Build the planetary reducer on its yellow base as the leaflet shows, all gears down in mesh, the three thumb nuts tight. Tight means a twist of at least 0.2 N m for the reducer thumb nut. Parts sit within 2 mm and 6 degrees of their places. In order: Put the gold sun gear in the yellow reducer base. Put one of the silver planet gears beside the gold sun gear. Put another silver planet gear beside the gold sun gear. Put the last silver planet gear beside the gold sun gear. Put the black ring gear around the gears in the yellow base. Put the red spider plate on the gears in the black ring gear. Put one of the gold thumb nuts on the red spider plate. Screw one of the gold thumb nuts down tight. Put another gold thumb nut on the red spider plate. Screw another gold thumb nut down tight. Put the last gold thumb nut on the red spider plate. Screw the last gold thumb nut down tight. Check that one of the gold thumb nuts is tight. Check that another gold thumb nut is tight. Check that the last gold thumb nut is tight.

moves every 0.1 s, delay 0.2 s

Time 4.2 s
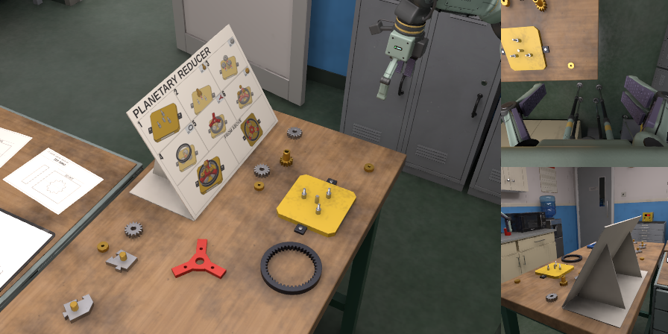C543 R580701534492600498554506584120e658678572

hold
B500501500
B500503500
B500507500
B501511500
B501515500
B501518500
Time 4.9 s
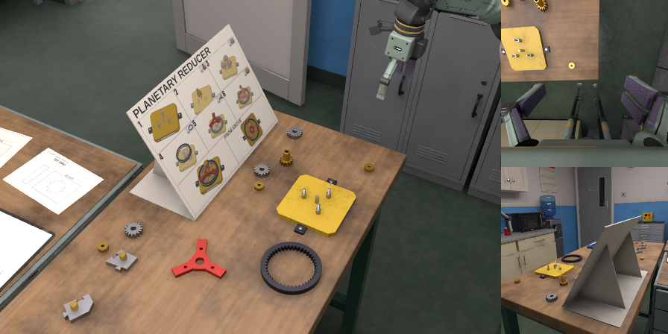C543 R579701532492600498554506584120e656678570

B501521499
B501525499
B501528500
B501531500
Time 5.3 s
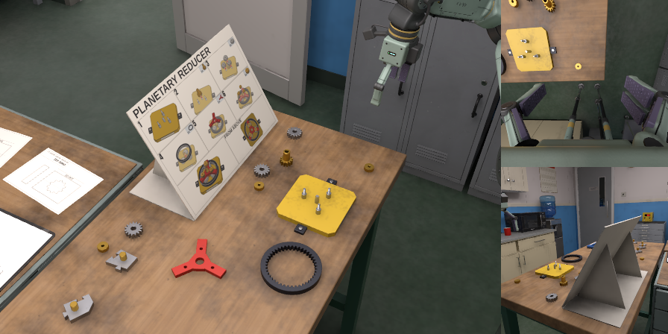C543 R574701526492600498554506584120e652678563

B501533500
B501536499
B502538499
B502540499
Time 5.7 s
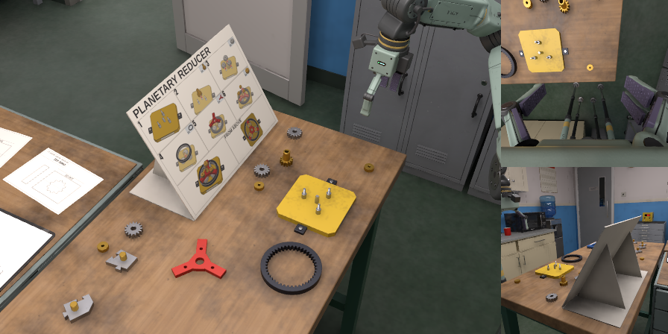C543 R565701514492600498554506584120e643678552

B502542500
B502544500
B502545499
B502546499
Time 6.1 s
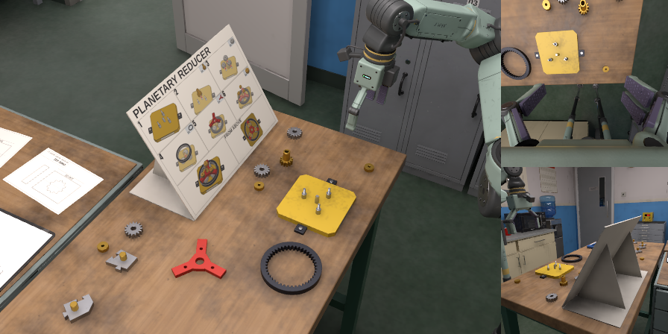C543 R555701501492600498554506584120e633678539

B502546499
B502547500
B502548500
B502547500
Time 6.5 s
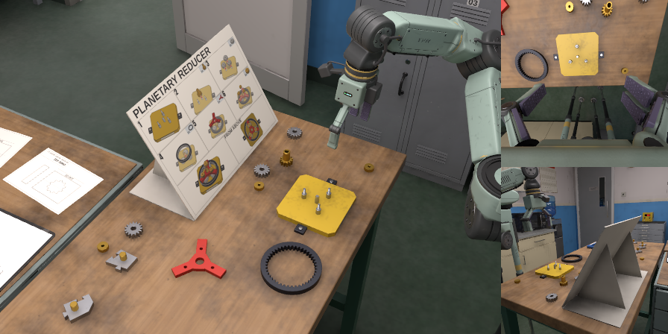C543 R543701486492600498554506584120e622678524

B502547499
B502546499
B502545499
B502544499
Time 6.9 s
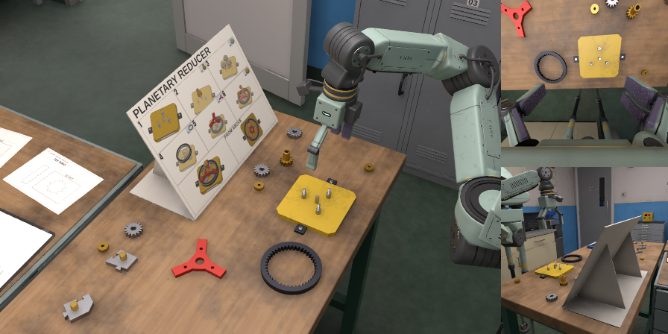C543 R532701471492600498554506584120e610678508

B502542499
B502541500
B501539500
B501537500
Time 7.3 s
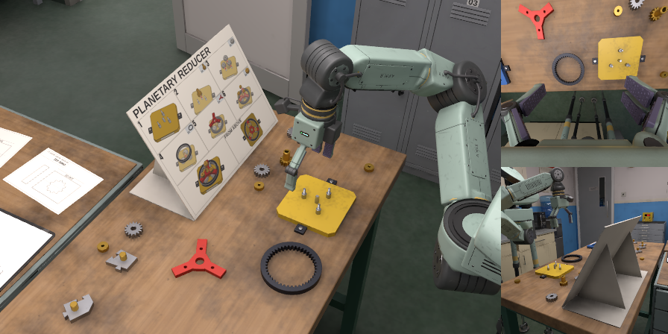C543 R521701457492600498554506584120e599678494

B501534499
B502531499
B502529499
B501525500
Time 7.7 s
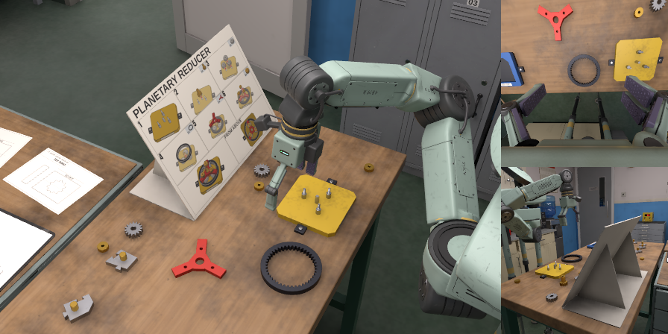C543 R513701447492600499554506584120e591678483

B501522500
B501519500
B501516500
B500512500
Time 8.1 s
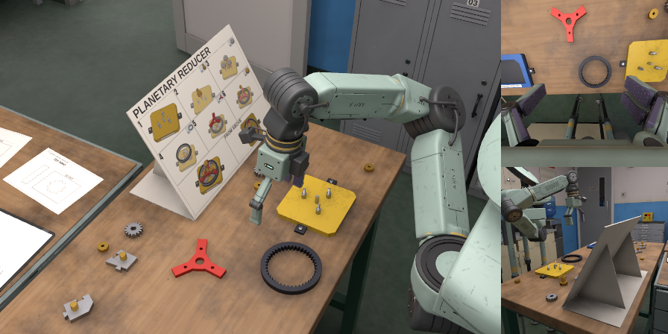C543 R506701438492600499555506584120e585678475

B500509500
hold
hold
hold
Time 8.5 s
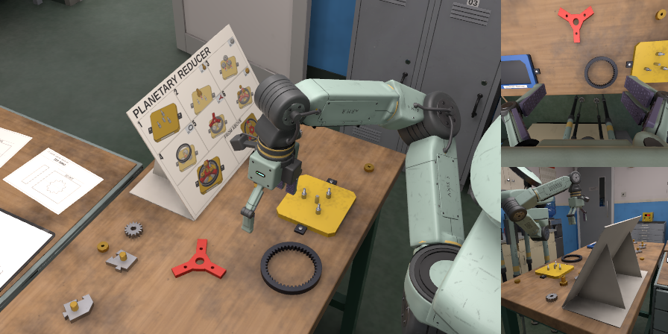C543 R504701435492600499554506584120e583678472

hold
hold
R504508520503504501460
R508516541508508504460
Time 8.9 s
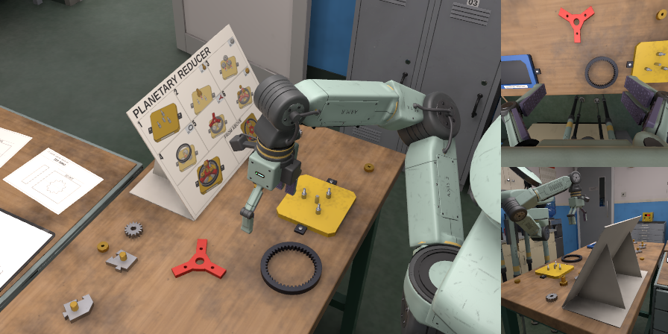C543 R504701435492600499554506584120e583678472

R512520555513511510460
R513519558518512516460
R515520561519513517460
R514521563518513514460
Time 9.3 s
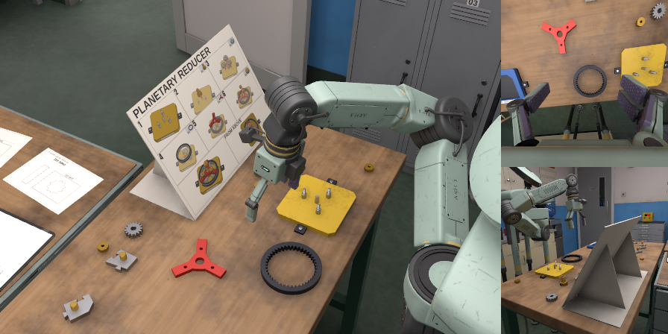C543 R508707452483598513563501577102e598685473

R513522562512512509460e536528497
R511522560507511504460e523525499
R511523561503512502463
R510523561502512501500
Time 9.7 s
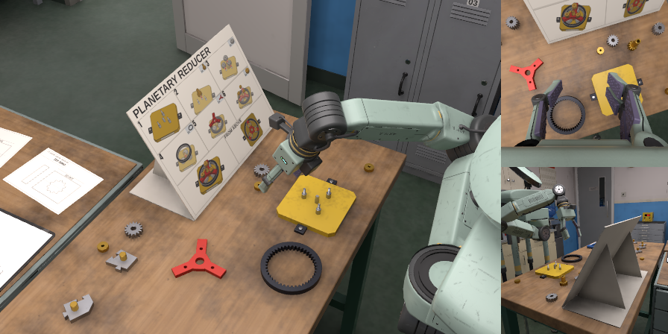C543 R513716477472589536576498565066e613696472

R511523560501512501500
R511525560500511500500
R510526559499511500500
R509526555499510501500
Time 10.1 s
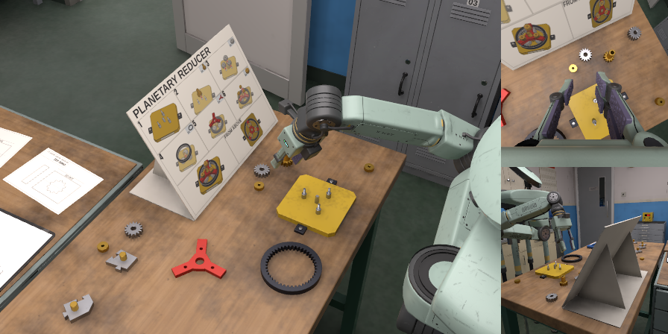C543 R518725501477588541586498552034e617703472

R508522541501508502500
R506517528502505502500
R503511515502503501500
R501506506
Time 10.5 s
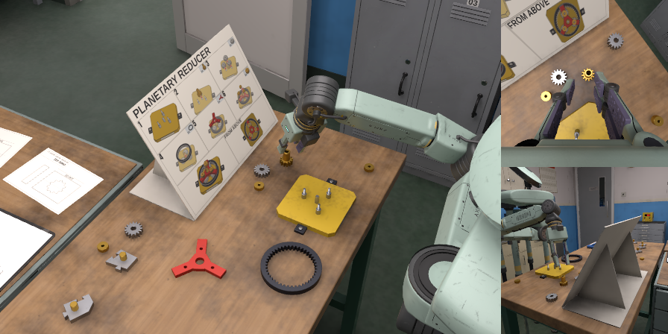C543 R522735521481588543591500541034e617708473

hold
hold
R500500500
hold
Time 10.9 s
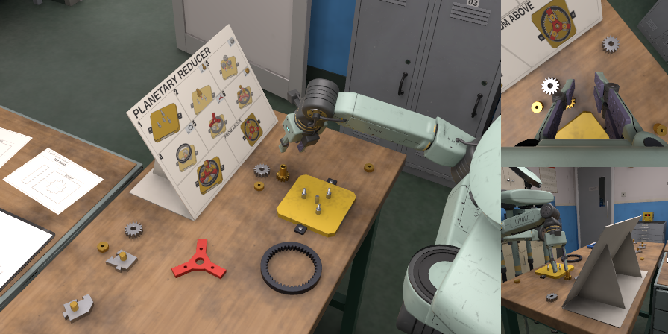C543 R522737524481588544592500539034e617709473

hold
R497498484500498501500
R493497469500496501500
R493497464500495500500
R494501470500496500500
R497503482
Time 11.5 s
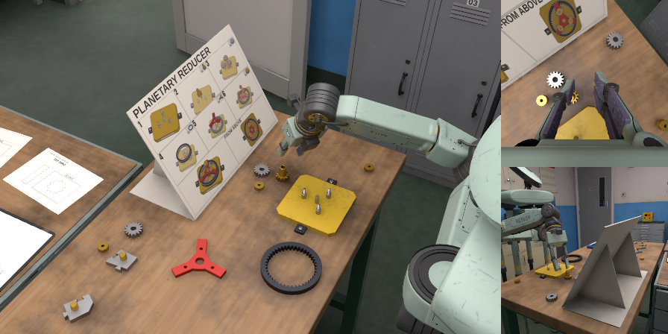C543 R520736514479587544590500543034e618708473

R498503493
hold
hold
R500501500
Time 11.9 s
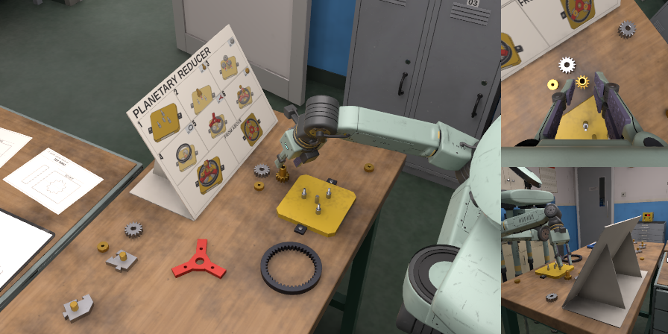C543 R519737510478587544589500545034e619709473

hold
hold
hold
R498507501
R495515503
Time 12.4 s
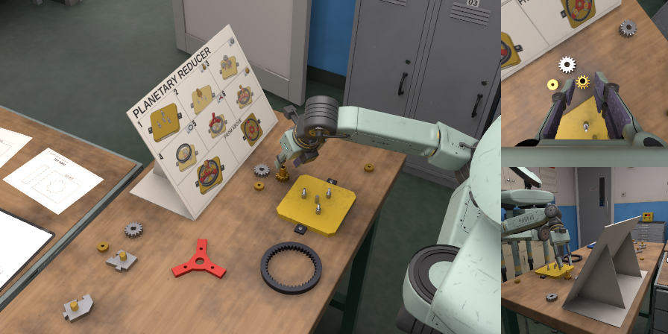C543 R519738510478587543589500545034e619709473

R494520504
R496517505
R498511503
R500505502500500500466
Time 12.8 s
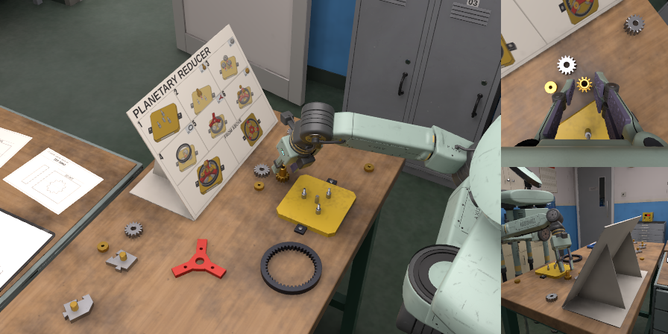C543 R517744511478587543589500545034e618712474

R500502500
hold
hold
hold
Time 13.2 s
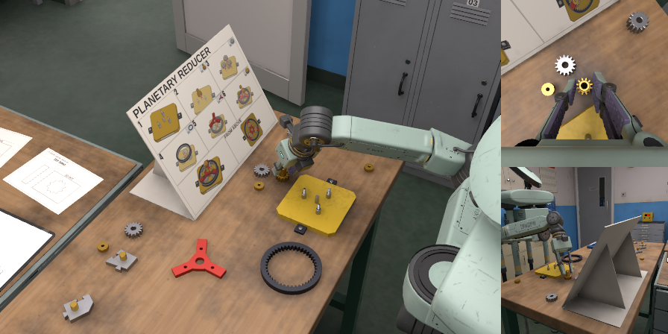C543 R517746511478587543589500545017e618713474

hold
hold
hold
R500498500
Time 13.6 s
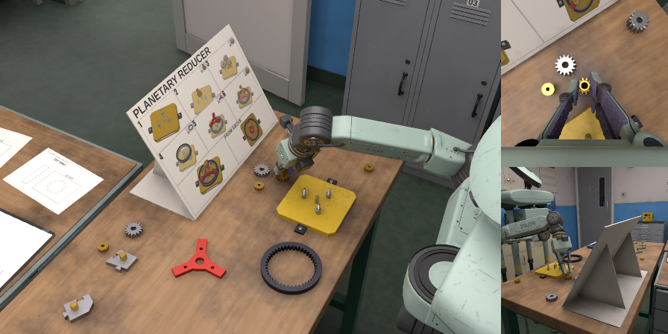C543 R517746511478587543589500545017e618713474

R503486497
R508472491e503489497
R519467478500501500500
R529472466500503500500
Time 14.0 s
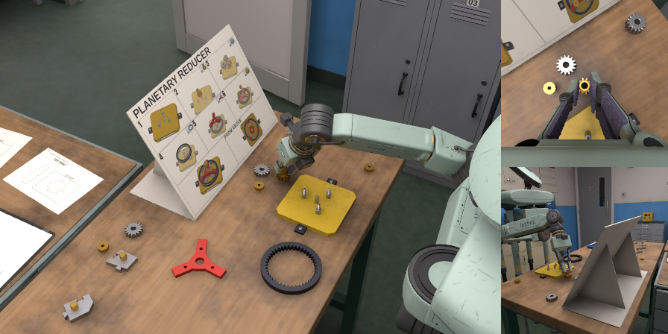C543 R519738509478587543589501545017e618710473

R536480458500503500500
R536487457500503499500
R529497466
R520506477499502499500
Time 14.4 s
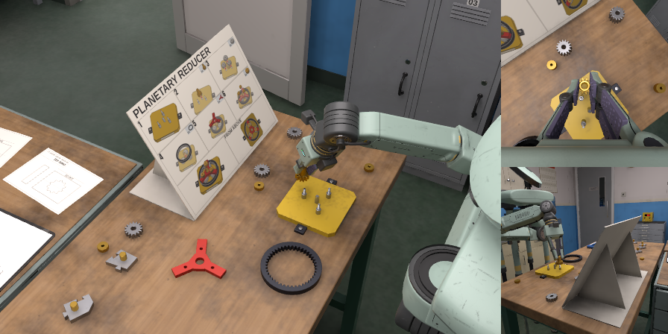C543 R532731494479587545591500541017e630707466

R510509489
R503506496
R500503499
R500502500
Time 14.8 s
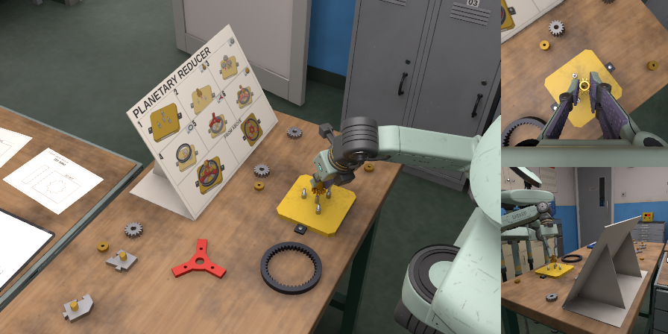C543 R537733488481588544592500540017e634708462

hold
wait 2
R499501499
R498502499
R498503499
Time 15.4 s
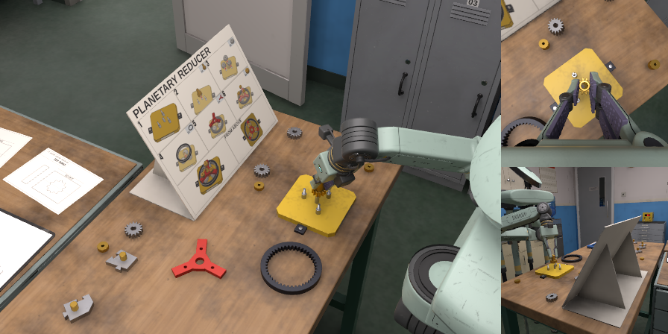C543 R537734488481588544592500540017e634708462

R499504500
R500505500
R500506500
R500506500
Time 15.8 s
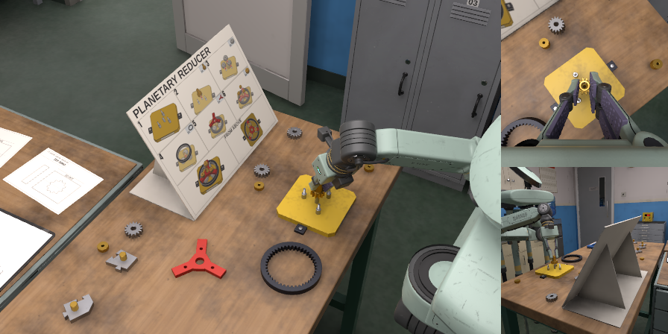C543 R536736488481588544592500540017e634709463

R500506500
R500507500
R500510500
R500512500
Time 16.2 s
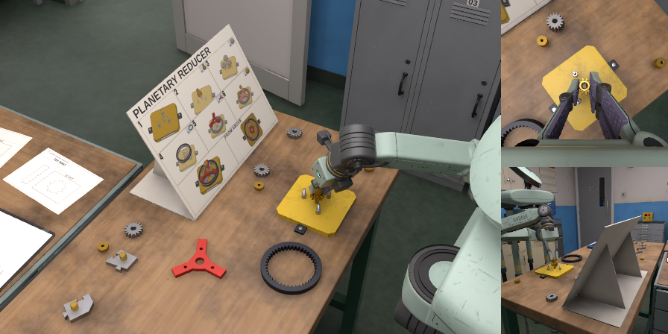C543 R536738487481588544592500540017e634710463

R500511500
R500507500
hold
hold
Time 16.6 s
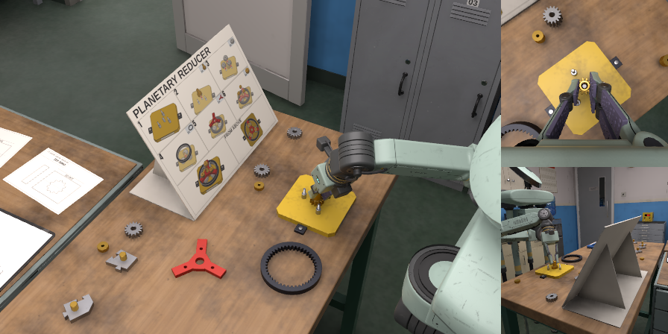C543 R536742487481587545592500540017e635713462

R500502500500500499510
R500502500500500499509
hold
hold
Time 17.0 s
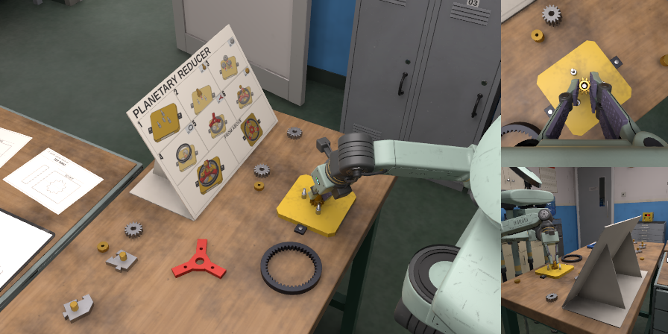C543 R536743488482588545592499540023e635712463

R498490499
R496474499499500500500
R483464494497501502526
R465464487495502504500
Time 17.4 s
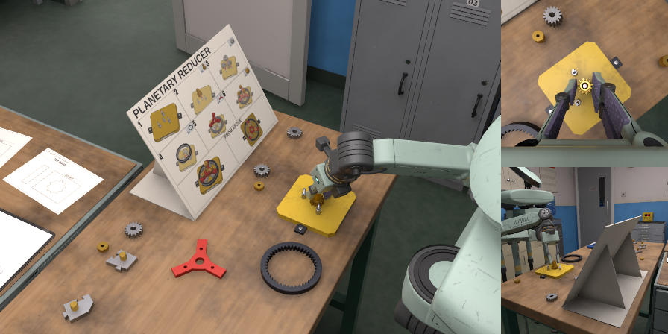C543 R535736487481588544592500540026e634710463

R448477481494503507500
R440491478494503510500e453490524
R437503476494503512500e452501523
R436509476494503511500
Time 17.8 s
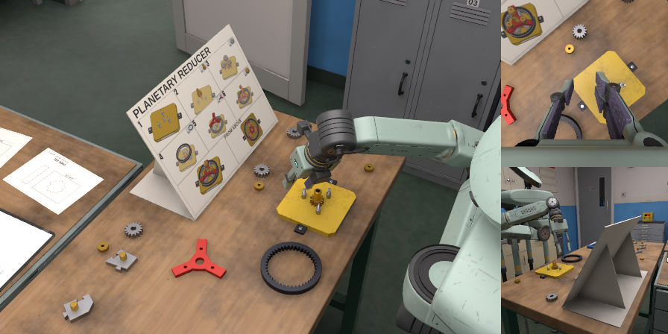C543 R513728479473589537593513535050e617701472

R438512477494503509500
R438513477494504508500
R437513476494504508500
R436513476493503508500
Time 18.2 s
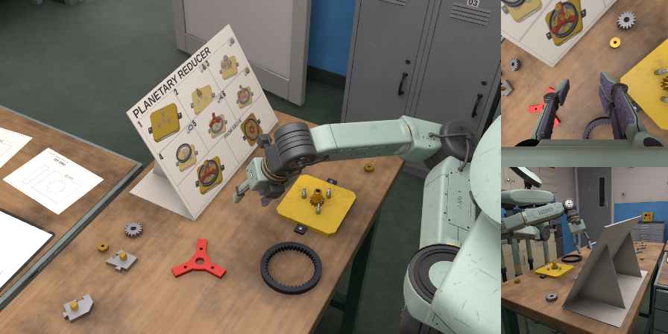C543 R487733470464588531592527528052e595701479

R438513478493503508500
R437513479493504507500
R437513484493504501500
R436513492490505492500
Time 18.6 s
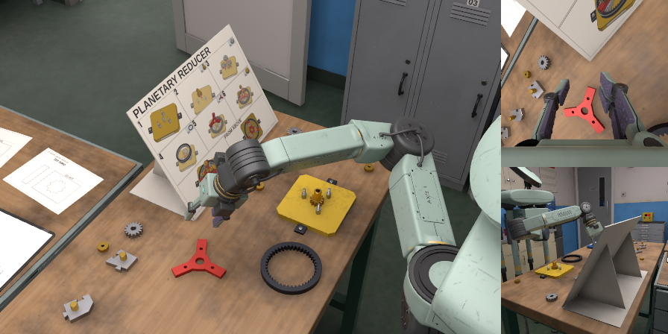C543 R465737462458587526590537521052e572702481

R443512501489504485500
R458510509489503482500
R468508514490503481500
R472508516490502481500
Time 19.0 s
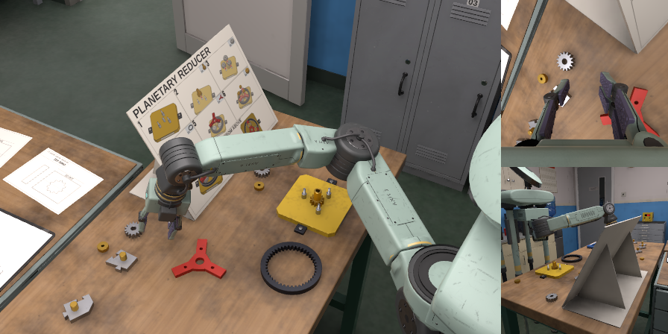C543 R441742462480597512598519510052e543701474

R472510516491502485500
R476511516493502490500
R486509511497501495500
R496506505
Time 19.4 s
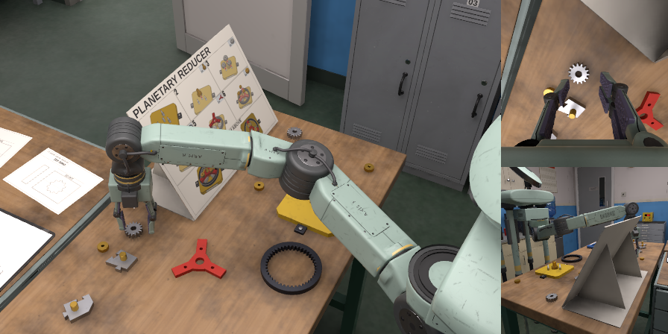C543 R430746468499600499600501506052e520702460

hold
hold
R500501501
hold
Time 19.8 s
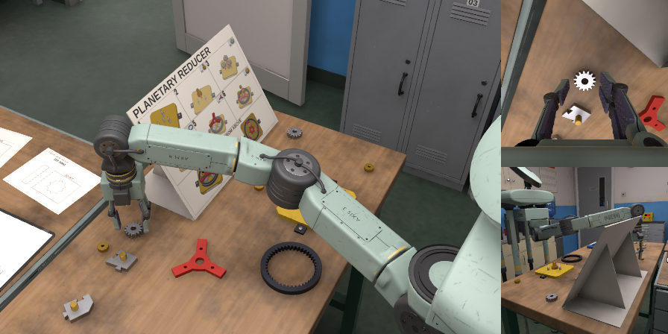C543 R430747469500600500600500506052e518703458

hold
R500508501
R500515501
R500514501500501499500
R500506501500501500460
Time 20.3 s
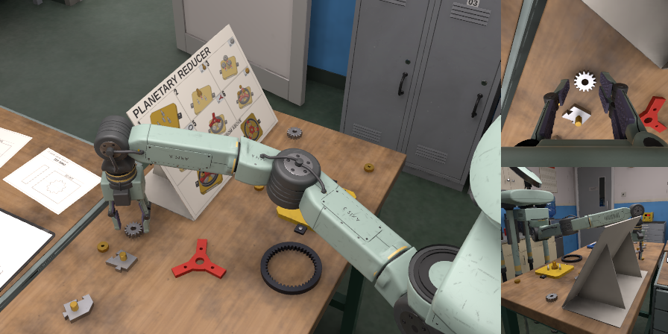C543 R430749469500600500600500507052e518705459

R500501500500500500460
R500500500500500500460
R500500500500500500460
R500500500500500500460
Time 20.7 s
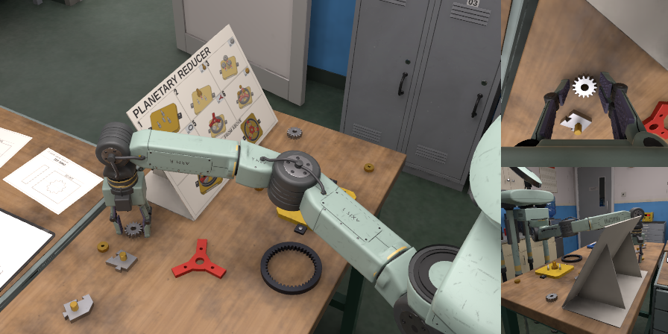C543 R430751469500600500600500506042e518705459

R500500500500500500490
R500500500500500500490
R500500500500500500490
R501498499
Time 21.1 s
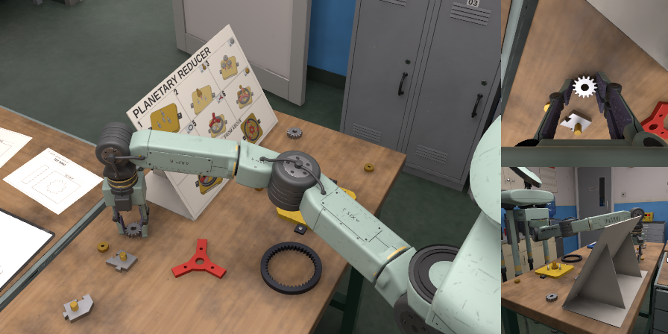C543 R430751469500600500600500506039e518705459

R508488494501500501500
R515478489501500503500
R522479486504500508500e535492526
R525487484506500513500e547498532
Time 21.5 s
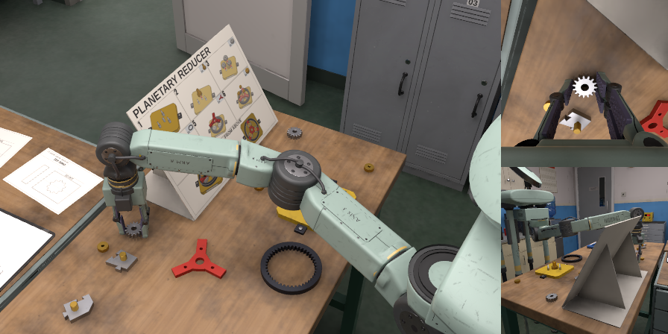C543 R432749468499600501600501506039e522703462

R528493483507500516500
R532494485508500518500
R539494489510500521500
R547493492511500522500
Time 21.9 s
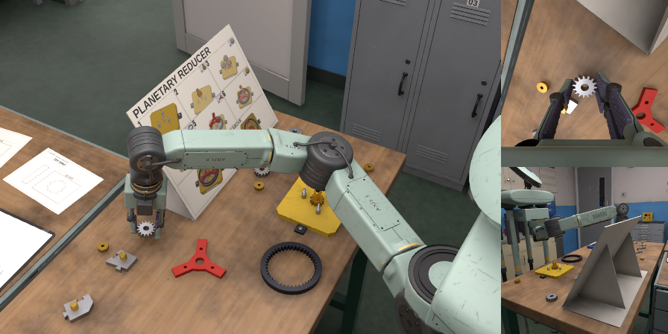C543 R442743461480597511598519507039e544702474

R554492499509501514500
R560493507506501504500
R563494514504501497500
R564494517503502495500e557501500
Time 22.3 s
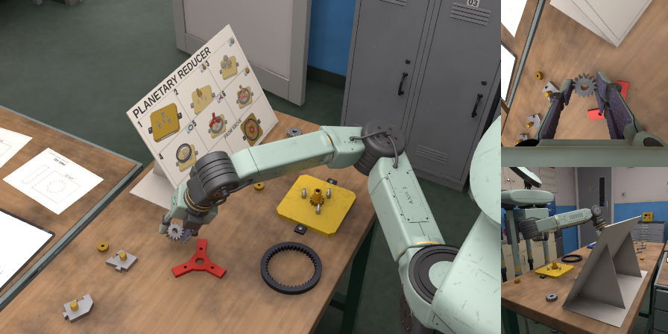C543 R465740459457587526590542511039e572702481

R563494518503502495500
R563494518503502495500
R563493519504502494500
R564494519503503492500
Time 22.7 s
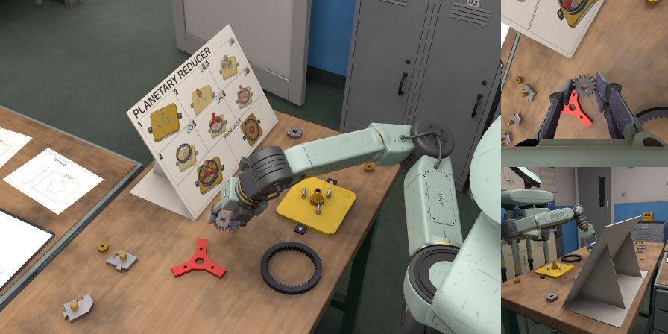C543 R488738465462587530592537511039e597703479

R563495520497502487500
R560496520490502482500
R556497521481501479500e523484485
R550499520475501479500e515473485
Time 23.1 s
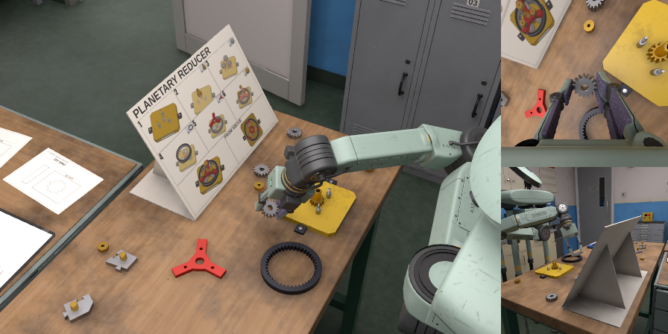C543 R514736472474592531597524508039e616703473

R540503516479501485500e512478487
R529508511487500491500e511491491
R516509506
R506506502
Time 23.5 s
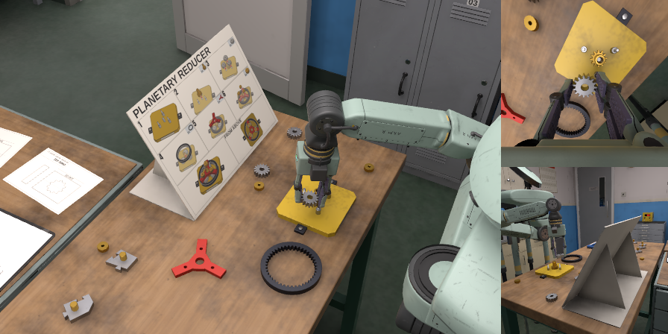C543 R533737479498600503600502503039e623696467

R501503501
hold
R499501500
hold
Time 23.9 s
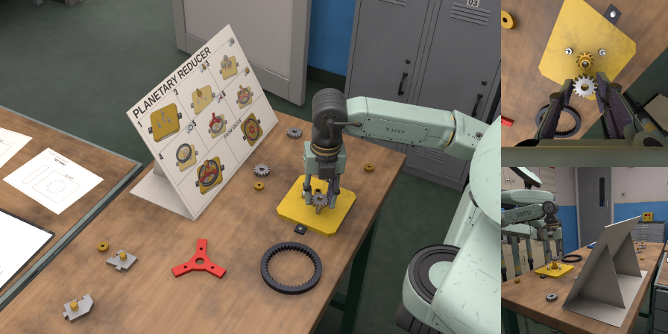C543 R536739480500600501600500504039e623696467

R500500500
hold
hold
hold
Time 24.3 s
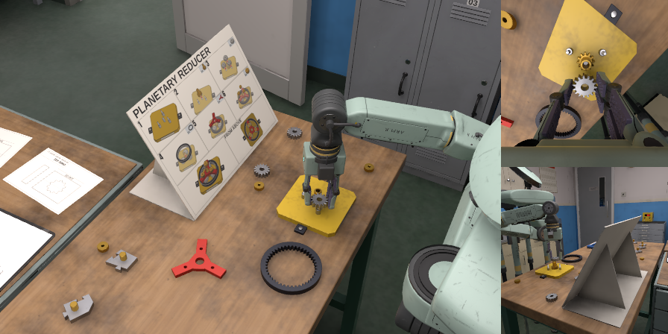C543 R536739480500600501600500504039e623696467

R500501500499500500500
R500504501498500500500
R500509501
R500513500
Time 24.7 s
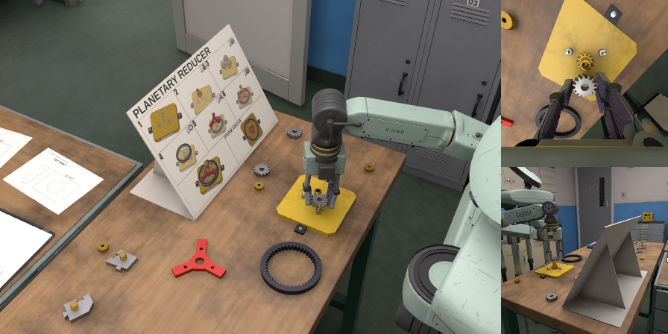C543 R536740480500600499600500504039e623697467

R500512499
R500509500
R500509500
R500511500
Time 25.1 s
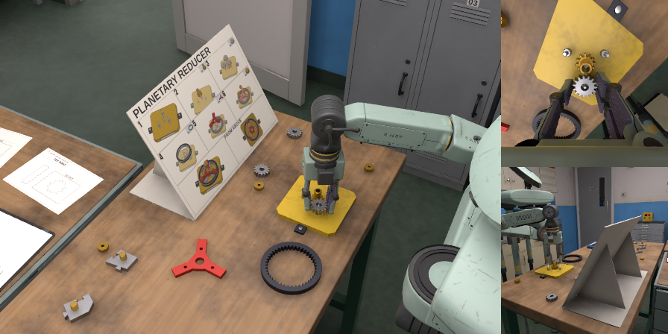C543 R536745480500600499600500504039e624699468

R500508500
R500503500
hold
hold
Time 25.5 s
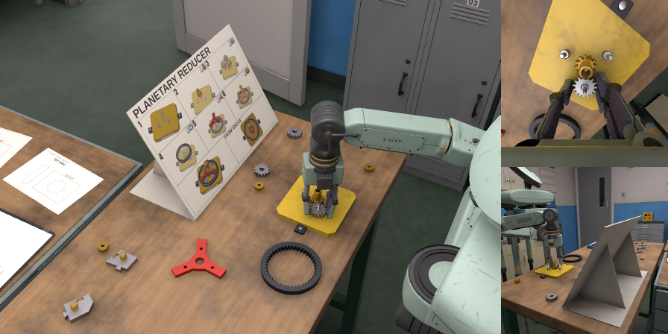C543 R536748480500600499600500504039e624701468

R500500500500500500510
R500500500500500500508
hold
hold
R500491503500499500500
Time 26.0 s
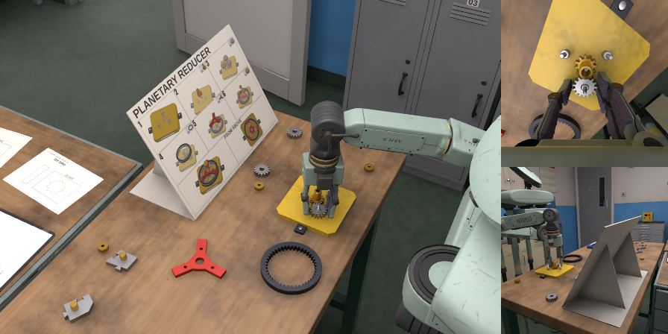C543 R536748480500600499600500504047e624701468

R499475507501497500500
R498467517508492503505
R497474530519485506500
R496485540528481508500
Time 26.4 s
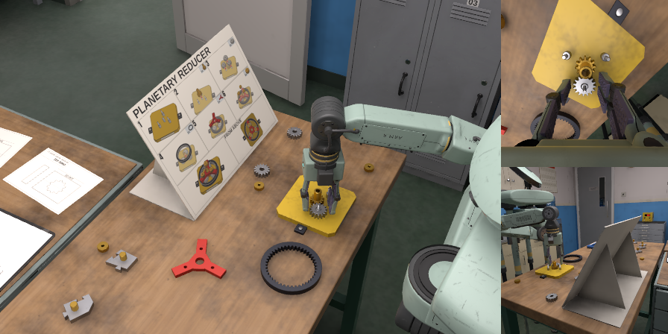C543 R535741482499600500600501507047e623697467

R495494542532480507500
R494500547529478503500
R493505556521476496500
R491508564514474490500
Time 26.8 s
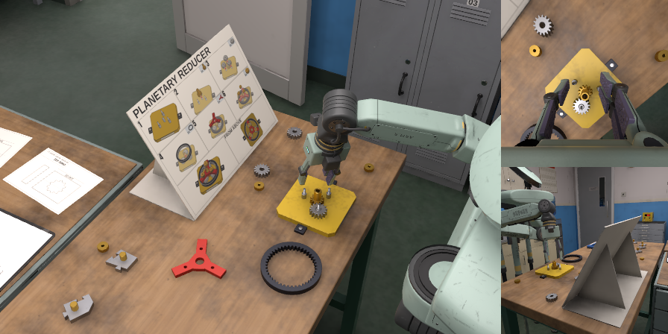C543 R534736498486592536594502534052e630700464

R490510567510474487500
R491510563502476486500
R492510558490478484500
R492509550482480484500
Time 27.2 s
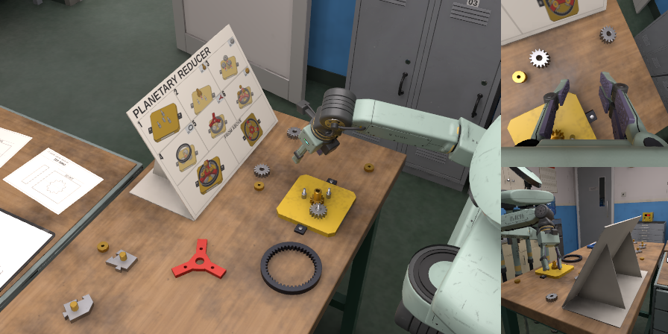C543 R530739527484588544572480566052e623702469

R493508538481484488500
R494506532482487490500
R495507529484489491500
R494508529486488493500
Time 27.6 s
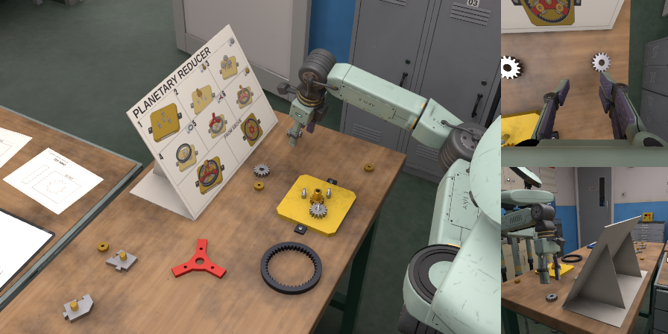C543 R528742544494599516551489586052e600701478

R495511528490488495500
R497509518495492498500
R499506507
hold
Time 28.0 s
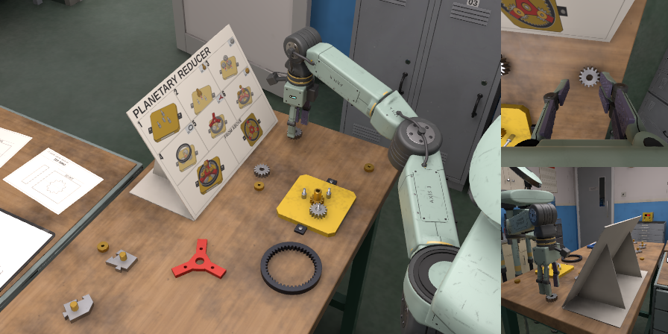C543 R526745554499600500537501593052e576703481

R500501500501500499500
hold
hold
hold
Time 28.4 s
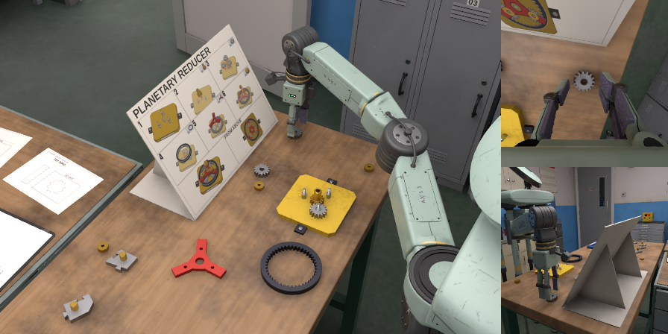C543 R526746555500600500536500593052e576703481

R501508500
R500515500
R500514500
R499506500500500500460
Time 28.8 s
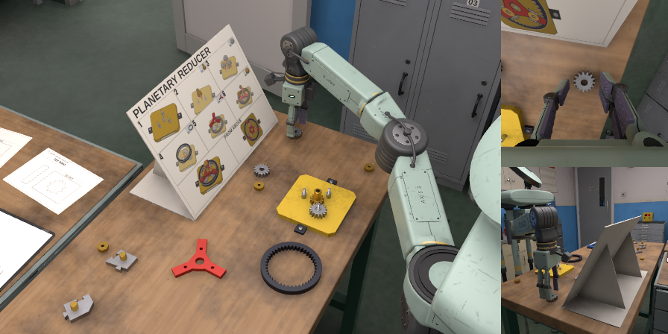C543 R526748555500600500536500593052e577704482

R500501499500500500460
R500500499500500500460
R500500500500500500460
R500500501500500501490
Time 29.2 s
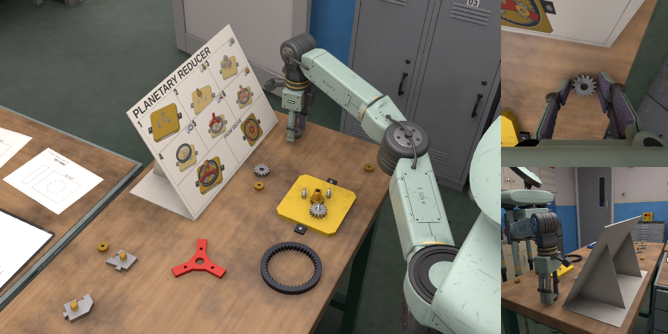C543 R526751554500600500536500593040e577705482

R500500500500500500490
R500498499500500500490
R500488492501499500500
R501478485502499501500
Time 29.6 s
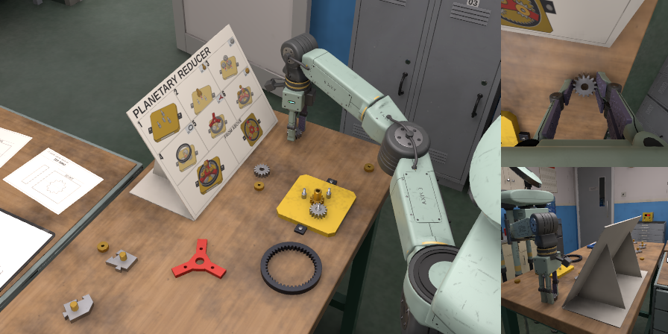C543 R526751554500600500536500593039e577705482

R502477478506499502500
R502486474511499504500
R503491472514499506500
R503491469516499507500
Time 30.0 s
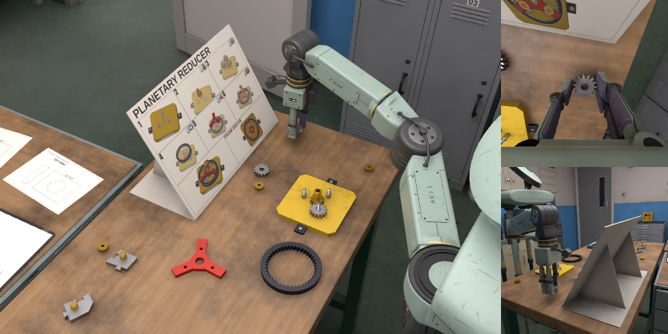C543 R526744548499600507535494594039e592701480

R503491465519499508500e557501482
R503492460523498509500
R504491452519498508500
R503490445510497505500
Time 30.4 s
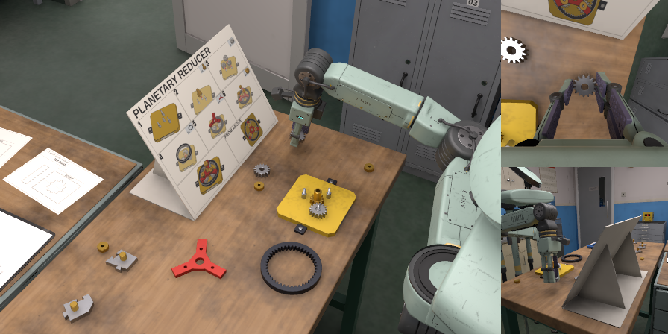C543 R527740534489594533535473590039e616700472

R502490443496497499500
R502492447482497493500
R501494452472498489500
R500496458469498487500
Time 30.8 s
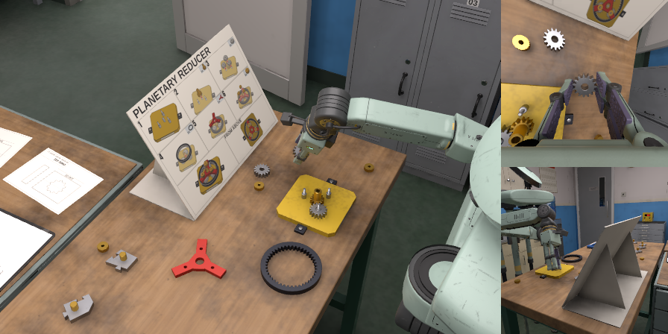C543 R528737512484590540533466588039e624697467

R500501465474498489500
R500507472483498492500
R500509483491499496500
R500506493
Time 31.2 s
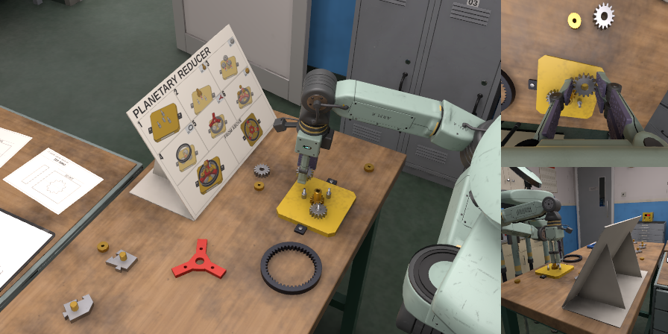C543 R529737495499600503527498596039e615694471

R500504499
hold
hold
hold
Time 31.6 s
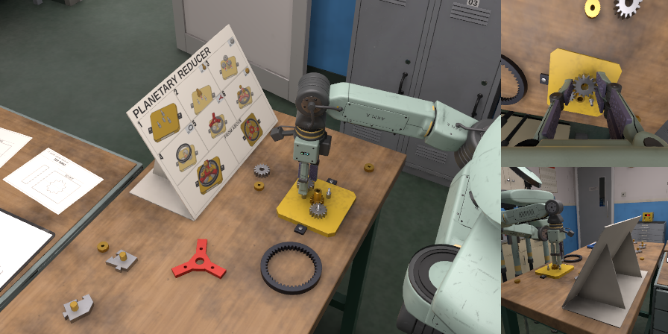C543 R529739493500600500527500596039e615695471

hold
R499501500500500499500
R498503499
R498509499500500499500
R499514499
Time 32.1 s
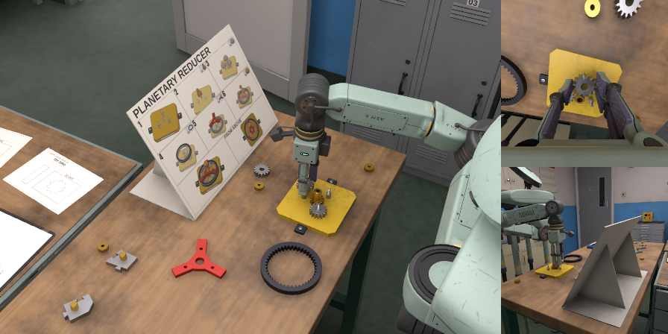C543 R528740493501600500527500596039e614695472

R500514500
R501510500
R501510500
R500512500
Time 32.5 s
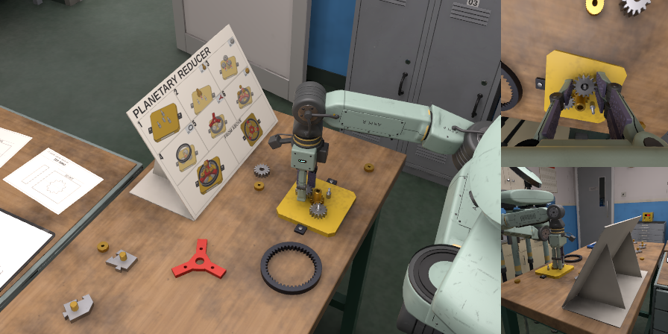C543 R528745493501600499527500596039e614698472

R500508500
hold
R500501500
hold
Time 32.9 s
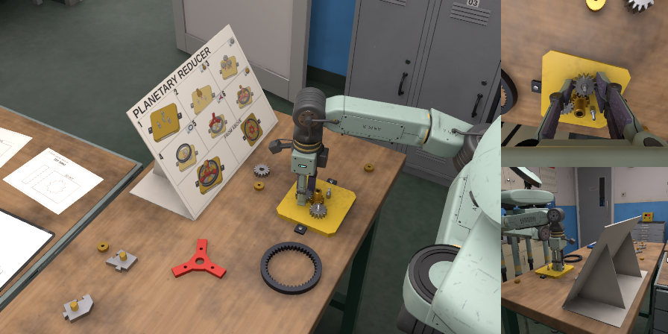C543 R528748493501600500527500596039e615699473

R500502500500500500510
R500502500500500500508
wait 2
R499497500
R497486503500497500500
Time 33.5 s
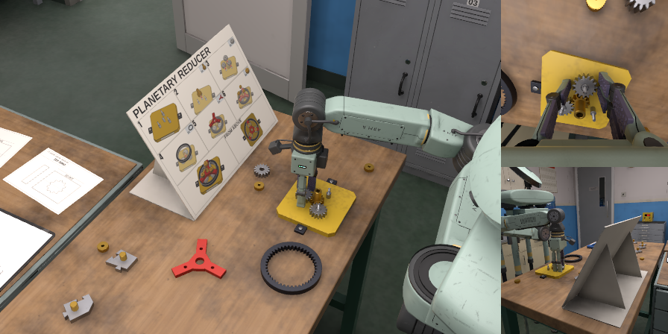C543 R528748493501600500527500596047e615699473

R493476507501493501505
R486477514507485503500
R479483520513477506500
R476492523518474506500
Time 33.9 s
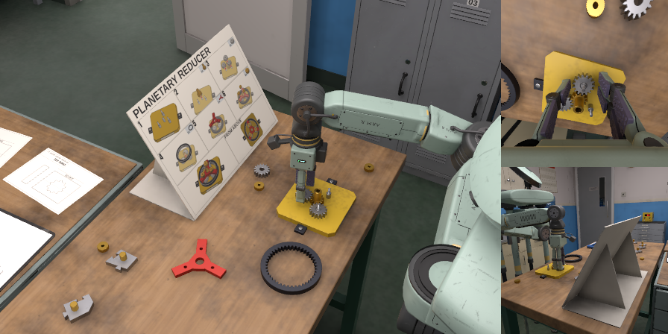C543 R526742495500600501520499598050e612696473

R476498523518474505500
R474503525510474501500
R472505528500472495500
R472507529490473490500
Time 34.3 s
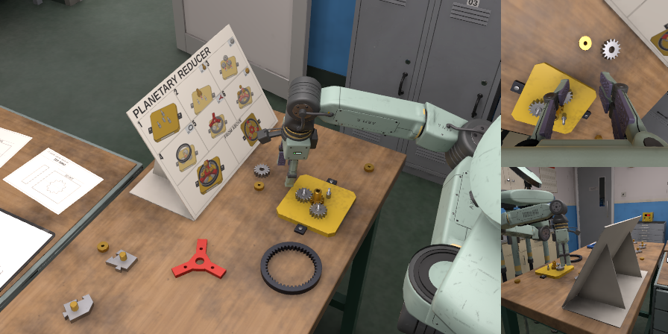C543 R517739504489597521485477596052e609698475

R474509527486475488500
R480514520488482491500
R487518513493488494500
R495514506498494498500
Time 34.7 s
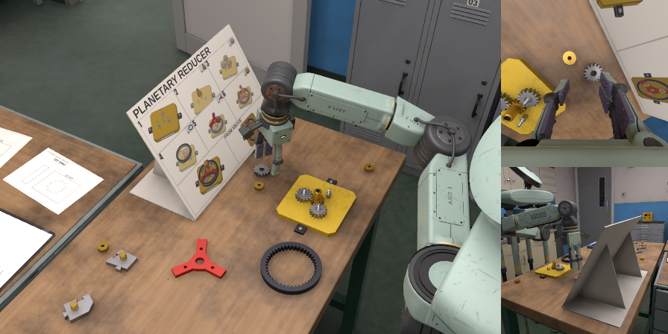C543 R506742515497600504449495586052e587700480

R498507502
hold
R500501500
R500501500500500500500
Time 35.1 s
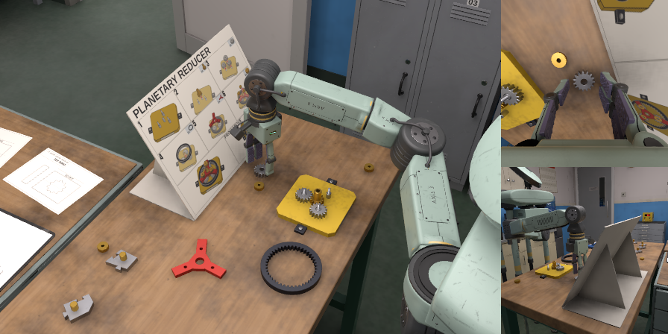C543 R503746518500600500442500582052e584702481

hold
R500500500
hold
R500501500
R500508500
R501514499
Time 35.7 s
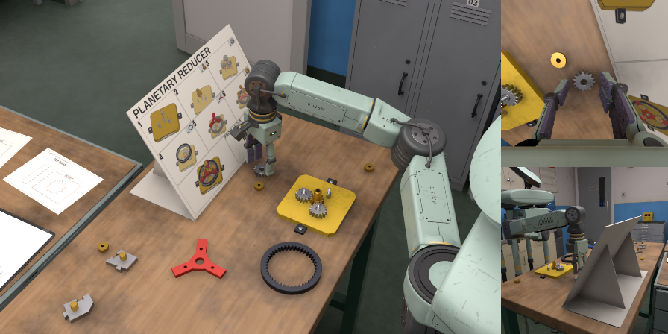C543 R503747518500600500442500582052e584702481

R501512499
R500505500500500500460
R500501500500500500460
R500501500500500500460
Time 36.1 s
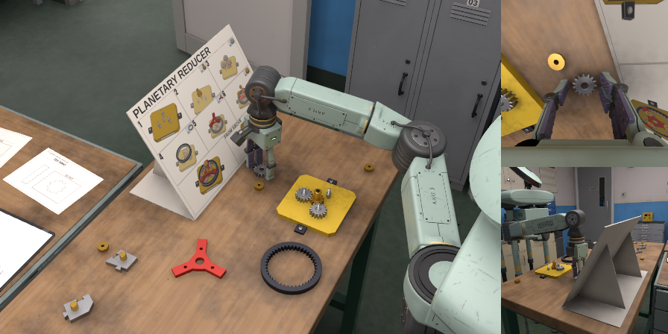C543 R504751517500600500442500582052e585704481

R500501500500500500460
R500500500500500500461
hold
R501498499
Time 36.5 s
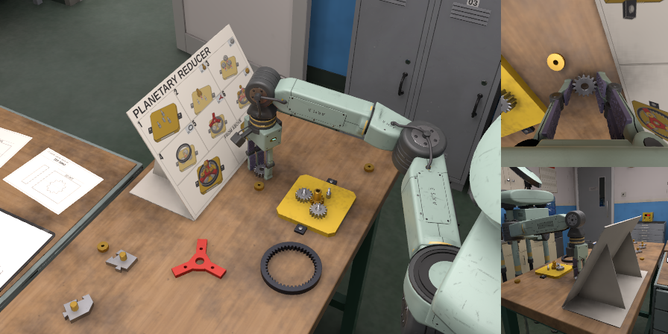C543 R504751517500600500442500582039e585704481

R507487495
R516474490
R532470481500501500500e534476490
R545476473499502500500e548476485
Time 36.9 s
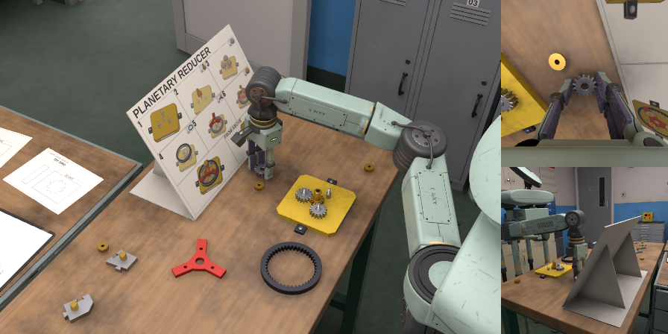C543 R505748516500600500442500582039e589702481

R553479468499502499500
R555481467499502499500
R553483467498502499500
R550487469498502500500
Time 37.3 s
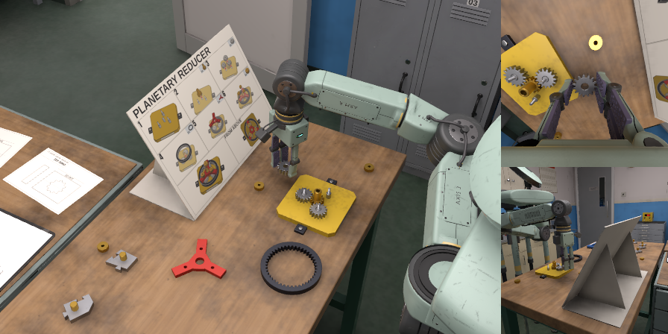C543 R523738505500600501444499583039e610694473

R537500477
R523513486499501499500
R511515494
R504509499
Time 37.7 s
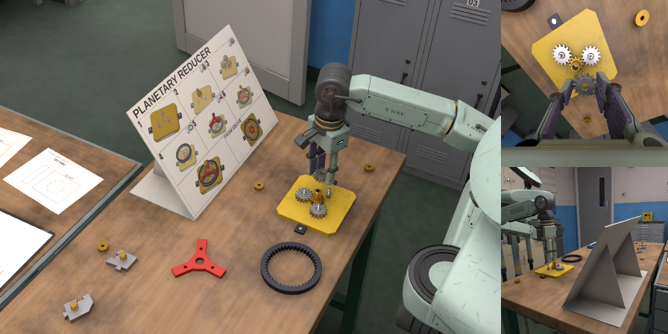C543 R542736493500600500446500584039e625695465

hold
R500502500
hold
hold
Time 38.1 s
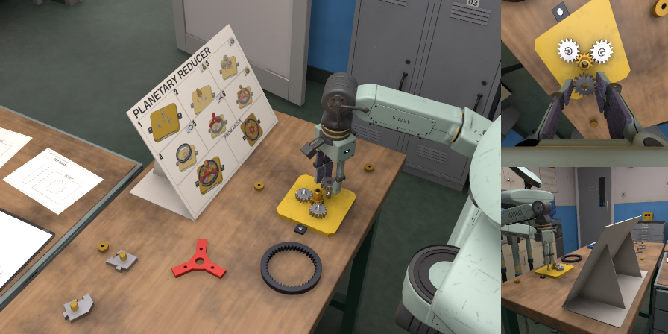C543 R543739493500600500446501584039e626696465

hold
R500502499
R500505498501500501500
R501510499
R501513500
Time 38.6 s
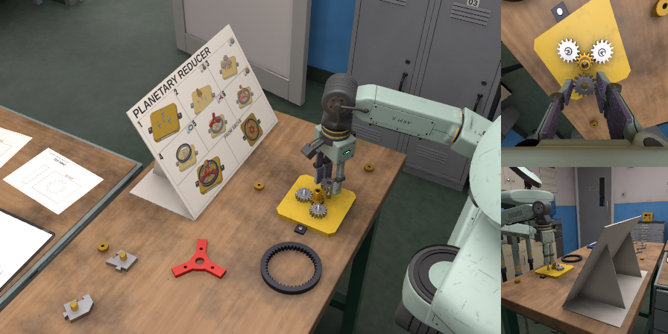C543 R543740493500600500446500584039e627697465

R500512500
R500509500
R500509500
R500512500
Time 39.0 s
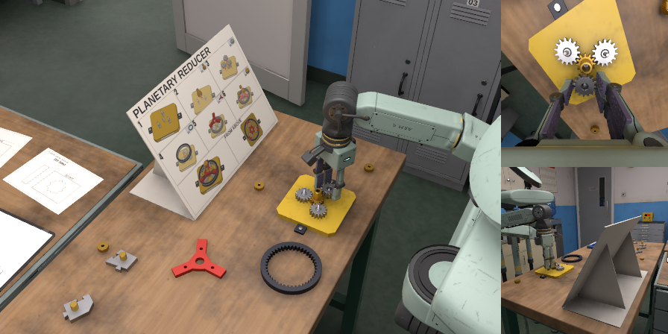C543 R543744493500600501446499584039e628699465

R500508500
hold
hold
R500501500500500500510
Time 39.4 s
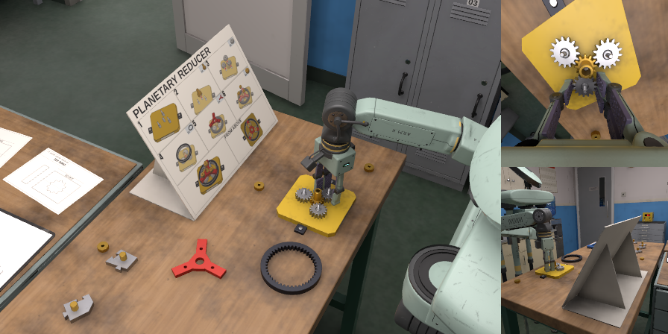C543 R543748493500600500446499584039e628701465

R500501500500500500508
hold
hold
R499490498501501500500
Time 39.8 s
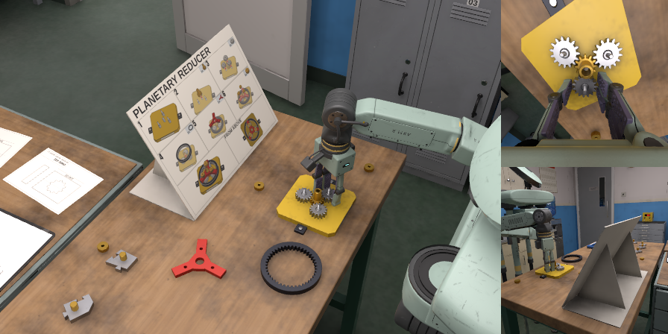C543 R543748493500600500446499584047e628701465

R498473496
R491464486508504504480
R480467469518510510500
R470481454519515513500
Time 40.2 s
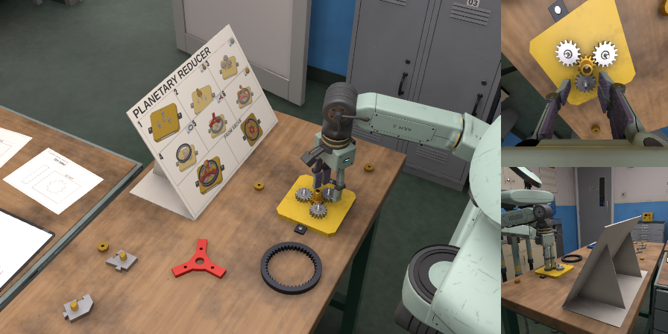C543 R541739490498600505449495586044e628696464

R464498447509517512500
R461512448495517506500e468487515
R459519449481518496500e442498533
R465522458478515490500e438504534
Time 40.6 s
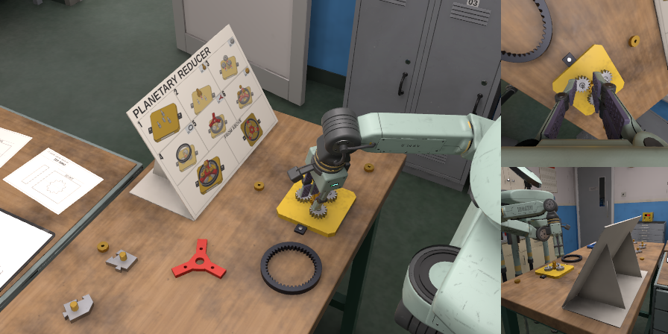C543 R528736470488597521472476593027e625688463

R474525469484511491500
R486521483493507495500
R495512493497503499500
R499505499
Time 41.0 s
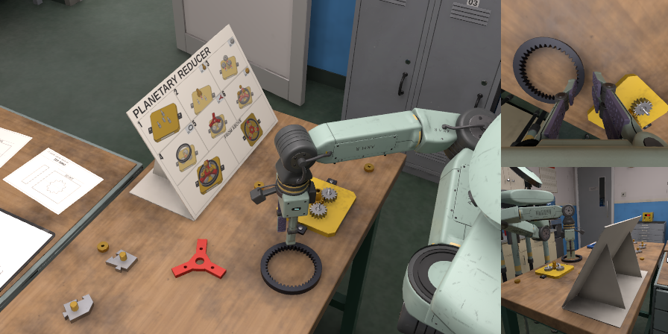C543 R516746457501600501487500599027e605689473

hold
hold
hold
R500505500
R500510500
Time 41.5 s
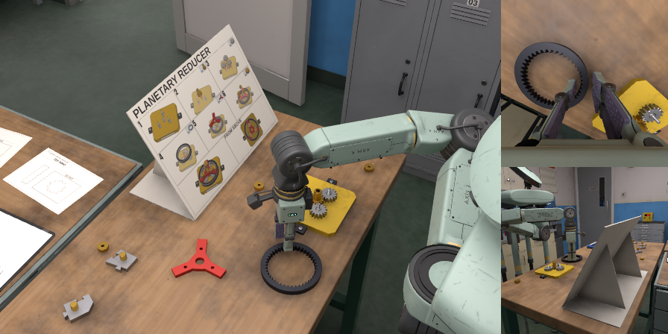C543 R516747457500600500487500599027e605689473

R500512499
R500511499
R500508500
R500504500500499500473
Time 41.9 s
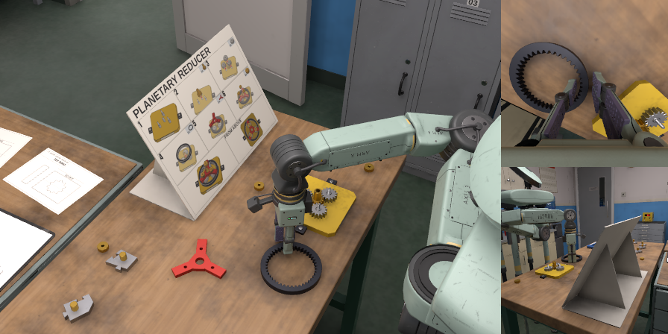C543 R516751457500600500487500599027e605691474

hold
hold
hold
R500502500
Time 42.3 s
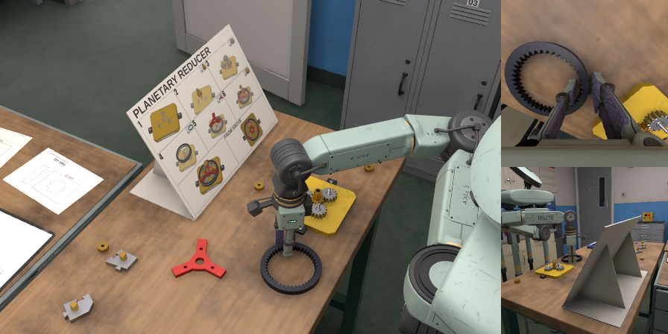C543 R516752457500600500486500599019e605691474

hold
R500501500500500500500
R500495500
R501488502
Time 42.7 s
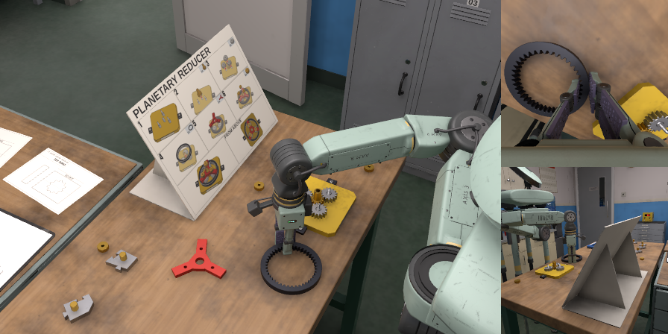C543 R516752457500600500486500599015e605691474

R504477510
R508471520499501500500
R513471534498502500500
R518476546498503500500
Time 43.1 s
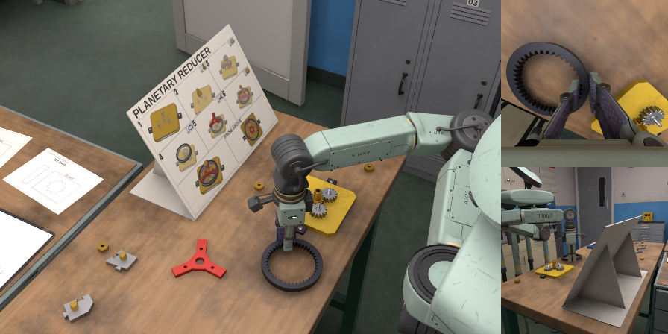C543 R518744461500600501487499599015e607689472

R521482553498503500500
R521486555498503499500
R521487556498503499500
R521489555498503499500
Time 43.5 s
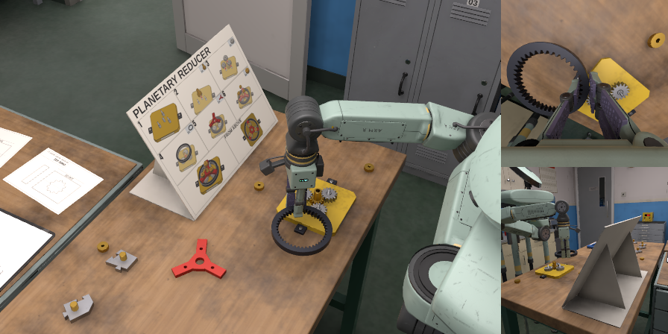C543 R526737481500600498490502599015e614691470

R519498548499503500500
R515509538
R509517523
R503519508
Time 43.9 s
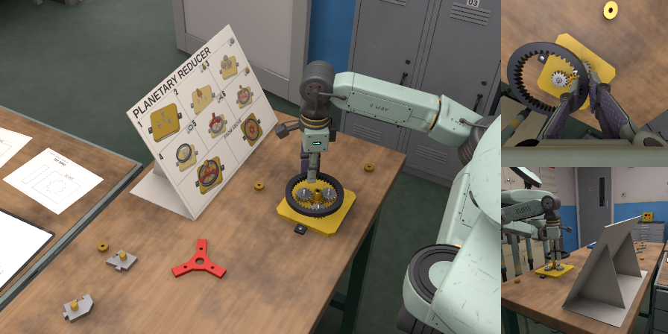C543 R533735499500600496494504600015e616694470

R500514500
R499507499
R500502500
R500501500498500500500
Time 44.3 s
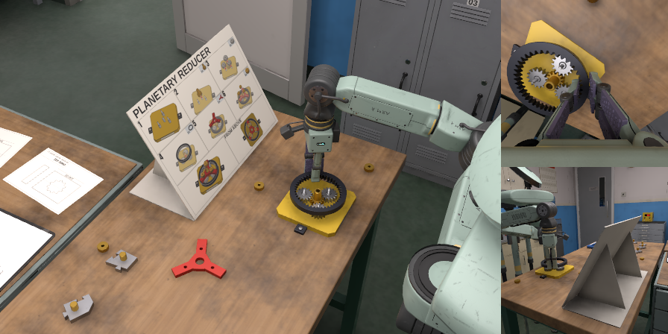C543 R535742503500600497494503600015e617697471

hold
hold
R500498499
hold
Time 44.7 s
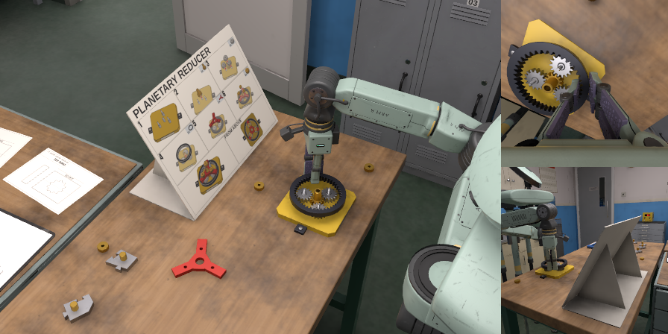C543 R535743503500600496494504600015e617697471

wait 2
R500499500
R500501500
R500503500
R500505500
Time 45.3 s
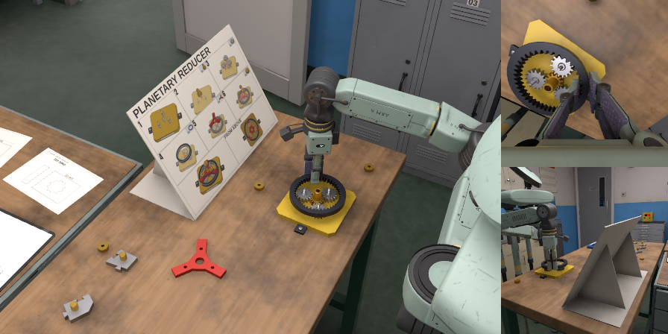C543 R535743503500600496494504600015e617697471

R500508500
R500510499
R500507499
hold
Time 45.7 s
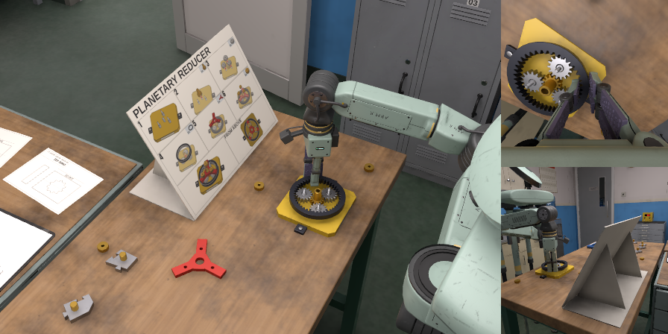C543 R535746503500600496494504600015e617699471

hold
hold
R500500500500500500510
R500500500500500500509
hold
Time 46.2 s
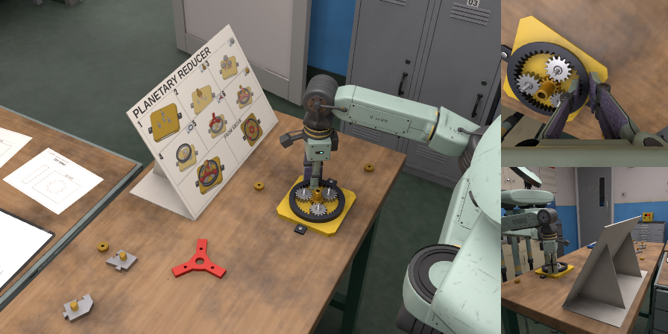C543 R535748503500600497494503600015e617700471

hold
R499492499
R498477498
R490467493507503503509
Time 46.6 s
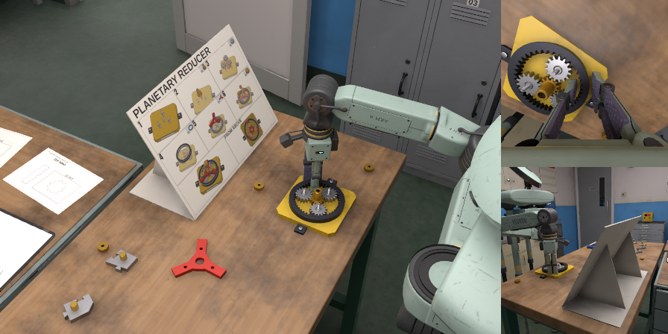C543 R534747503500600496494504600024e617699471

R478469483517506508500
R468479475525508514500
R465491471527509518500
R463501467521509519500
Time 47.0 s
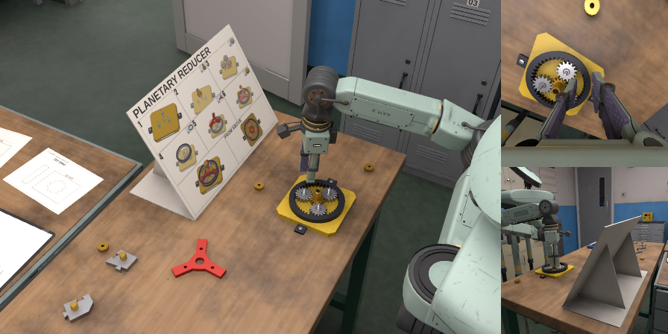C543 R528736498493599512500488599031e619691468

R461506461510509518500
R458508455500510516500
R459509452494510513500
R462509450491510511500
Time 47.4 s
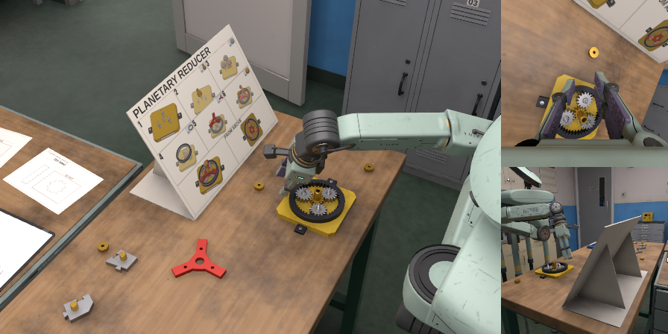C543 R513736484474589538519466592033e617689468

R464509450490509510500e464501515
R465509452486510504500e453502516
R466510455480510494500e436512520
R466510458477510485500e423512516
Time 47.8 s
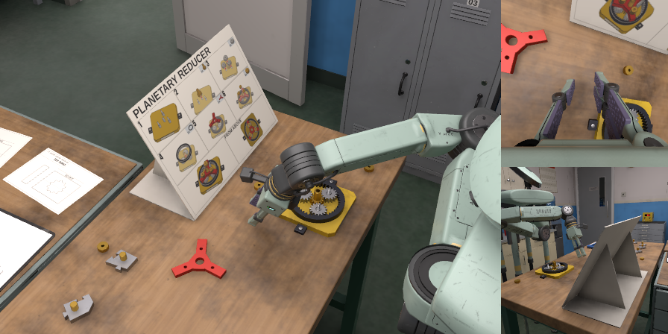C543 R497740464465588532536481591033e601688474

R467511461478509478500
R471510465483509478500
R478510472490507486500
R487509482495505493500
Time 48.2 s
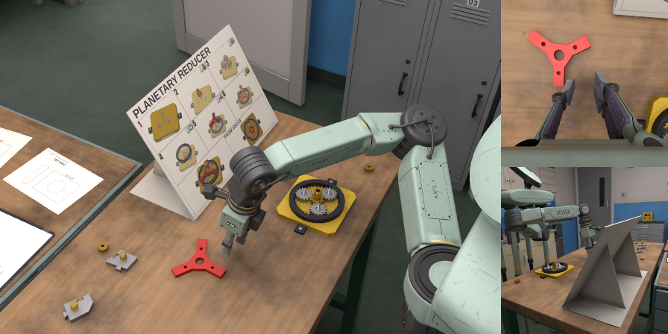C543 R482745445494600504549499587033e569690477

R494506492
R499503498
hold
hold
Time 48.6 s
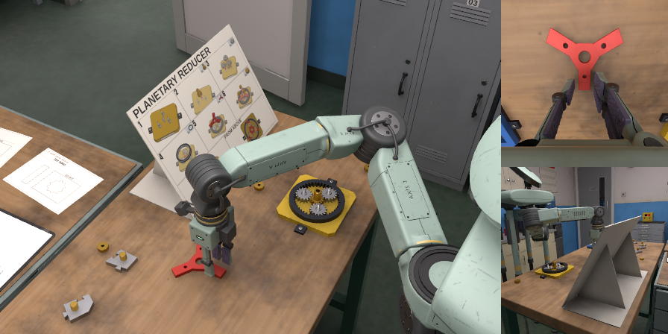C543 R478747441501600500553500585033e561691476

hold
R500507500
R500513500
R500512500
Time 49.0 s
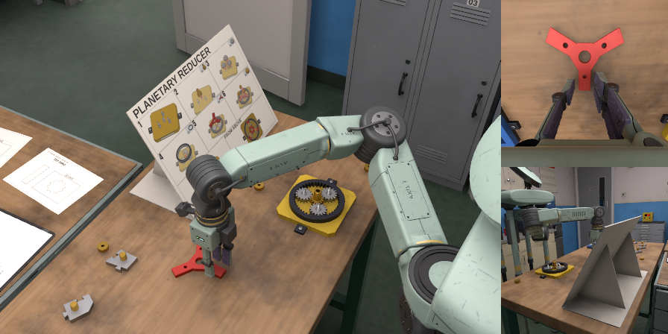C543 R478748441500600500553500585033e561691477

R500506500500499500467
hold
hold
hold
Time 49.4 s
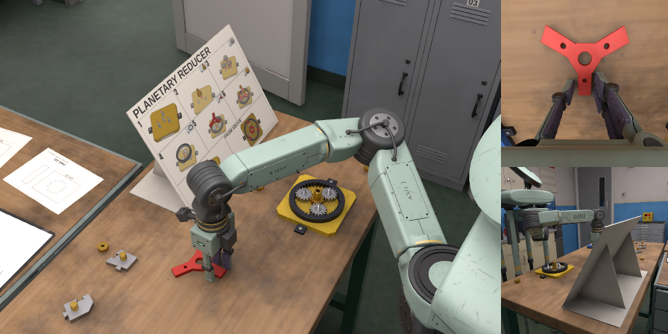C543 R478752441500600500552500585032e561692477

hold
hold
R501498501
R506488505500497500500
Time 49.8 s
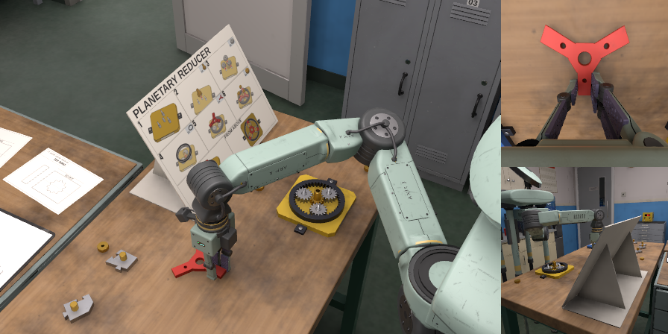C543 R478752441500600500552500585022e561692477

R514477512500494500500
R528477523500487501500
R540483533500481500500
R546488538500478500500
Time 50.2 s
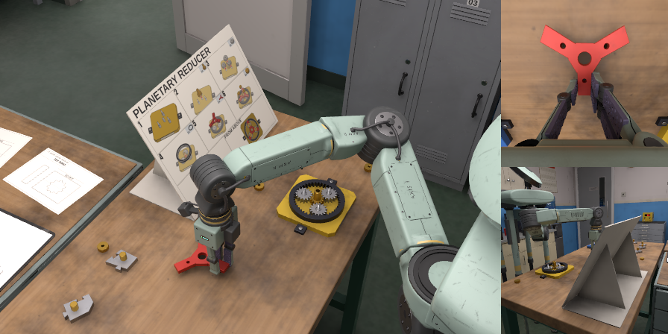C543 R482746444500600500546500589021e569691478

R548490538500478499500
R549491539500478499500
R548491539500478499500e552502492
R548491540500477499500e551501489
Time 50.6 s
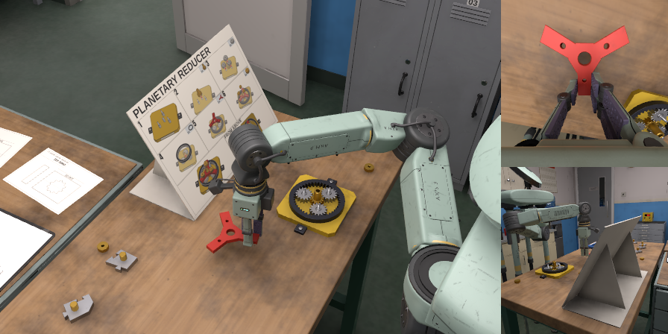C543 R504740461499600500514500599021e591696479

R548490539500477499500e550492483
R548490540500477500500e546496482
R548490539500478500500e542491479
R547490538500478499500e537496481
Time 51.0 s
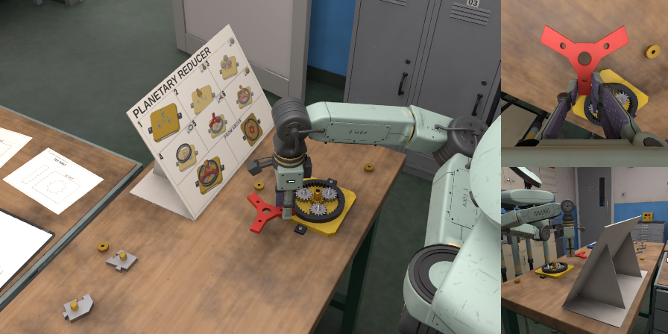C543 R524736477500600499481501598021e612695472

R544492536501479499500e531490479
R535500529501483500500e523496484
R524506520500489500500e516503491
R512508510500494500500
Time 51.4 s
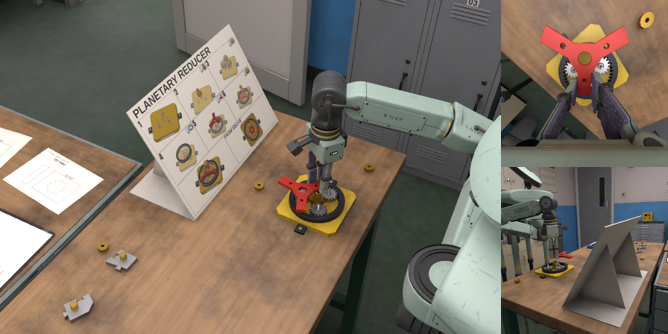C543 R541733490500600499456501590021e625692464

R503506503
R500504500
hold
hold
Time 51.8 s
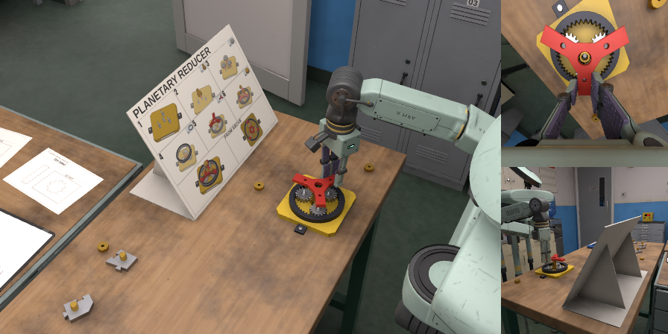C543 R545736494500600499449501586021e628694464

hold
hold
R500502500
R500504500500499500500
R500508500
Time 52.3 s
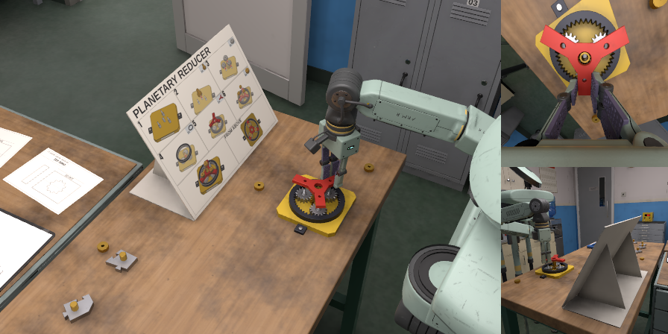C543 R545737494500600499449501586021e628694464

R500509500
R500509500
R500507500
R500507500
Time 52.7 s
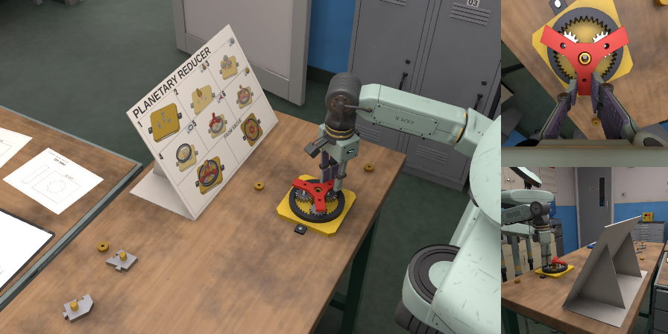C543 R545741494501600499449501586021e628696464

R500507500
R500508500
R500508500
hold
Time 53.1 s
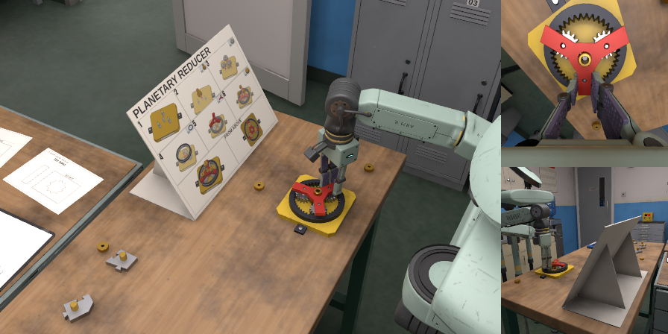C543 R545744494501600499449501586021e628698464

R500501500
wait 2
R500501500500500500510
R500501500500500500508
R500501500
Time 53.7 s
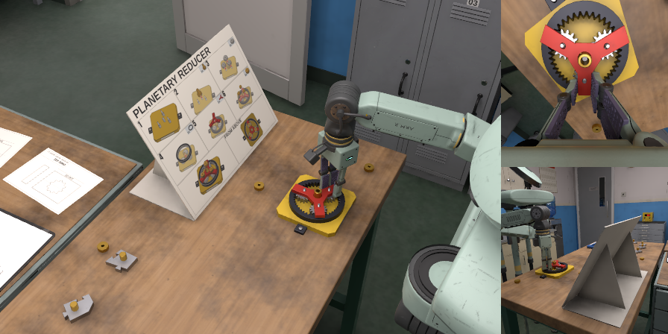C543 R545745494501600500449501586023e629698464

hold
R503494503501501500500
R509480509
R521477519509502502506
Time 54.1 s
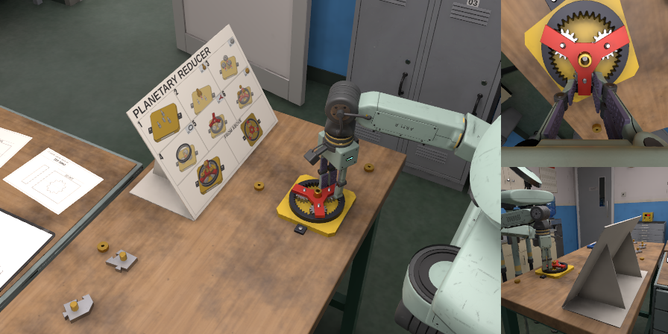C543 R545745494500600500449500586029e629698464

R534490531521504505500
R543504540518505504500
R544513545498505500500
R537517541484504497500
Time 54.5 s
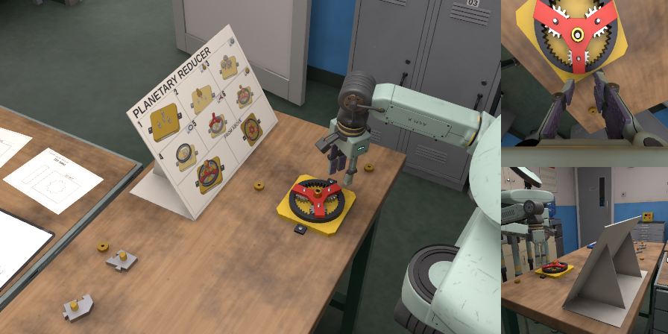C543 R558739506497598519454481587036e639698455

R529519533484503497500
R519513520491502498500
R509508509
R502504502
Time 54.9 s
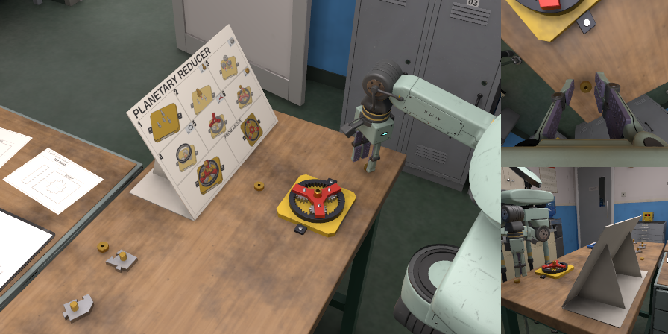C543 R570745519500600501457499590036e636702459

R499502500
hold
hold
R500506499
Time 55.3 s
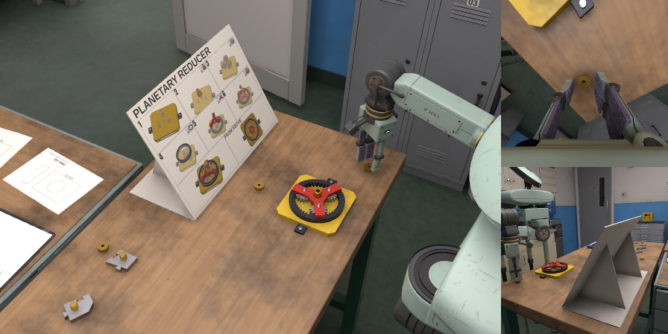C543 R571747520500600500458500591036e636703460

R500512498
R500511498
R500505499500500500464
R500502500
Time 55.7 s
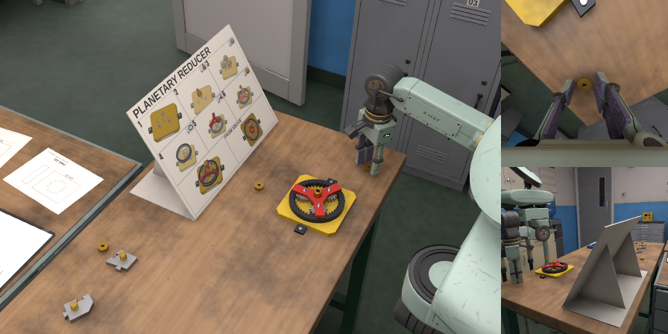C543 R571750519500600500457500591036e637704459

hold
hold
hold
hold
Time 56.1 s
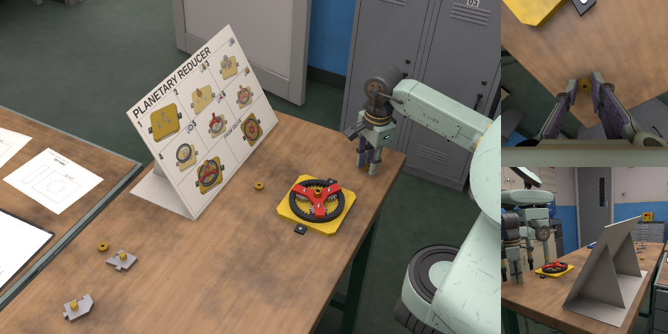C543 R571751519500600500457500591024e637704460

R499498499
R494488496
R486477491502500501500
R474474482512500502500
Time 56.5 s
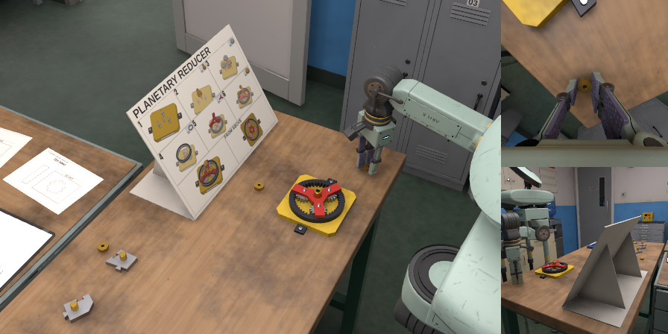C543 R570749519500600500458500591023e636704460

R464479473523500504500
R460483468530500507500
R459485468528500509500
R457488470510499507500
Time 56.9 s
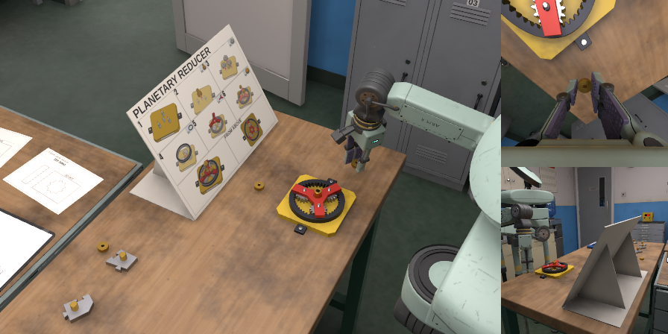C543 R555739508494594533459468585023e640698455

R454490472490499502500
R454493477475500496500
R458495480471500492500
R466501483477500492500
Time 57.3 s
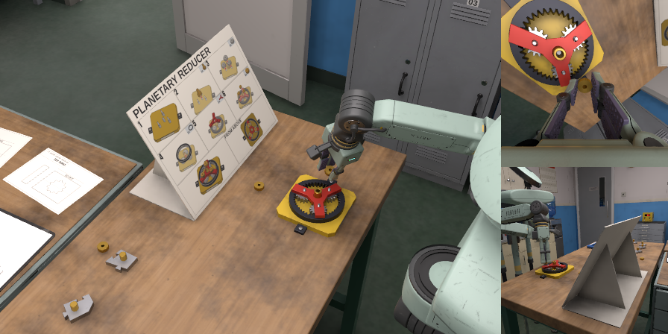C543 R539736498493597523459476588023e630693461

R476507487486500495500
R488509492494500498500
R496506497
R499503500
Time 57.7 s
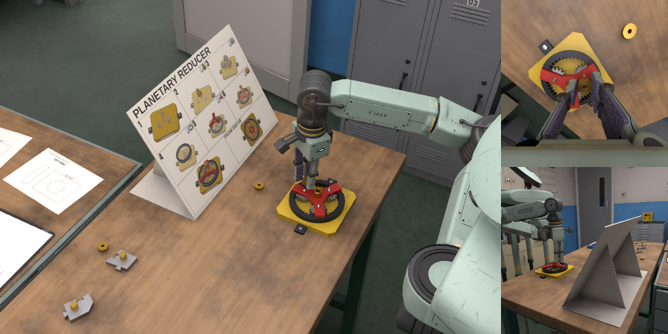C543 R528738492501600500458501591023e614691470

R500502501
hold
hold
hold
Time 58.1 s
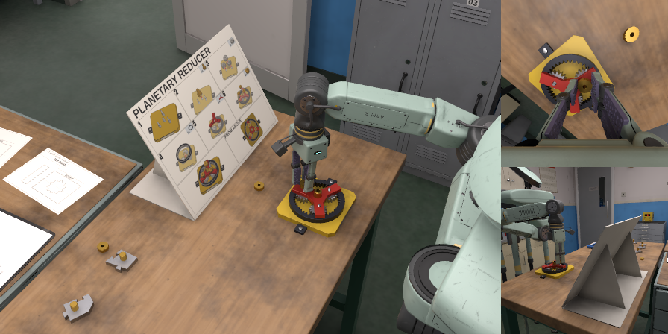C543 R528738493500600500458501591023e614692470

R500501499
R500503499
R500505500
R500506500500504500500
R500504500500520500500
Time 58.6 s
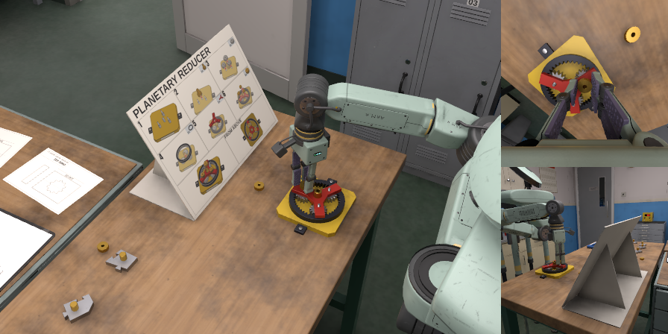C543 R528740492500600500458500591023e615692471

R500502501500539500500
R500502501500549500500
R500502501500549500500
R500502500500532500500
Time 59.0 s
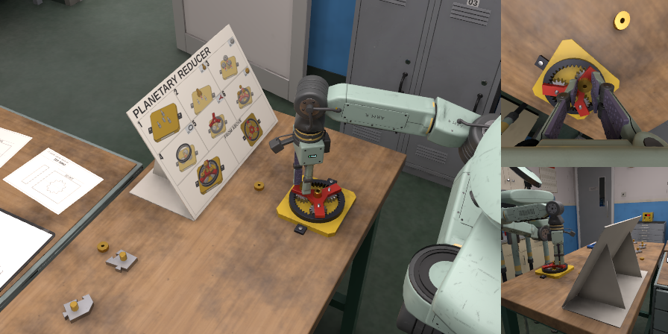C543 R528740493500600500502500600023e615688469

hold
R500502500
hold
R500502500500500500510
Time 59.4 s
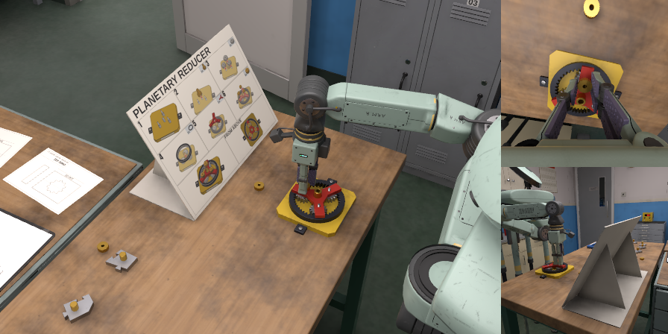C543 R528740493500600500529500596023e615686468

R500502500500500500506
hold
hold
R500500500
R504500501
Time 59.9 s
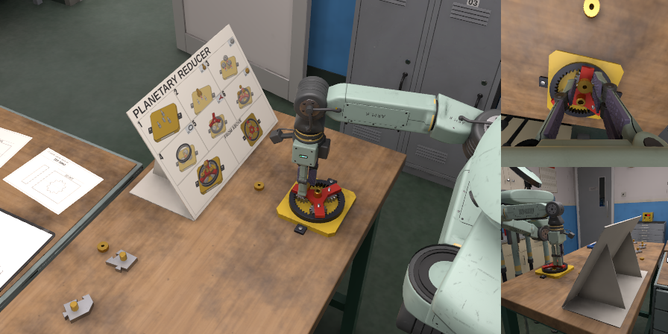C543 R528740493500600500529500596029e615686468

R506501503
R496500505
R484500507
R481500503e482504510
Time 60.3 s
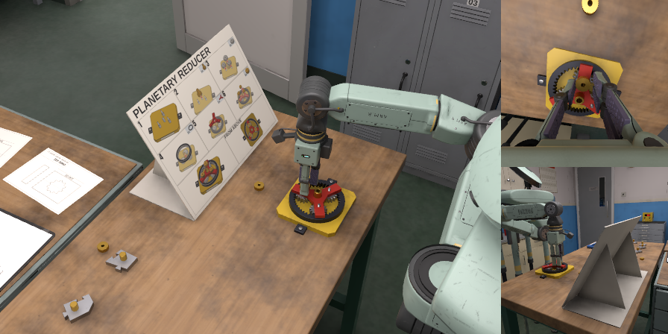C543 R528741494500600500529500596030e615686468

R490500496e492509507
R511500489e512514500
R528500489e527511492
R524500496e522506492
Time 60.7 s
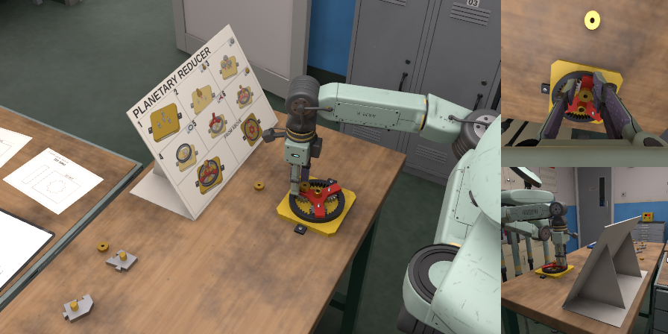C543 R526741493500600500529500596030e613689470

R509499505e505502498
R488500510e485500507
R475500509e475500512
R477500504e479498509
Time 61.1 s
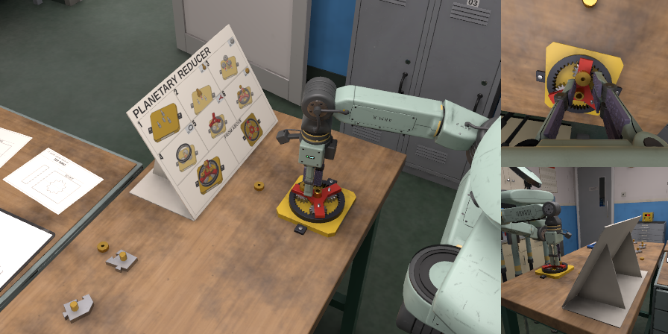C543 R529741493500600499529501596030e616691469

R489501496
R511500490
R527499489
R524499495
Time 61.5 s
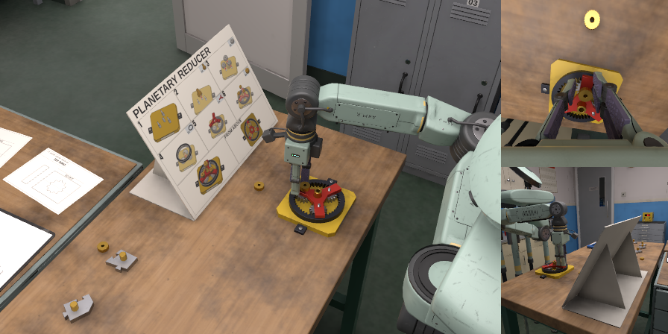C543 R526741493500600500529500596030e613690471

R509500505
R488500511
R476501510
R477500504
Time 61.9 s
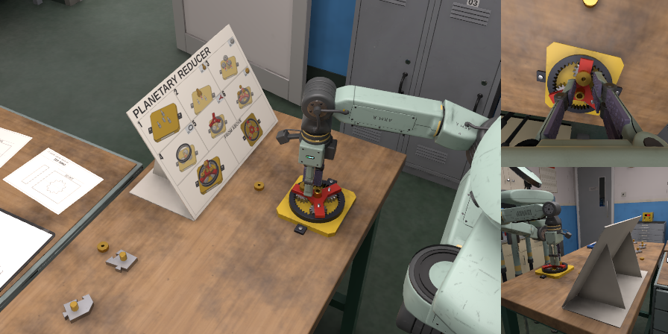C543 R530741493500600500529501596030e616691469

R489500496
R511500489
R527500489
R524500496
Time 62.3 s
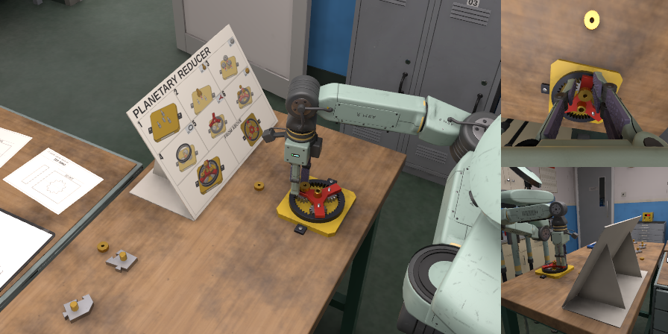C543 R526741493500600500529500596030e613690471

R510499505
R488499510
R475501509
R476501504
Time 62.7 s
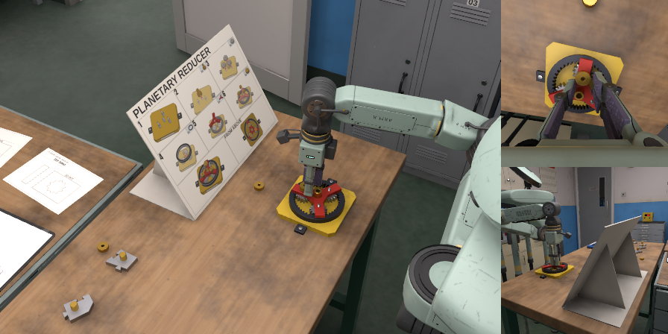C543 R528740493500600499529501596030e616691469

R489500496
R511499490
R528499489
R525500495
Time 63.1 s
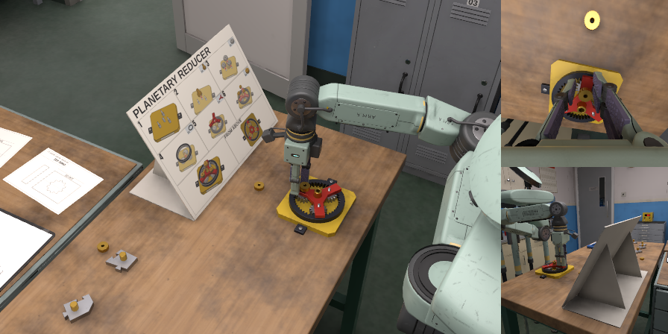C543 R525741493500600500529500596030e613690471

R509500505
R488500511
R476500510
R477500504
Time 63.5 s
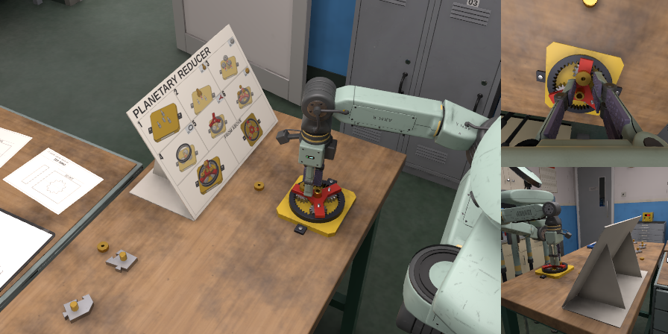C543 R530741493500600500529501596030e616691469

R488500497
R511500490
R527500489
R524500495
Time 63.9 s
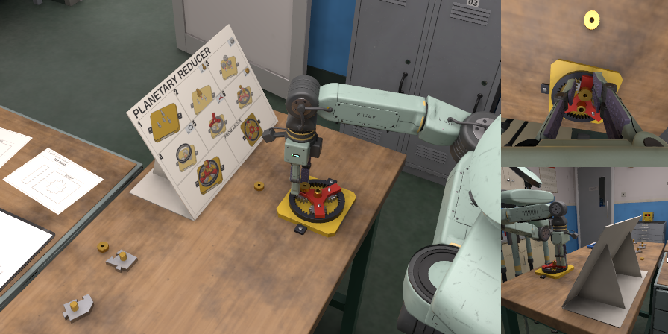C543 R527741492500600501529500596030e613690471

R509500505
R488500511
R476500510
R477500504
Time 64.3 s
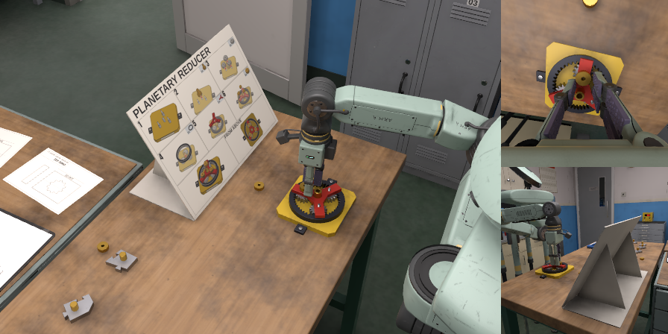C543 R528741493500600499529501596030e616691469

R489500496
R511500489
R527500489
R524500496
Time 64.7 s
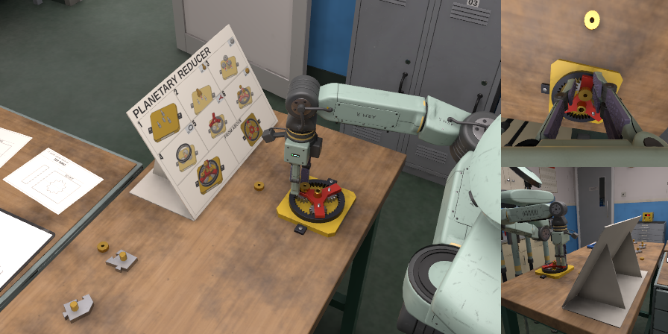C543 R527741492500600500529500596030e613690471

R509500505
R488500510
R476500509
R477500504
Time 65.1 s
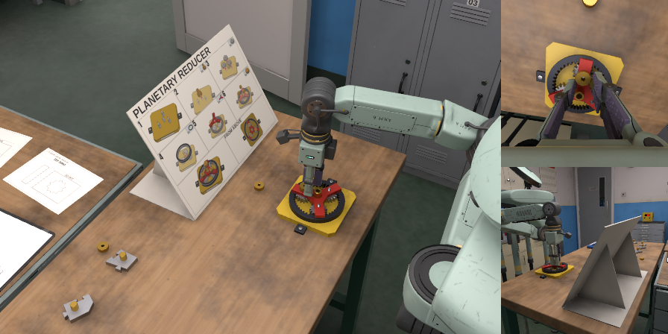C543 R530741493500600500529500596030e616691469

R489500496
R511500490
R527499489
R524500496
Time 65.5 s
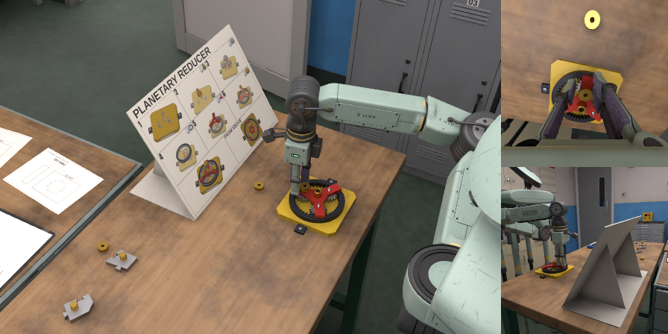C543 R526741493500600500529500596030e613690471

R512500504
R502500506
R500500503
hold
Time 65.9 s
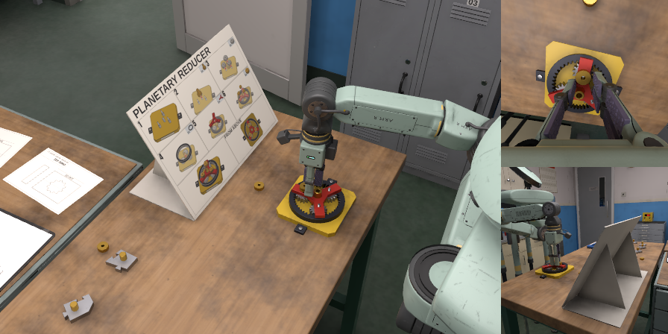C543 R532741493500600500529500596029e618691468

hold
R486500505
R474500508
R475500504
R489500496
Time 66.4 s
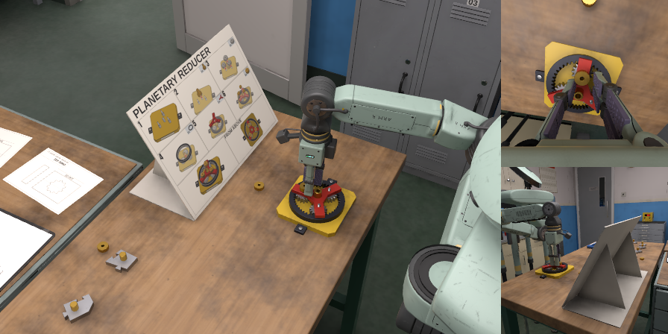C543 R529741493500600499529501596030e613691470

R511499489
R527499489
R524500496
R509500505
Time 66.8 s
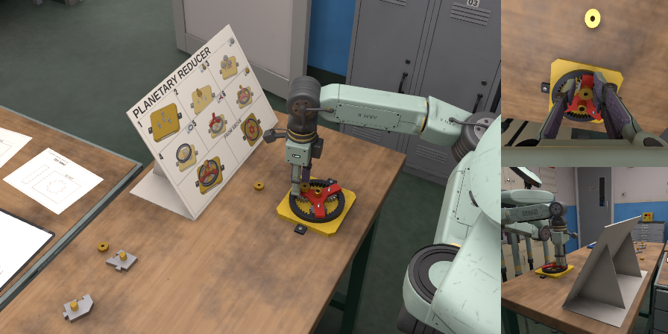C543 R527741492500600500529500596030e616690469

R488500511
R475501510
R477500504
R488500496
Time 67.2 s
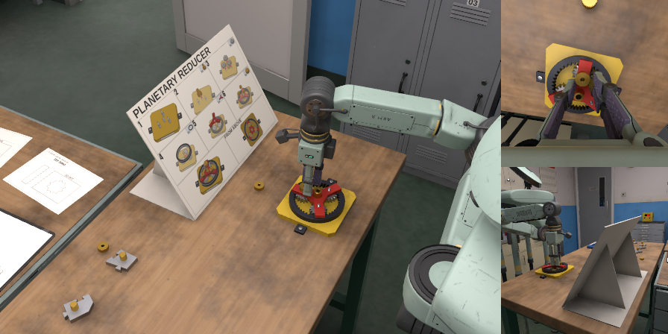C543 R529741493500600499529501596030e613691470

R511500489
R527500489
R524500496
R509499505
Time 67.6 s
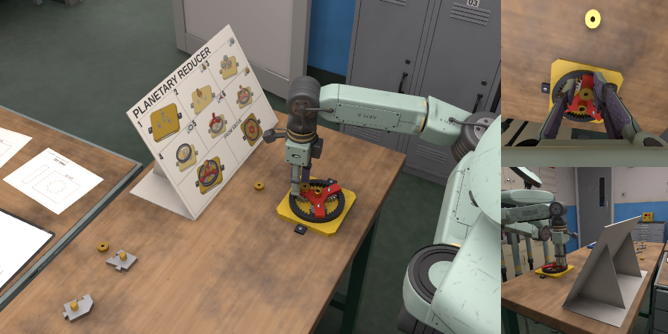C543 R529741492500600501529499596030e616690469

R488500510
R476501509
R477501504
R489500496
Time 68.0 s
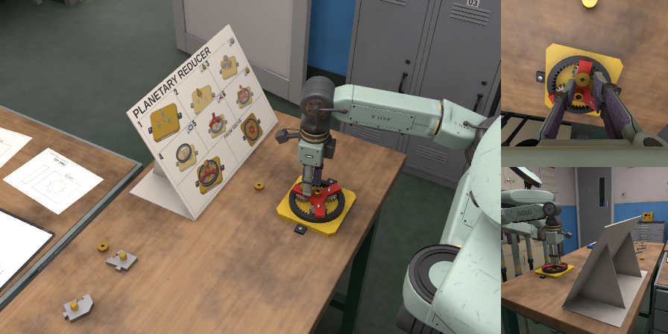C543 R527741494500600500529501596029e613691470

R511499490
R528499489
R524500496
R509500505
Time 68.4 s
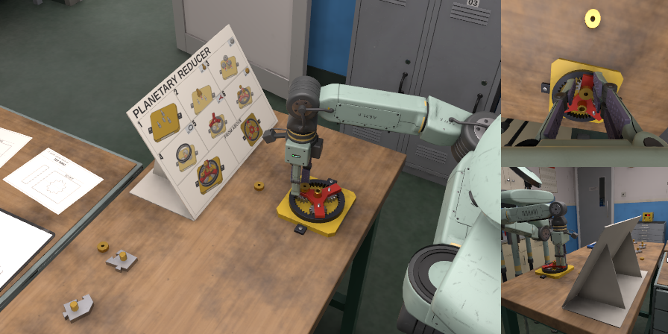C543 R527741492500600500530500596029e616690469

R488500511
R476500510
R475500504
R487501497501501500500
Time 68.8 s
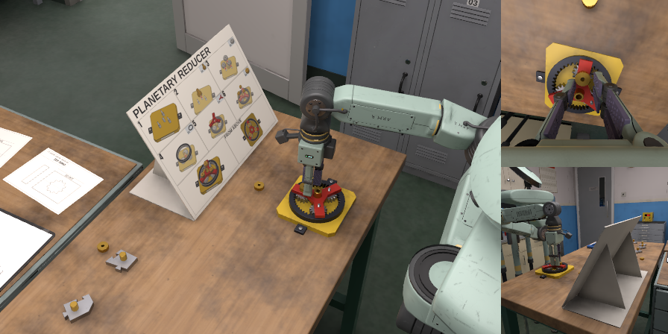C543 R529741493500600499529501596030e614691470

R511500490
R528499489
R525500495
R509500505
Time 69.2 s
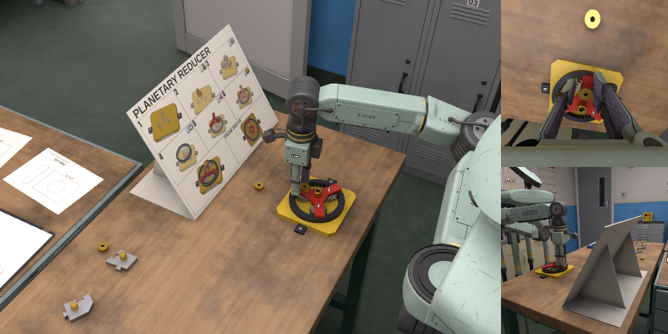C543 R529741492500600500530500596030e616690469

R489500511
R476500510
R476501504
R487501497
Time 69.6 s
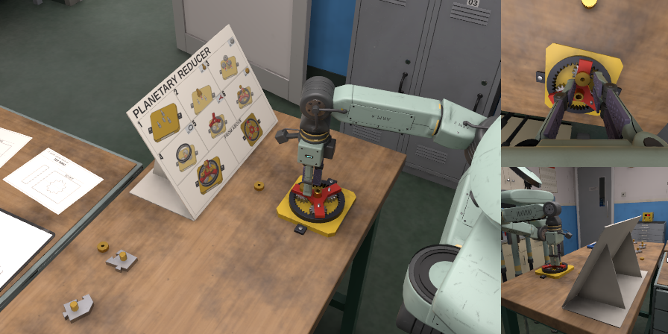C543 R529740493500600499529501596030e613690470

R510500490
R527499489501497500500
R520499495500481500500
R502500503499463500500
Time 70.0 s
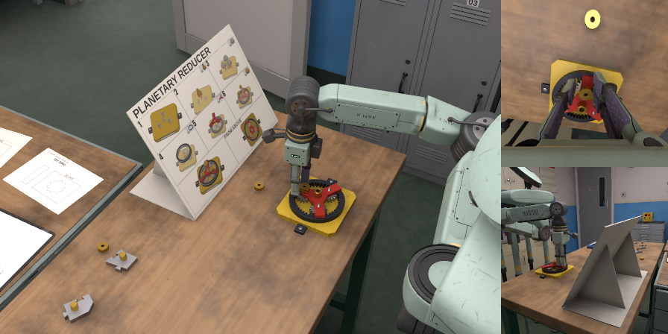C543 R527741492500600500529500596030e616690469

R492501505499453500500
R494501502500455500471
R498500500500470500500
hold
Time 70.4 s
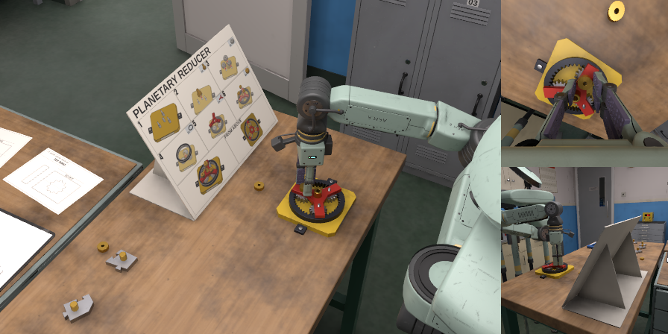C543 R528741493500600500471500596028e615696472

R500500500500498500500
hold
hold
R499500500500504500500
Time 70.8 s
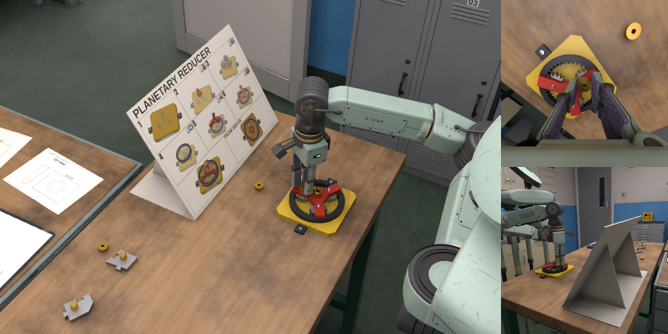C543 R528741493500600500461500592023e615697472

R499500502500520500500
R500500504500539500500
R501500504501550500500
R501500504501553500500
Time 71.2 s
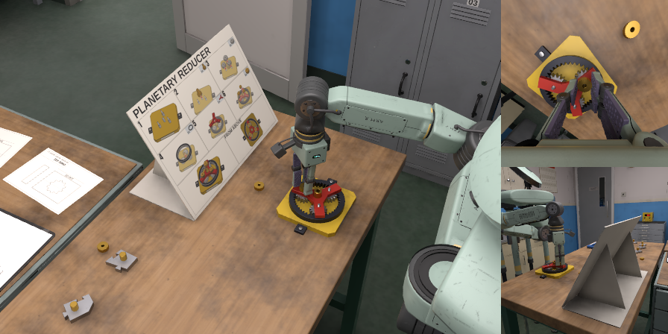C543 R528741493500600499485501599023e614695471

R501500504501552500500
R502500503501548500500
R502500503501532500500
R502500503501514500500
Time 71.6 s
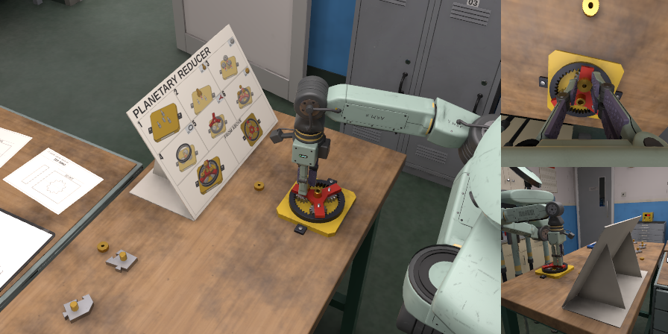C543 R528741493500600499553501585023e615688469

hold
hold
R502500503501505499500
R503499503501508499500
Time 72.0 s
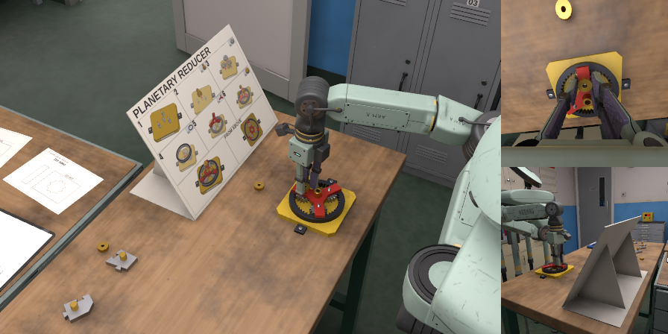C543 R528741493499600499563501578023e615687468

R503500503501507499500
hold
hold
R501500502501497499510
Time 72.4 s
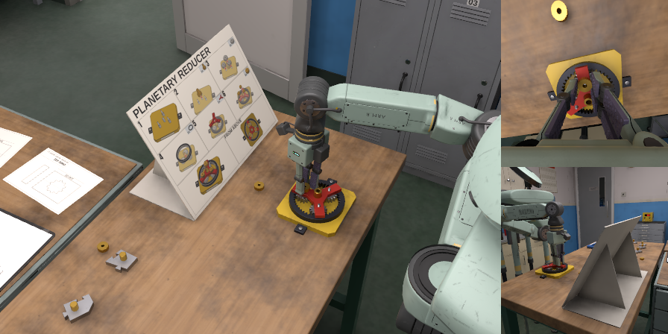C543 R528741493500600499568501573023e615686468

R499498501501494499506
R494487502501498500500
R486479504502506501508e488494503
R473487509507516505500e485505509
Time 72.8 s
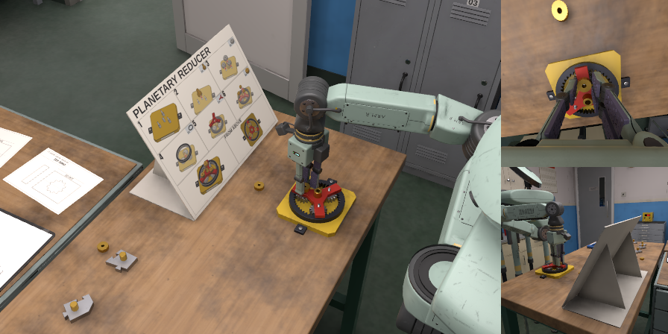C543 R528740493500600500564500577029e614686468

R462503514511524508500e481517515
R455517518504528505500e464522521
R453523519495527500500e447518522
R460525516491522497500
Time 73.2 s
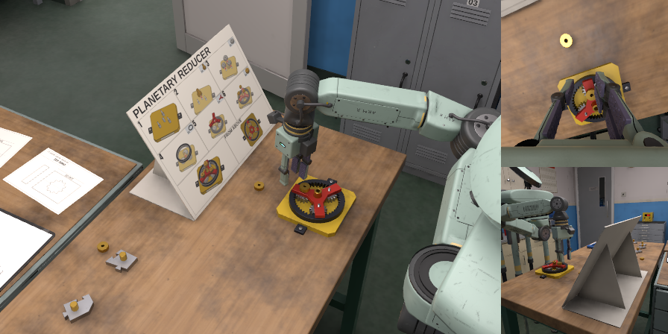C543 R516737497494599510581499558036e605690474

R473520511493516496500
R487512506496509498500
R495507502
hold
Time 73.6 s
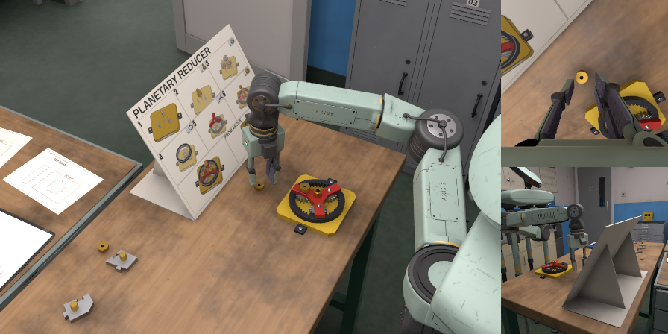C543 R502745503500600500595500533036e588694479

hold
hold
R500506501
R500512501
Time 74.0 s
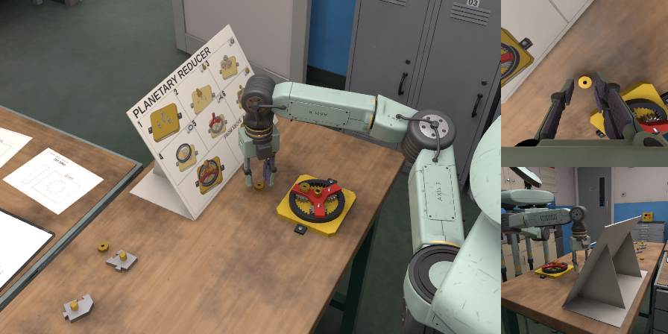C543 R501747504500600500595500532036e588695479

R501511500
R500505500500500500464
hold
hold
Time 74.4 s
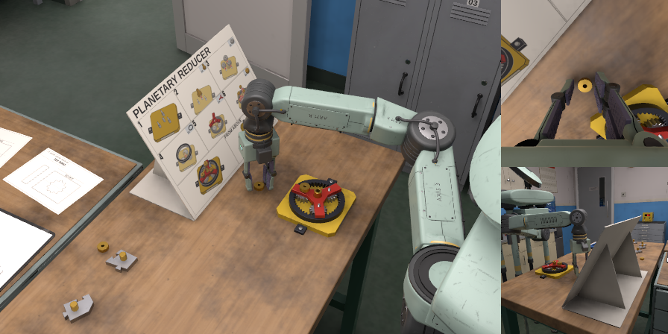C543 R501750504500600500595500532036e588696479

hold
hold
hold
R501498500
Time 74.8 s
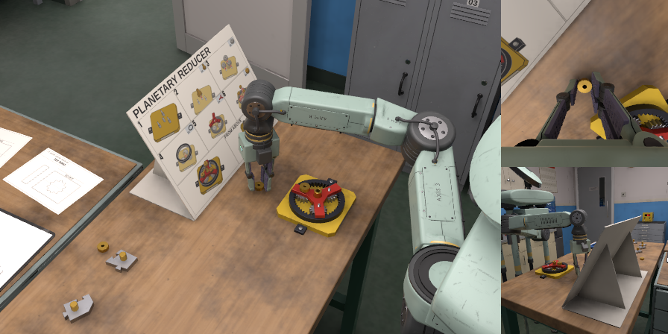C543 R501750504500600500595500532023e588696479

R504486497
R510472493
R524467484
R538472475500501500500
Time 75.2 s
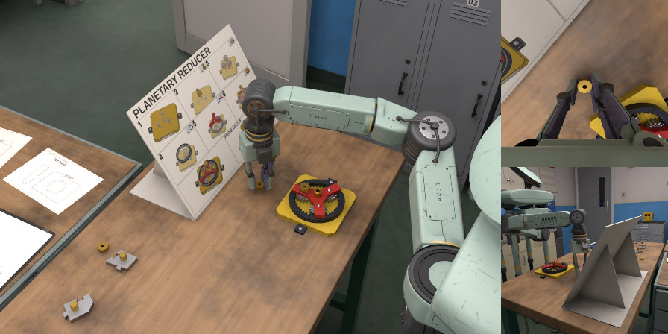C543 R502747503500600500595500532023e590694478

R548478468
R551483465499502499500
R550488466
R547492468499501499500
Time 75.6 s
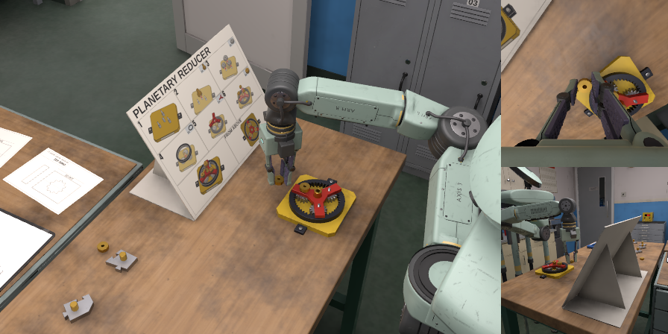C543 R521735491499600501595500530023e608688471

R535503476
R521514485e521511493
R509516494
R503510498499501500500
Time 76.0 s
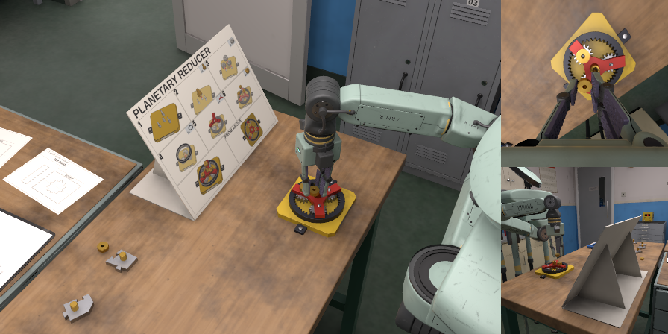C543 R535735481500600501596500529023e623688464

R500503500
R500502500
hold
hold
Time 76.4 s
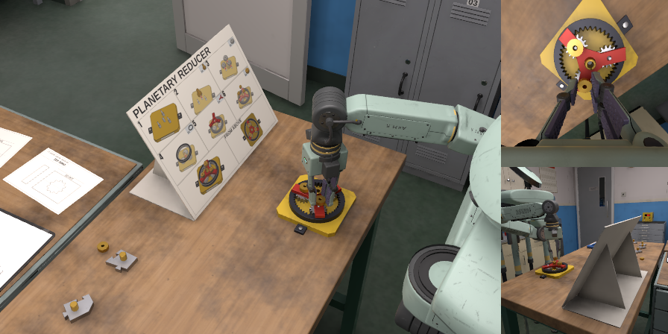C543 R536738480500600500596500528023e624690465

hold
R499501501
R499502502
R499503502
R500503501
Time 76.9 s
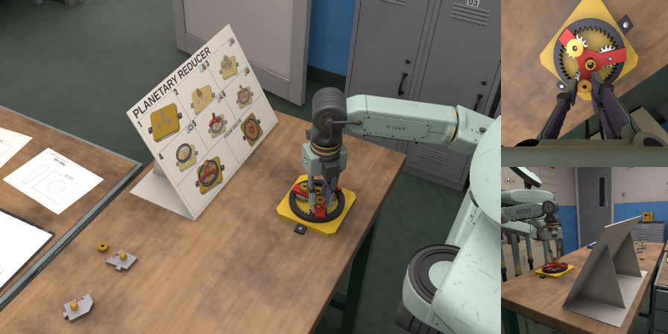C543 R536739480500600500596500528023e624690465

R500503500
R500503500500502500500
R500503500500513500500
R500503500500526500500
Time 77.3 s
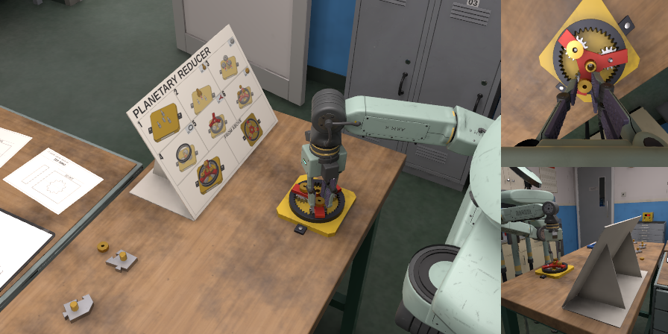C543 R536740480500600500596500528023e624691465

R500503500500533500500
R500503500500532500500e501495497
R500503500500522500500
hold
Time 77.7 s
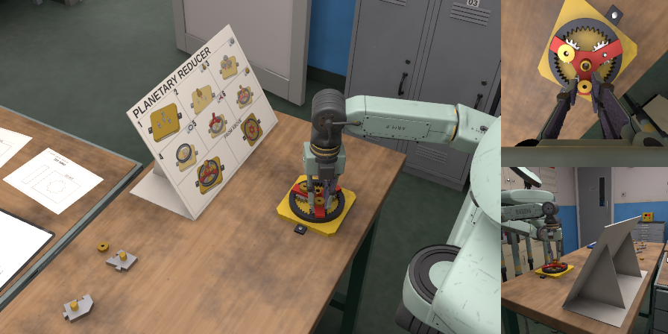C543 R536740481500600500600500493023e624687463

hold
hold
R499503500500500500510
R499503500500500500506
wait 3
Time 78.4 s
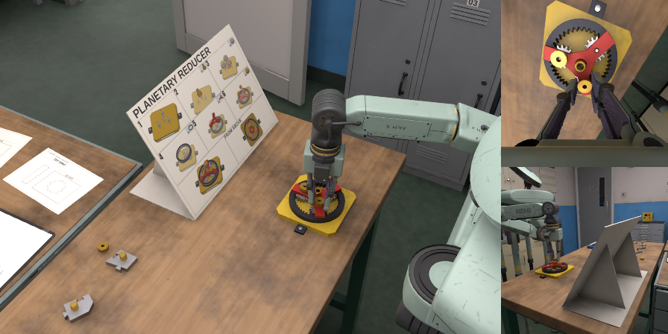C543 R536740481500600500598500481023e624687463

hold
R500500500
hold
R501500498
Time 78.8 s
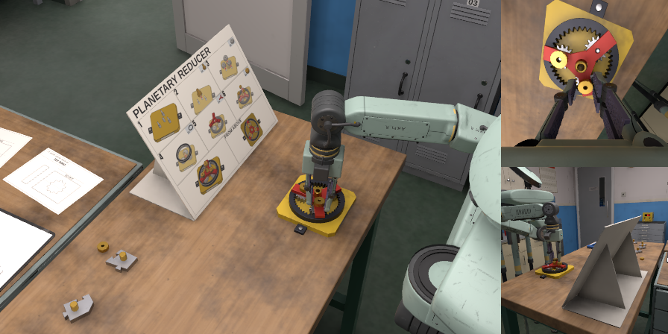C543 R536741481500600500598500481029e624687463

R502500494
R504500498
R506500512
R503501519
R498501517
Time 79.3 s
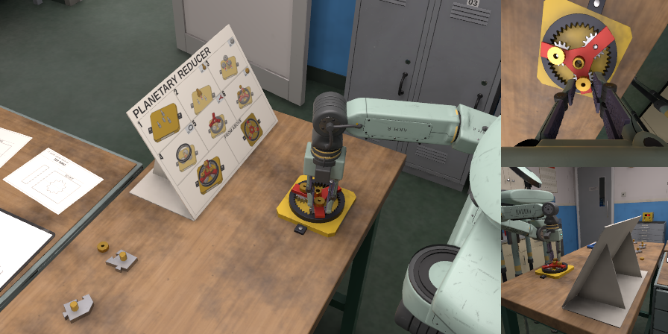C543 R536740480500600500598500481030e625687462

R492500499
R490500477
R494500471
R502499482
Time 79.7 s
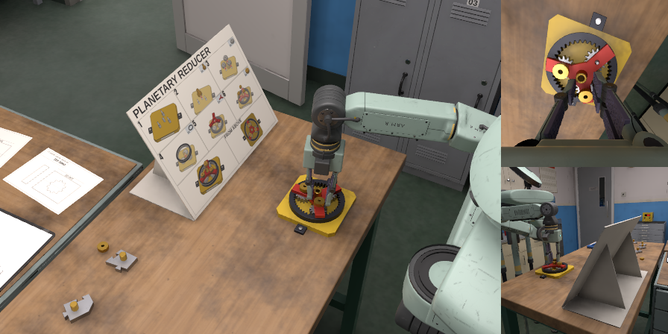C543 R536741483500600500598500480030e623687463

R508499503
R509500521e504509501
R504500526
R498501518
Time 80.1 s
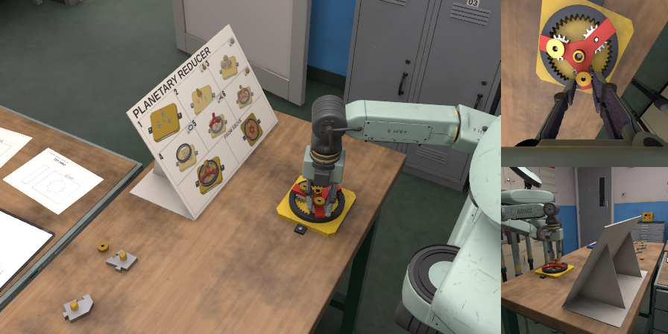C543 R537740480499600500598501481030e625687462

R492500499
R490500477
R495500471
R502499483
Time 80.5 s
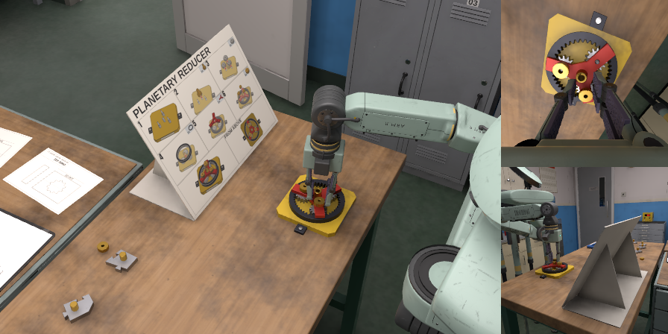C543 R535741481500600500598499481030e623687464

R507499503
R509500521
R504500525
R498500519
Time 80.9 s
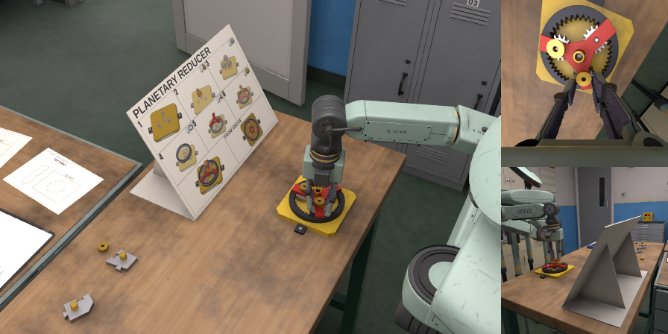C543 R536741480500600500598500481030e625688462

R492500500
R491500477
R495500471
R502500482
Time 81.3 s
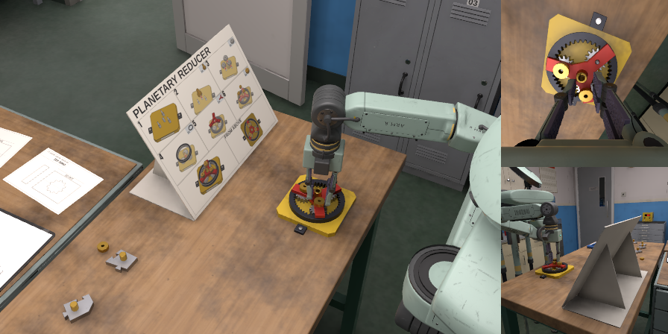C543 R535741481500600500598500481030e623687464

R508500503
R509500521
R504500526
R498500518
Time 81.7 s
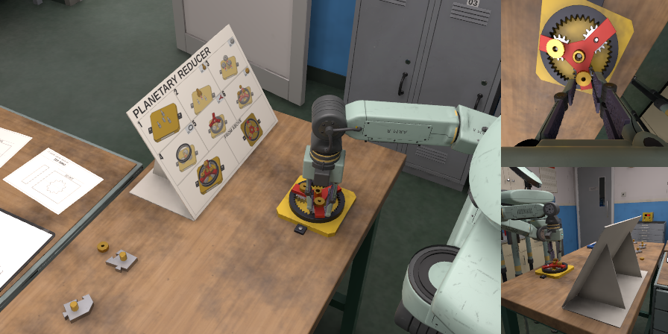C543 R537741480500600500598500481030e625687462

R492500499
R490500477
R495500471
R502500482
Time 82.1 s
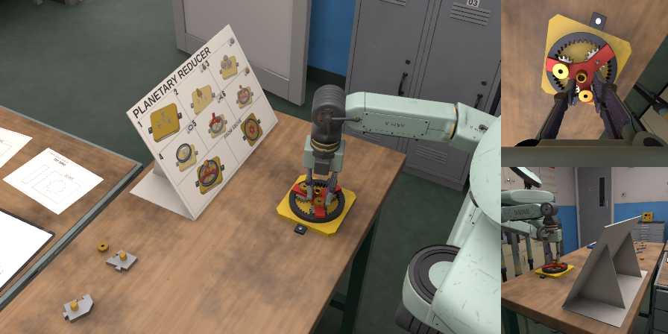C543 R535741481500600500598500480030e623687463

R507500503
R509500521e504509502
R504500526
R498500518
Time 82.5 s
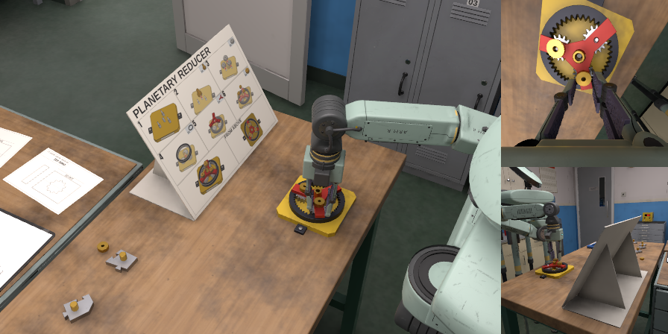C543 R536741479500600500598500481029e625688462

R492500499
R490500477
R495500472
R502500482
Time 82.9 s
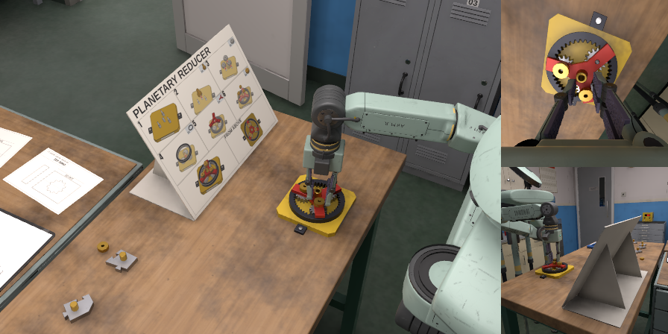C543 R536741483501600500598499480030e623688464

R507500502
R509500521
R504500526
R498500518
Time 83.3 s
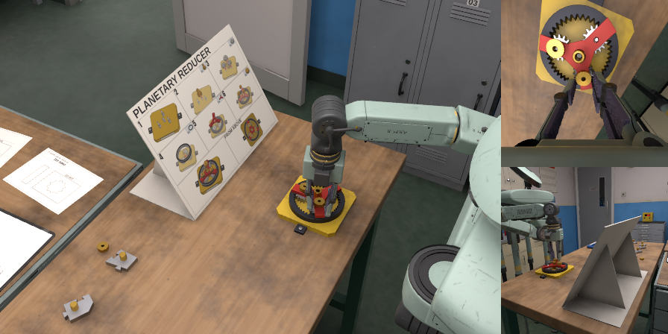C543 R537741480500600500598500481030e625688463

R492500499
R491500477
R495500471
R502500482
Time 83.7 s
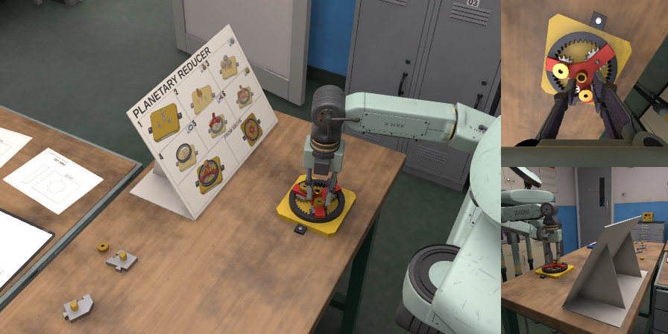C543 R535741481500600500598500481030e623688464

R507500503
R509500521
R504500526
R498500519
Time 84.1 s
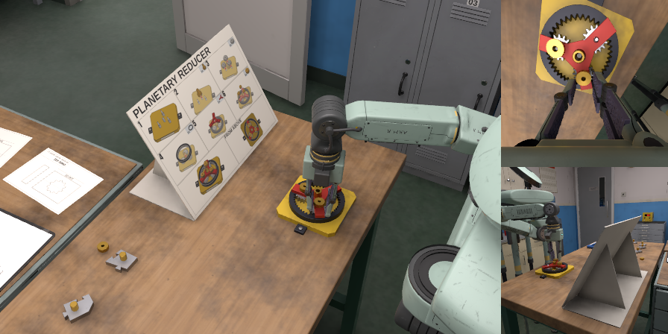C543 R537741480500600500598500481029e625688463

R492500500
R490500477
R495500471
R502499482
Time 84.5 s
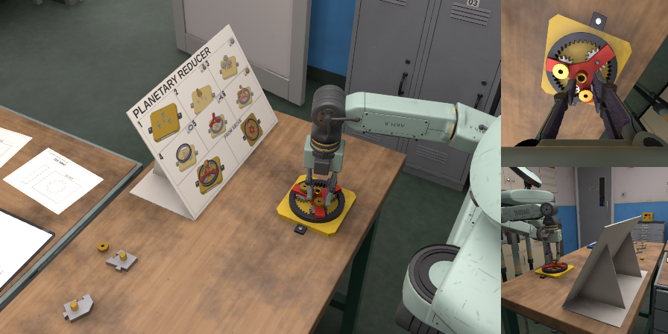C543 R535741481500600500598500481030e623687464

R506499495
R505500500
hold
hold
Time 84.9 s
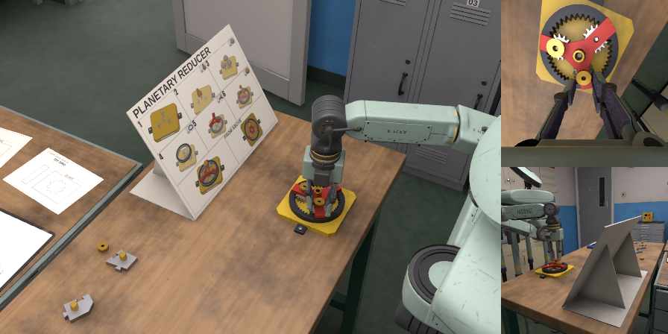C543 R536741477500600500598500481029e625687462

R504500514
R505500526
R501500525
R495500512
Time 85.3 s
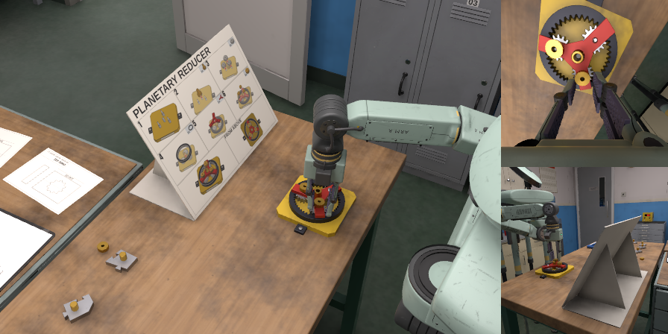C543 R537741480499600500598501481030e625688463

R491500488e493499504
R492500471
R498500475
R505500492
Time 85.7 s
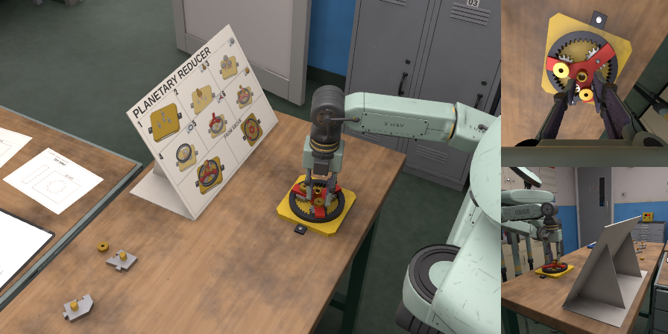C543 R535741481500600500598500481030e623687464

R509500512
R507500525
R501500523
R495500511
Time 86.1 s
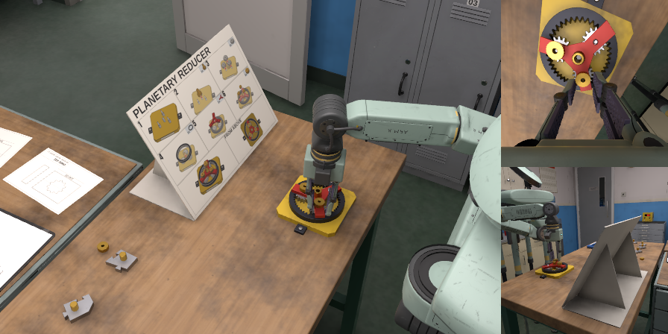C543 R537741480500600500598500481030e625688463

R491500488
R492500472
R498500475
R505500491
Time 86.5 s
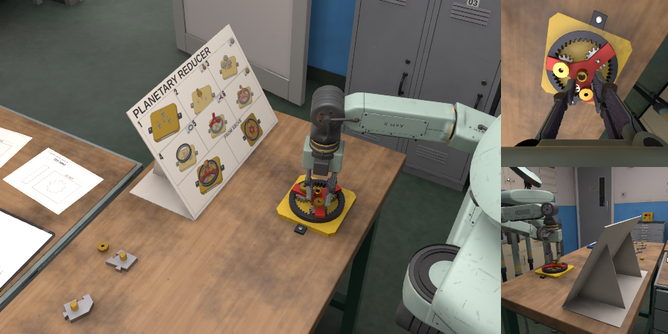C543 R535741481500600500598500481030e623687464

R509500512
R507500525
R501500524
R495500512
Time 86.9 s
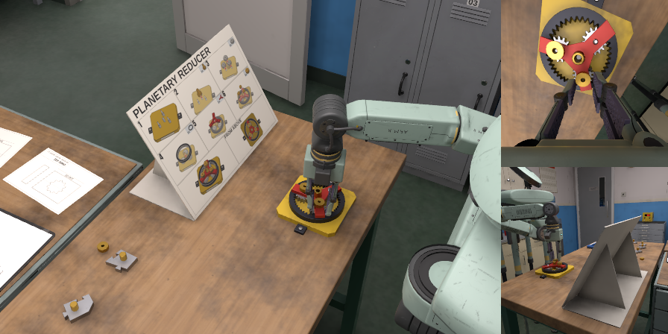C543 R537741480500600500598500481030e625688463

R491500488
R492500471
R498500475
R505500491
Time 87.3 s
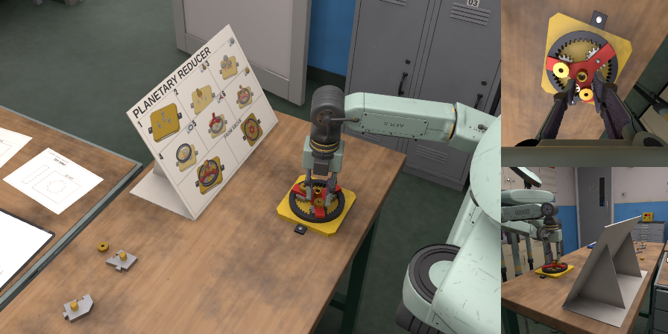C543 R535741481500600500598500481030e623687464

R509500513e506507499
R507500525e502508502
R501500524e496505505
R495500511
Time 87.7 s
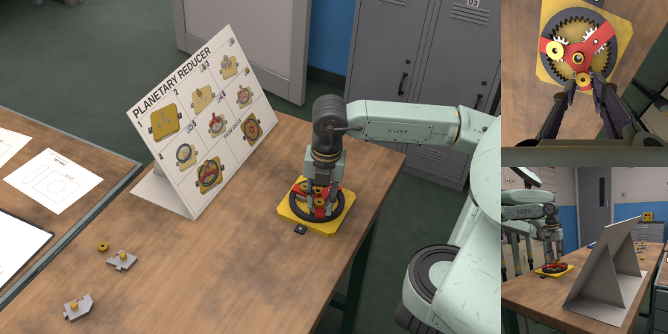C543 R536741480500600500598500481030e625688463

R491500488
R492500471
R498500474
R505500491
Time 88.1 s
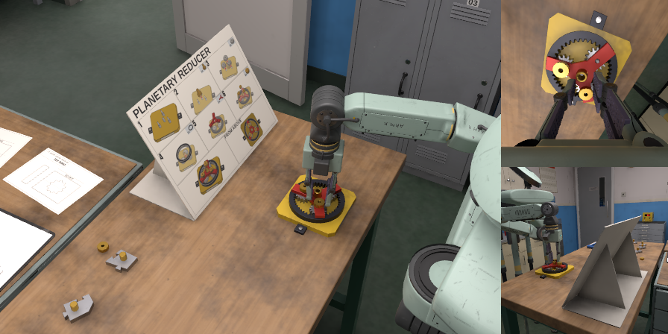C543 R535741482500600500598500481030e623687464

R509500512
R507500525
R501501524
R495501512
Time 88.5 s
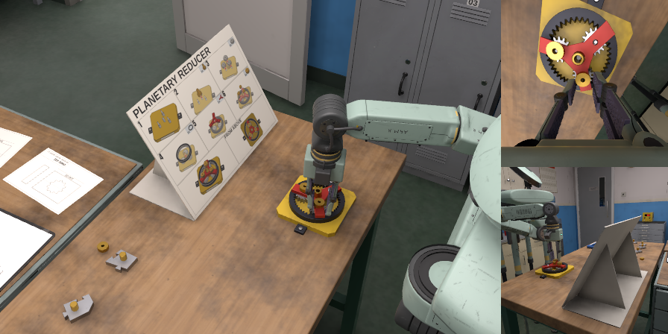C543 R537740481499600500598501481029e625689463

R491500488
R492499472500498500500
R497499479500488500500
R502500498500478500500
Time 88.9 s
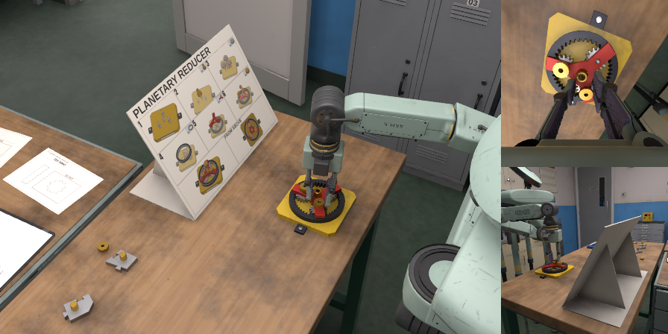C543 R535741482500600500598500481030e623687464

R504501508499472501500
R502501507499473501471
R501500502500483500500
hold
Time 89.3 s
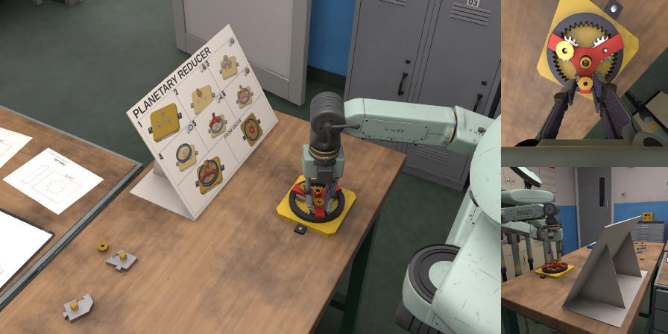C543 R536741480500600499599500511029e624692465

hold
R500500500500500500500
hold
R500500500500503500500
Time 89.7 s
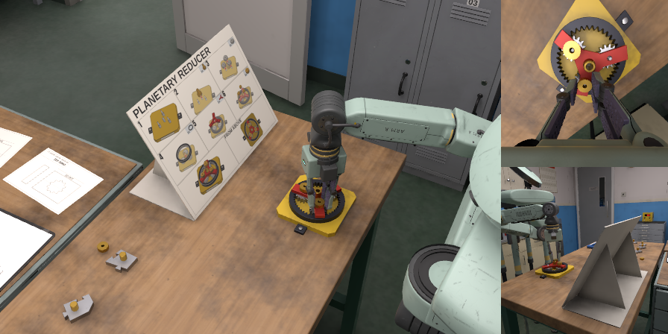C543 R536741480500600500598500522023e624693466

R502500500500520500500e502495496
R504500500500538500500
R504500499500549500500
R503500499500552499500e501491496
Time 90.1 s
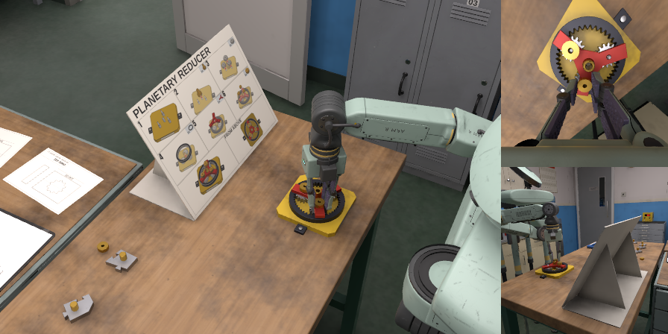C543 R536741480500600500600500505023e624691464

R502500498500553499500e499496499
R502500498499549499500e499505503
R502500498499531499500e499506503
R502500498499513499500
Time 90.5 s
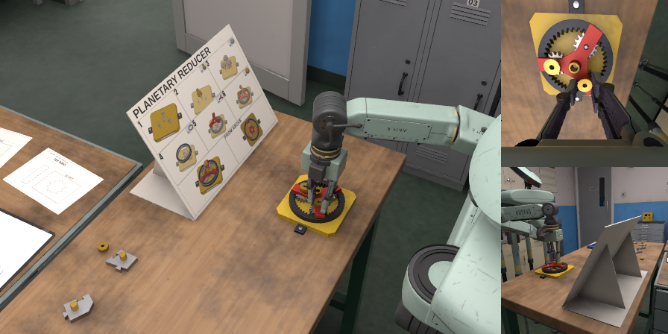C543 R536741480499600501573501432023e625688463

hold
hold
R501500499499500499510
R498498500500500499506
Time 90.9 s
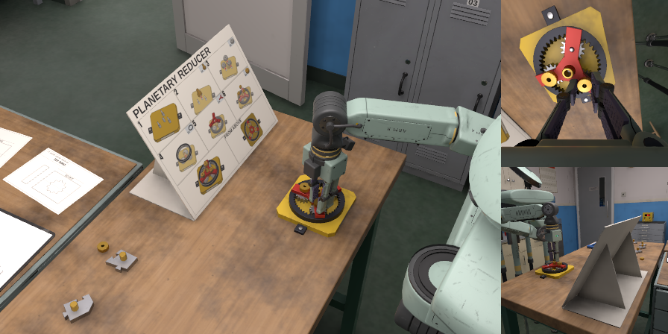C543 R536741480499600500565501424023e625690464

R489488498
R477479496503499502509
R462482491512499509500e485490504
R451491486522499516500e487504509
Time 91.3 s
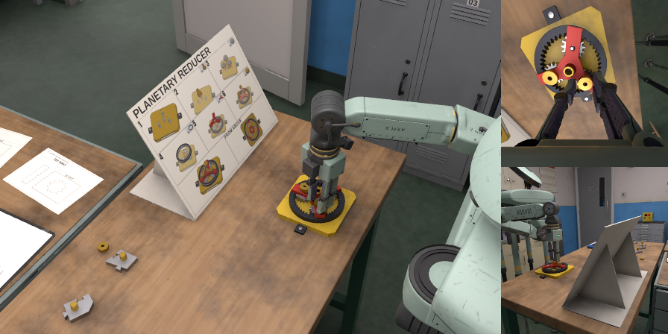C543 R533738480500600501565501424029e621687465

R446497483525498521500e489511511
R444498484522498522500e485506510
R441499485512497517500
R435500485503496511500e452501519
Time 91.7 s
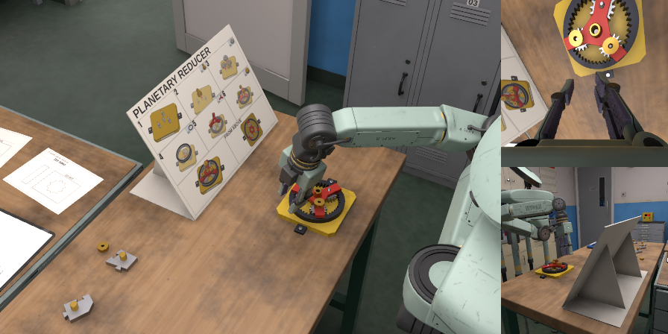C543 R511734474475592531561540432036e615688468

R433501486498496507500e440515525
R432502486496497506500e436516521
R434503486496497505500e439509512
R434502486497497505500e441504505
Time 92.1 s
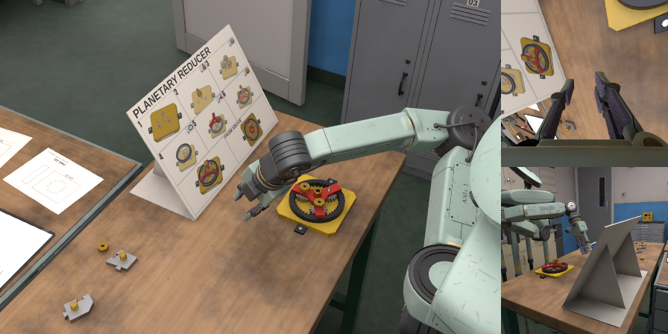C543 R487734469464588531560548435036e592691477

R432502486498497505500
R433502486498497504500
R434502487498497504500
R434502487497497502500
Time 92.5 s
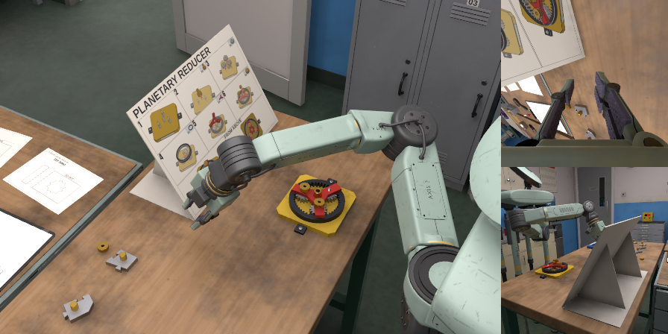C543 R457735463457587525559548435036e567692478

R440503489496498494500
R446503490494499486500
R455504492493499483500
R465506494494500483500
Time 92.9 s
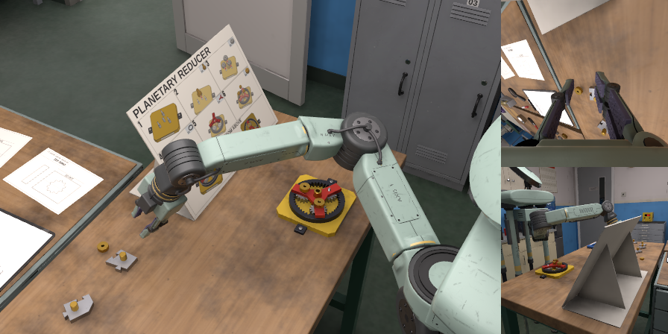C543 R434736459461590519563541435036e540693470

R475508496496500485500
R477508496496500485500
R480511497497500486500
R485519497498500489500
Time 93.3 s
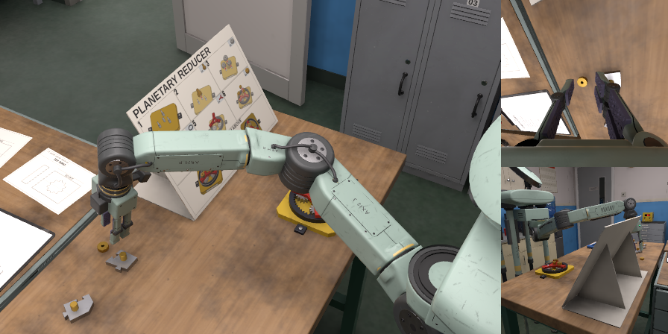C543 R420738457484598511571519432036e516695454

R491523498499500492500
R496517500
R498509501
R500502502
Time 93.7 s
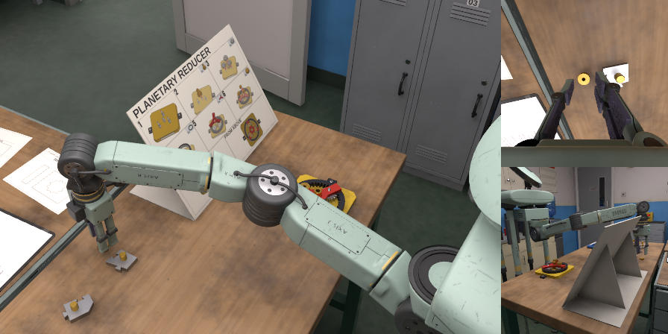C543 R415745455499600506573505432036e504701440

hold
hold
R500506501
R501511503
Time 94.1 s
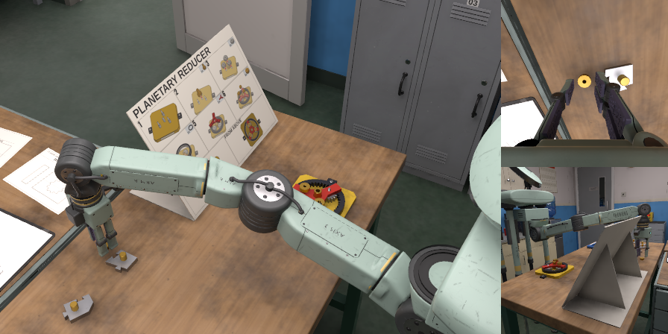C543 R415746456499600507573506432036e504701441

R500511503
R500506501500500500464
R500502499
hold
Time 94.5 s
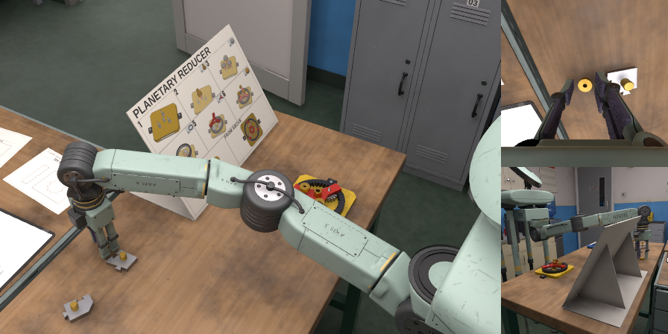C543 R415750457499600507573506432036e504702442

hold
hold
hold
R501498501
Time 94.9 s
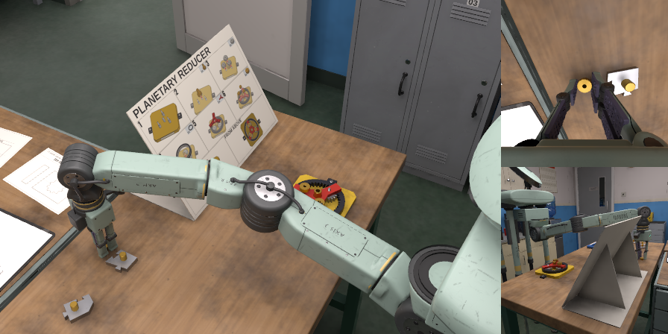C543 R415750456499600507573506432023e504702442

R508488503500499500500
R516478505500497502500
R523479507502496506500
R525488507503496510500e549484546
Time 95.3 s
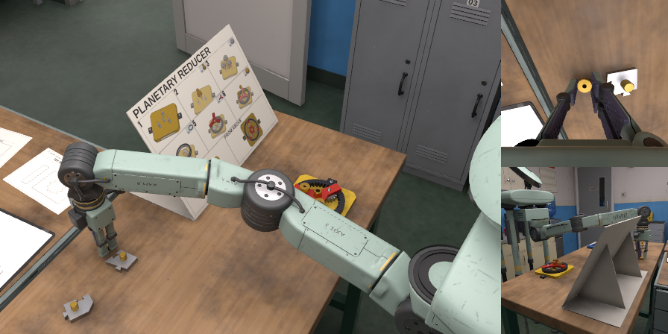C543 R417747457499600508573506432023e508700447

R526494506504496513500
R527494506504496514500
R532494508507496517500
R538493510509495520500
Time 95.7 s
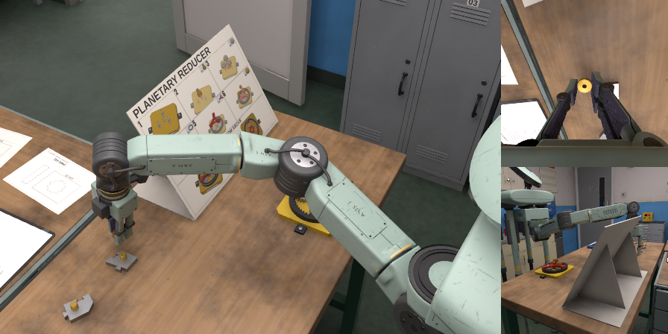C543 R427742460482598513575522438023e530694465

R546493511510493518500
R554493513509492510500
R558493515509493501500
R560494517508493496500e555504509
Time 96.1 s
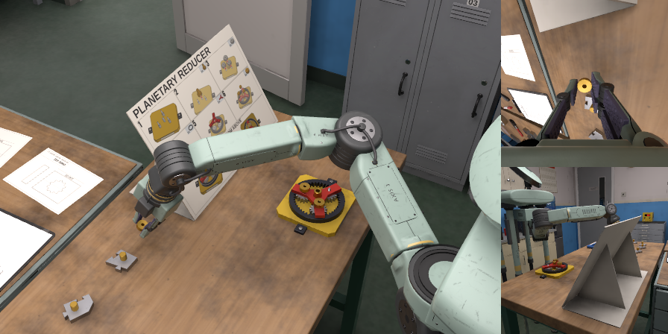C543 R444739463457587523571548448023e560690476

R561494518507493493500e551512508
R562495519507494492500e552508503
R561493519507494492500
R562493519507494491500
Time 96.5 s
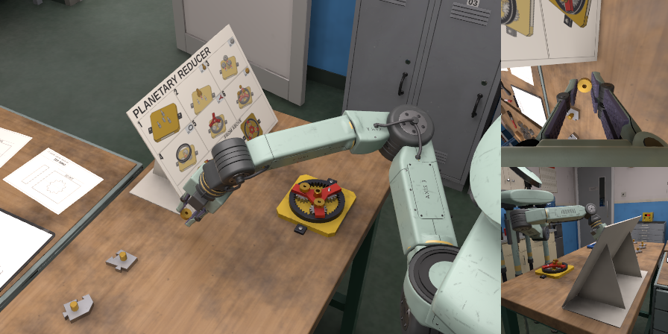C543 R469737470458586529578550461023e583692479

R562493519507493491500
R562494519507493491500
R562494518507494490500
R562494519507494489500
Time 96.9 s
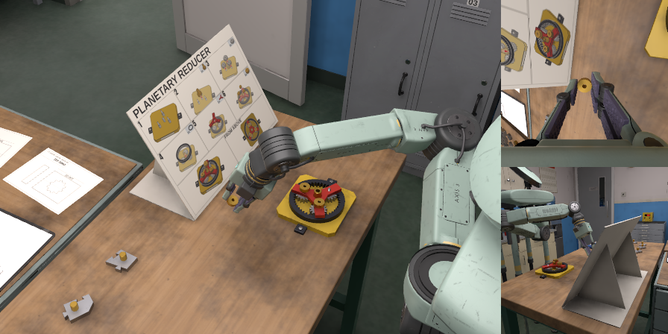C543 R494734477465587534586545474023e606692474

R560494518504494488500
R561494520497493485500
R559496521489493483500
R555499522479492482500e514499490
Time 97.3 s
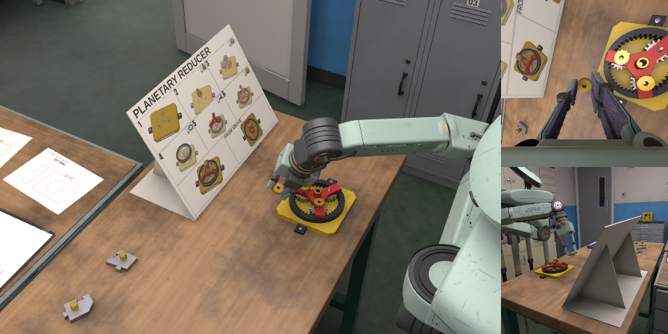C543 R520732484475589538593533485023e626693464

R546505519476493485500
R531514513481495490500
R517520508489497494500
R507515504
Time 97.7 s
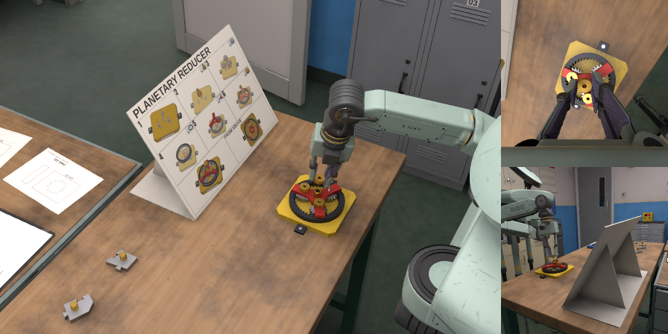C543 R541733492493599509599508490023e630695462

R502508501
R500503500
hold
hold
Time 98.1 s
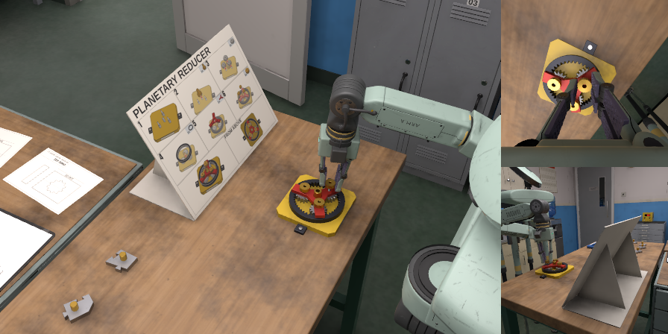C543 R543738493495600505599505491023e630697463

hold
hold
R500502501
R500503501499500501500
R499505501
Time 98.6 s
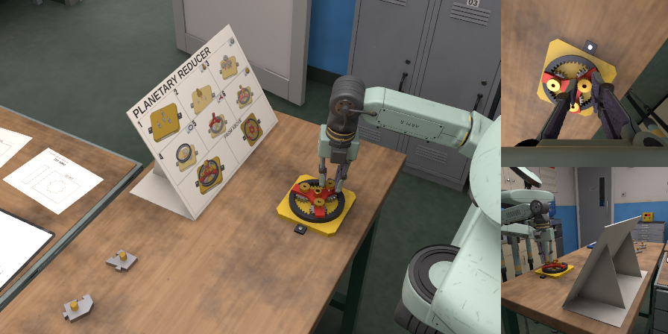C543 R543738493495600505599505491023e630697463

R500505500500503500500
R500503500500520500500
R499502500500539500500
R499502500500549500500
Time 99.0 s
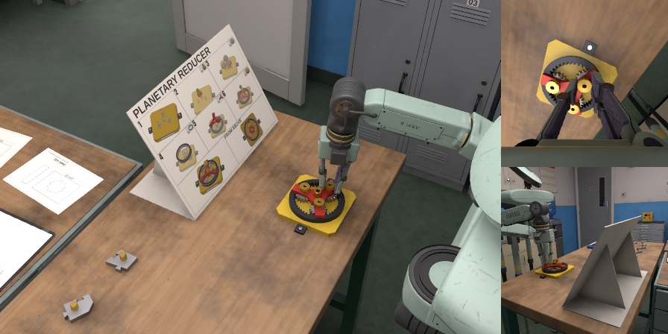C543 R543739493495600505598506481023e630696463

R499502500500548500500
R499502500500532500500
R499502500500513500500
hold
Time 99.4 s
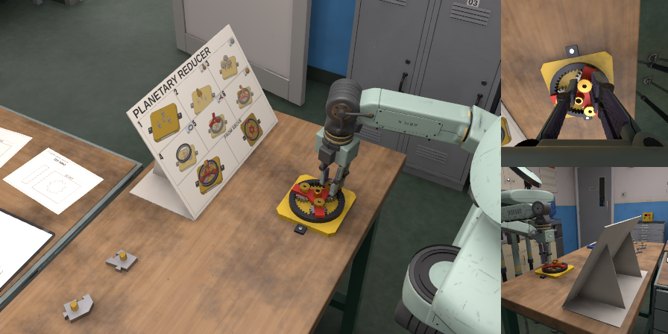C543 R543739493499600507570505429023e629688460

hold
R499502500500500500510
R499502500500500500506
hold
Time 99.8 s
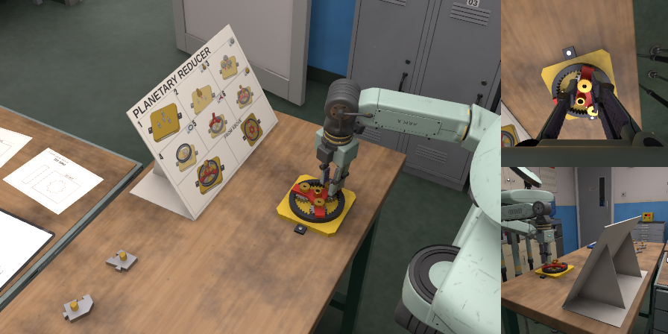C543 R543740493499600507568505427025e629688460

hold
hold
R498501497496500500500
R498502495493500499500
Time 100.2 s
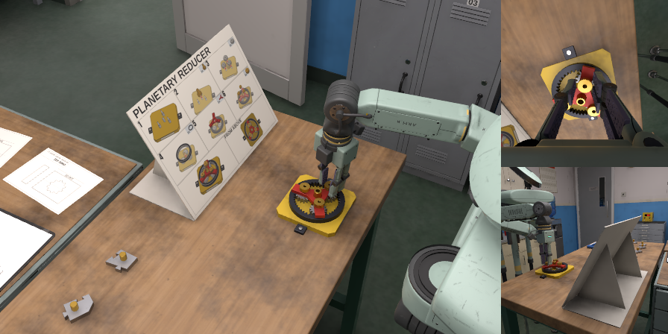C543 R543740493499600507568505427029e629688460

R506502502494500499500
R514501511
R511500515
R501500512
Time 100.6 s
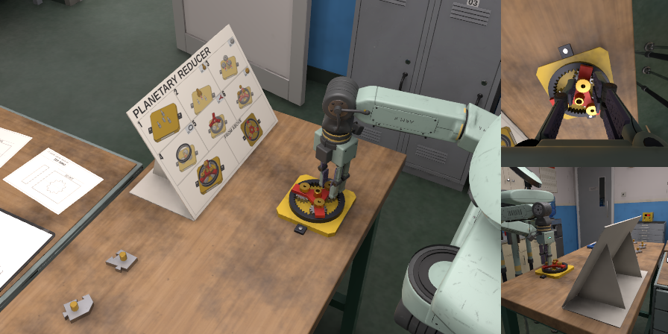C543 R546741495500600499568500427029e628690461

R485500495
R477500481e488499508
R483499481e494499504
R498499490
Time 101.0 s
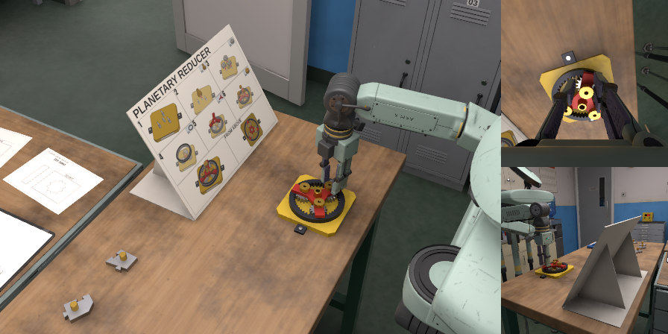C543 R542741493501600499568499427030e626689463

R514499505
R521500516
R515501519
R502501512
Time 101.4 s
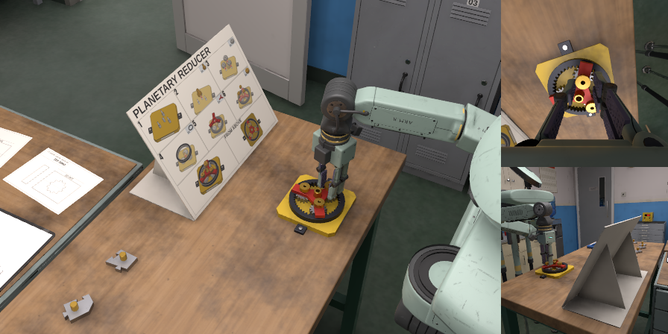C543 R546740495500600500568500427029e628690461

R485500495
R477500482
R483499481
R498499490
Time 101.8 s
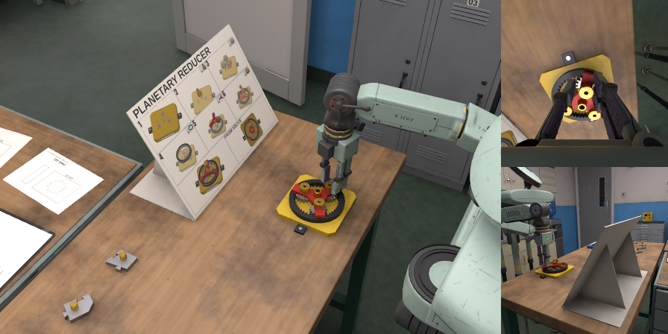C543 R541741492501600499568499427030e626690463

R514499505
R520500516
R514500518
R502500512
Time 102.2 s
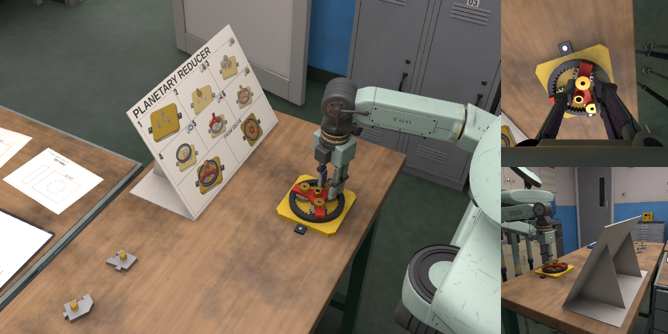C543 R544741493500600500568500427029e628690461

R485500495
R477500482
R484500482
R498500490
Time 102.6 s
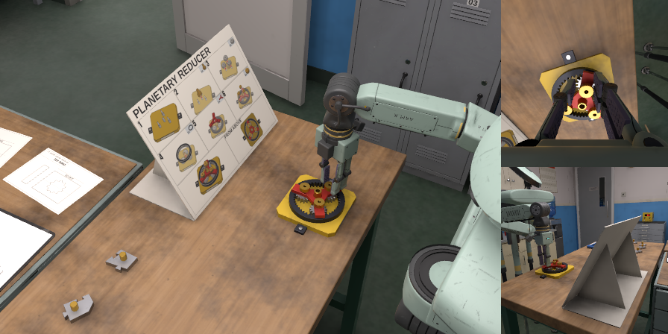C543 R542741493501600499568499427030e626689463

R514500505
R520500516e513509495
R514500518
R502500512
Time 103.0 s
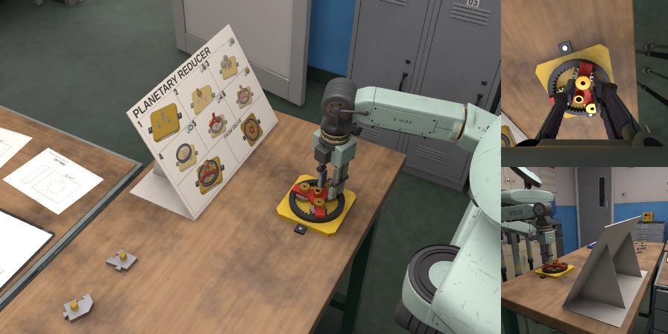C543 R546741495500600500568500427029e628690461

R486500496
R477500482
R483500481
R499500490
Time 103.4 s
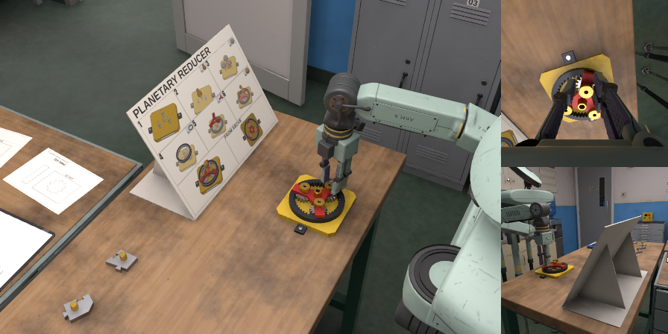C543 R542741493500600499568499427030e626690463

R514500505
R520500516
R514500518
R502500512
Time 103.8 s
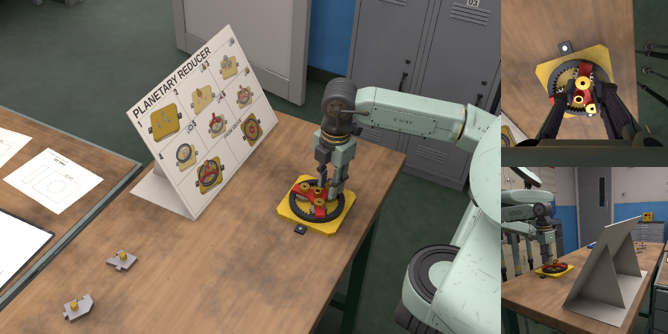C543 R546741495500600500568500427029e628690461

R485500496
R477500482
R483500481
R498500490
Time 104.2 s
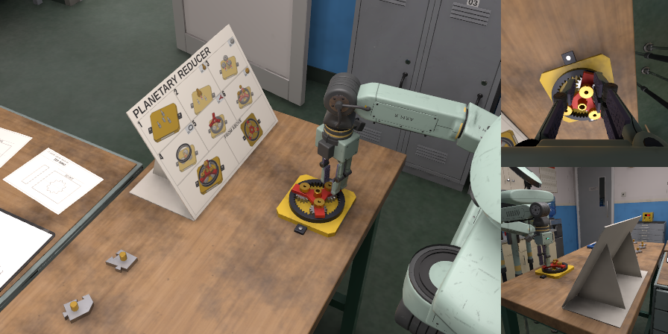C543 R542741493500600499568499427030e626689463

R514499505
R521500516
R514500518
R502500512
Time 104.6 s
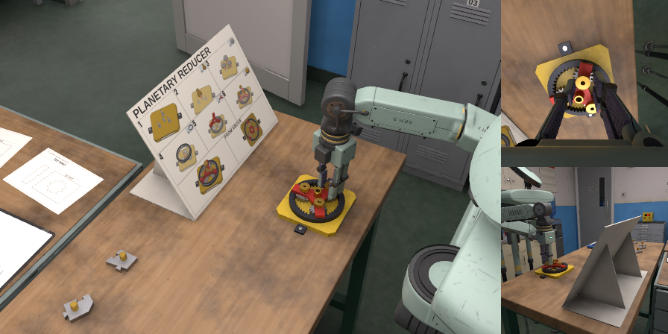C543 R546741495500600500568500427029e628690461

R485500495e491501507
R477500482
R484500482
R499500490
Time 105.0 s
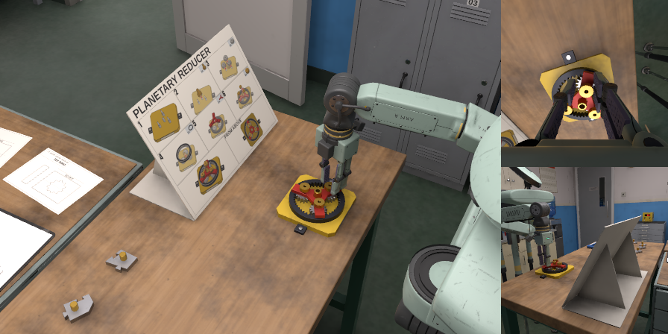C543 R541741492501600499568499427030e626690463

R514500505
R520500516
R515500519
R503500513
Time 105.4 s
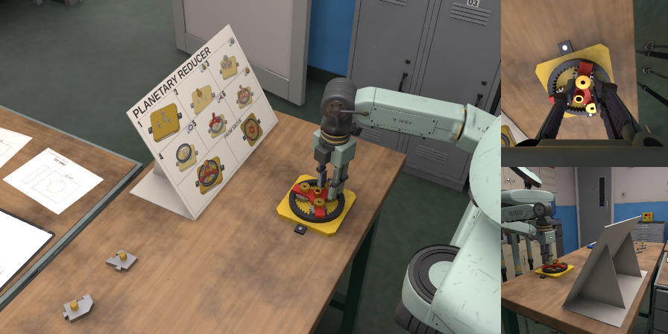C543 R544741493500600500568500427029e628690461

R485500495
R476500481
R483500481
R497500489
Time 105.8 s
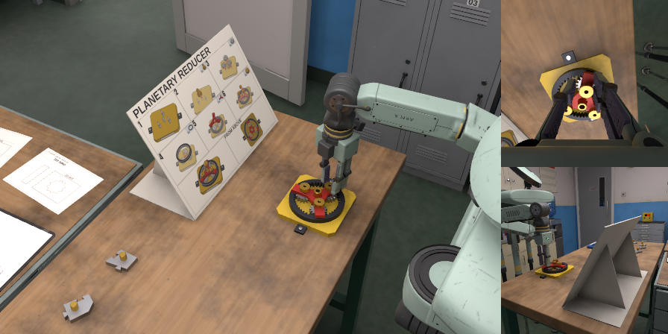C543 R542741493500600499568499427030e626690463

R504500495
hold
hold
hold
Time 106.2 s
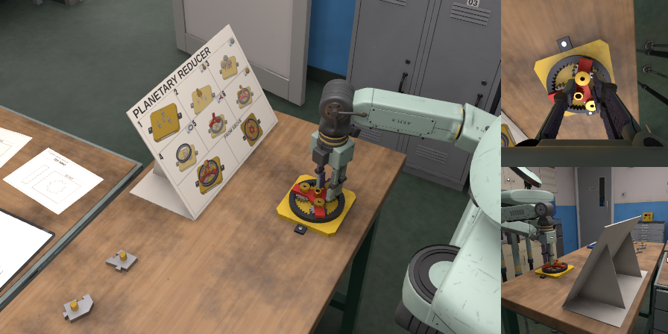C543 R541741490500600500568500427029e627689462

R511500510
R519500519
R516500520
R502500512
R485500495
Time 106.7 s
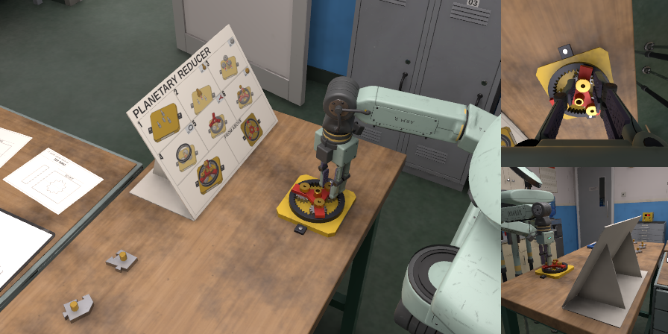C543 R546741495500600499568500427029e629690461

R477499482e487497508
R483499482
R498499489
R514500505
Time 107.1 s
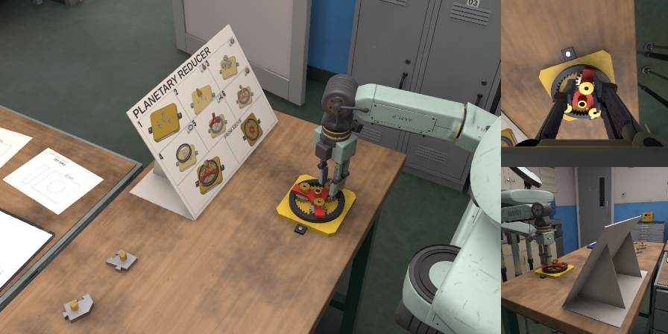C543 R541741492500600499568499427030e625690463

R521500516
R514500519
R503500513
R485500495
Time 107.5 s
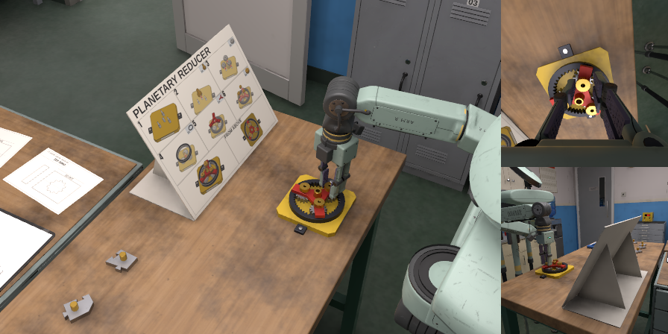C543 R546740494500600500568500427029e629691461

R477500481
R483500481
R499500490
R514500505
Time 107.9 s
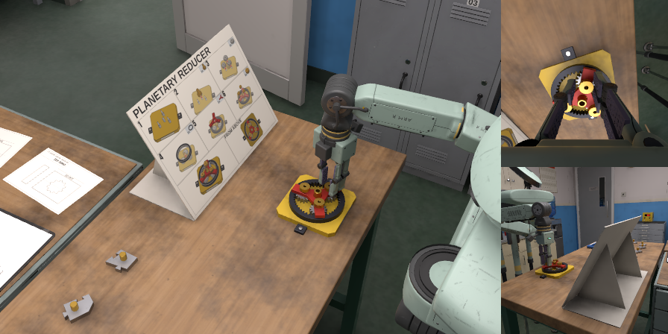C543 R540741491501600499568499427029e625689463

R520500516
R514500519
R502500513
R486500496
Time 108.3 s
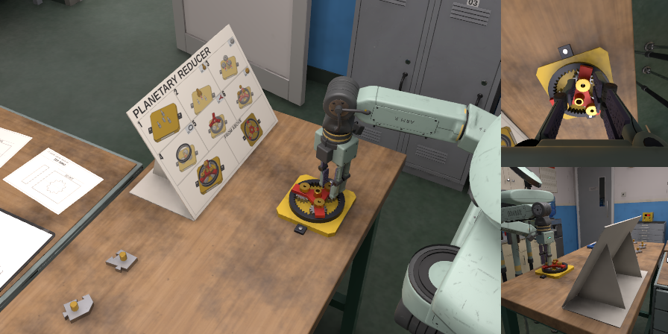C543 R546740495500600499568500427029e629690461

R477500481
R483500481
R498500490
R514500505e512507495
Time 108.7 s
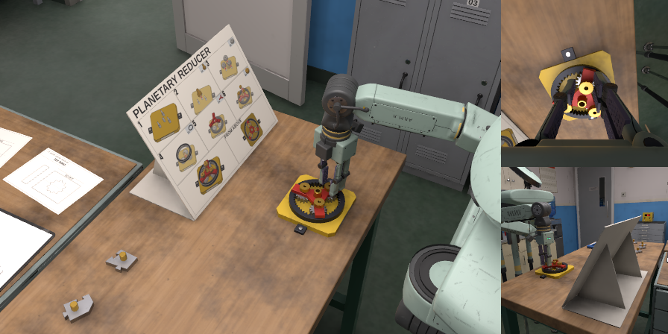C543 R540741491501600500568499427029e625689463

R520500516
R514500518
R502500512
R485500495
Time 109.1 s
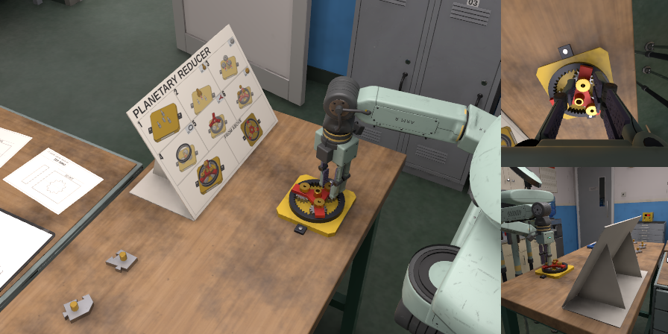C543 R546741495500600500568500427029e629691461

R477500482
R483500482
R498500489
R513500504
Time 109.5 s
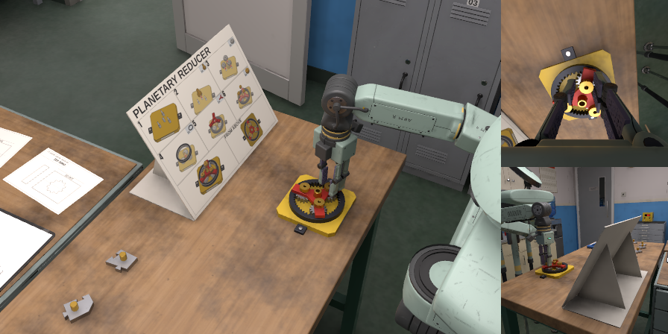C543 R541741492501600499568499427030e625690463

R520500516
R515500519
R503500513
R485500496
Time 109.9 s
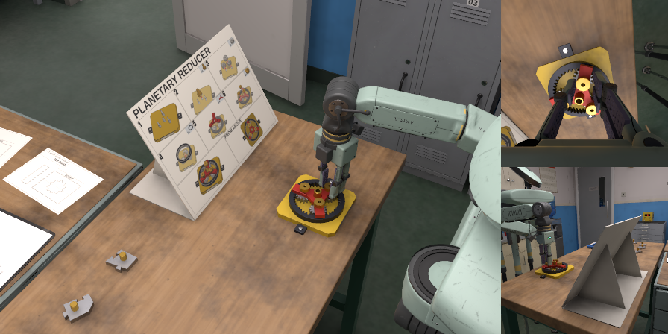C543 R545741494500600500568500427029e629691461

R476500482500497500500
R484500486501481501500
R500500496500463502500e505518504
R506500504500453502500
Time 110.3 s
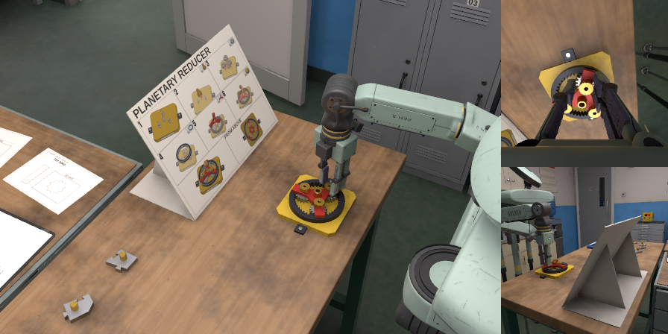C543 R541741492502600499571498430031e625690464

R505500505500454501470
R502500502500470500500
R500500500500488500500
hold
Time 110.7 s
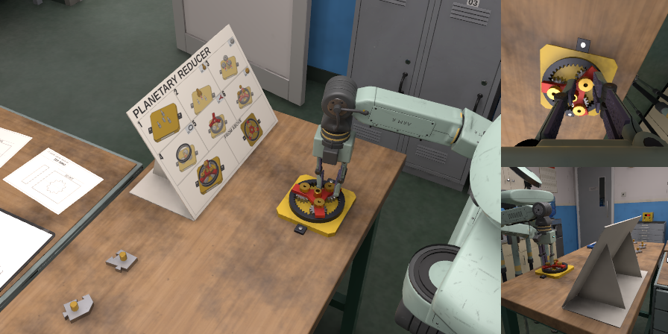C543 R543740493500600499599500486025e627697465

hold
hold
R500500500500504500500
R501500499500520500500
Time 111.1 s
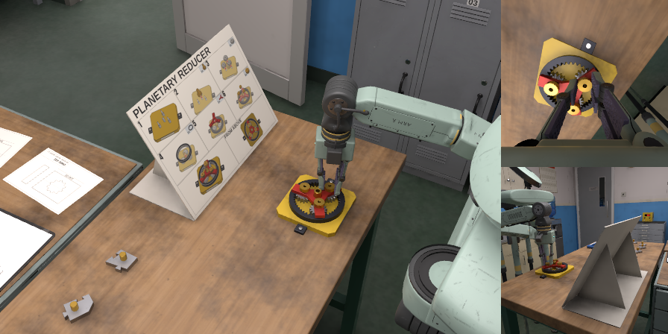C543 R543741493500600499599500488023e627698465

R503500499500539500500
R503500498500549500500
R502500498500551499500
R501500497499552499500e499482493
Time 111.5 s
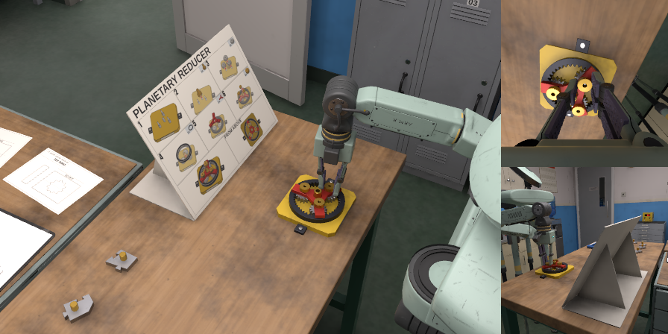C543 R543741493499600500589501455023e628693463

R501500497499548499500
R501500497499531499500
hold
hold
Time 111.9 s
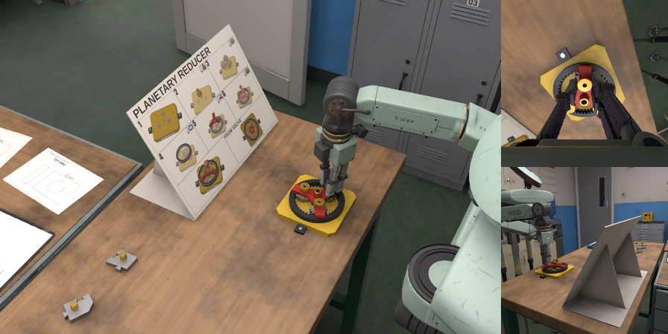C543 R543741493499600501540501408023e627686460

hold
R501500497499504500500
R500500497499507500500
R500500497499506500500
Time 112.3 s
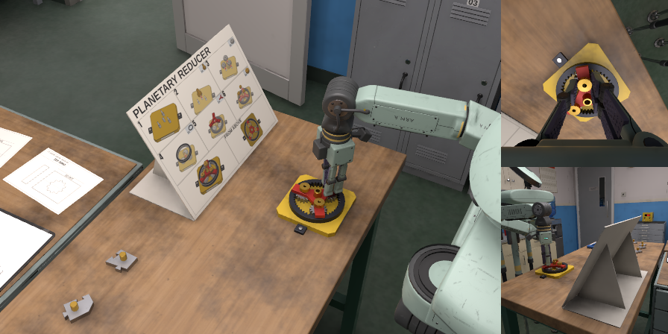C543 R543741493500600501535501407023e627686460

hold
hold
R500500499499497500510
R499497500499493500506
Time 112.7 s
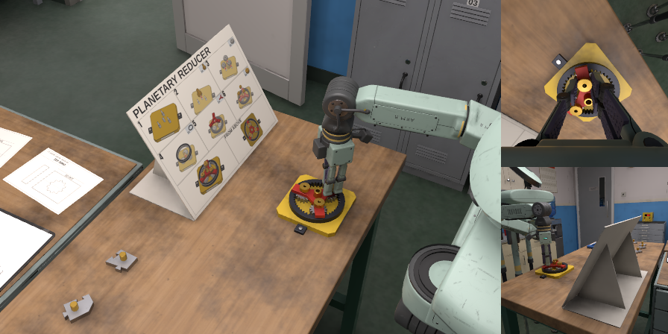C543 R543741493500600501530501404023e627685460

R499484499500493500500
R499471497502493501500e500501500
R499466490508487503500e508509498
R499469482514479504540e516510493
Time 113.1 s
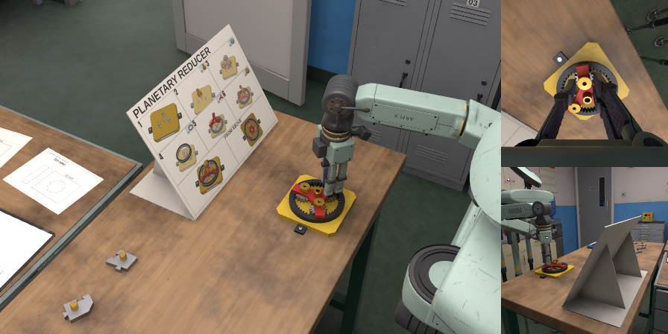C543 R543735492499600501538502408029e627685460

R499477477518475504540
R499483476519474503540
R498486476520473501540
R498487477519475499539
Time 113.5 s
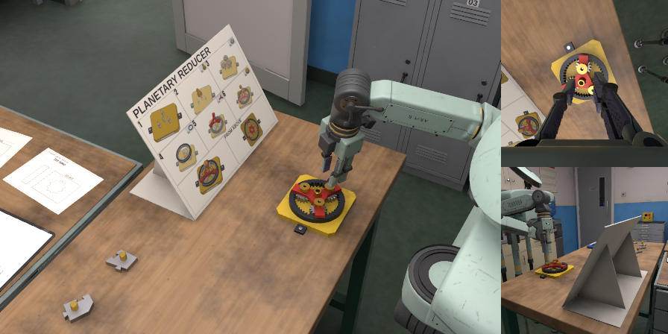C543 R542725485491598520561521424038e634688455

R498489481516480499500
R499492486513486499500
R500496493507492499500
hold
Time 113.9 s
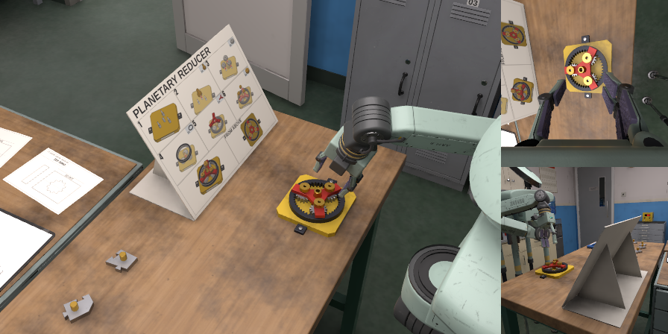C543 R541719476482589542582537457077e639690451

hold
hold
R497503503499489494460
R494506507500477487460
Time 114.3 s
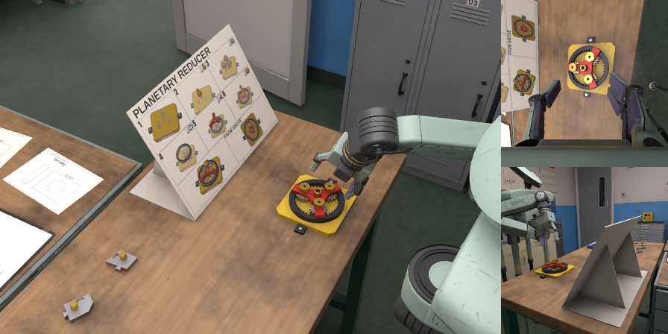C543 R541719475481588543584538460080e640690451

R493509509500469484460
R493509509500467484460
R493508508499467485466
R493508509499467485500
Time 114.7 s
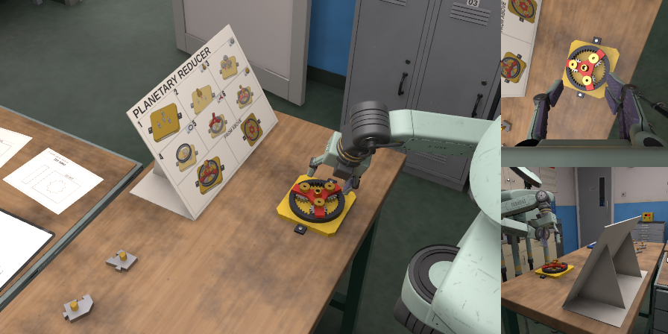C543 R539722478483592537597521491064e635693457

R493508509499466486500
R494508509499465487500e489497507
R493508508500465488500e491495505
R493508508500465489500
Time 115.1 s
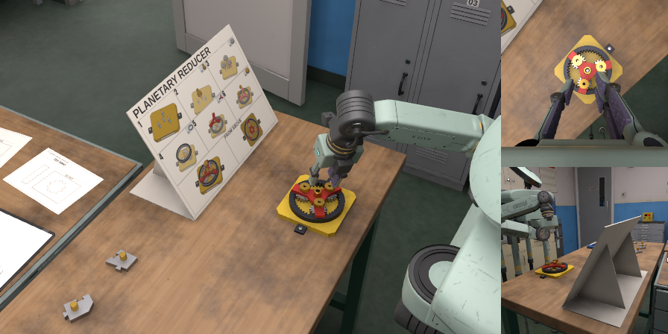C543 R536725482487595527593502538034e629694462

R493508509500464490500
R493508509499464490500e490501507
R494508508499464491500e491494503
R493508509498464491500
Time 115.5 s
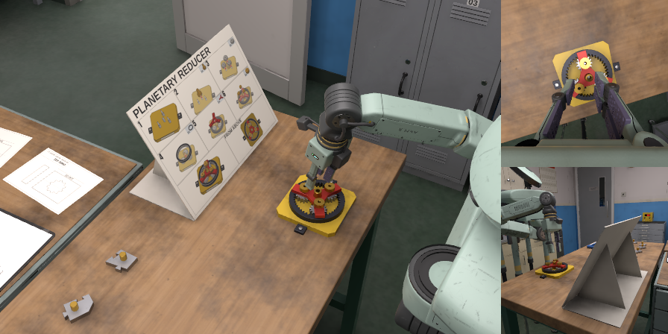C543 R533729486491598520557489582034e625695466

R493509510497464492500
R493509509496464492500e486498507
R493508508495465493500e486495506
R493508508493465493500e483500509
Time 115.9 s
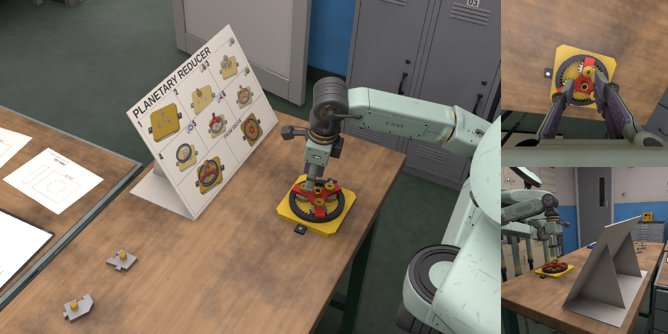C543 R531732489494599512515489598034e620696469

R495516507493474495500e486504508
R497521505495484497500e493500503
R499516502498493499500e498498500
R499508501499497500500e500497499
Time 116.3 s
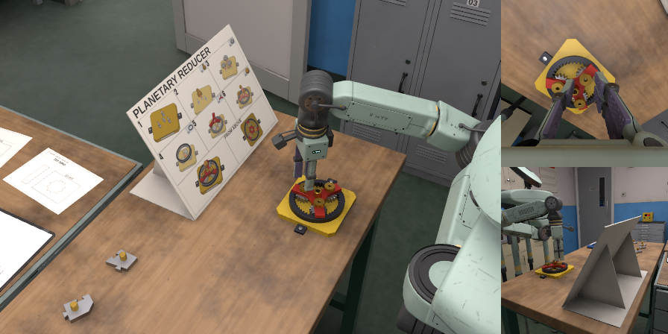C543 R528739492500600501470499595034e615695472

R500502500e499499500
R501500500500500500466
hold
R500500500
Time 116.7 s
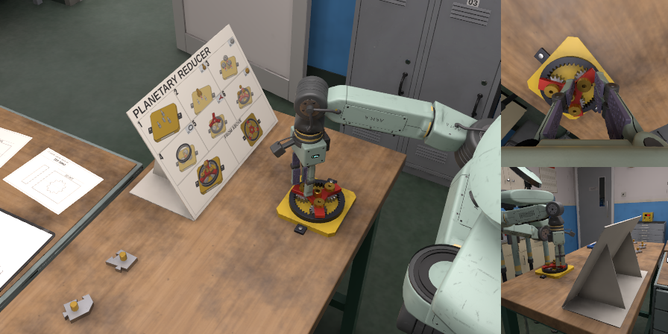C543 R528740493500600500468500595034e615695471

hold
hold
hold
R500500500500503500500
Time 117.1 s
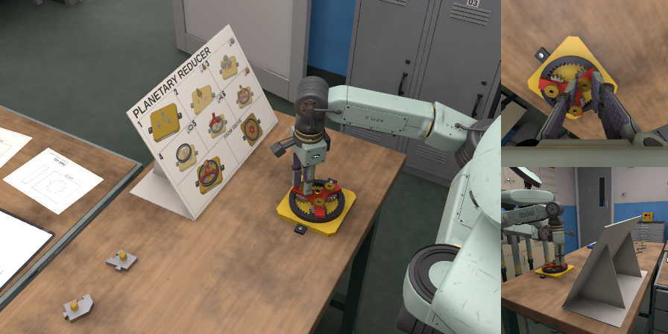C543 R528741493500600500468500595023e615695471

R500500502500516500500
R500500504500532500500
R500500504500540500500
R500500504501542500500
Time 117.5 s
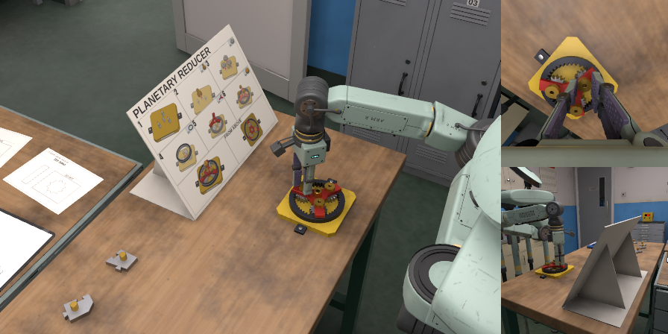C543 R528741493500600499488501599023e614693471

R501500503502542500500
R501500503501539500500
R501500503501526500500
hold
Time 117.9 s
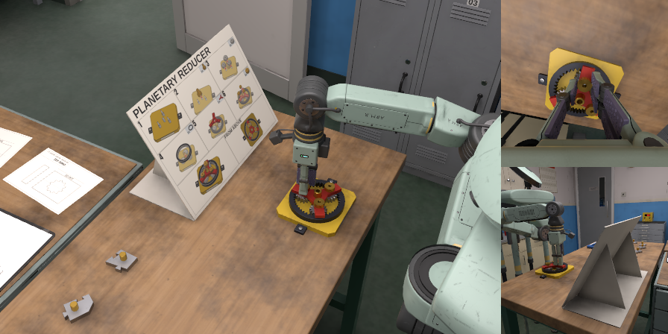C543 R528741493500600499542501591023e615688469

hold
hold
R501500503501505500500
R502500503501508500500
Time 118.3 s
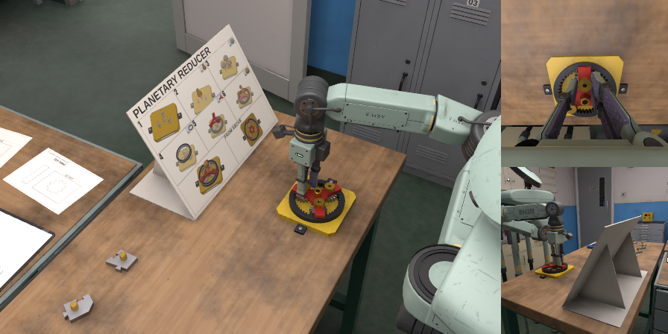C543 R528741493500600499551501586023e615687468

R502500503501507500500
hold
hold
R502500503501505499500e500502501
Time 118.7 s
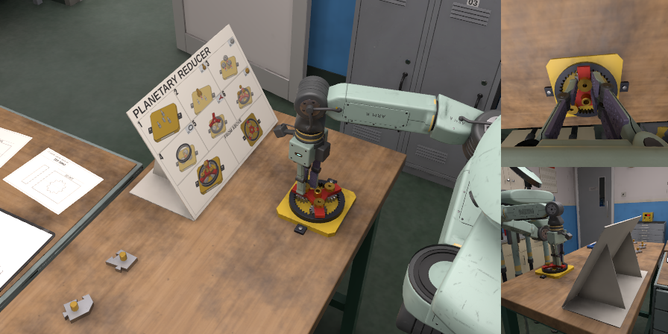C543 R528741493500600499557501582023e615686468

R502500503501508499500
Re500504502
R502500503501503500500
hold
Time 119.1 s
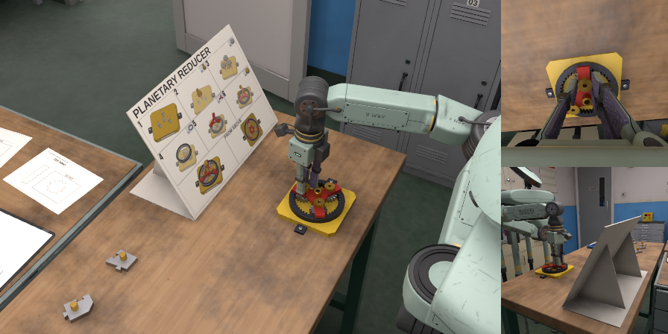C543 R528741493500600499562501578023e615687468

hold
R502500503501505499500
R502500503501508499500
R502500503500507499500
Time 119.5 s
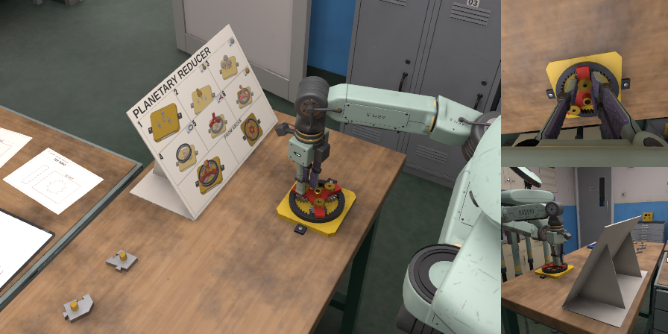C543 R528741493500600500563501578023e615688468

hold
hold
R502500503501501500500
hold
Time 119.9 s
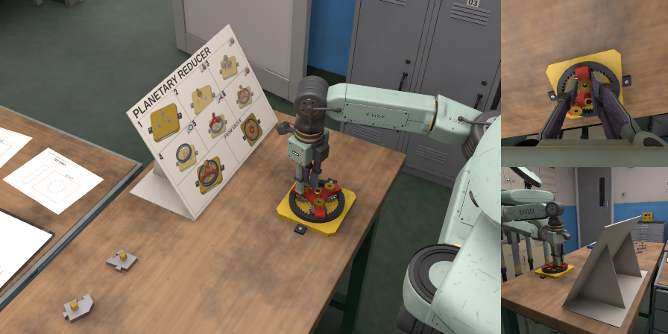C543 R528741493500600499568501573023e615687468

hold
hold
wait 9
R502500503501505500500
R502500503501508500500
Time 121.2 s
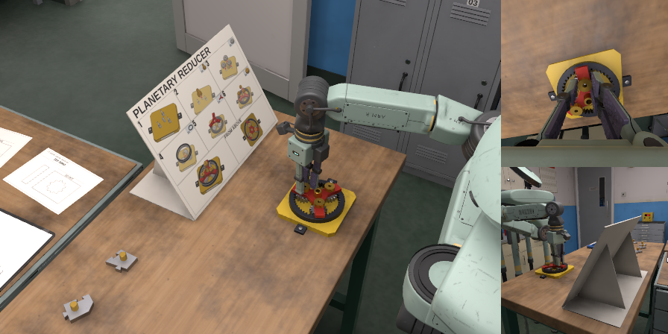C543 R528741493500600499568501573023e615687468

hold
hold
hold
hold
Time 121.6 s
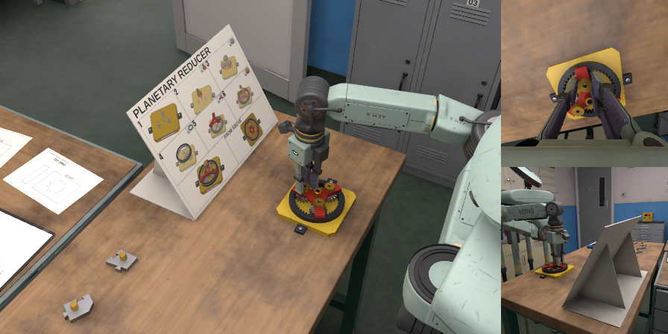C543 R528741493499600500573501569023e615686468

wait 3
R501500501
R500500500501501499510
R500500500500501499507
hold
hold
R500500500501497500500
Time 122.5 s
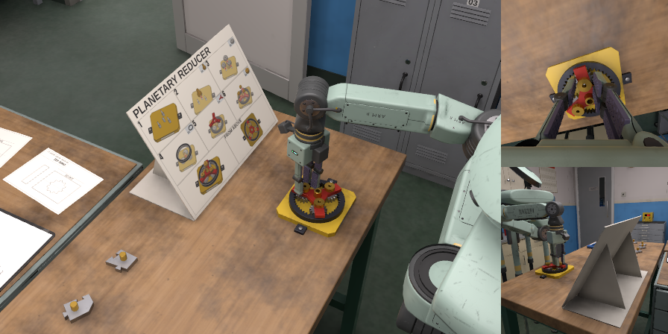C543 R528741493500600500573500568030e615686468

R500500500501479500500
R499500500500459500500
R499500500499448500500
R500500500500446500500
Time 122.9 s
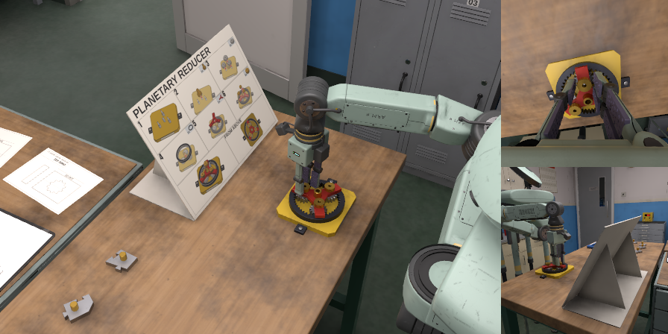C543 R528741493500600500552500585030e615689469

R501500500500446500500
R500500500500450500470
R500501500500468500500
R500501500500487500500
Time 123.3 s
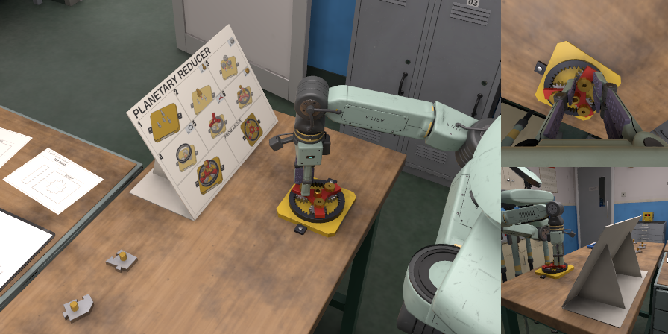C543 R528741493500600500472500596027e615696472

R500500500
hold
hold
R500500500500503500500
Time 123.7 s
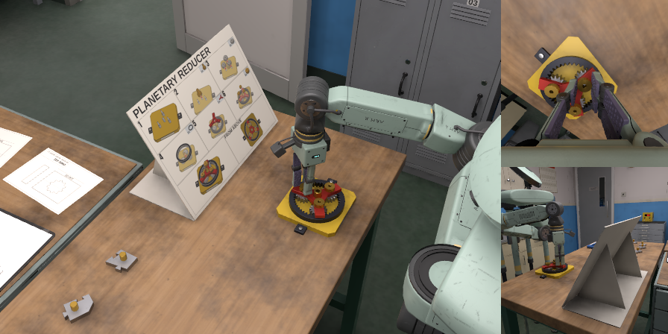C543 R528741493500600500468500595023e614697472

R500500500500515500500
R500500500500529500500
R500500500500536500500
R499500500500535500500
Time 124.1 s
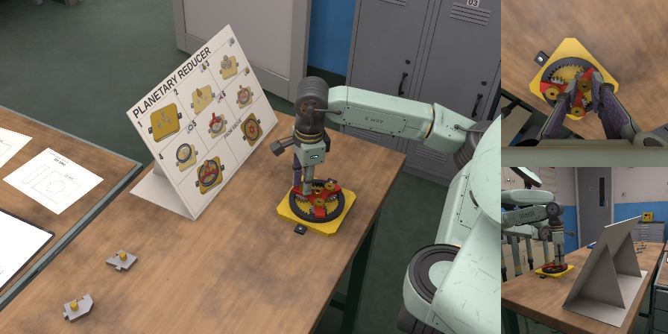C543 R528741493500600500493500600023e615696472

R499500500500522500500
R500500500500510500500
hold
hold
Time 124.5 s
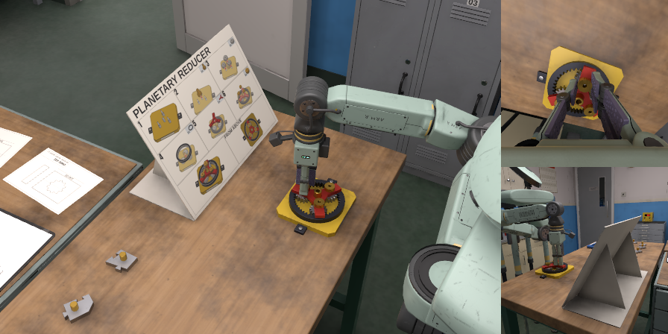C543 R528741493500600500519500598023e615692471

R500501500
R500502500
R500504500
R500505500
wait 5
R500508500
R500510500
R500510500
hold
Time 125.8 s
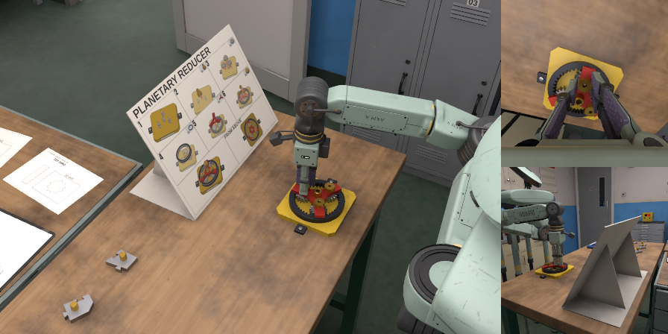C543 R528741493500600500520500598023e615693471

hold
hold
hold
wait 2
R500503500
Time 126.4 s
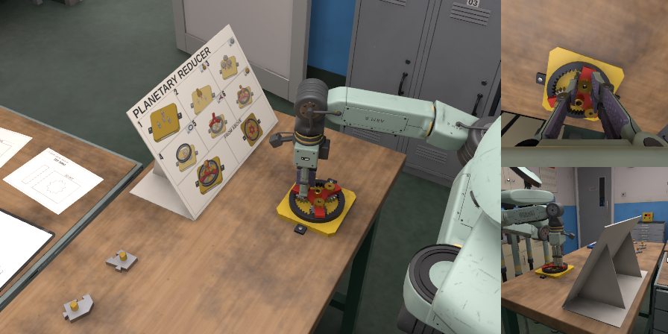C543 R528742493500600500520500598022e615693471

R500500500500502500500
R500499500500511500500
R500499500500523500500
R500499500500533500500
R500499500500535500500
R500499500500524500500
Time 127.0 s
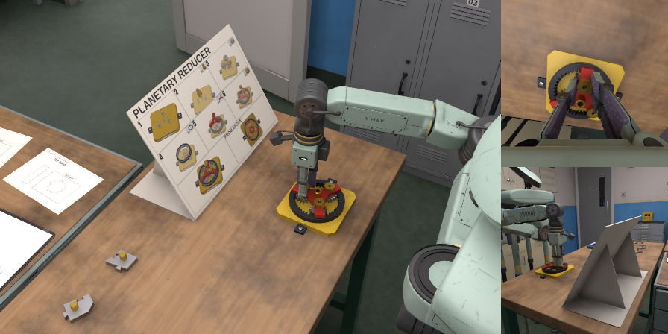C543 R528742493500600500540500592023e615690470

hold
R500499500500502500500
hold
R500499500500501500510
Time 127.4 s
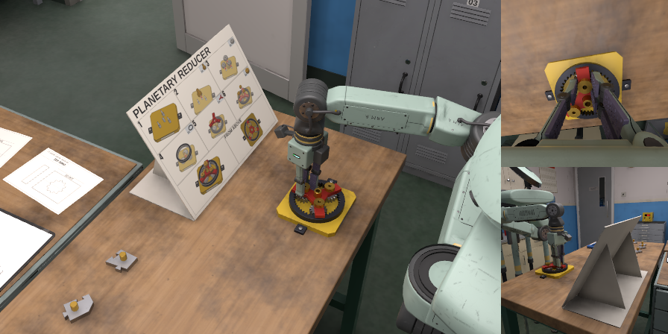C543 R528742493500600500563500578022e615688469

R500499500500500500508
hold
hold
R500500500500497500500
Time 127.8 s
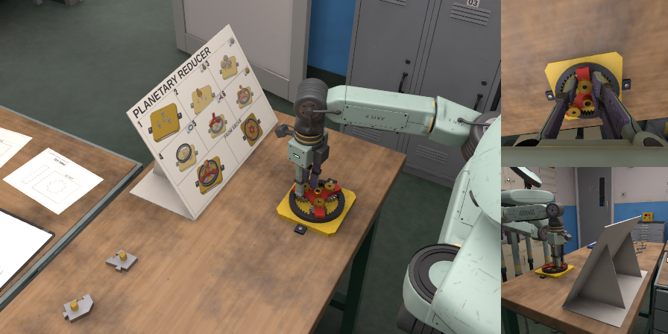C543 R528742493500600500563500578030e615688469

R500500500500482500500
R500501500500465500500
R500501500500455500500
R500501500500452500500
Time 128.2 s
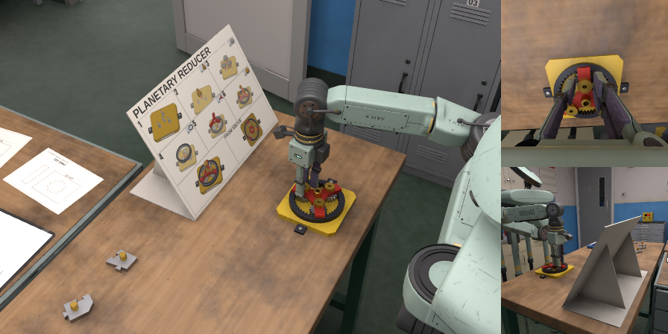C543 R528742493500600500543500591030e615690470

R500500500500451500500
R500500500500456500470
R500500500500472500500
hold
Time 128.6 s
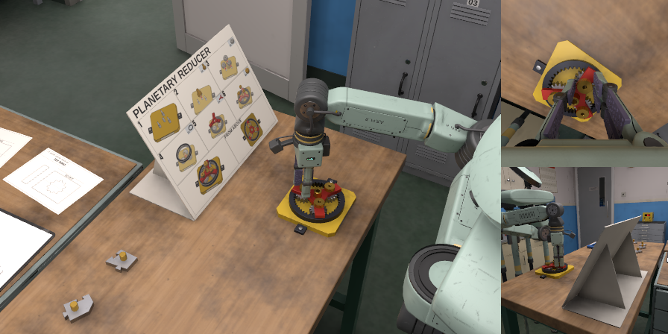C543 R528742493500600500477500597030e615697472

hold
hold
R500500500500500500500
R499500501500502500500
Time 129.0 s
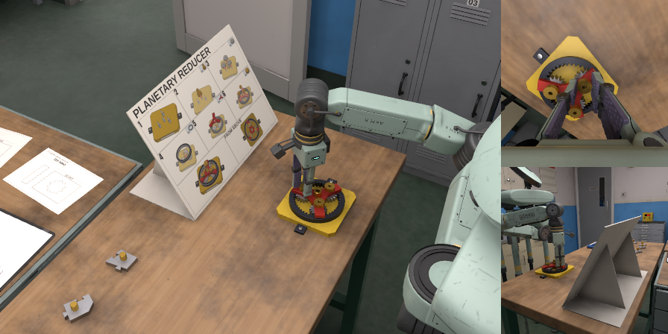C543 R528742493500600500468500595023e615698472

R498500504500510500500
R497500508500521500500
R498500508501538500500
R500499509502552500500
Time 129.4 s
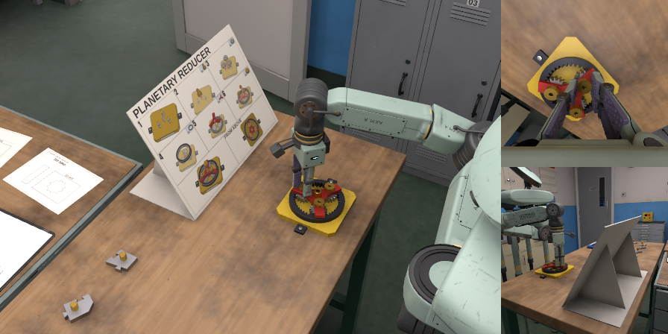C543 R528742493501600499485501599023e614697472

R503499508501560500500
R503499508501557500500
R503499507502539500500
R503499508502517500500
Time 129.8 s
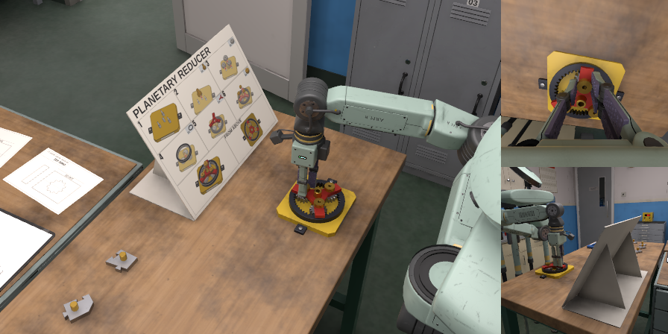C543 R528742493500600498551502586023e615690470

R503499508502505500500
hold
hold
R502499504
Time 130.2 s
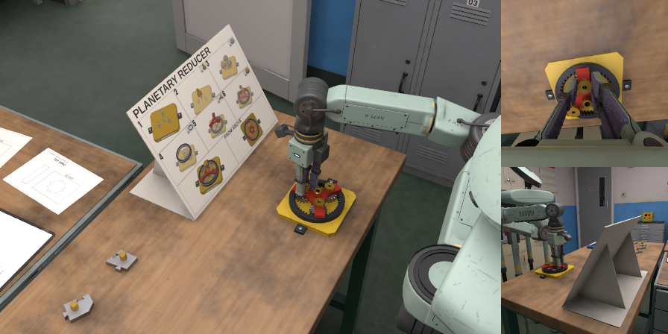C543 R528742493500600498562501578022e615689469

R500499500502501500510
R500499500502501500508
hold
hold
R500498499500501499500
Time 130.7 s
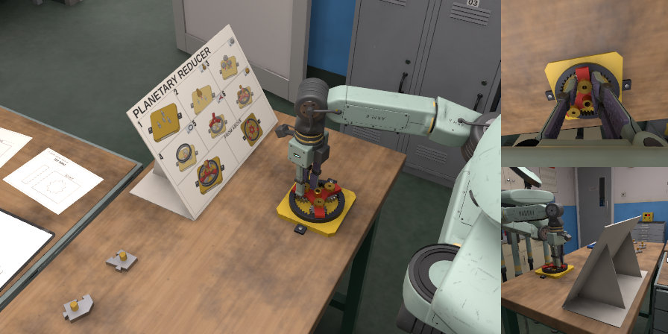C543 R528742493500600500563500577031e615688469

R502486497500505500500
R504474493500511500500e503488493
R508476486501522501500e510496493
R511490481502531502503e516499491
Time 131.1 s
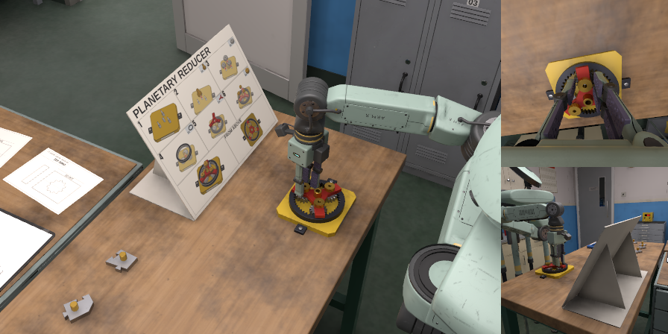C543 R529736491500600500569500572031e616686467

R514502479501536501500e518497488
R514507478499537500500e516505493
R509515484497527499500e510511499
R506522490497518499500e506510501
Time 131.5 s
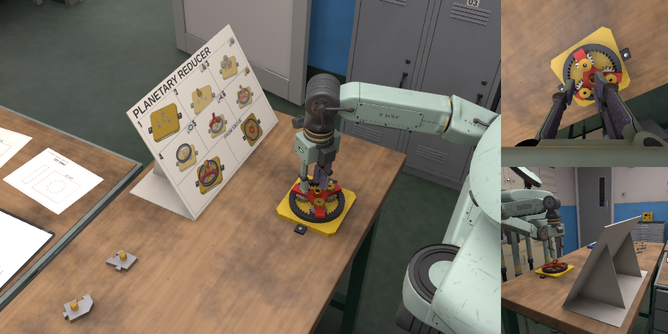C543 R533734484499600503592500539034e622686463

R503518495498509499500
R501509498
hold
R500501500500500500466
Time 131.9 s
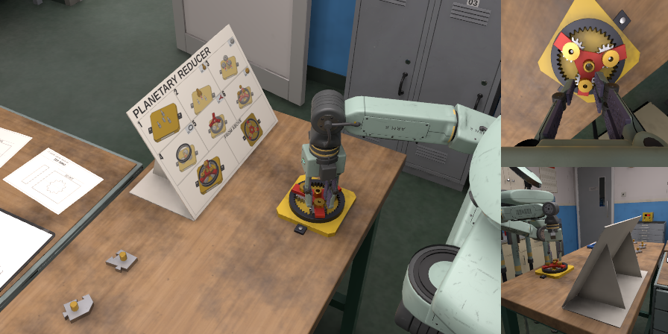C543 R535741480500600500599500517034e624688464

R500500500
hold
hold
hold
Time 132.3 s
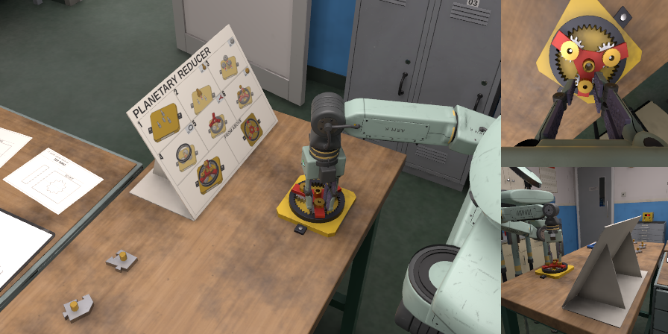C543 R536742480500600500599500516026e624688464

hold
R500500500500501500500
R504500501500509500500
R507500501500521500500
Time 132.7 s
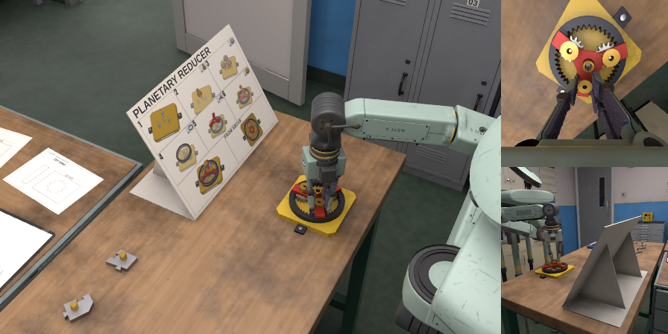C543 R536742480500600500599500516023e624688464

R508500500500538500500e507499495
R507500498500552499500e504501498
R506499496499558498500e501501500
R505499495499557498500e500498499
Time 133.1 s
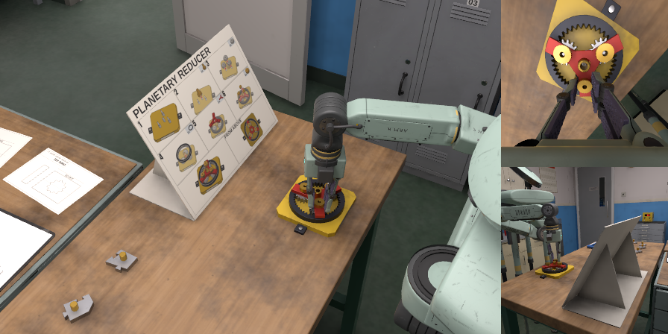C543 R536742480498600500598502480023e626688462

R506499496499538498500e500499499
hold
hold
hold
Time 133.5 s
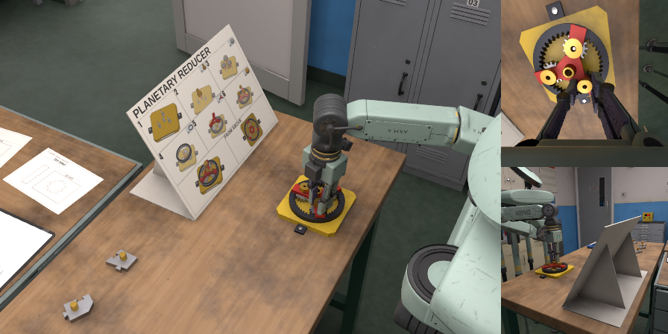C543 R536742480499600501567502426023e625688463

R503498498
R500498500499501498510
R499498501499501499508
R499498501499500499500
R500499500
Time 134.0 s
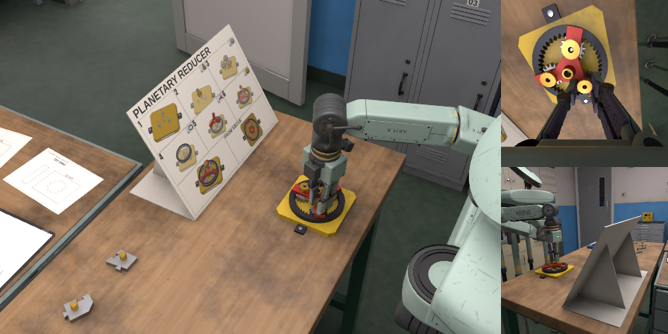C543 R536742480500600500566501425023e624688463

R500498500
R502486502500496500500
R503474506501490500500
R508478513502480501500
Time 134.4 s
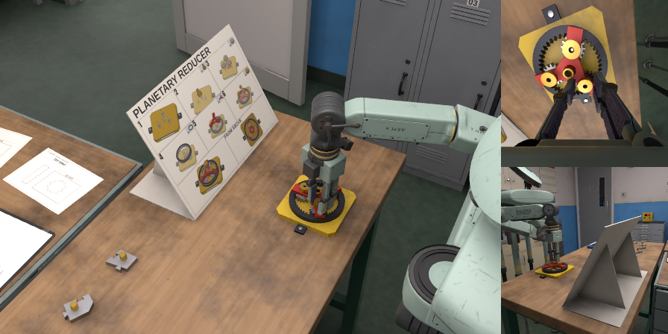C543 R536741480500600500567500426031e624687463

R511491520502470501503
R513502524501465500500
R513508524500466499500
R509516517499474499500
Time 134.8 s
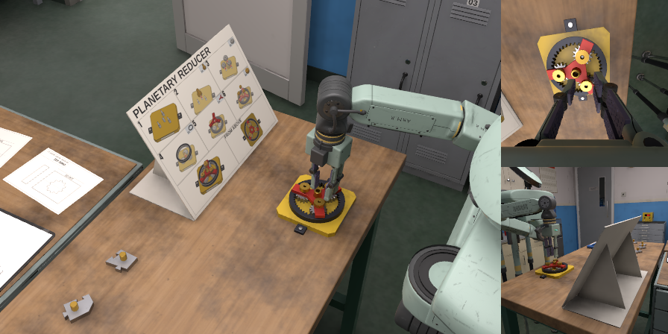C543 R539734486499600502587502451032e626691463

R506522511499483499500
R503517505499492499500
R501508502
R500502500
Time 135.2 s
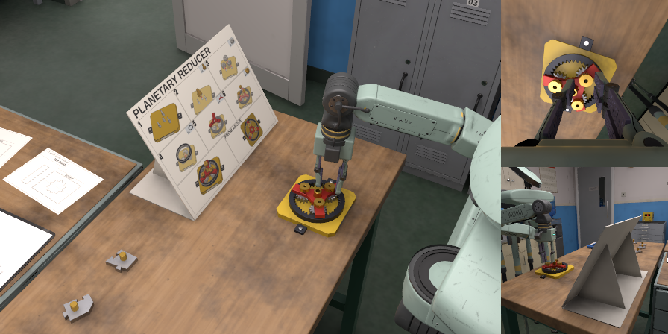C543 R543741493500600499598500482034e627698465

R499501500501500500466
hold
R500500500500500500500
hold
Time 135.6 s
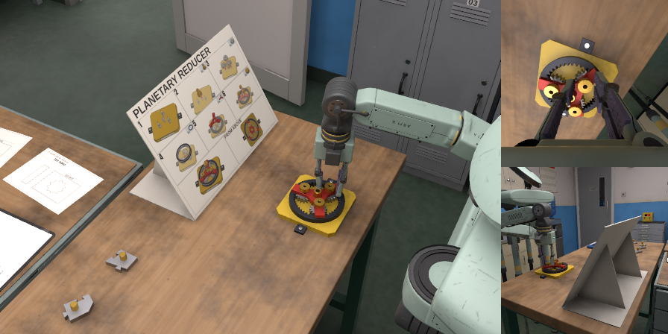C543 R543741493500600500598500483033e627698465

hold
hold
R500500500500502500500
R503500499500510500500
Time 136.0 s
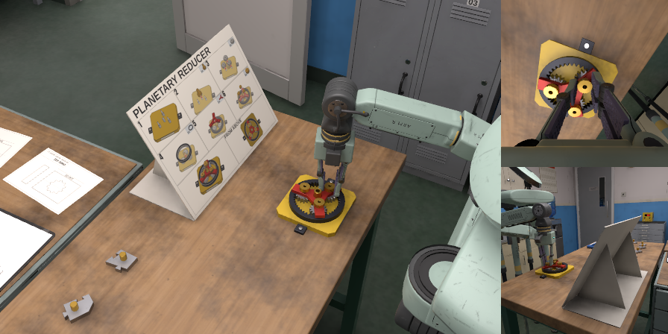C543 R543742493500600500598500483023e627698465

R507500498500521500500e508497494
R507500497500537500500e506492493
R506499496499552499500
R504499494498559498500
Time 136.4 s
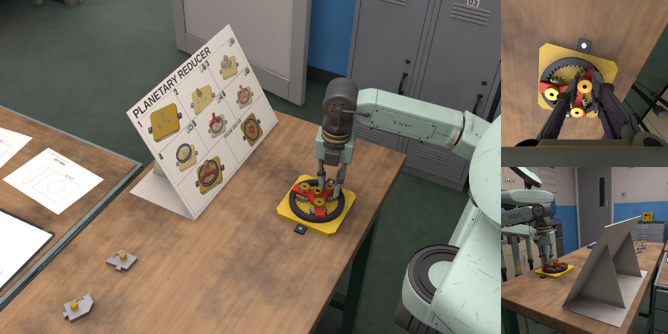C543 R543742493498600500593502464023e629697464

R503499493498556498500
R504499494498537498500
hold
hold
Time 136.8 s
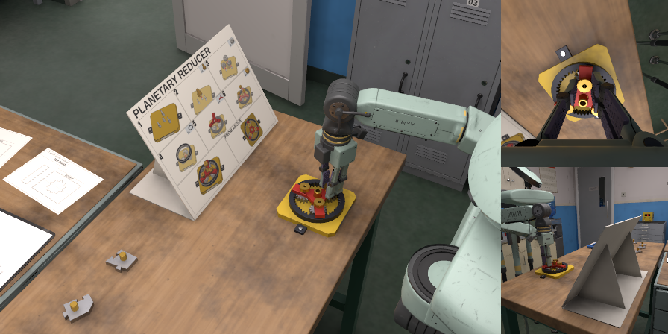C543 R543742493499600501543501410023e628689461

hold
R502498497
R499498500499500499510
R499498501499500499508
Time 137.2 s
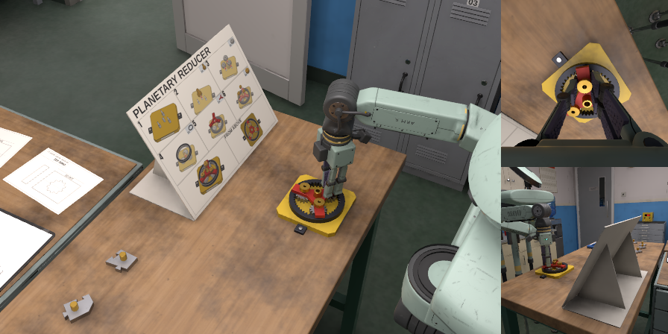C543 R543742493499600500538501407022e628688461

hold
R500500500
R500498500
R500484499500499500500
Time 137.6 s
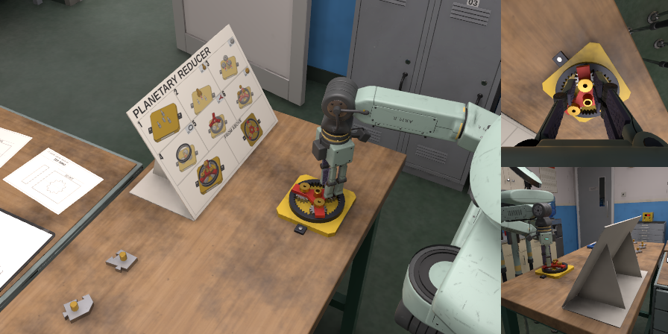C543 R543741493500600500538500407031e627688461

R500470497502497501500
R500464490508489503500e508490489
R499467482514480504540e516495485
R498475477518475504540e520501484
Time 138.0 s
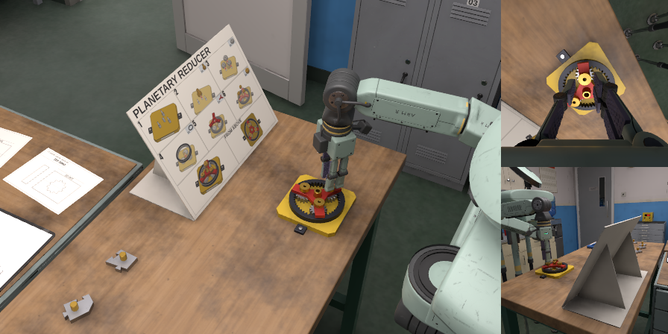C543 R542731491498600504544505410031e628684459

R498483476519473503540
R499486475520473501540
R499487476520475500536
R499489481517480499500
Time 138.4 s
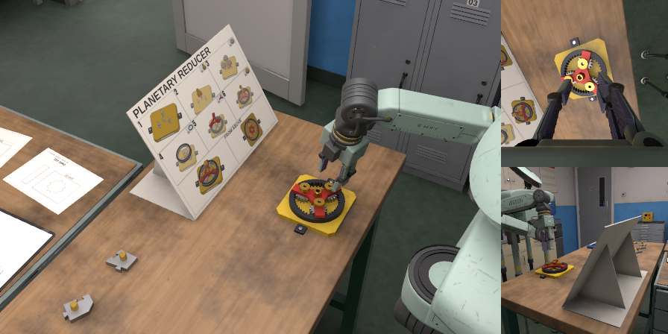C543 R542723482488595529572529437053e636686452

R499492486513485498500
R499496493507492499500
R499499497502497500500
hold
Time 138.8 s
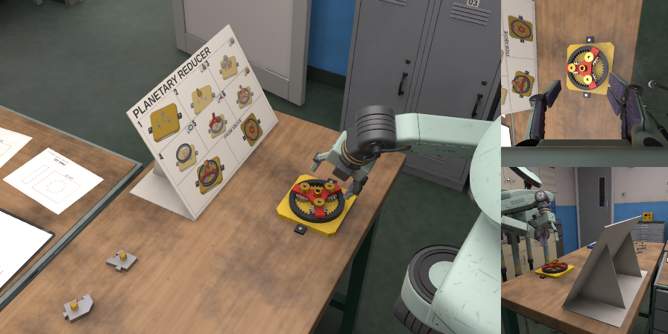C543 R541719475481588544584537461080e640687449

hold
hold
hold
hold
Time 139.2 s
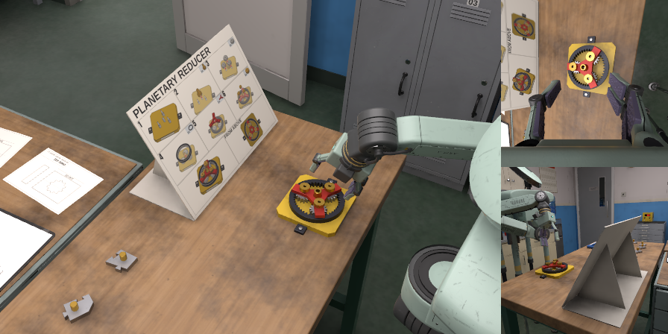C543 R541719475481588543584537461080e641687449

hold
hold
hold
hold
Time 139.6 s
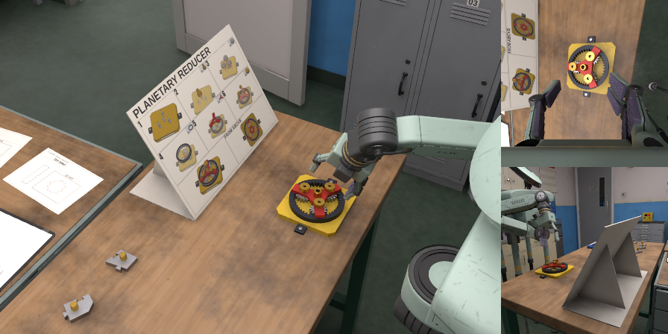C543 R541719475481588543584537461080e641687449

done
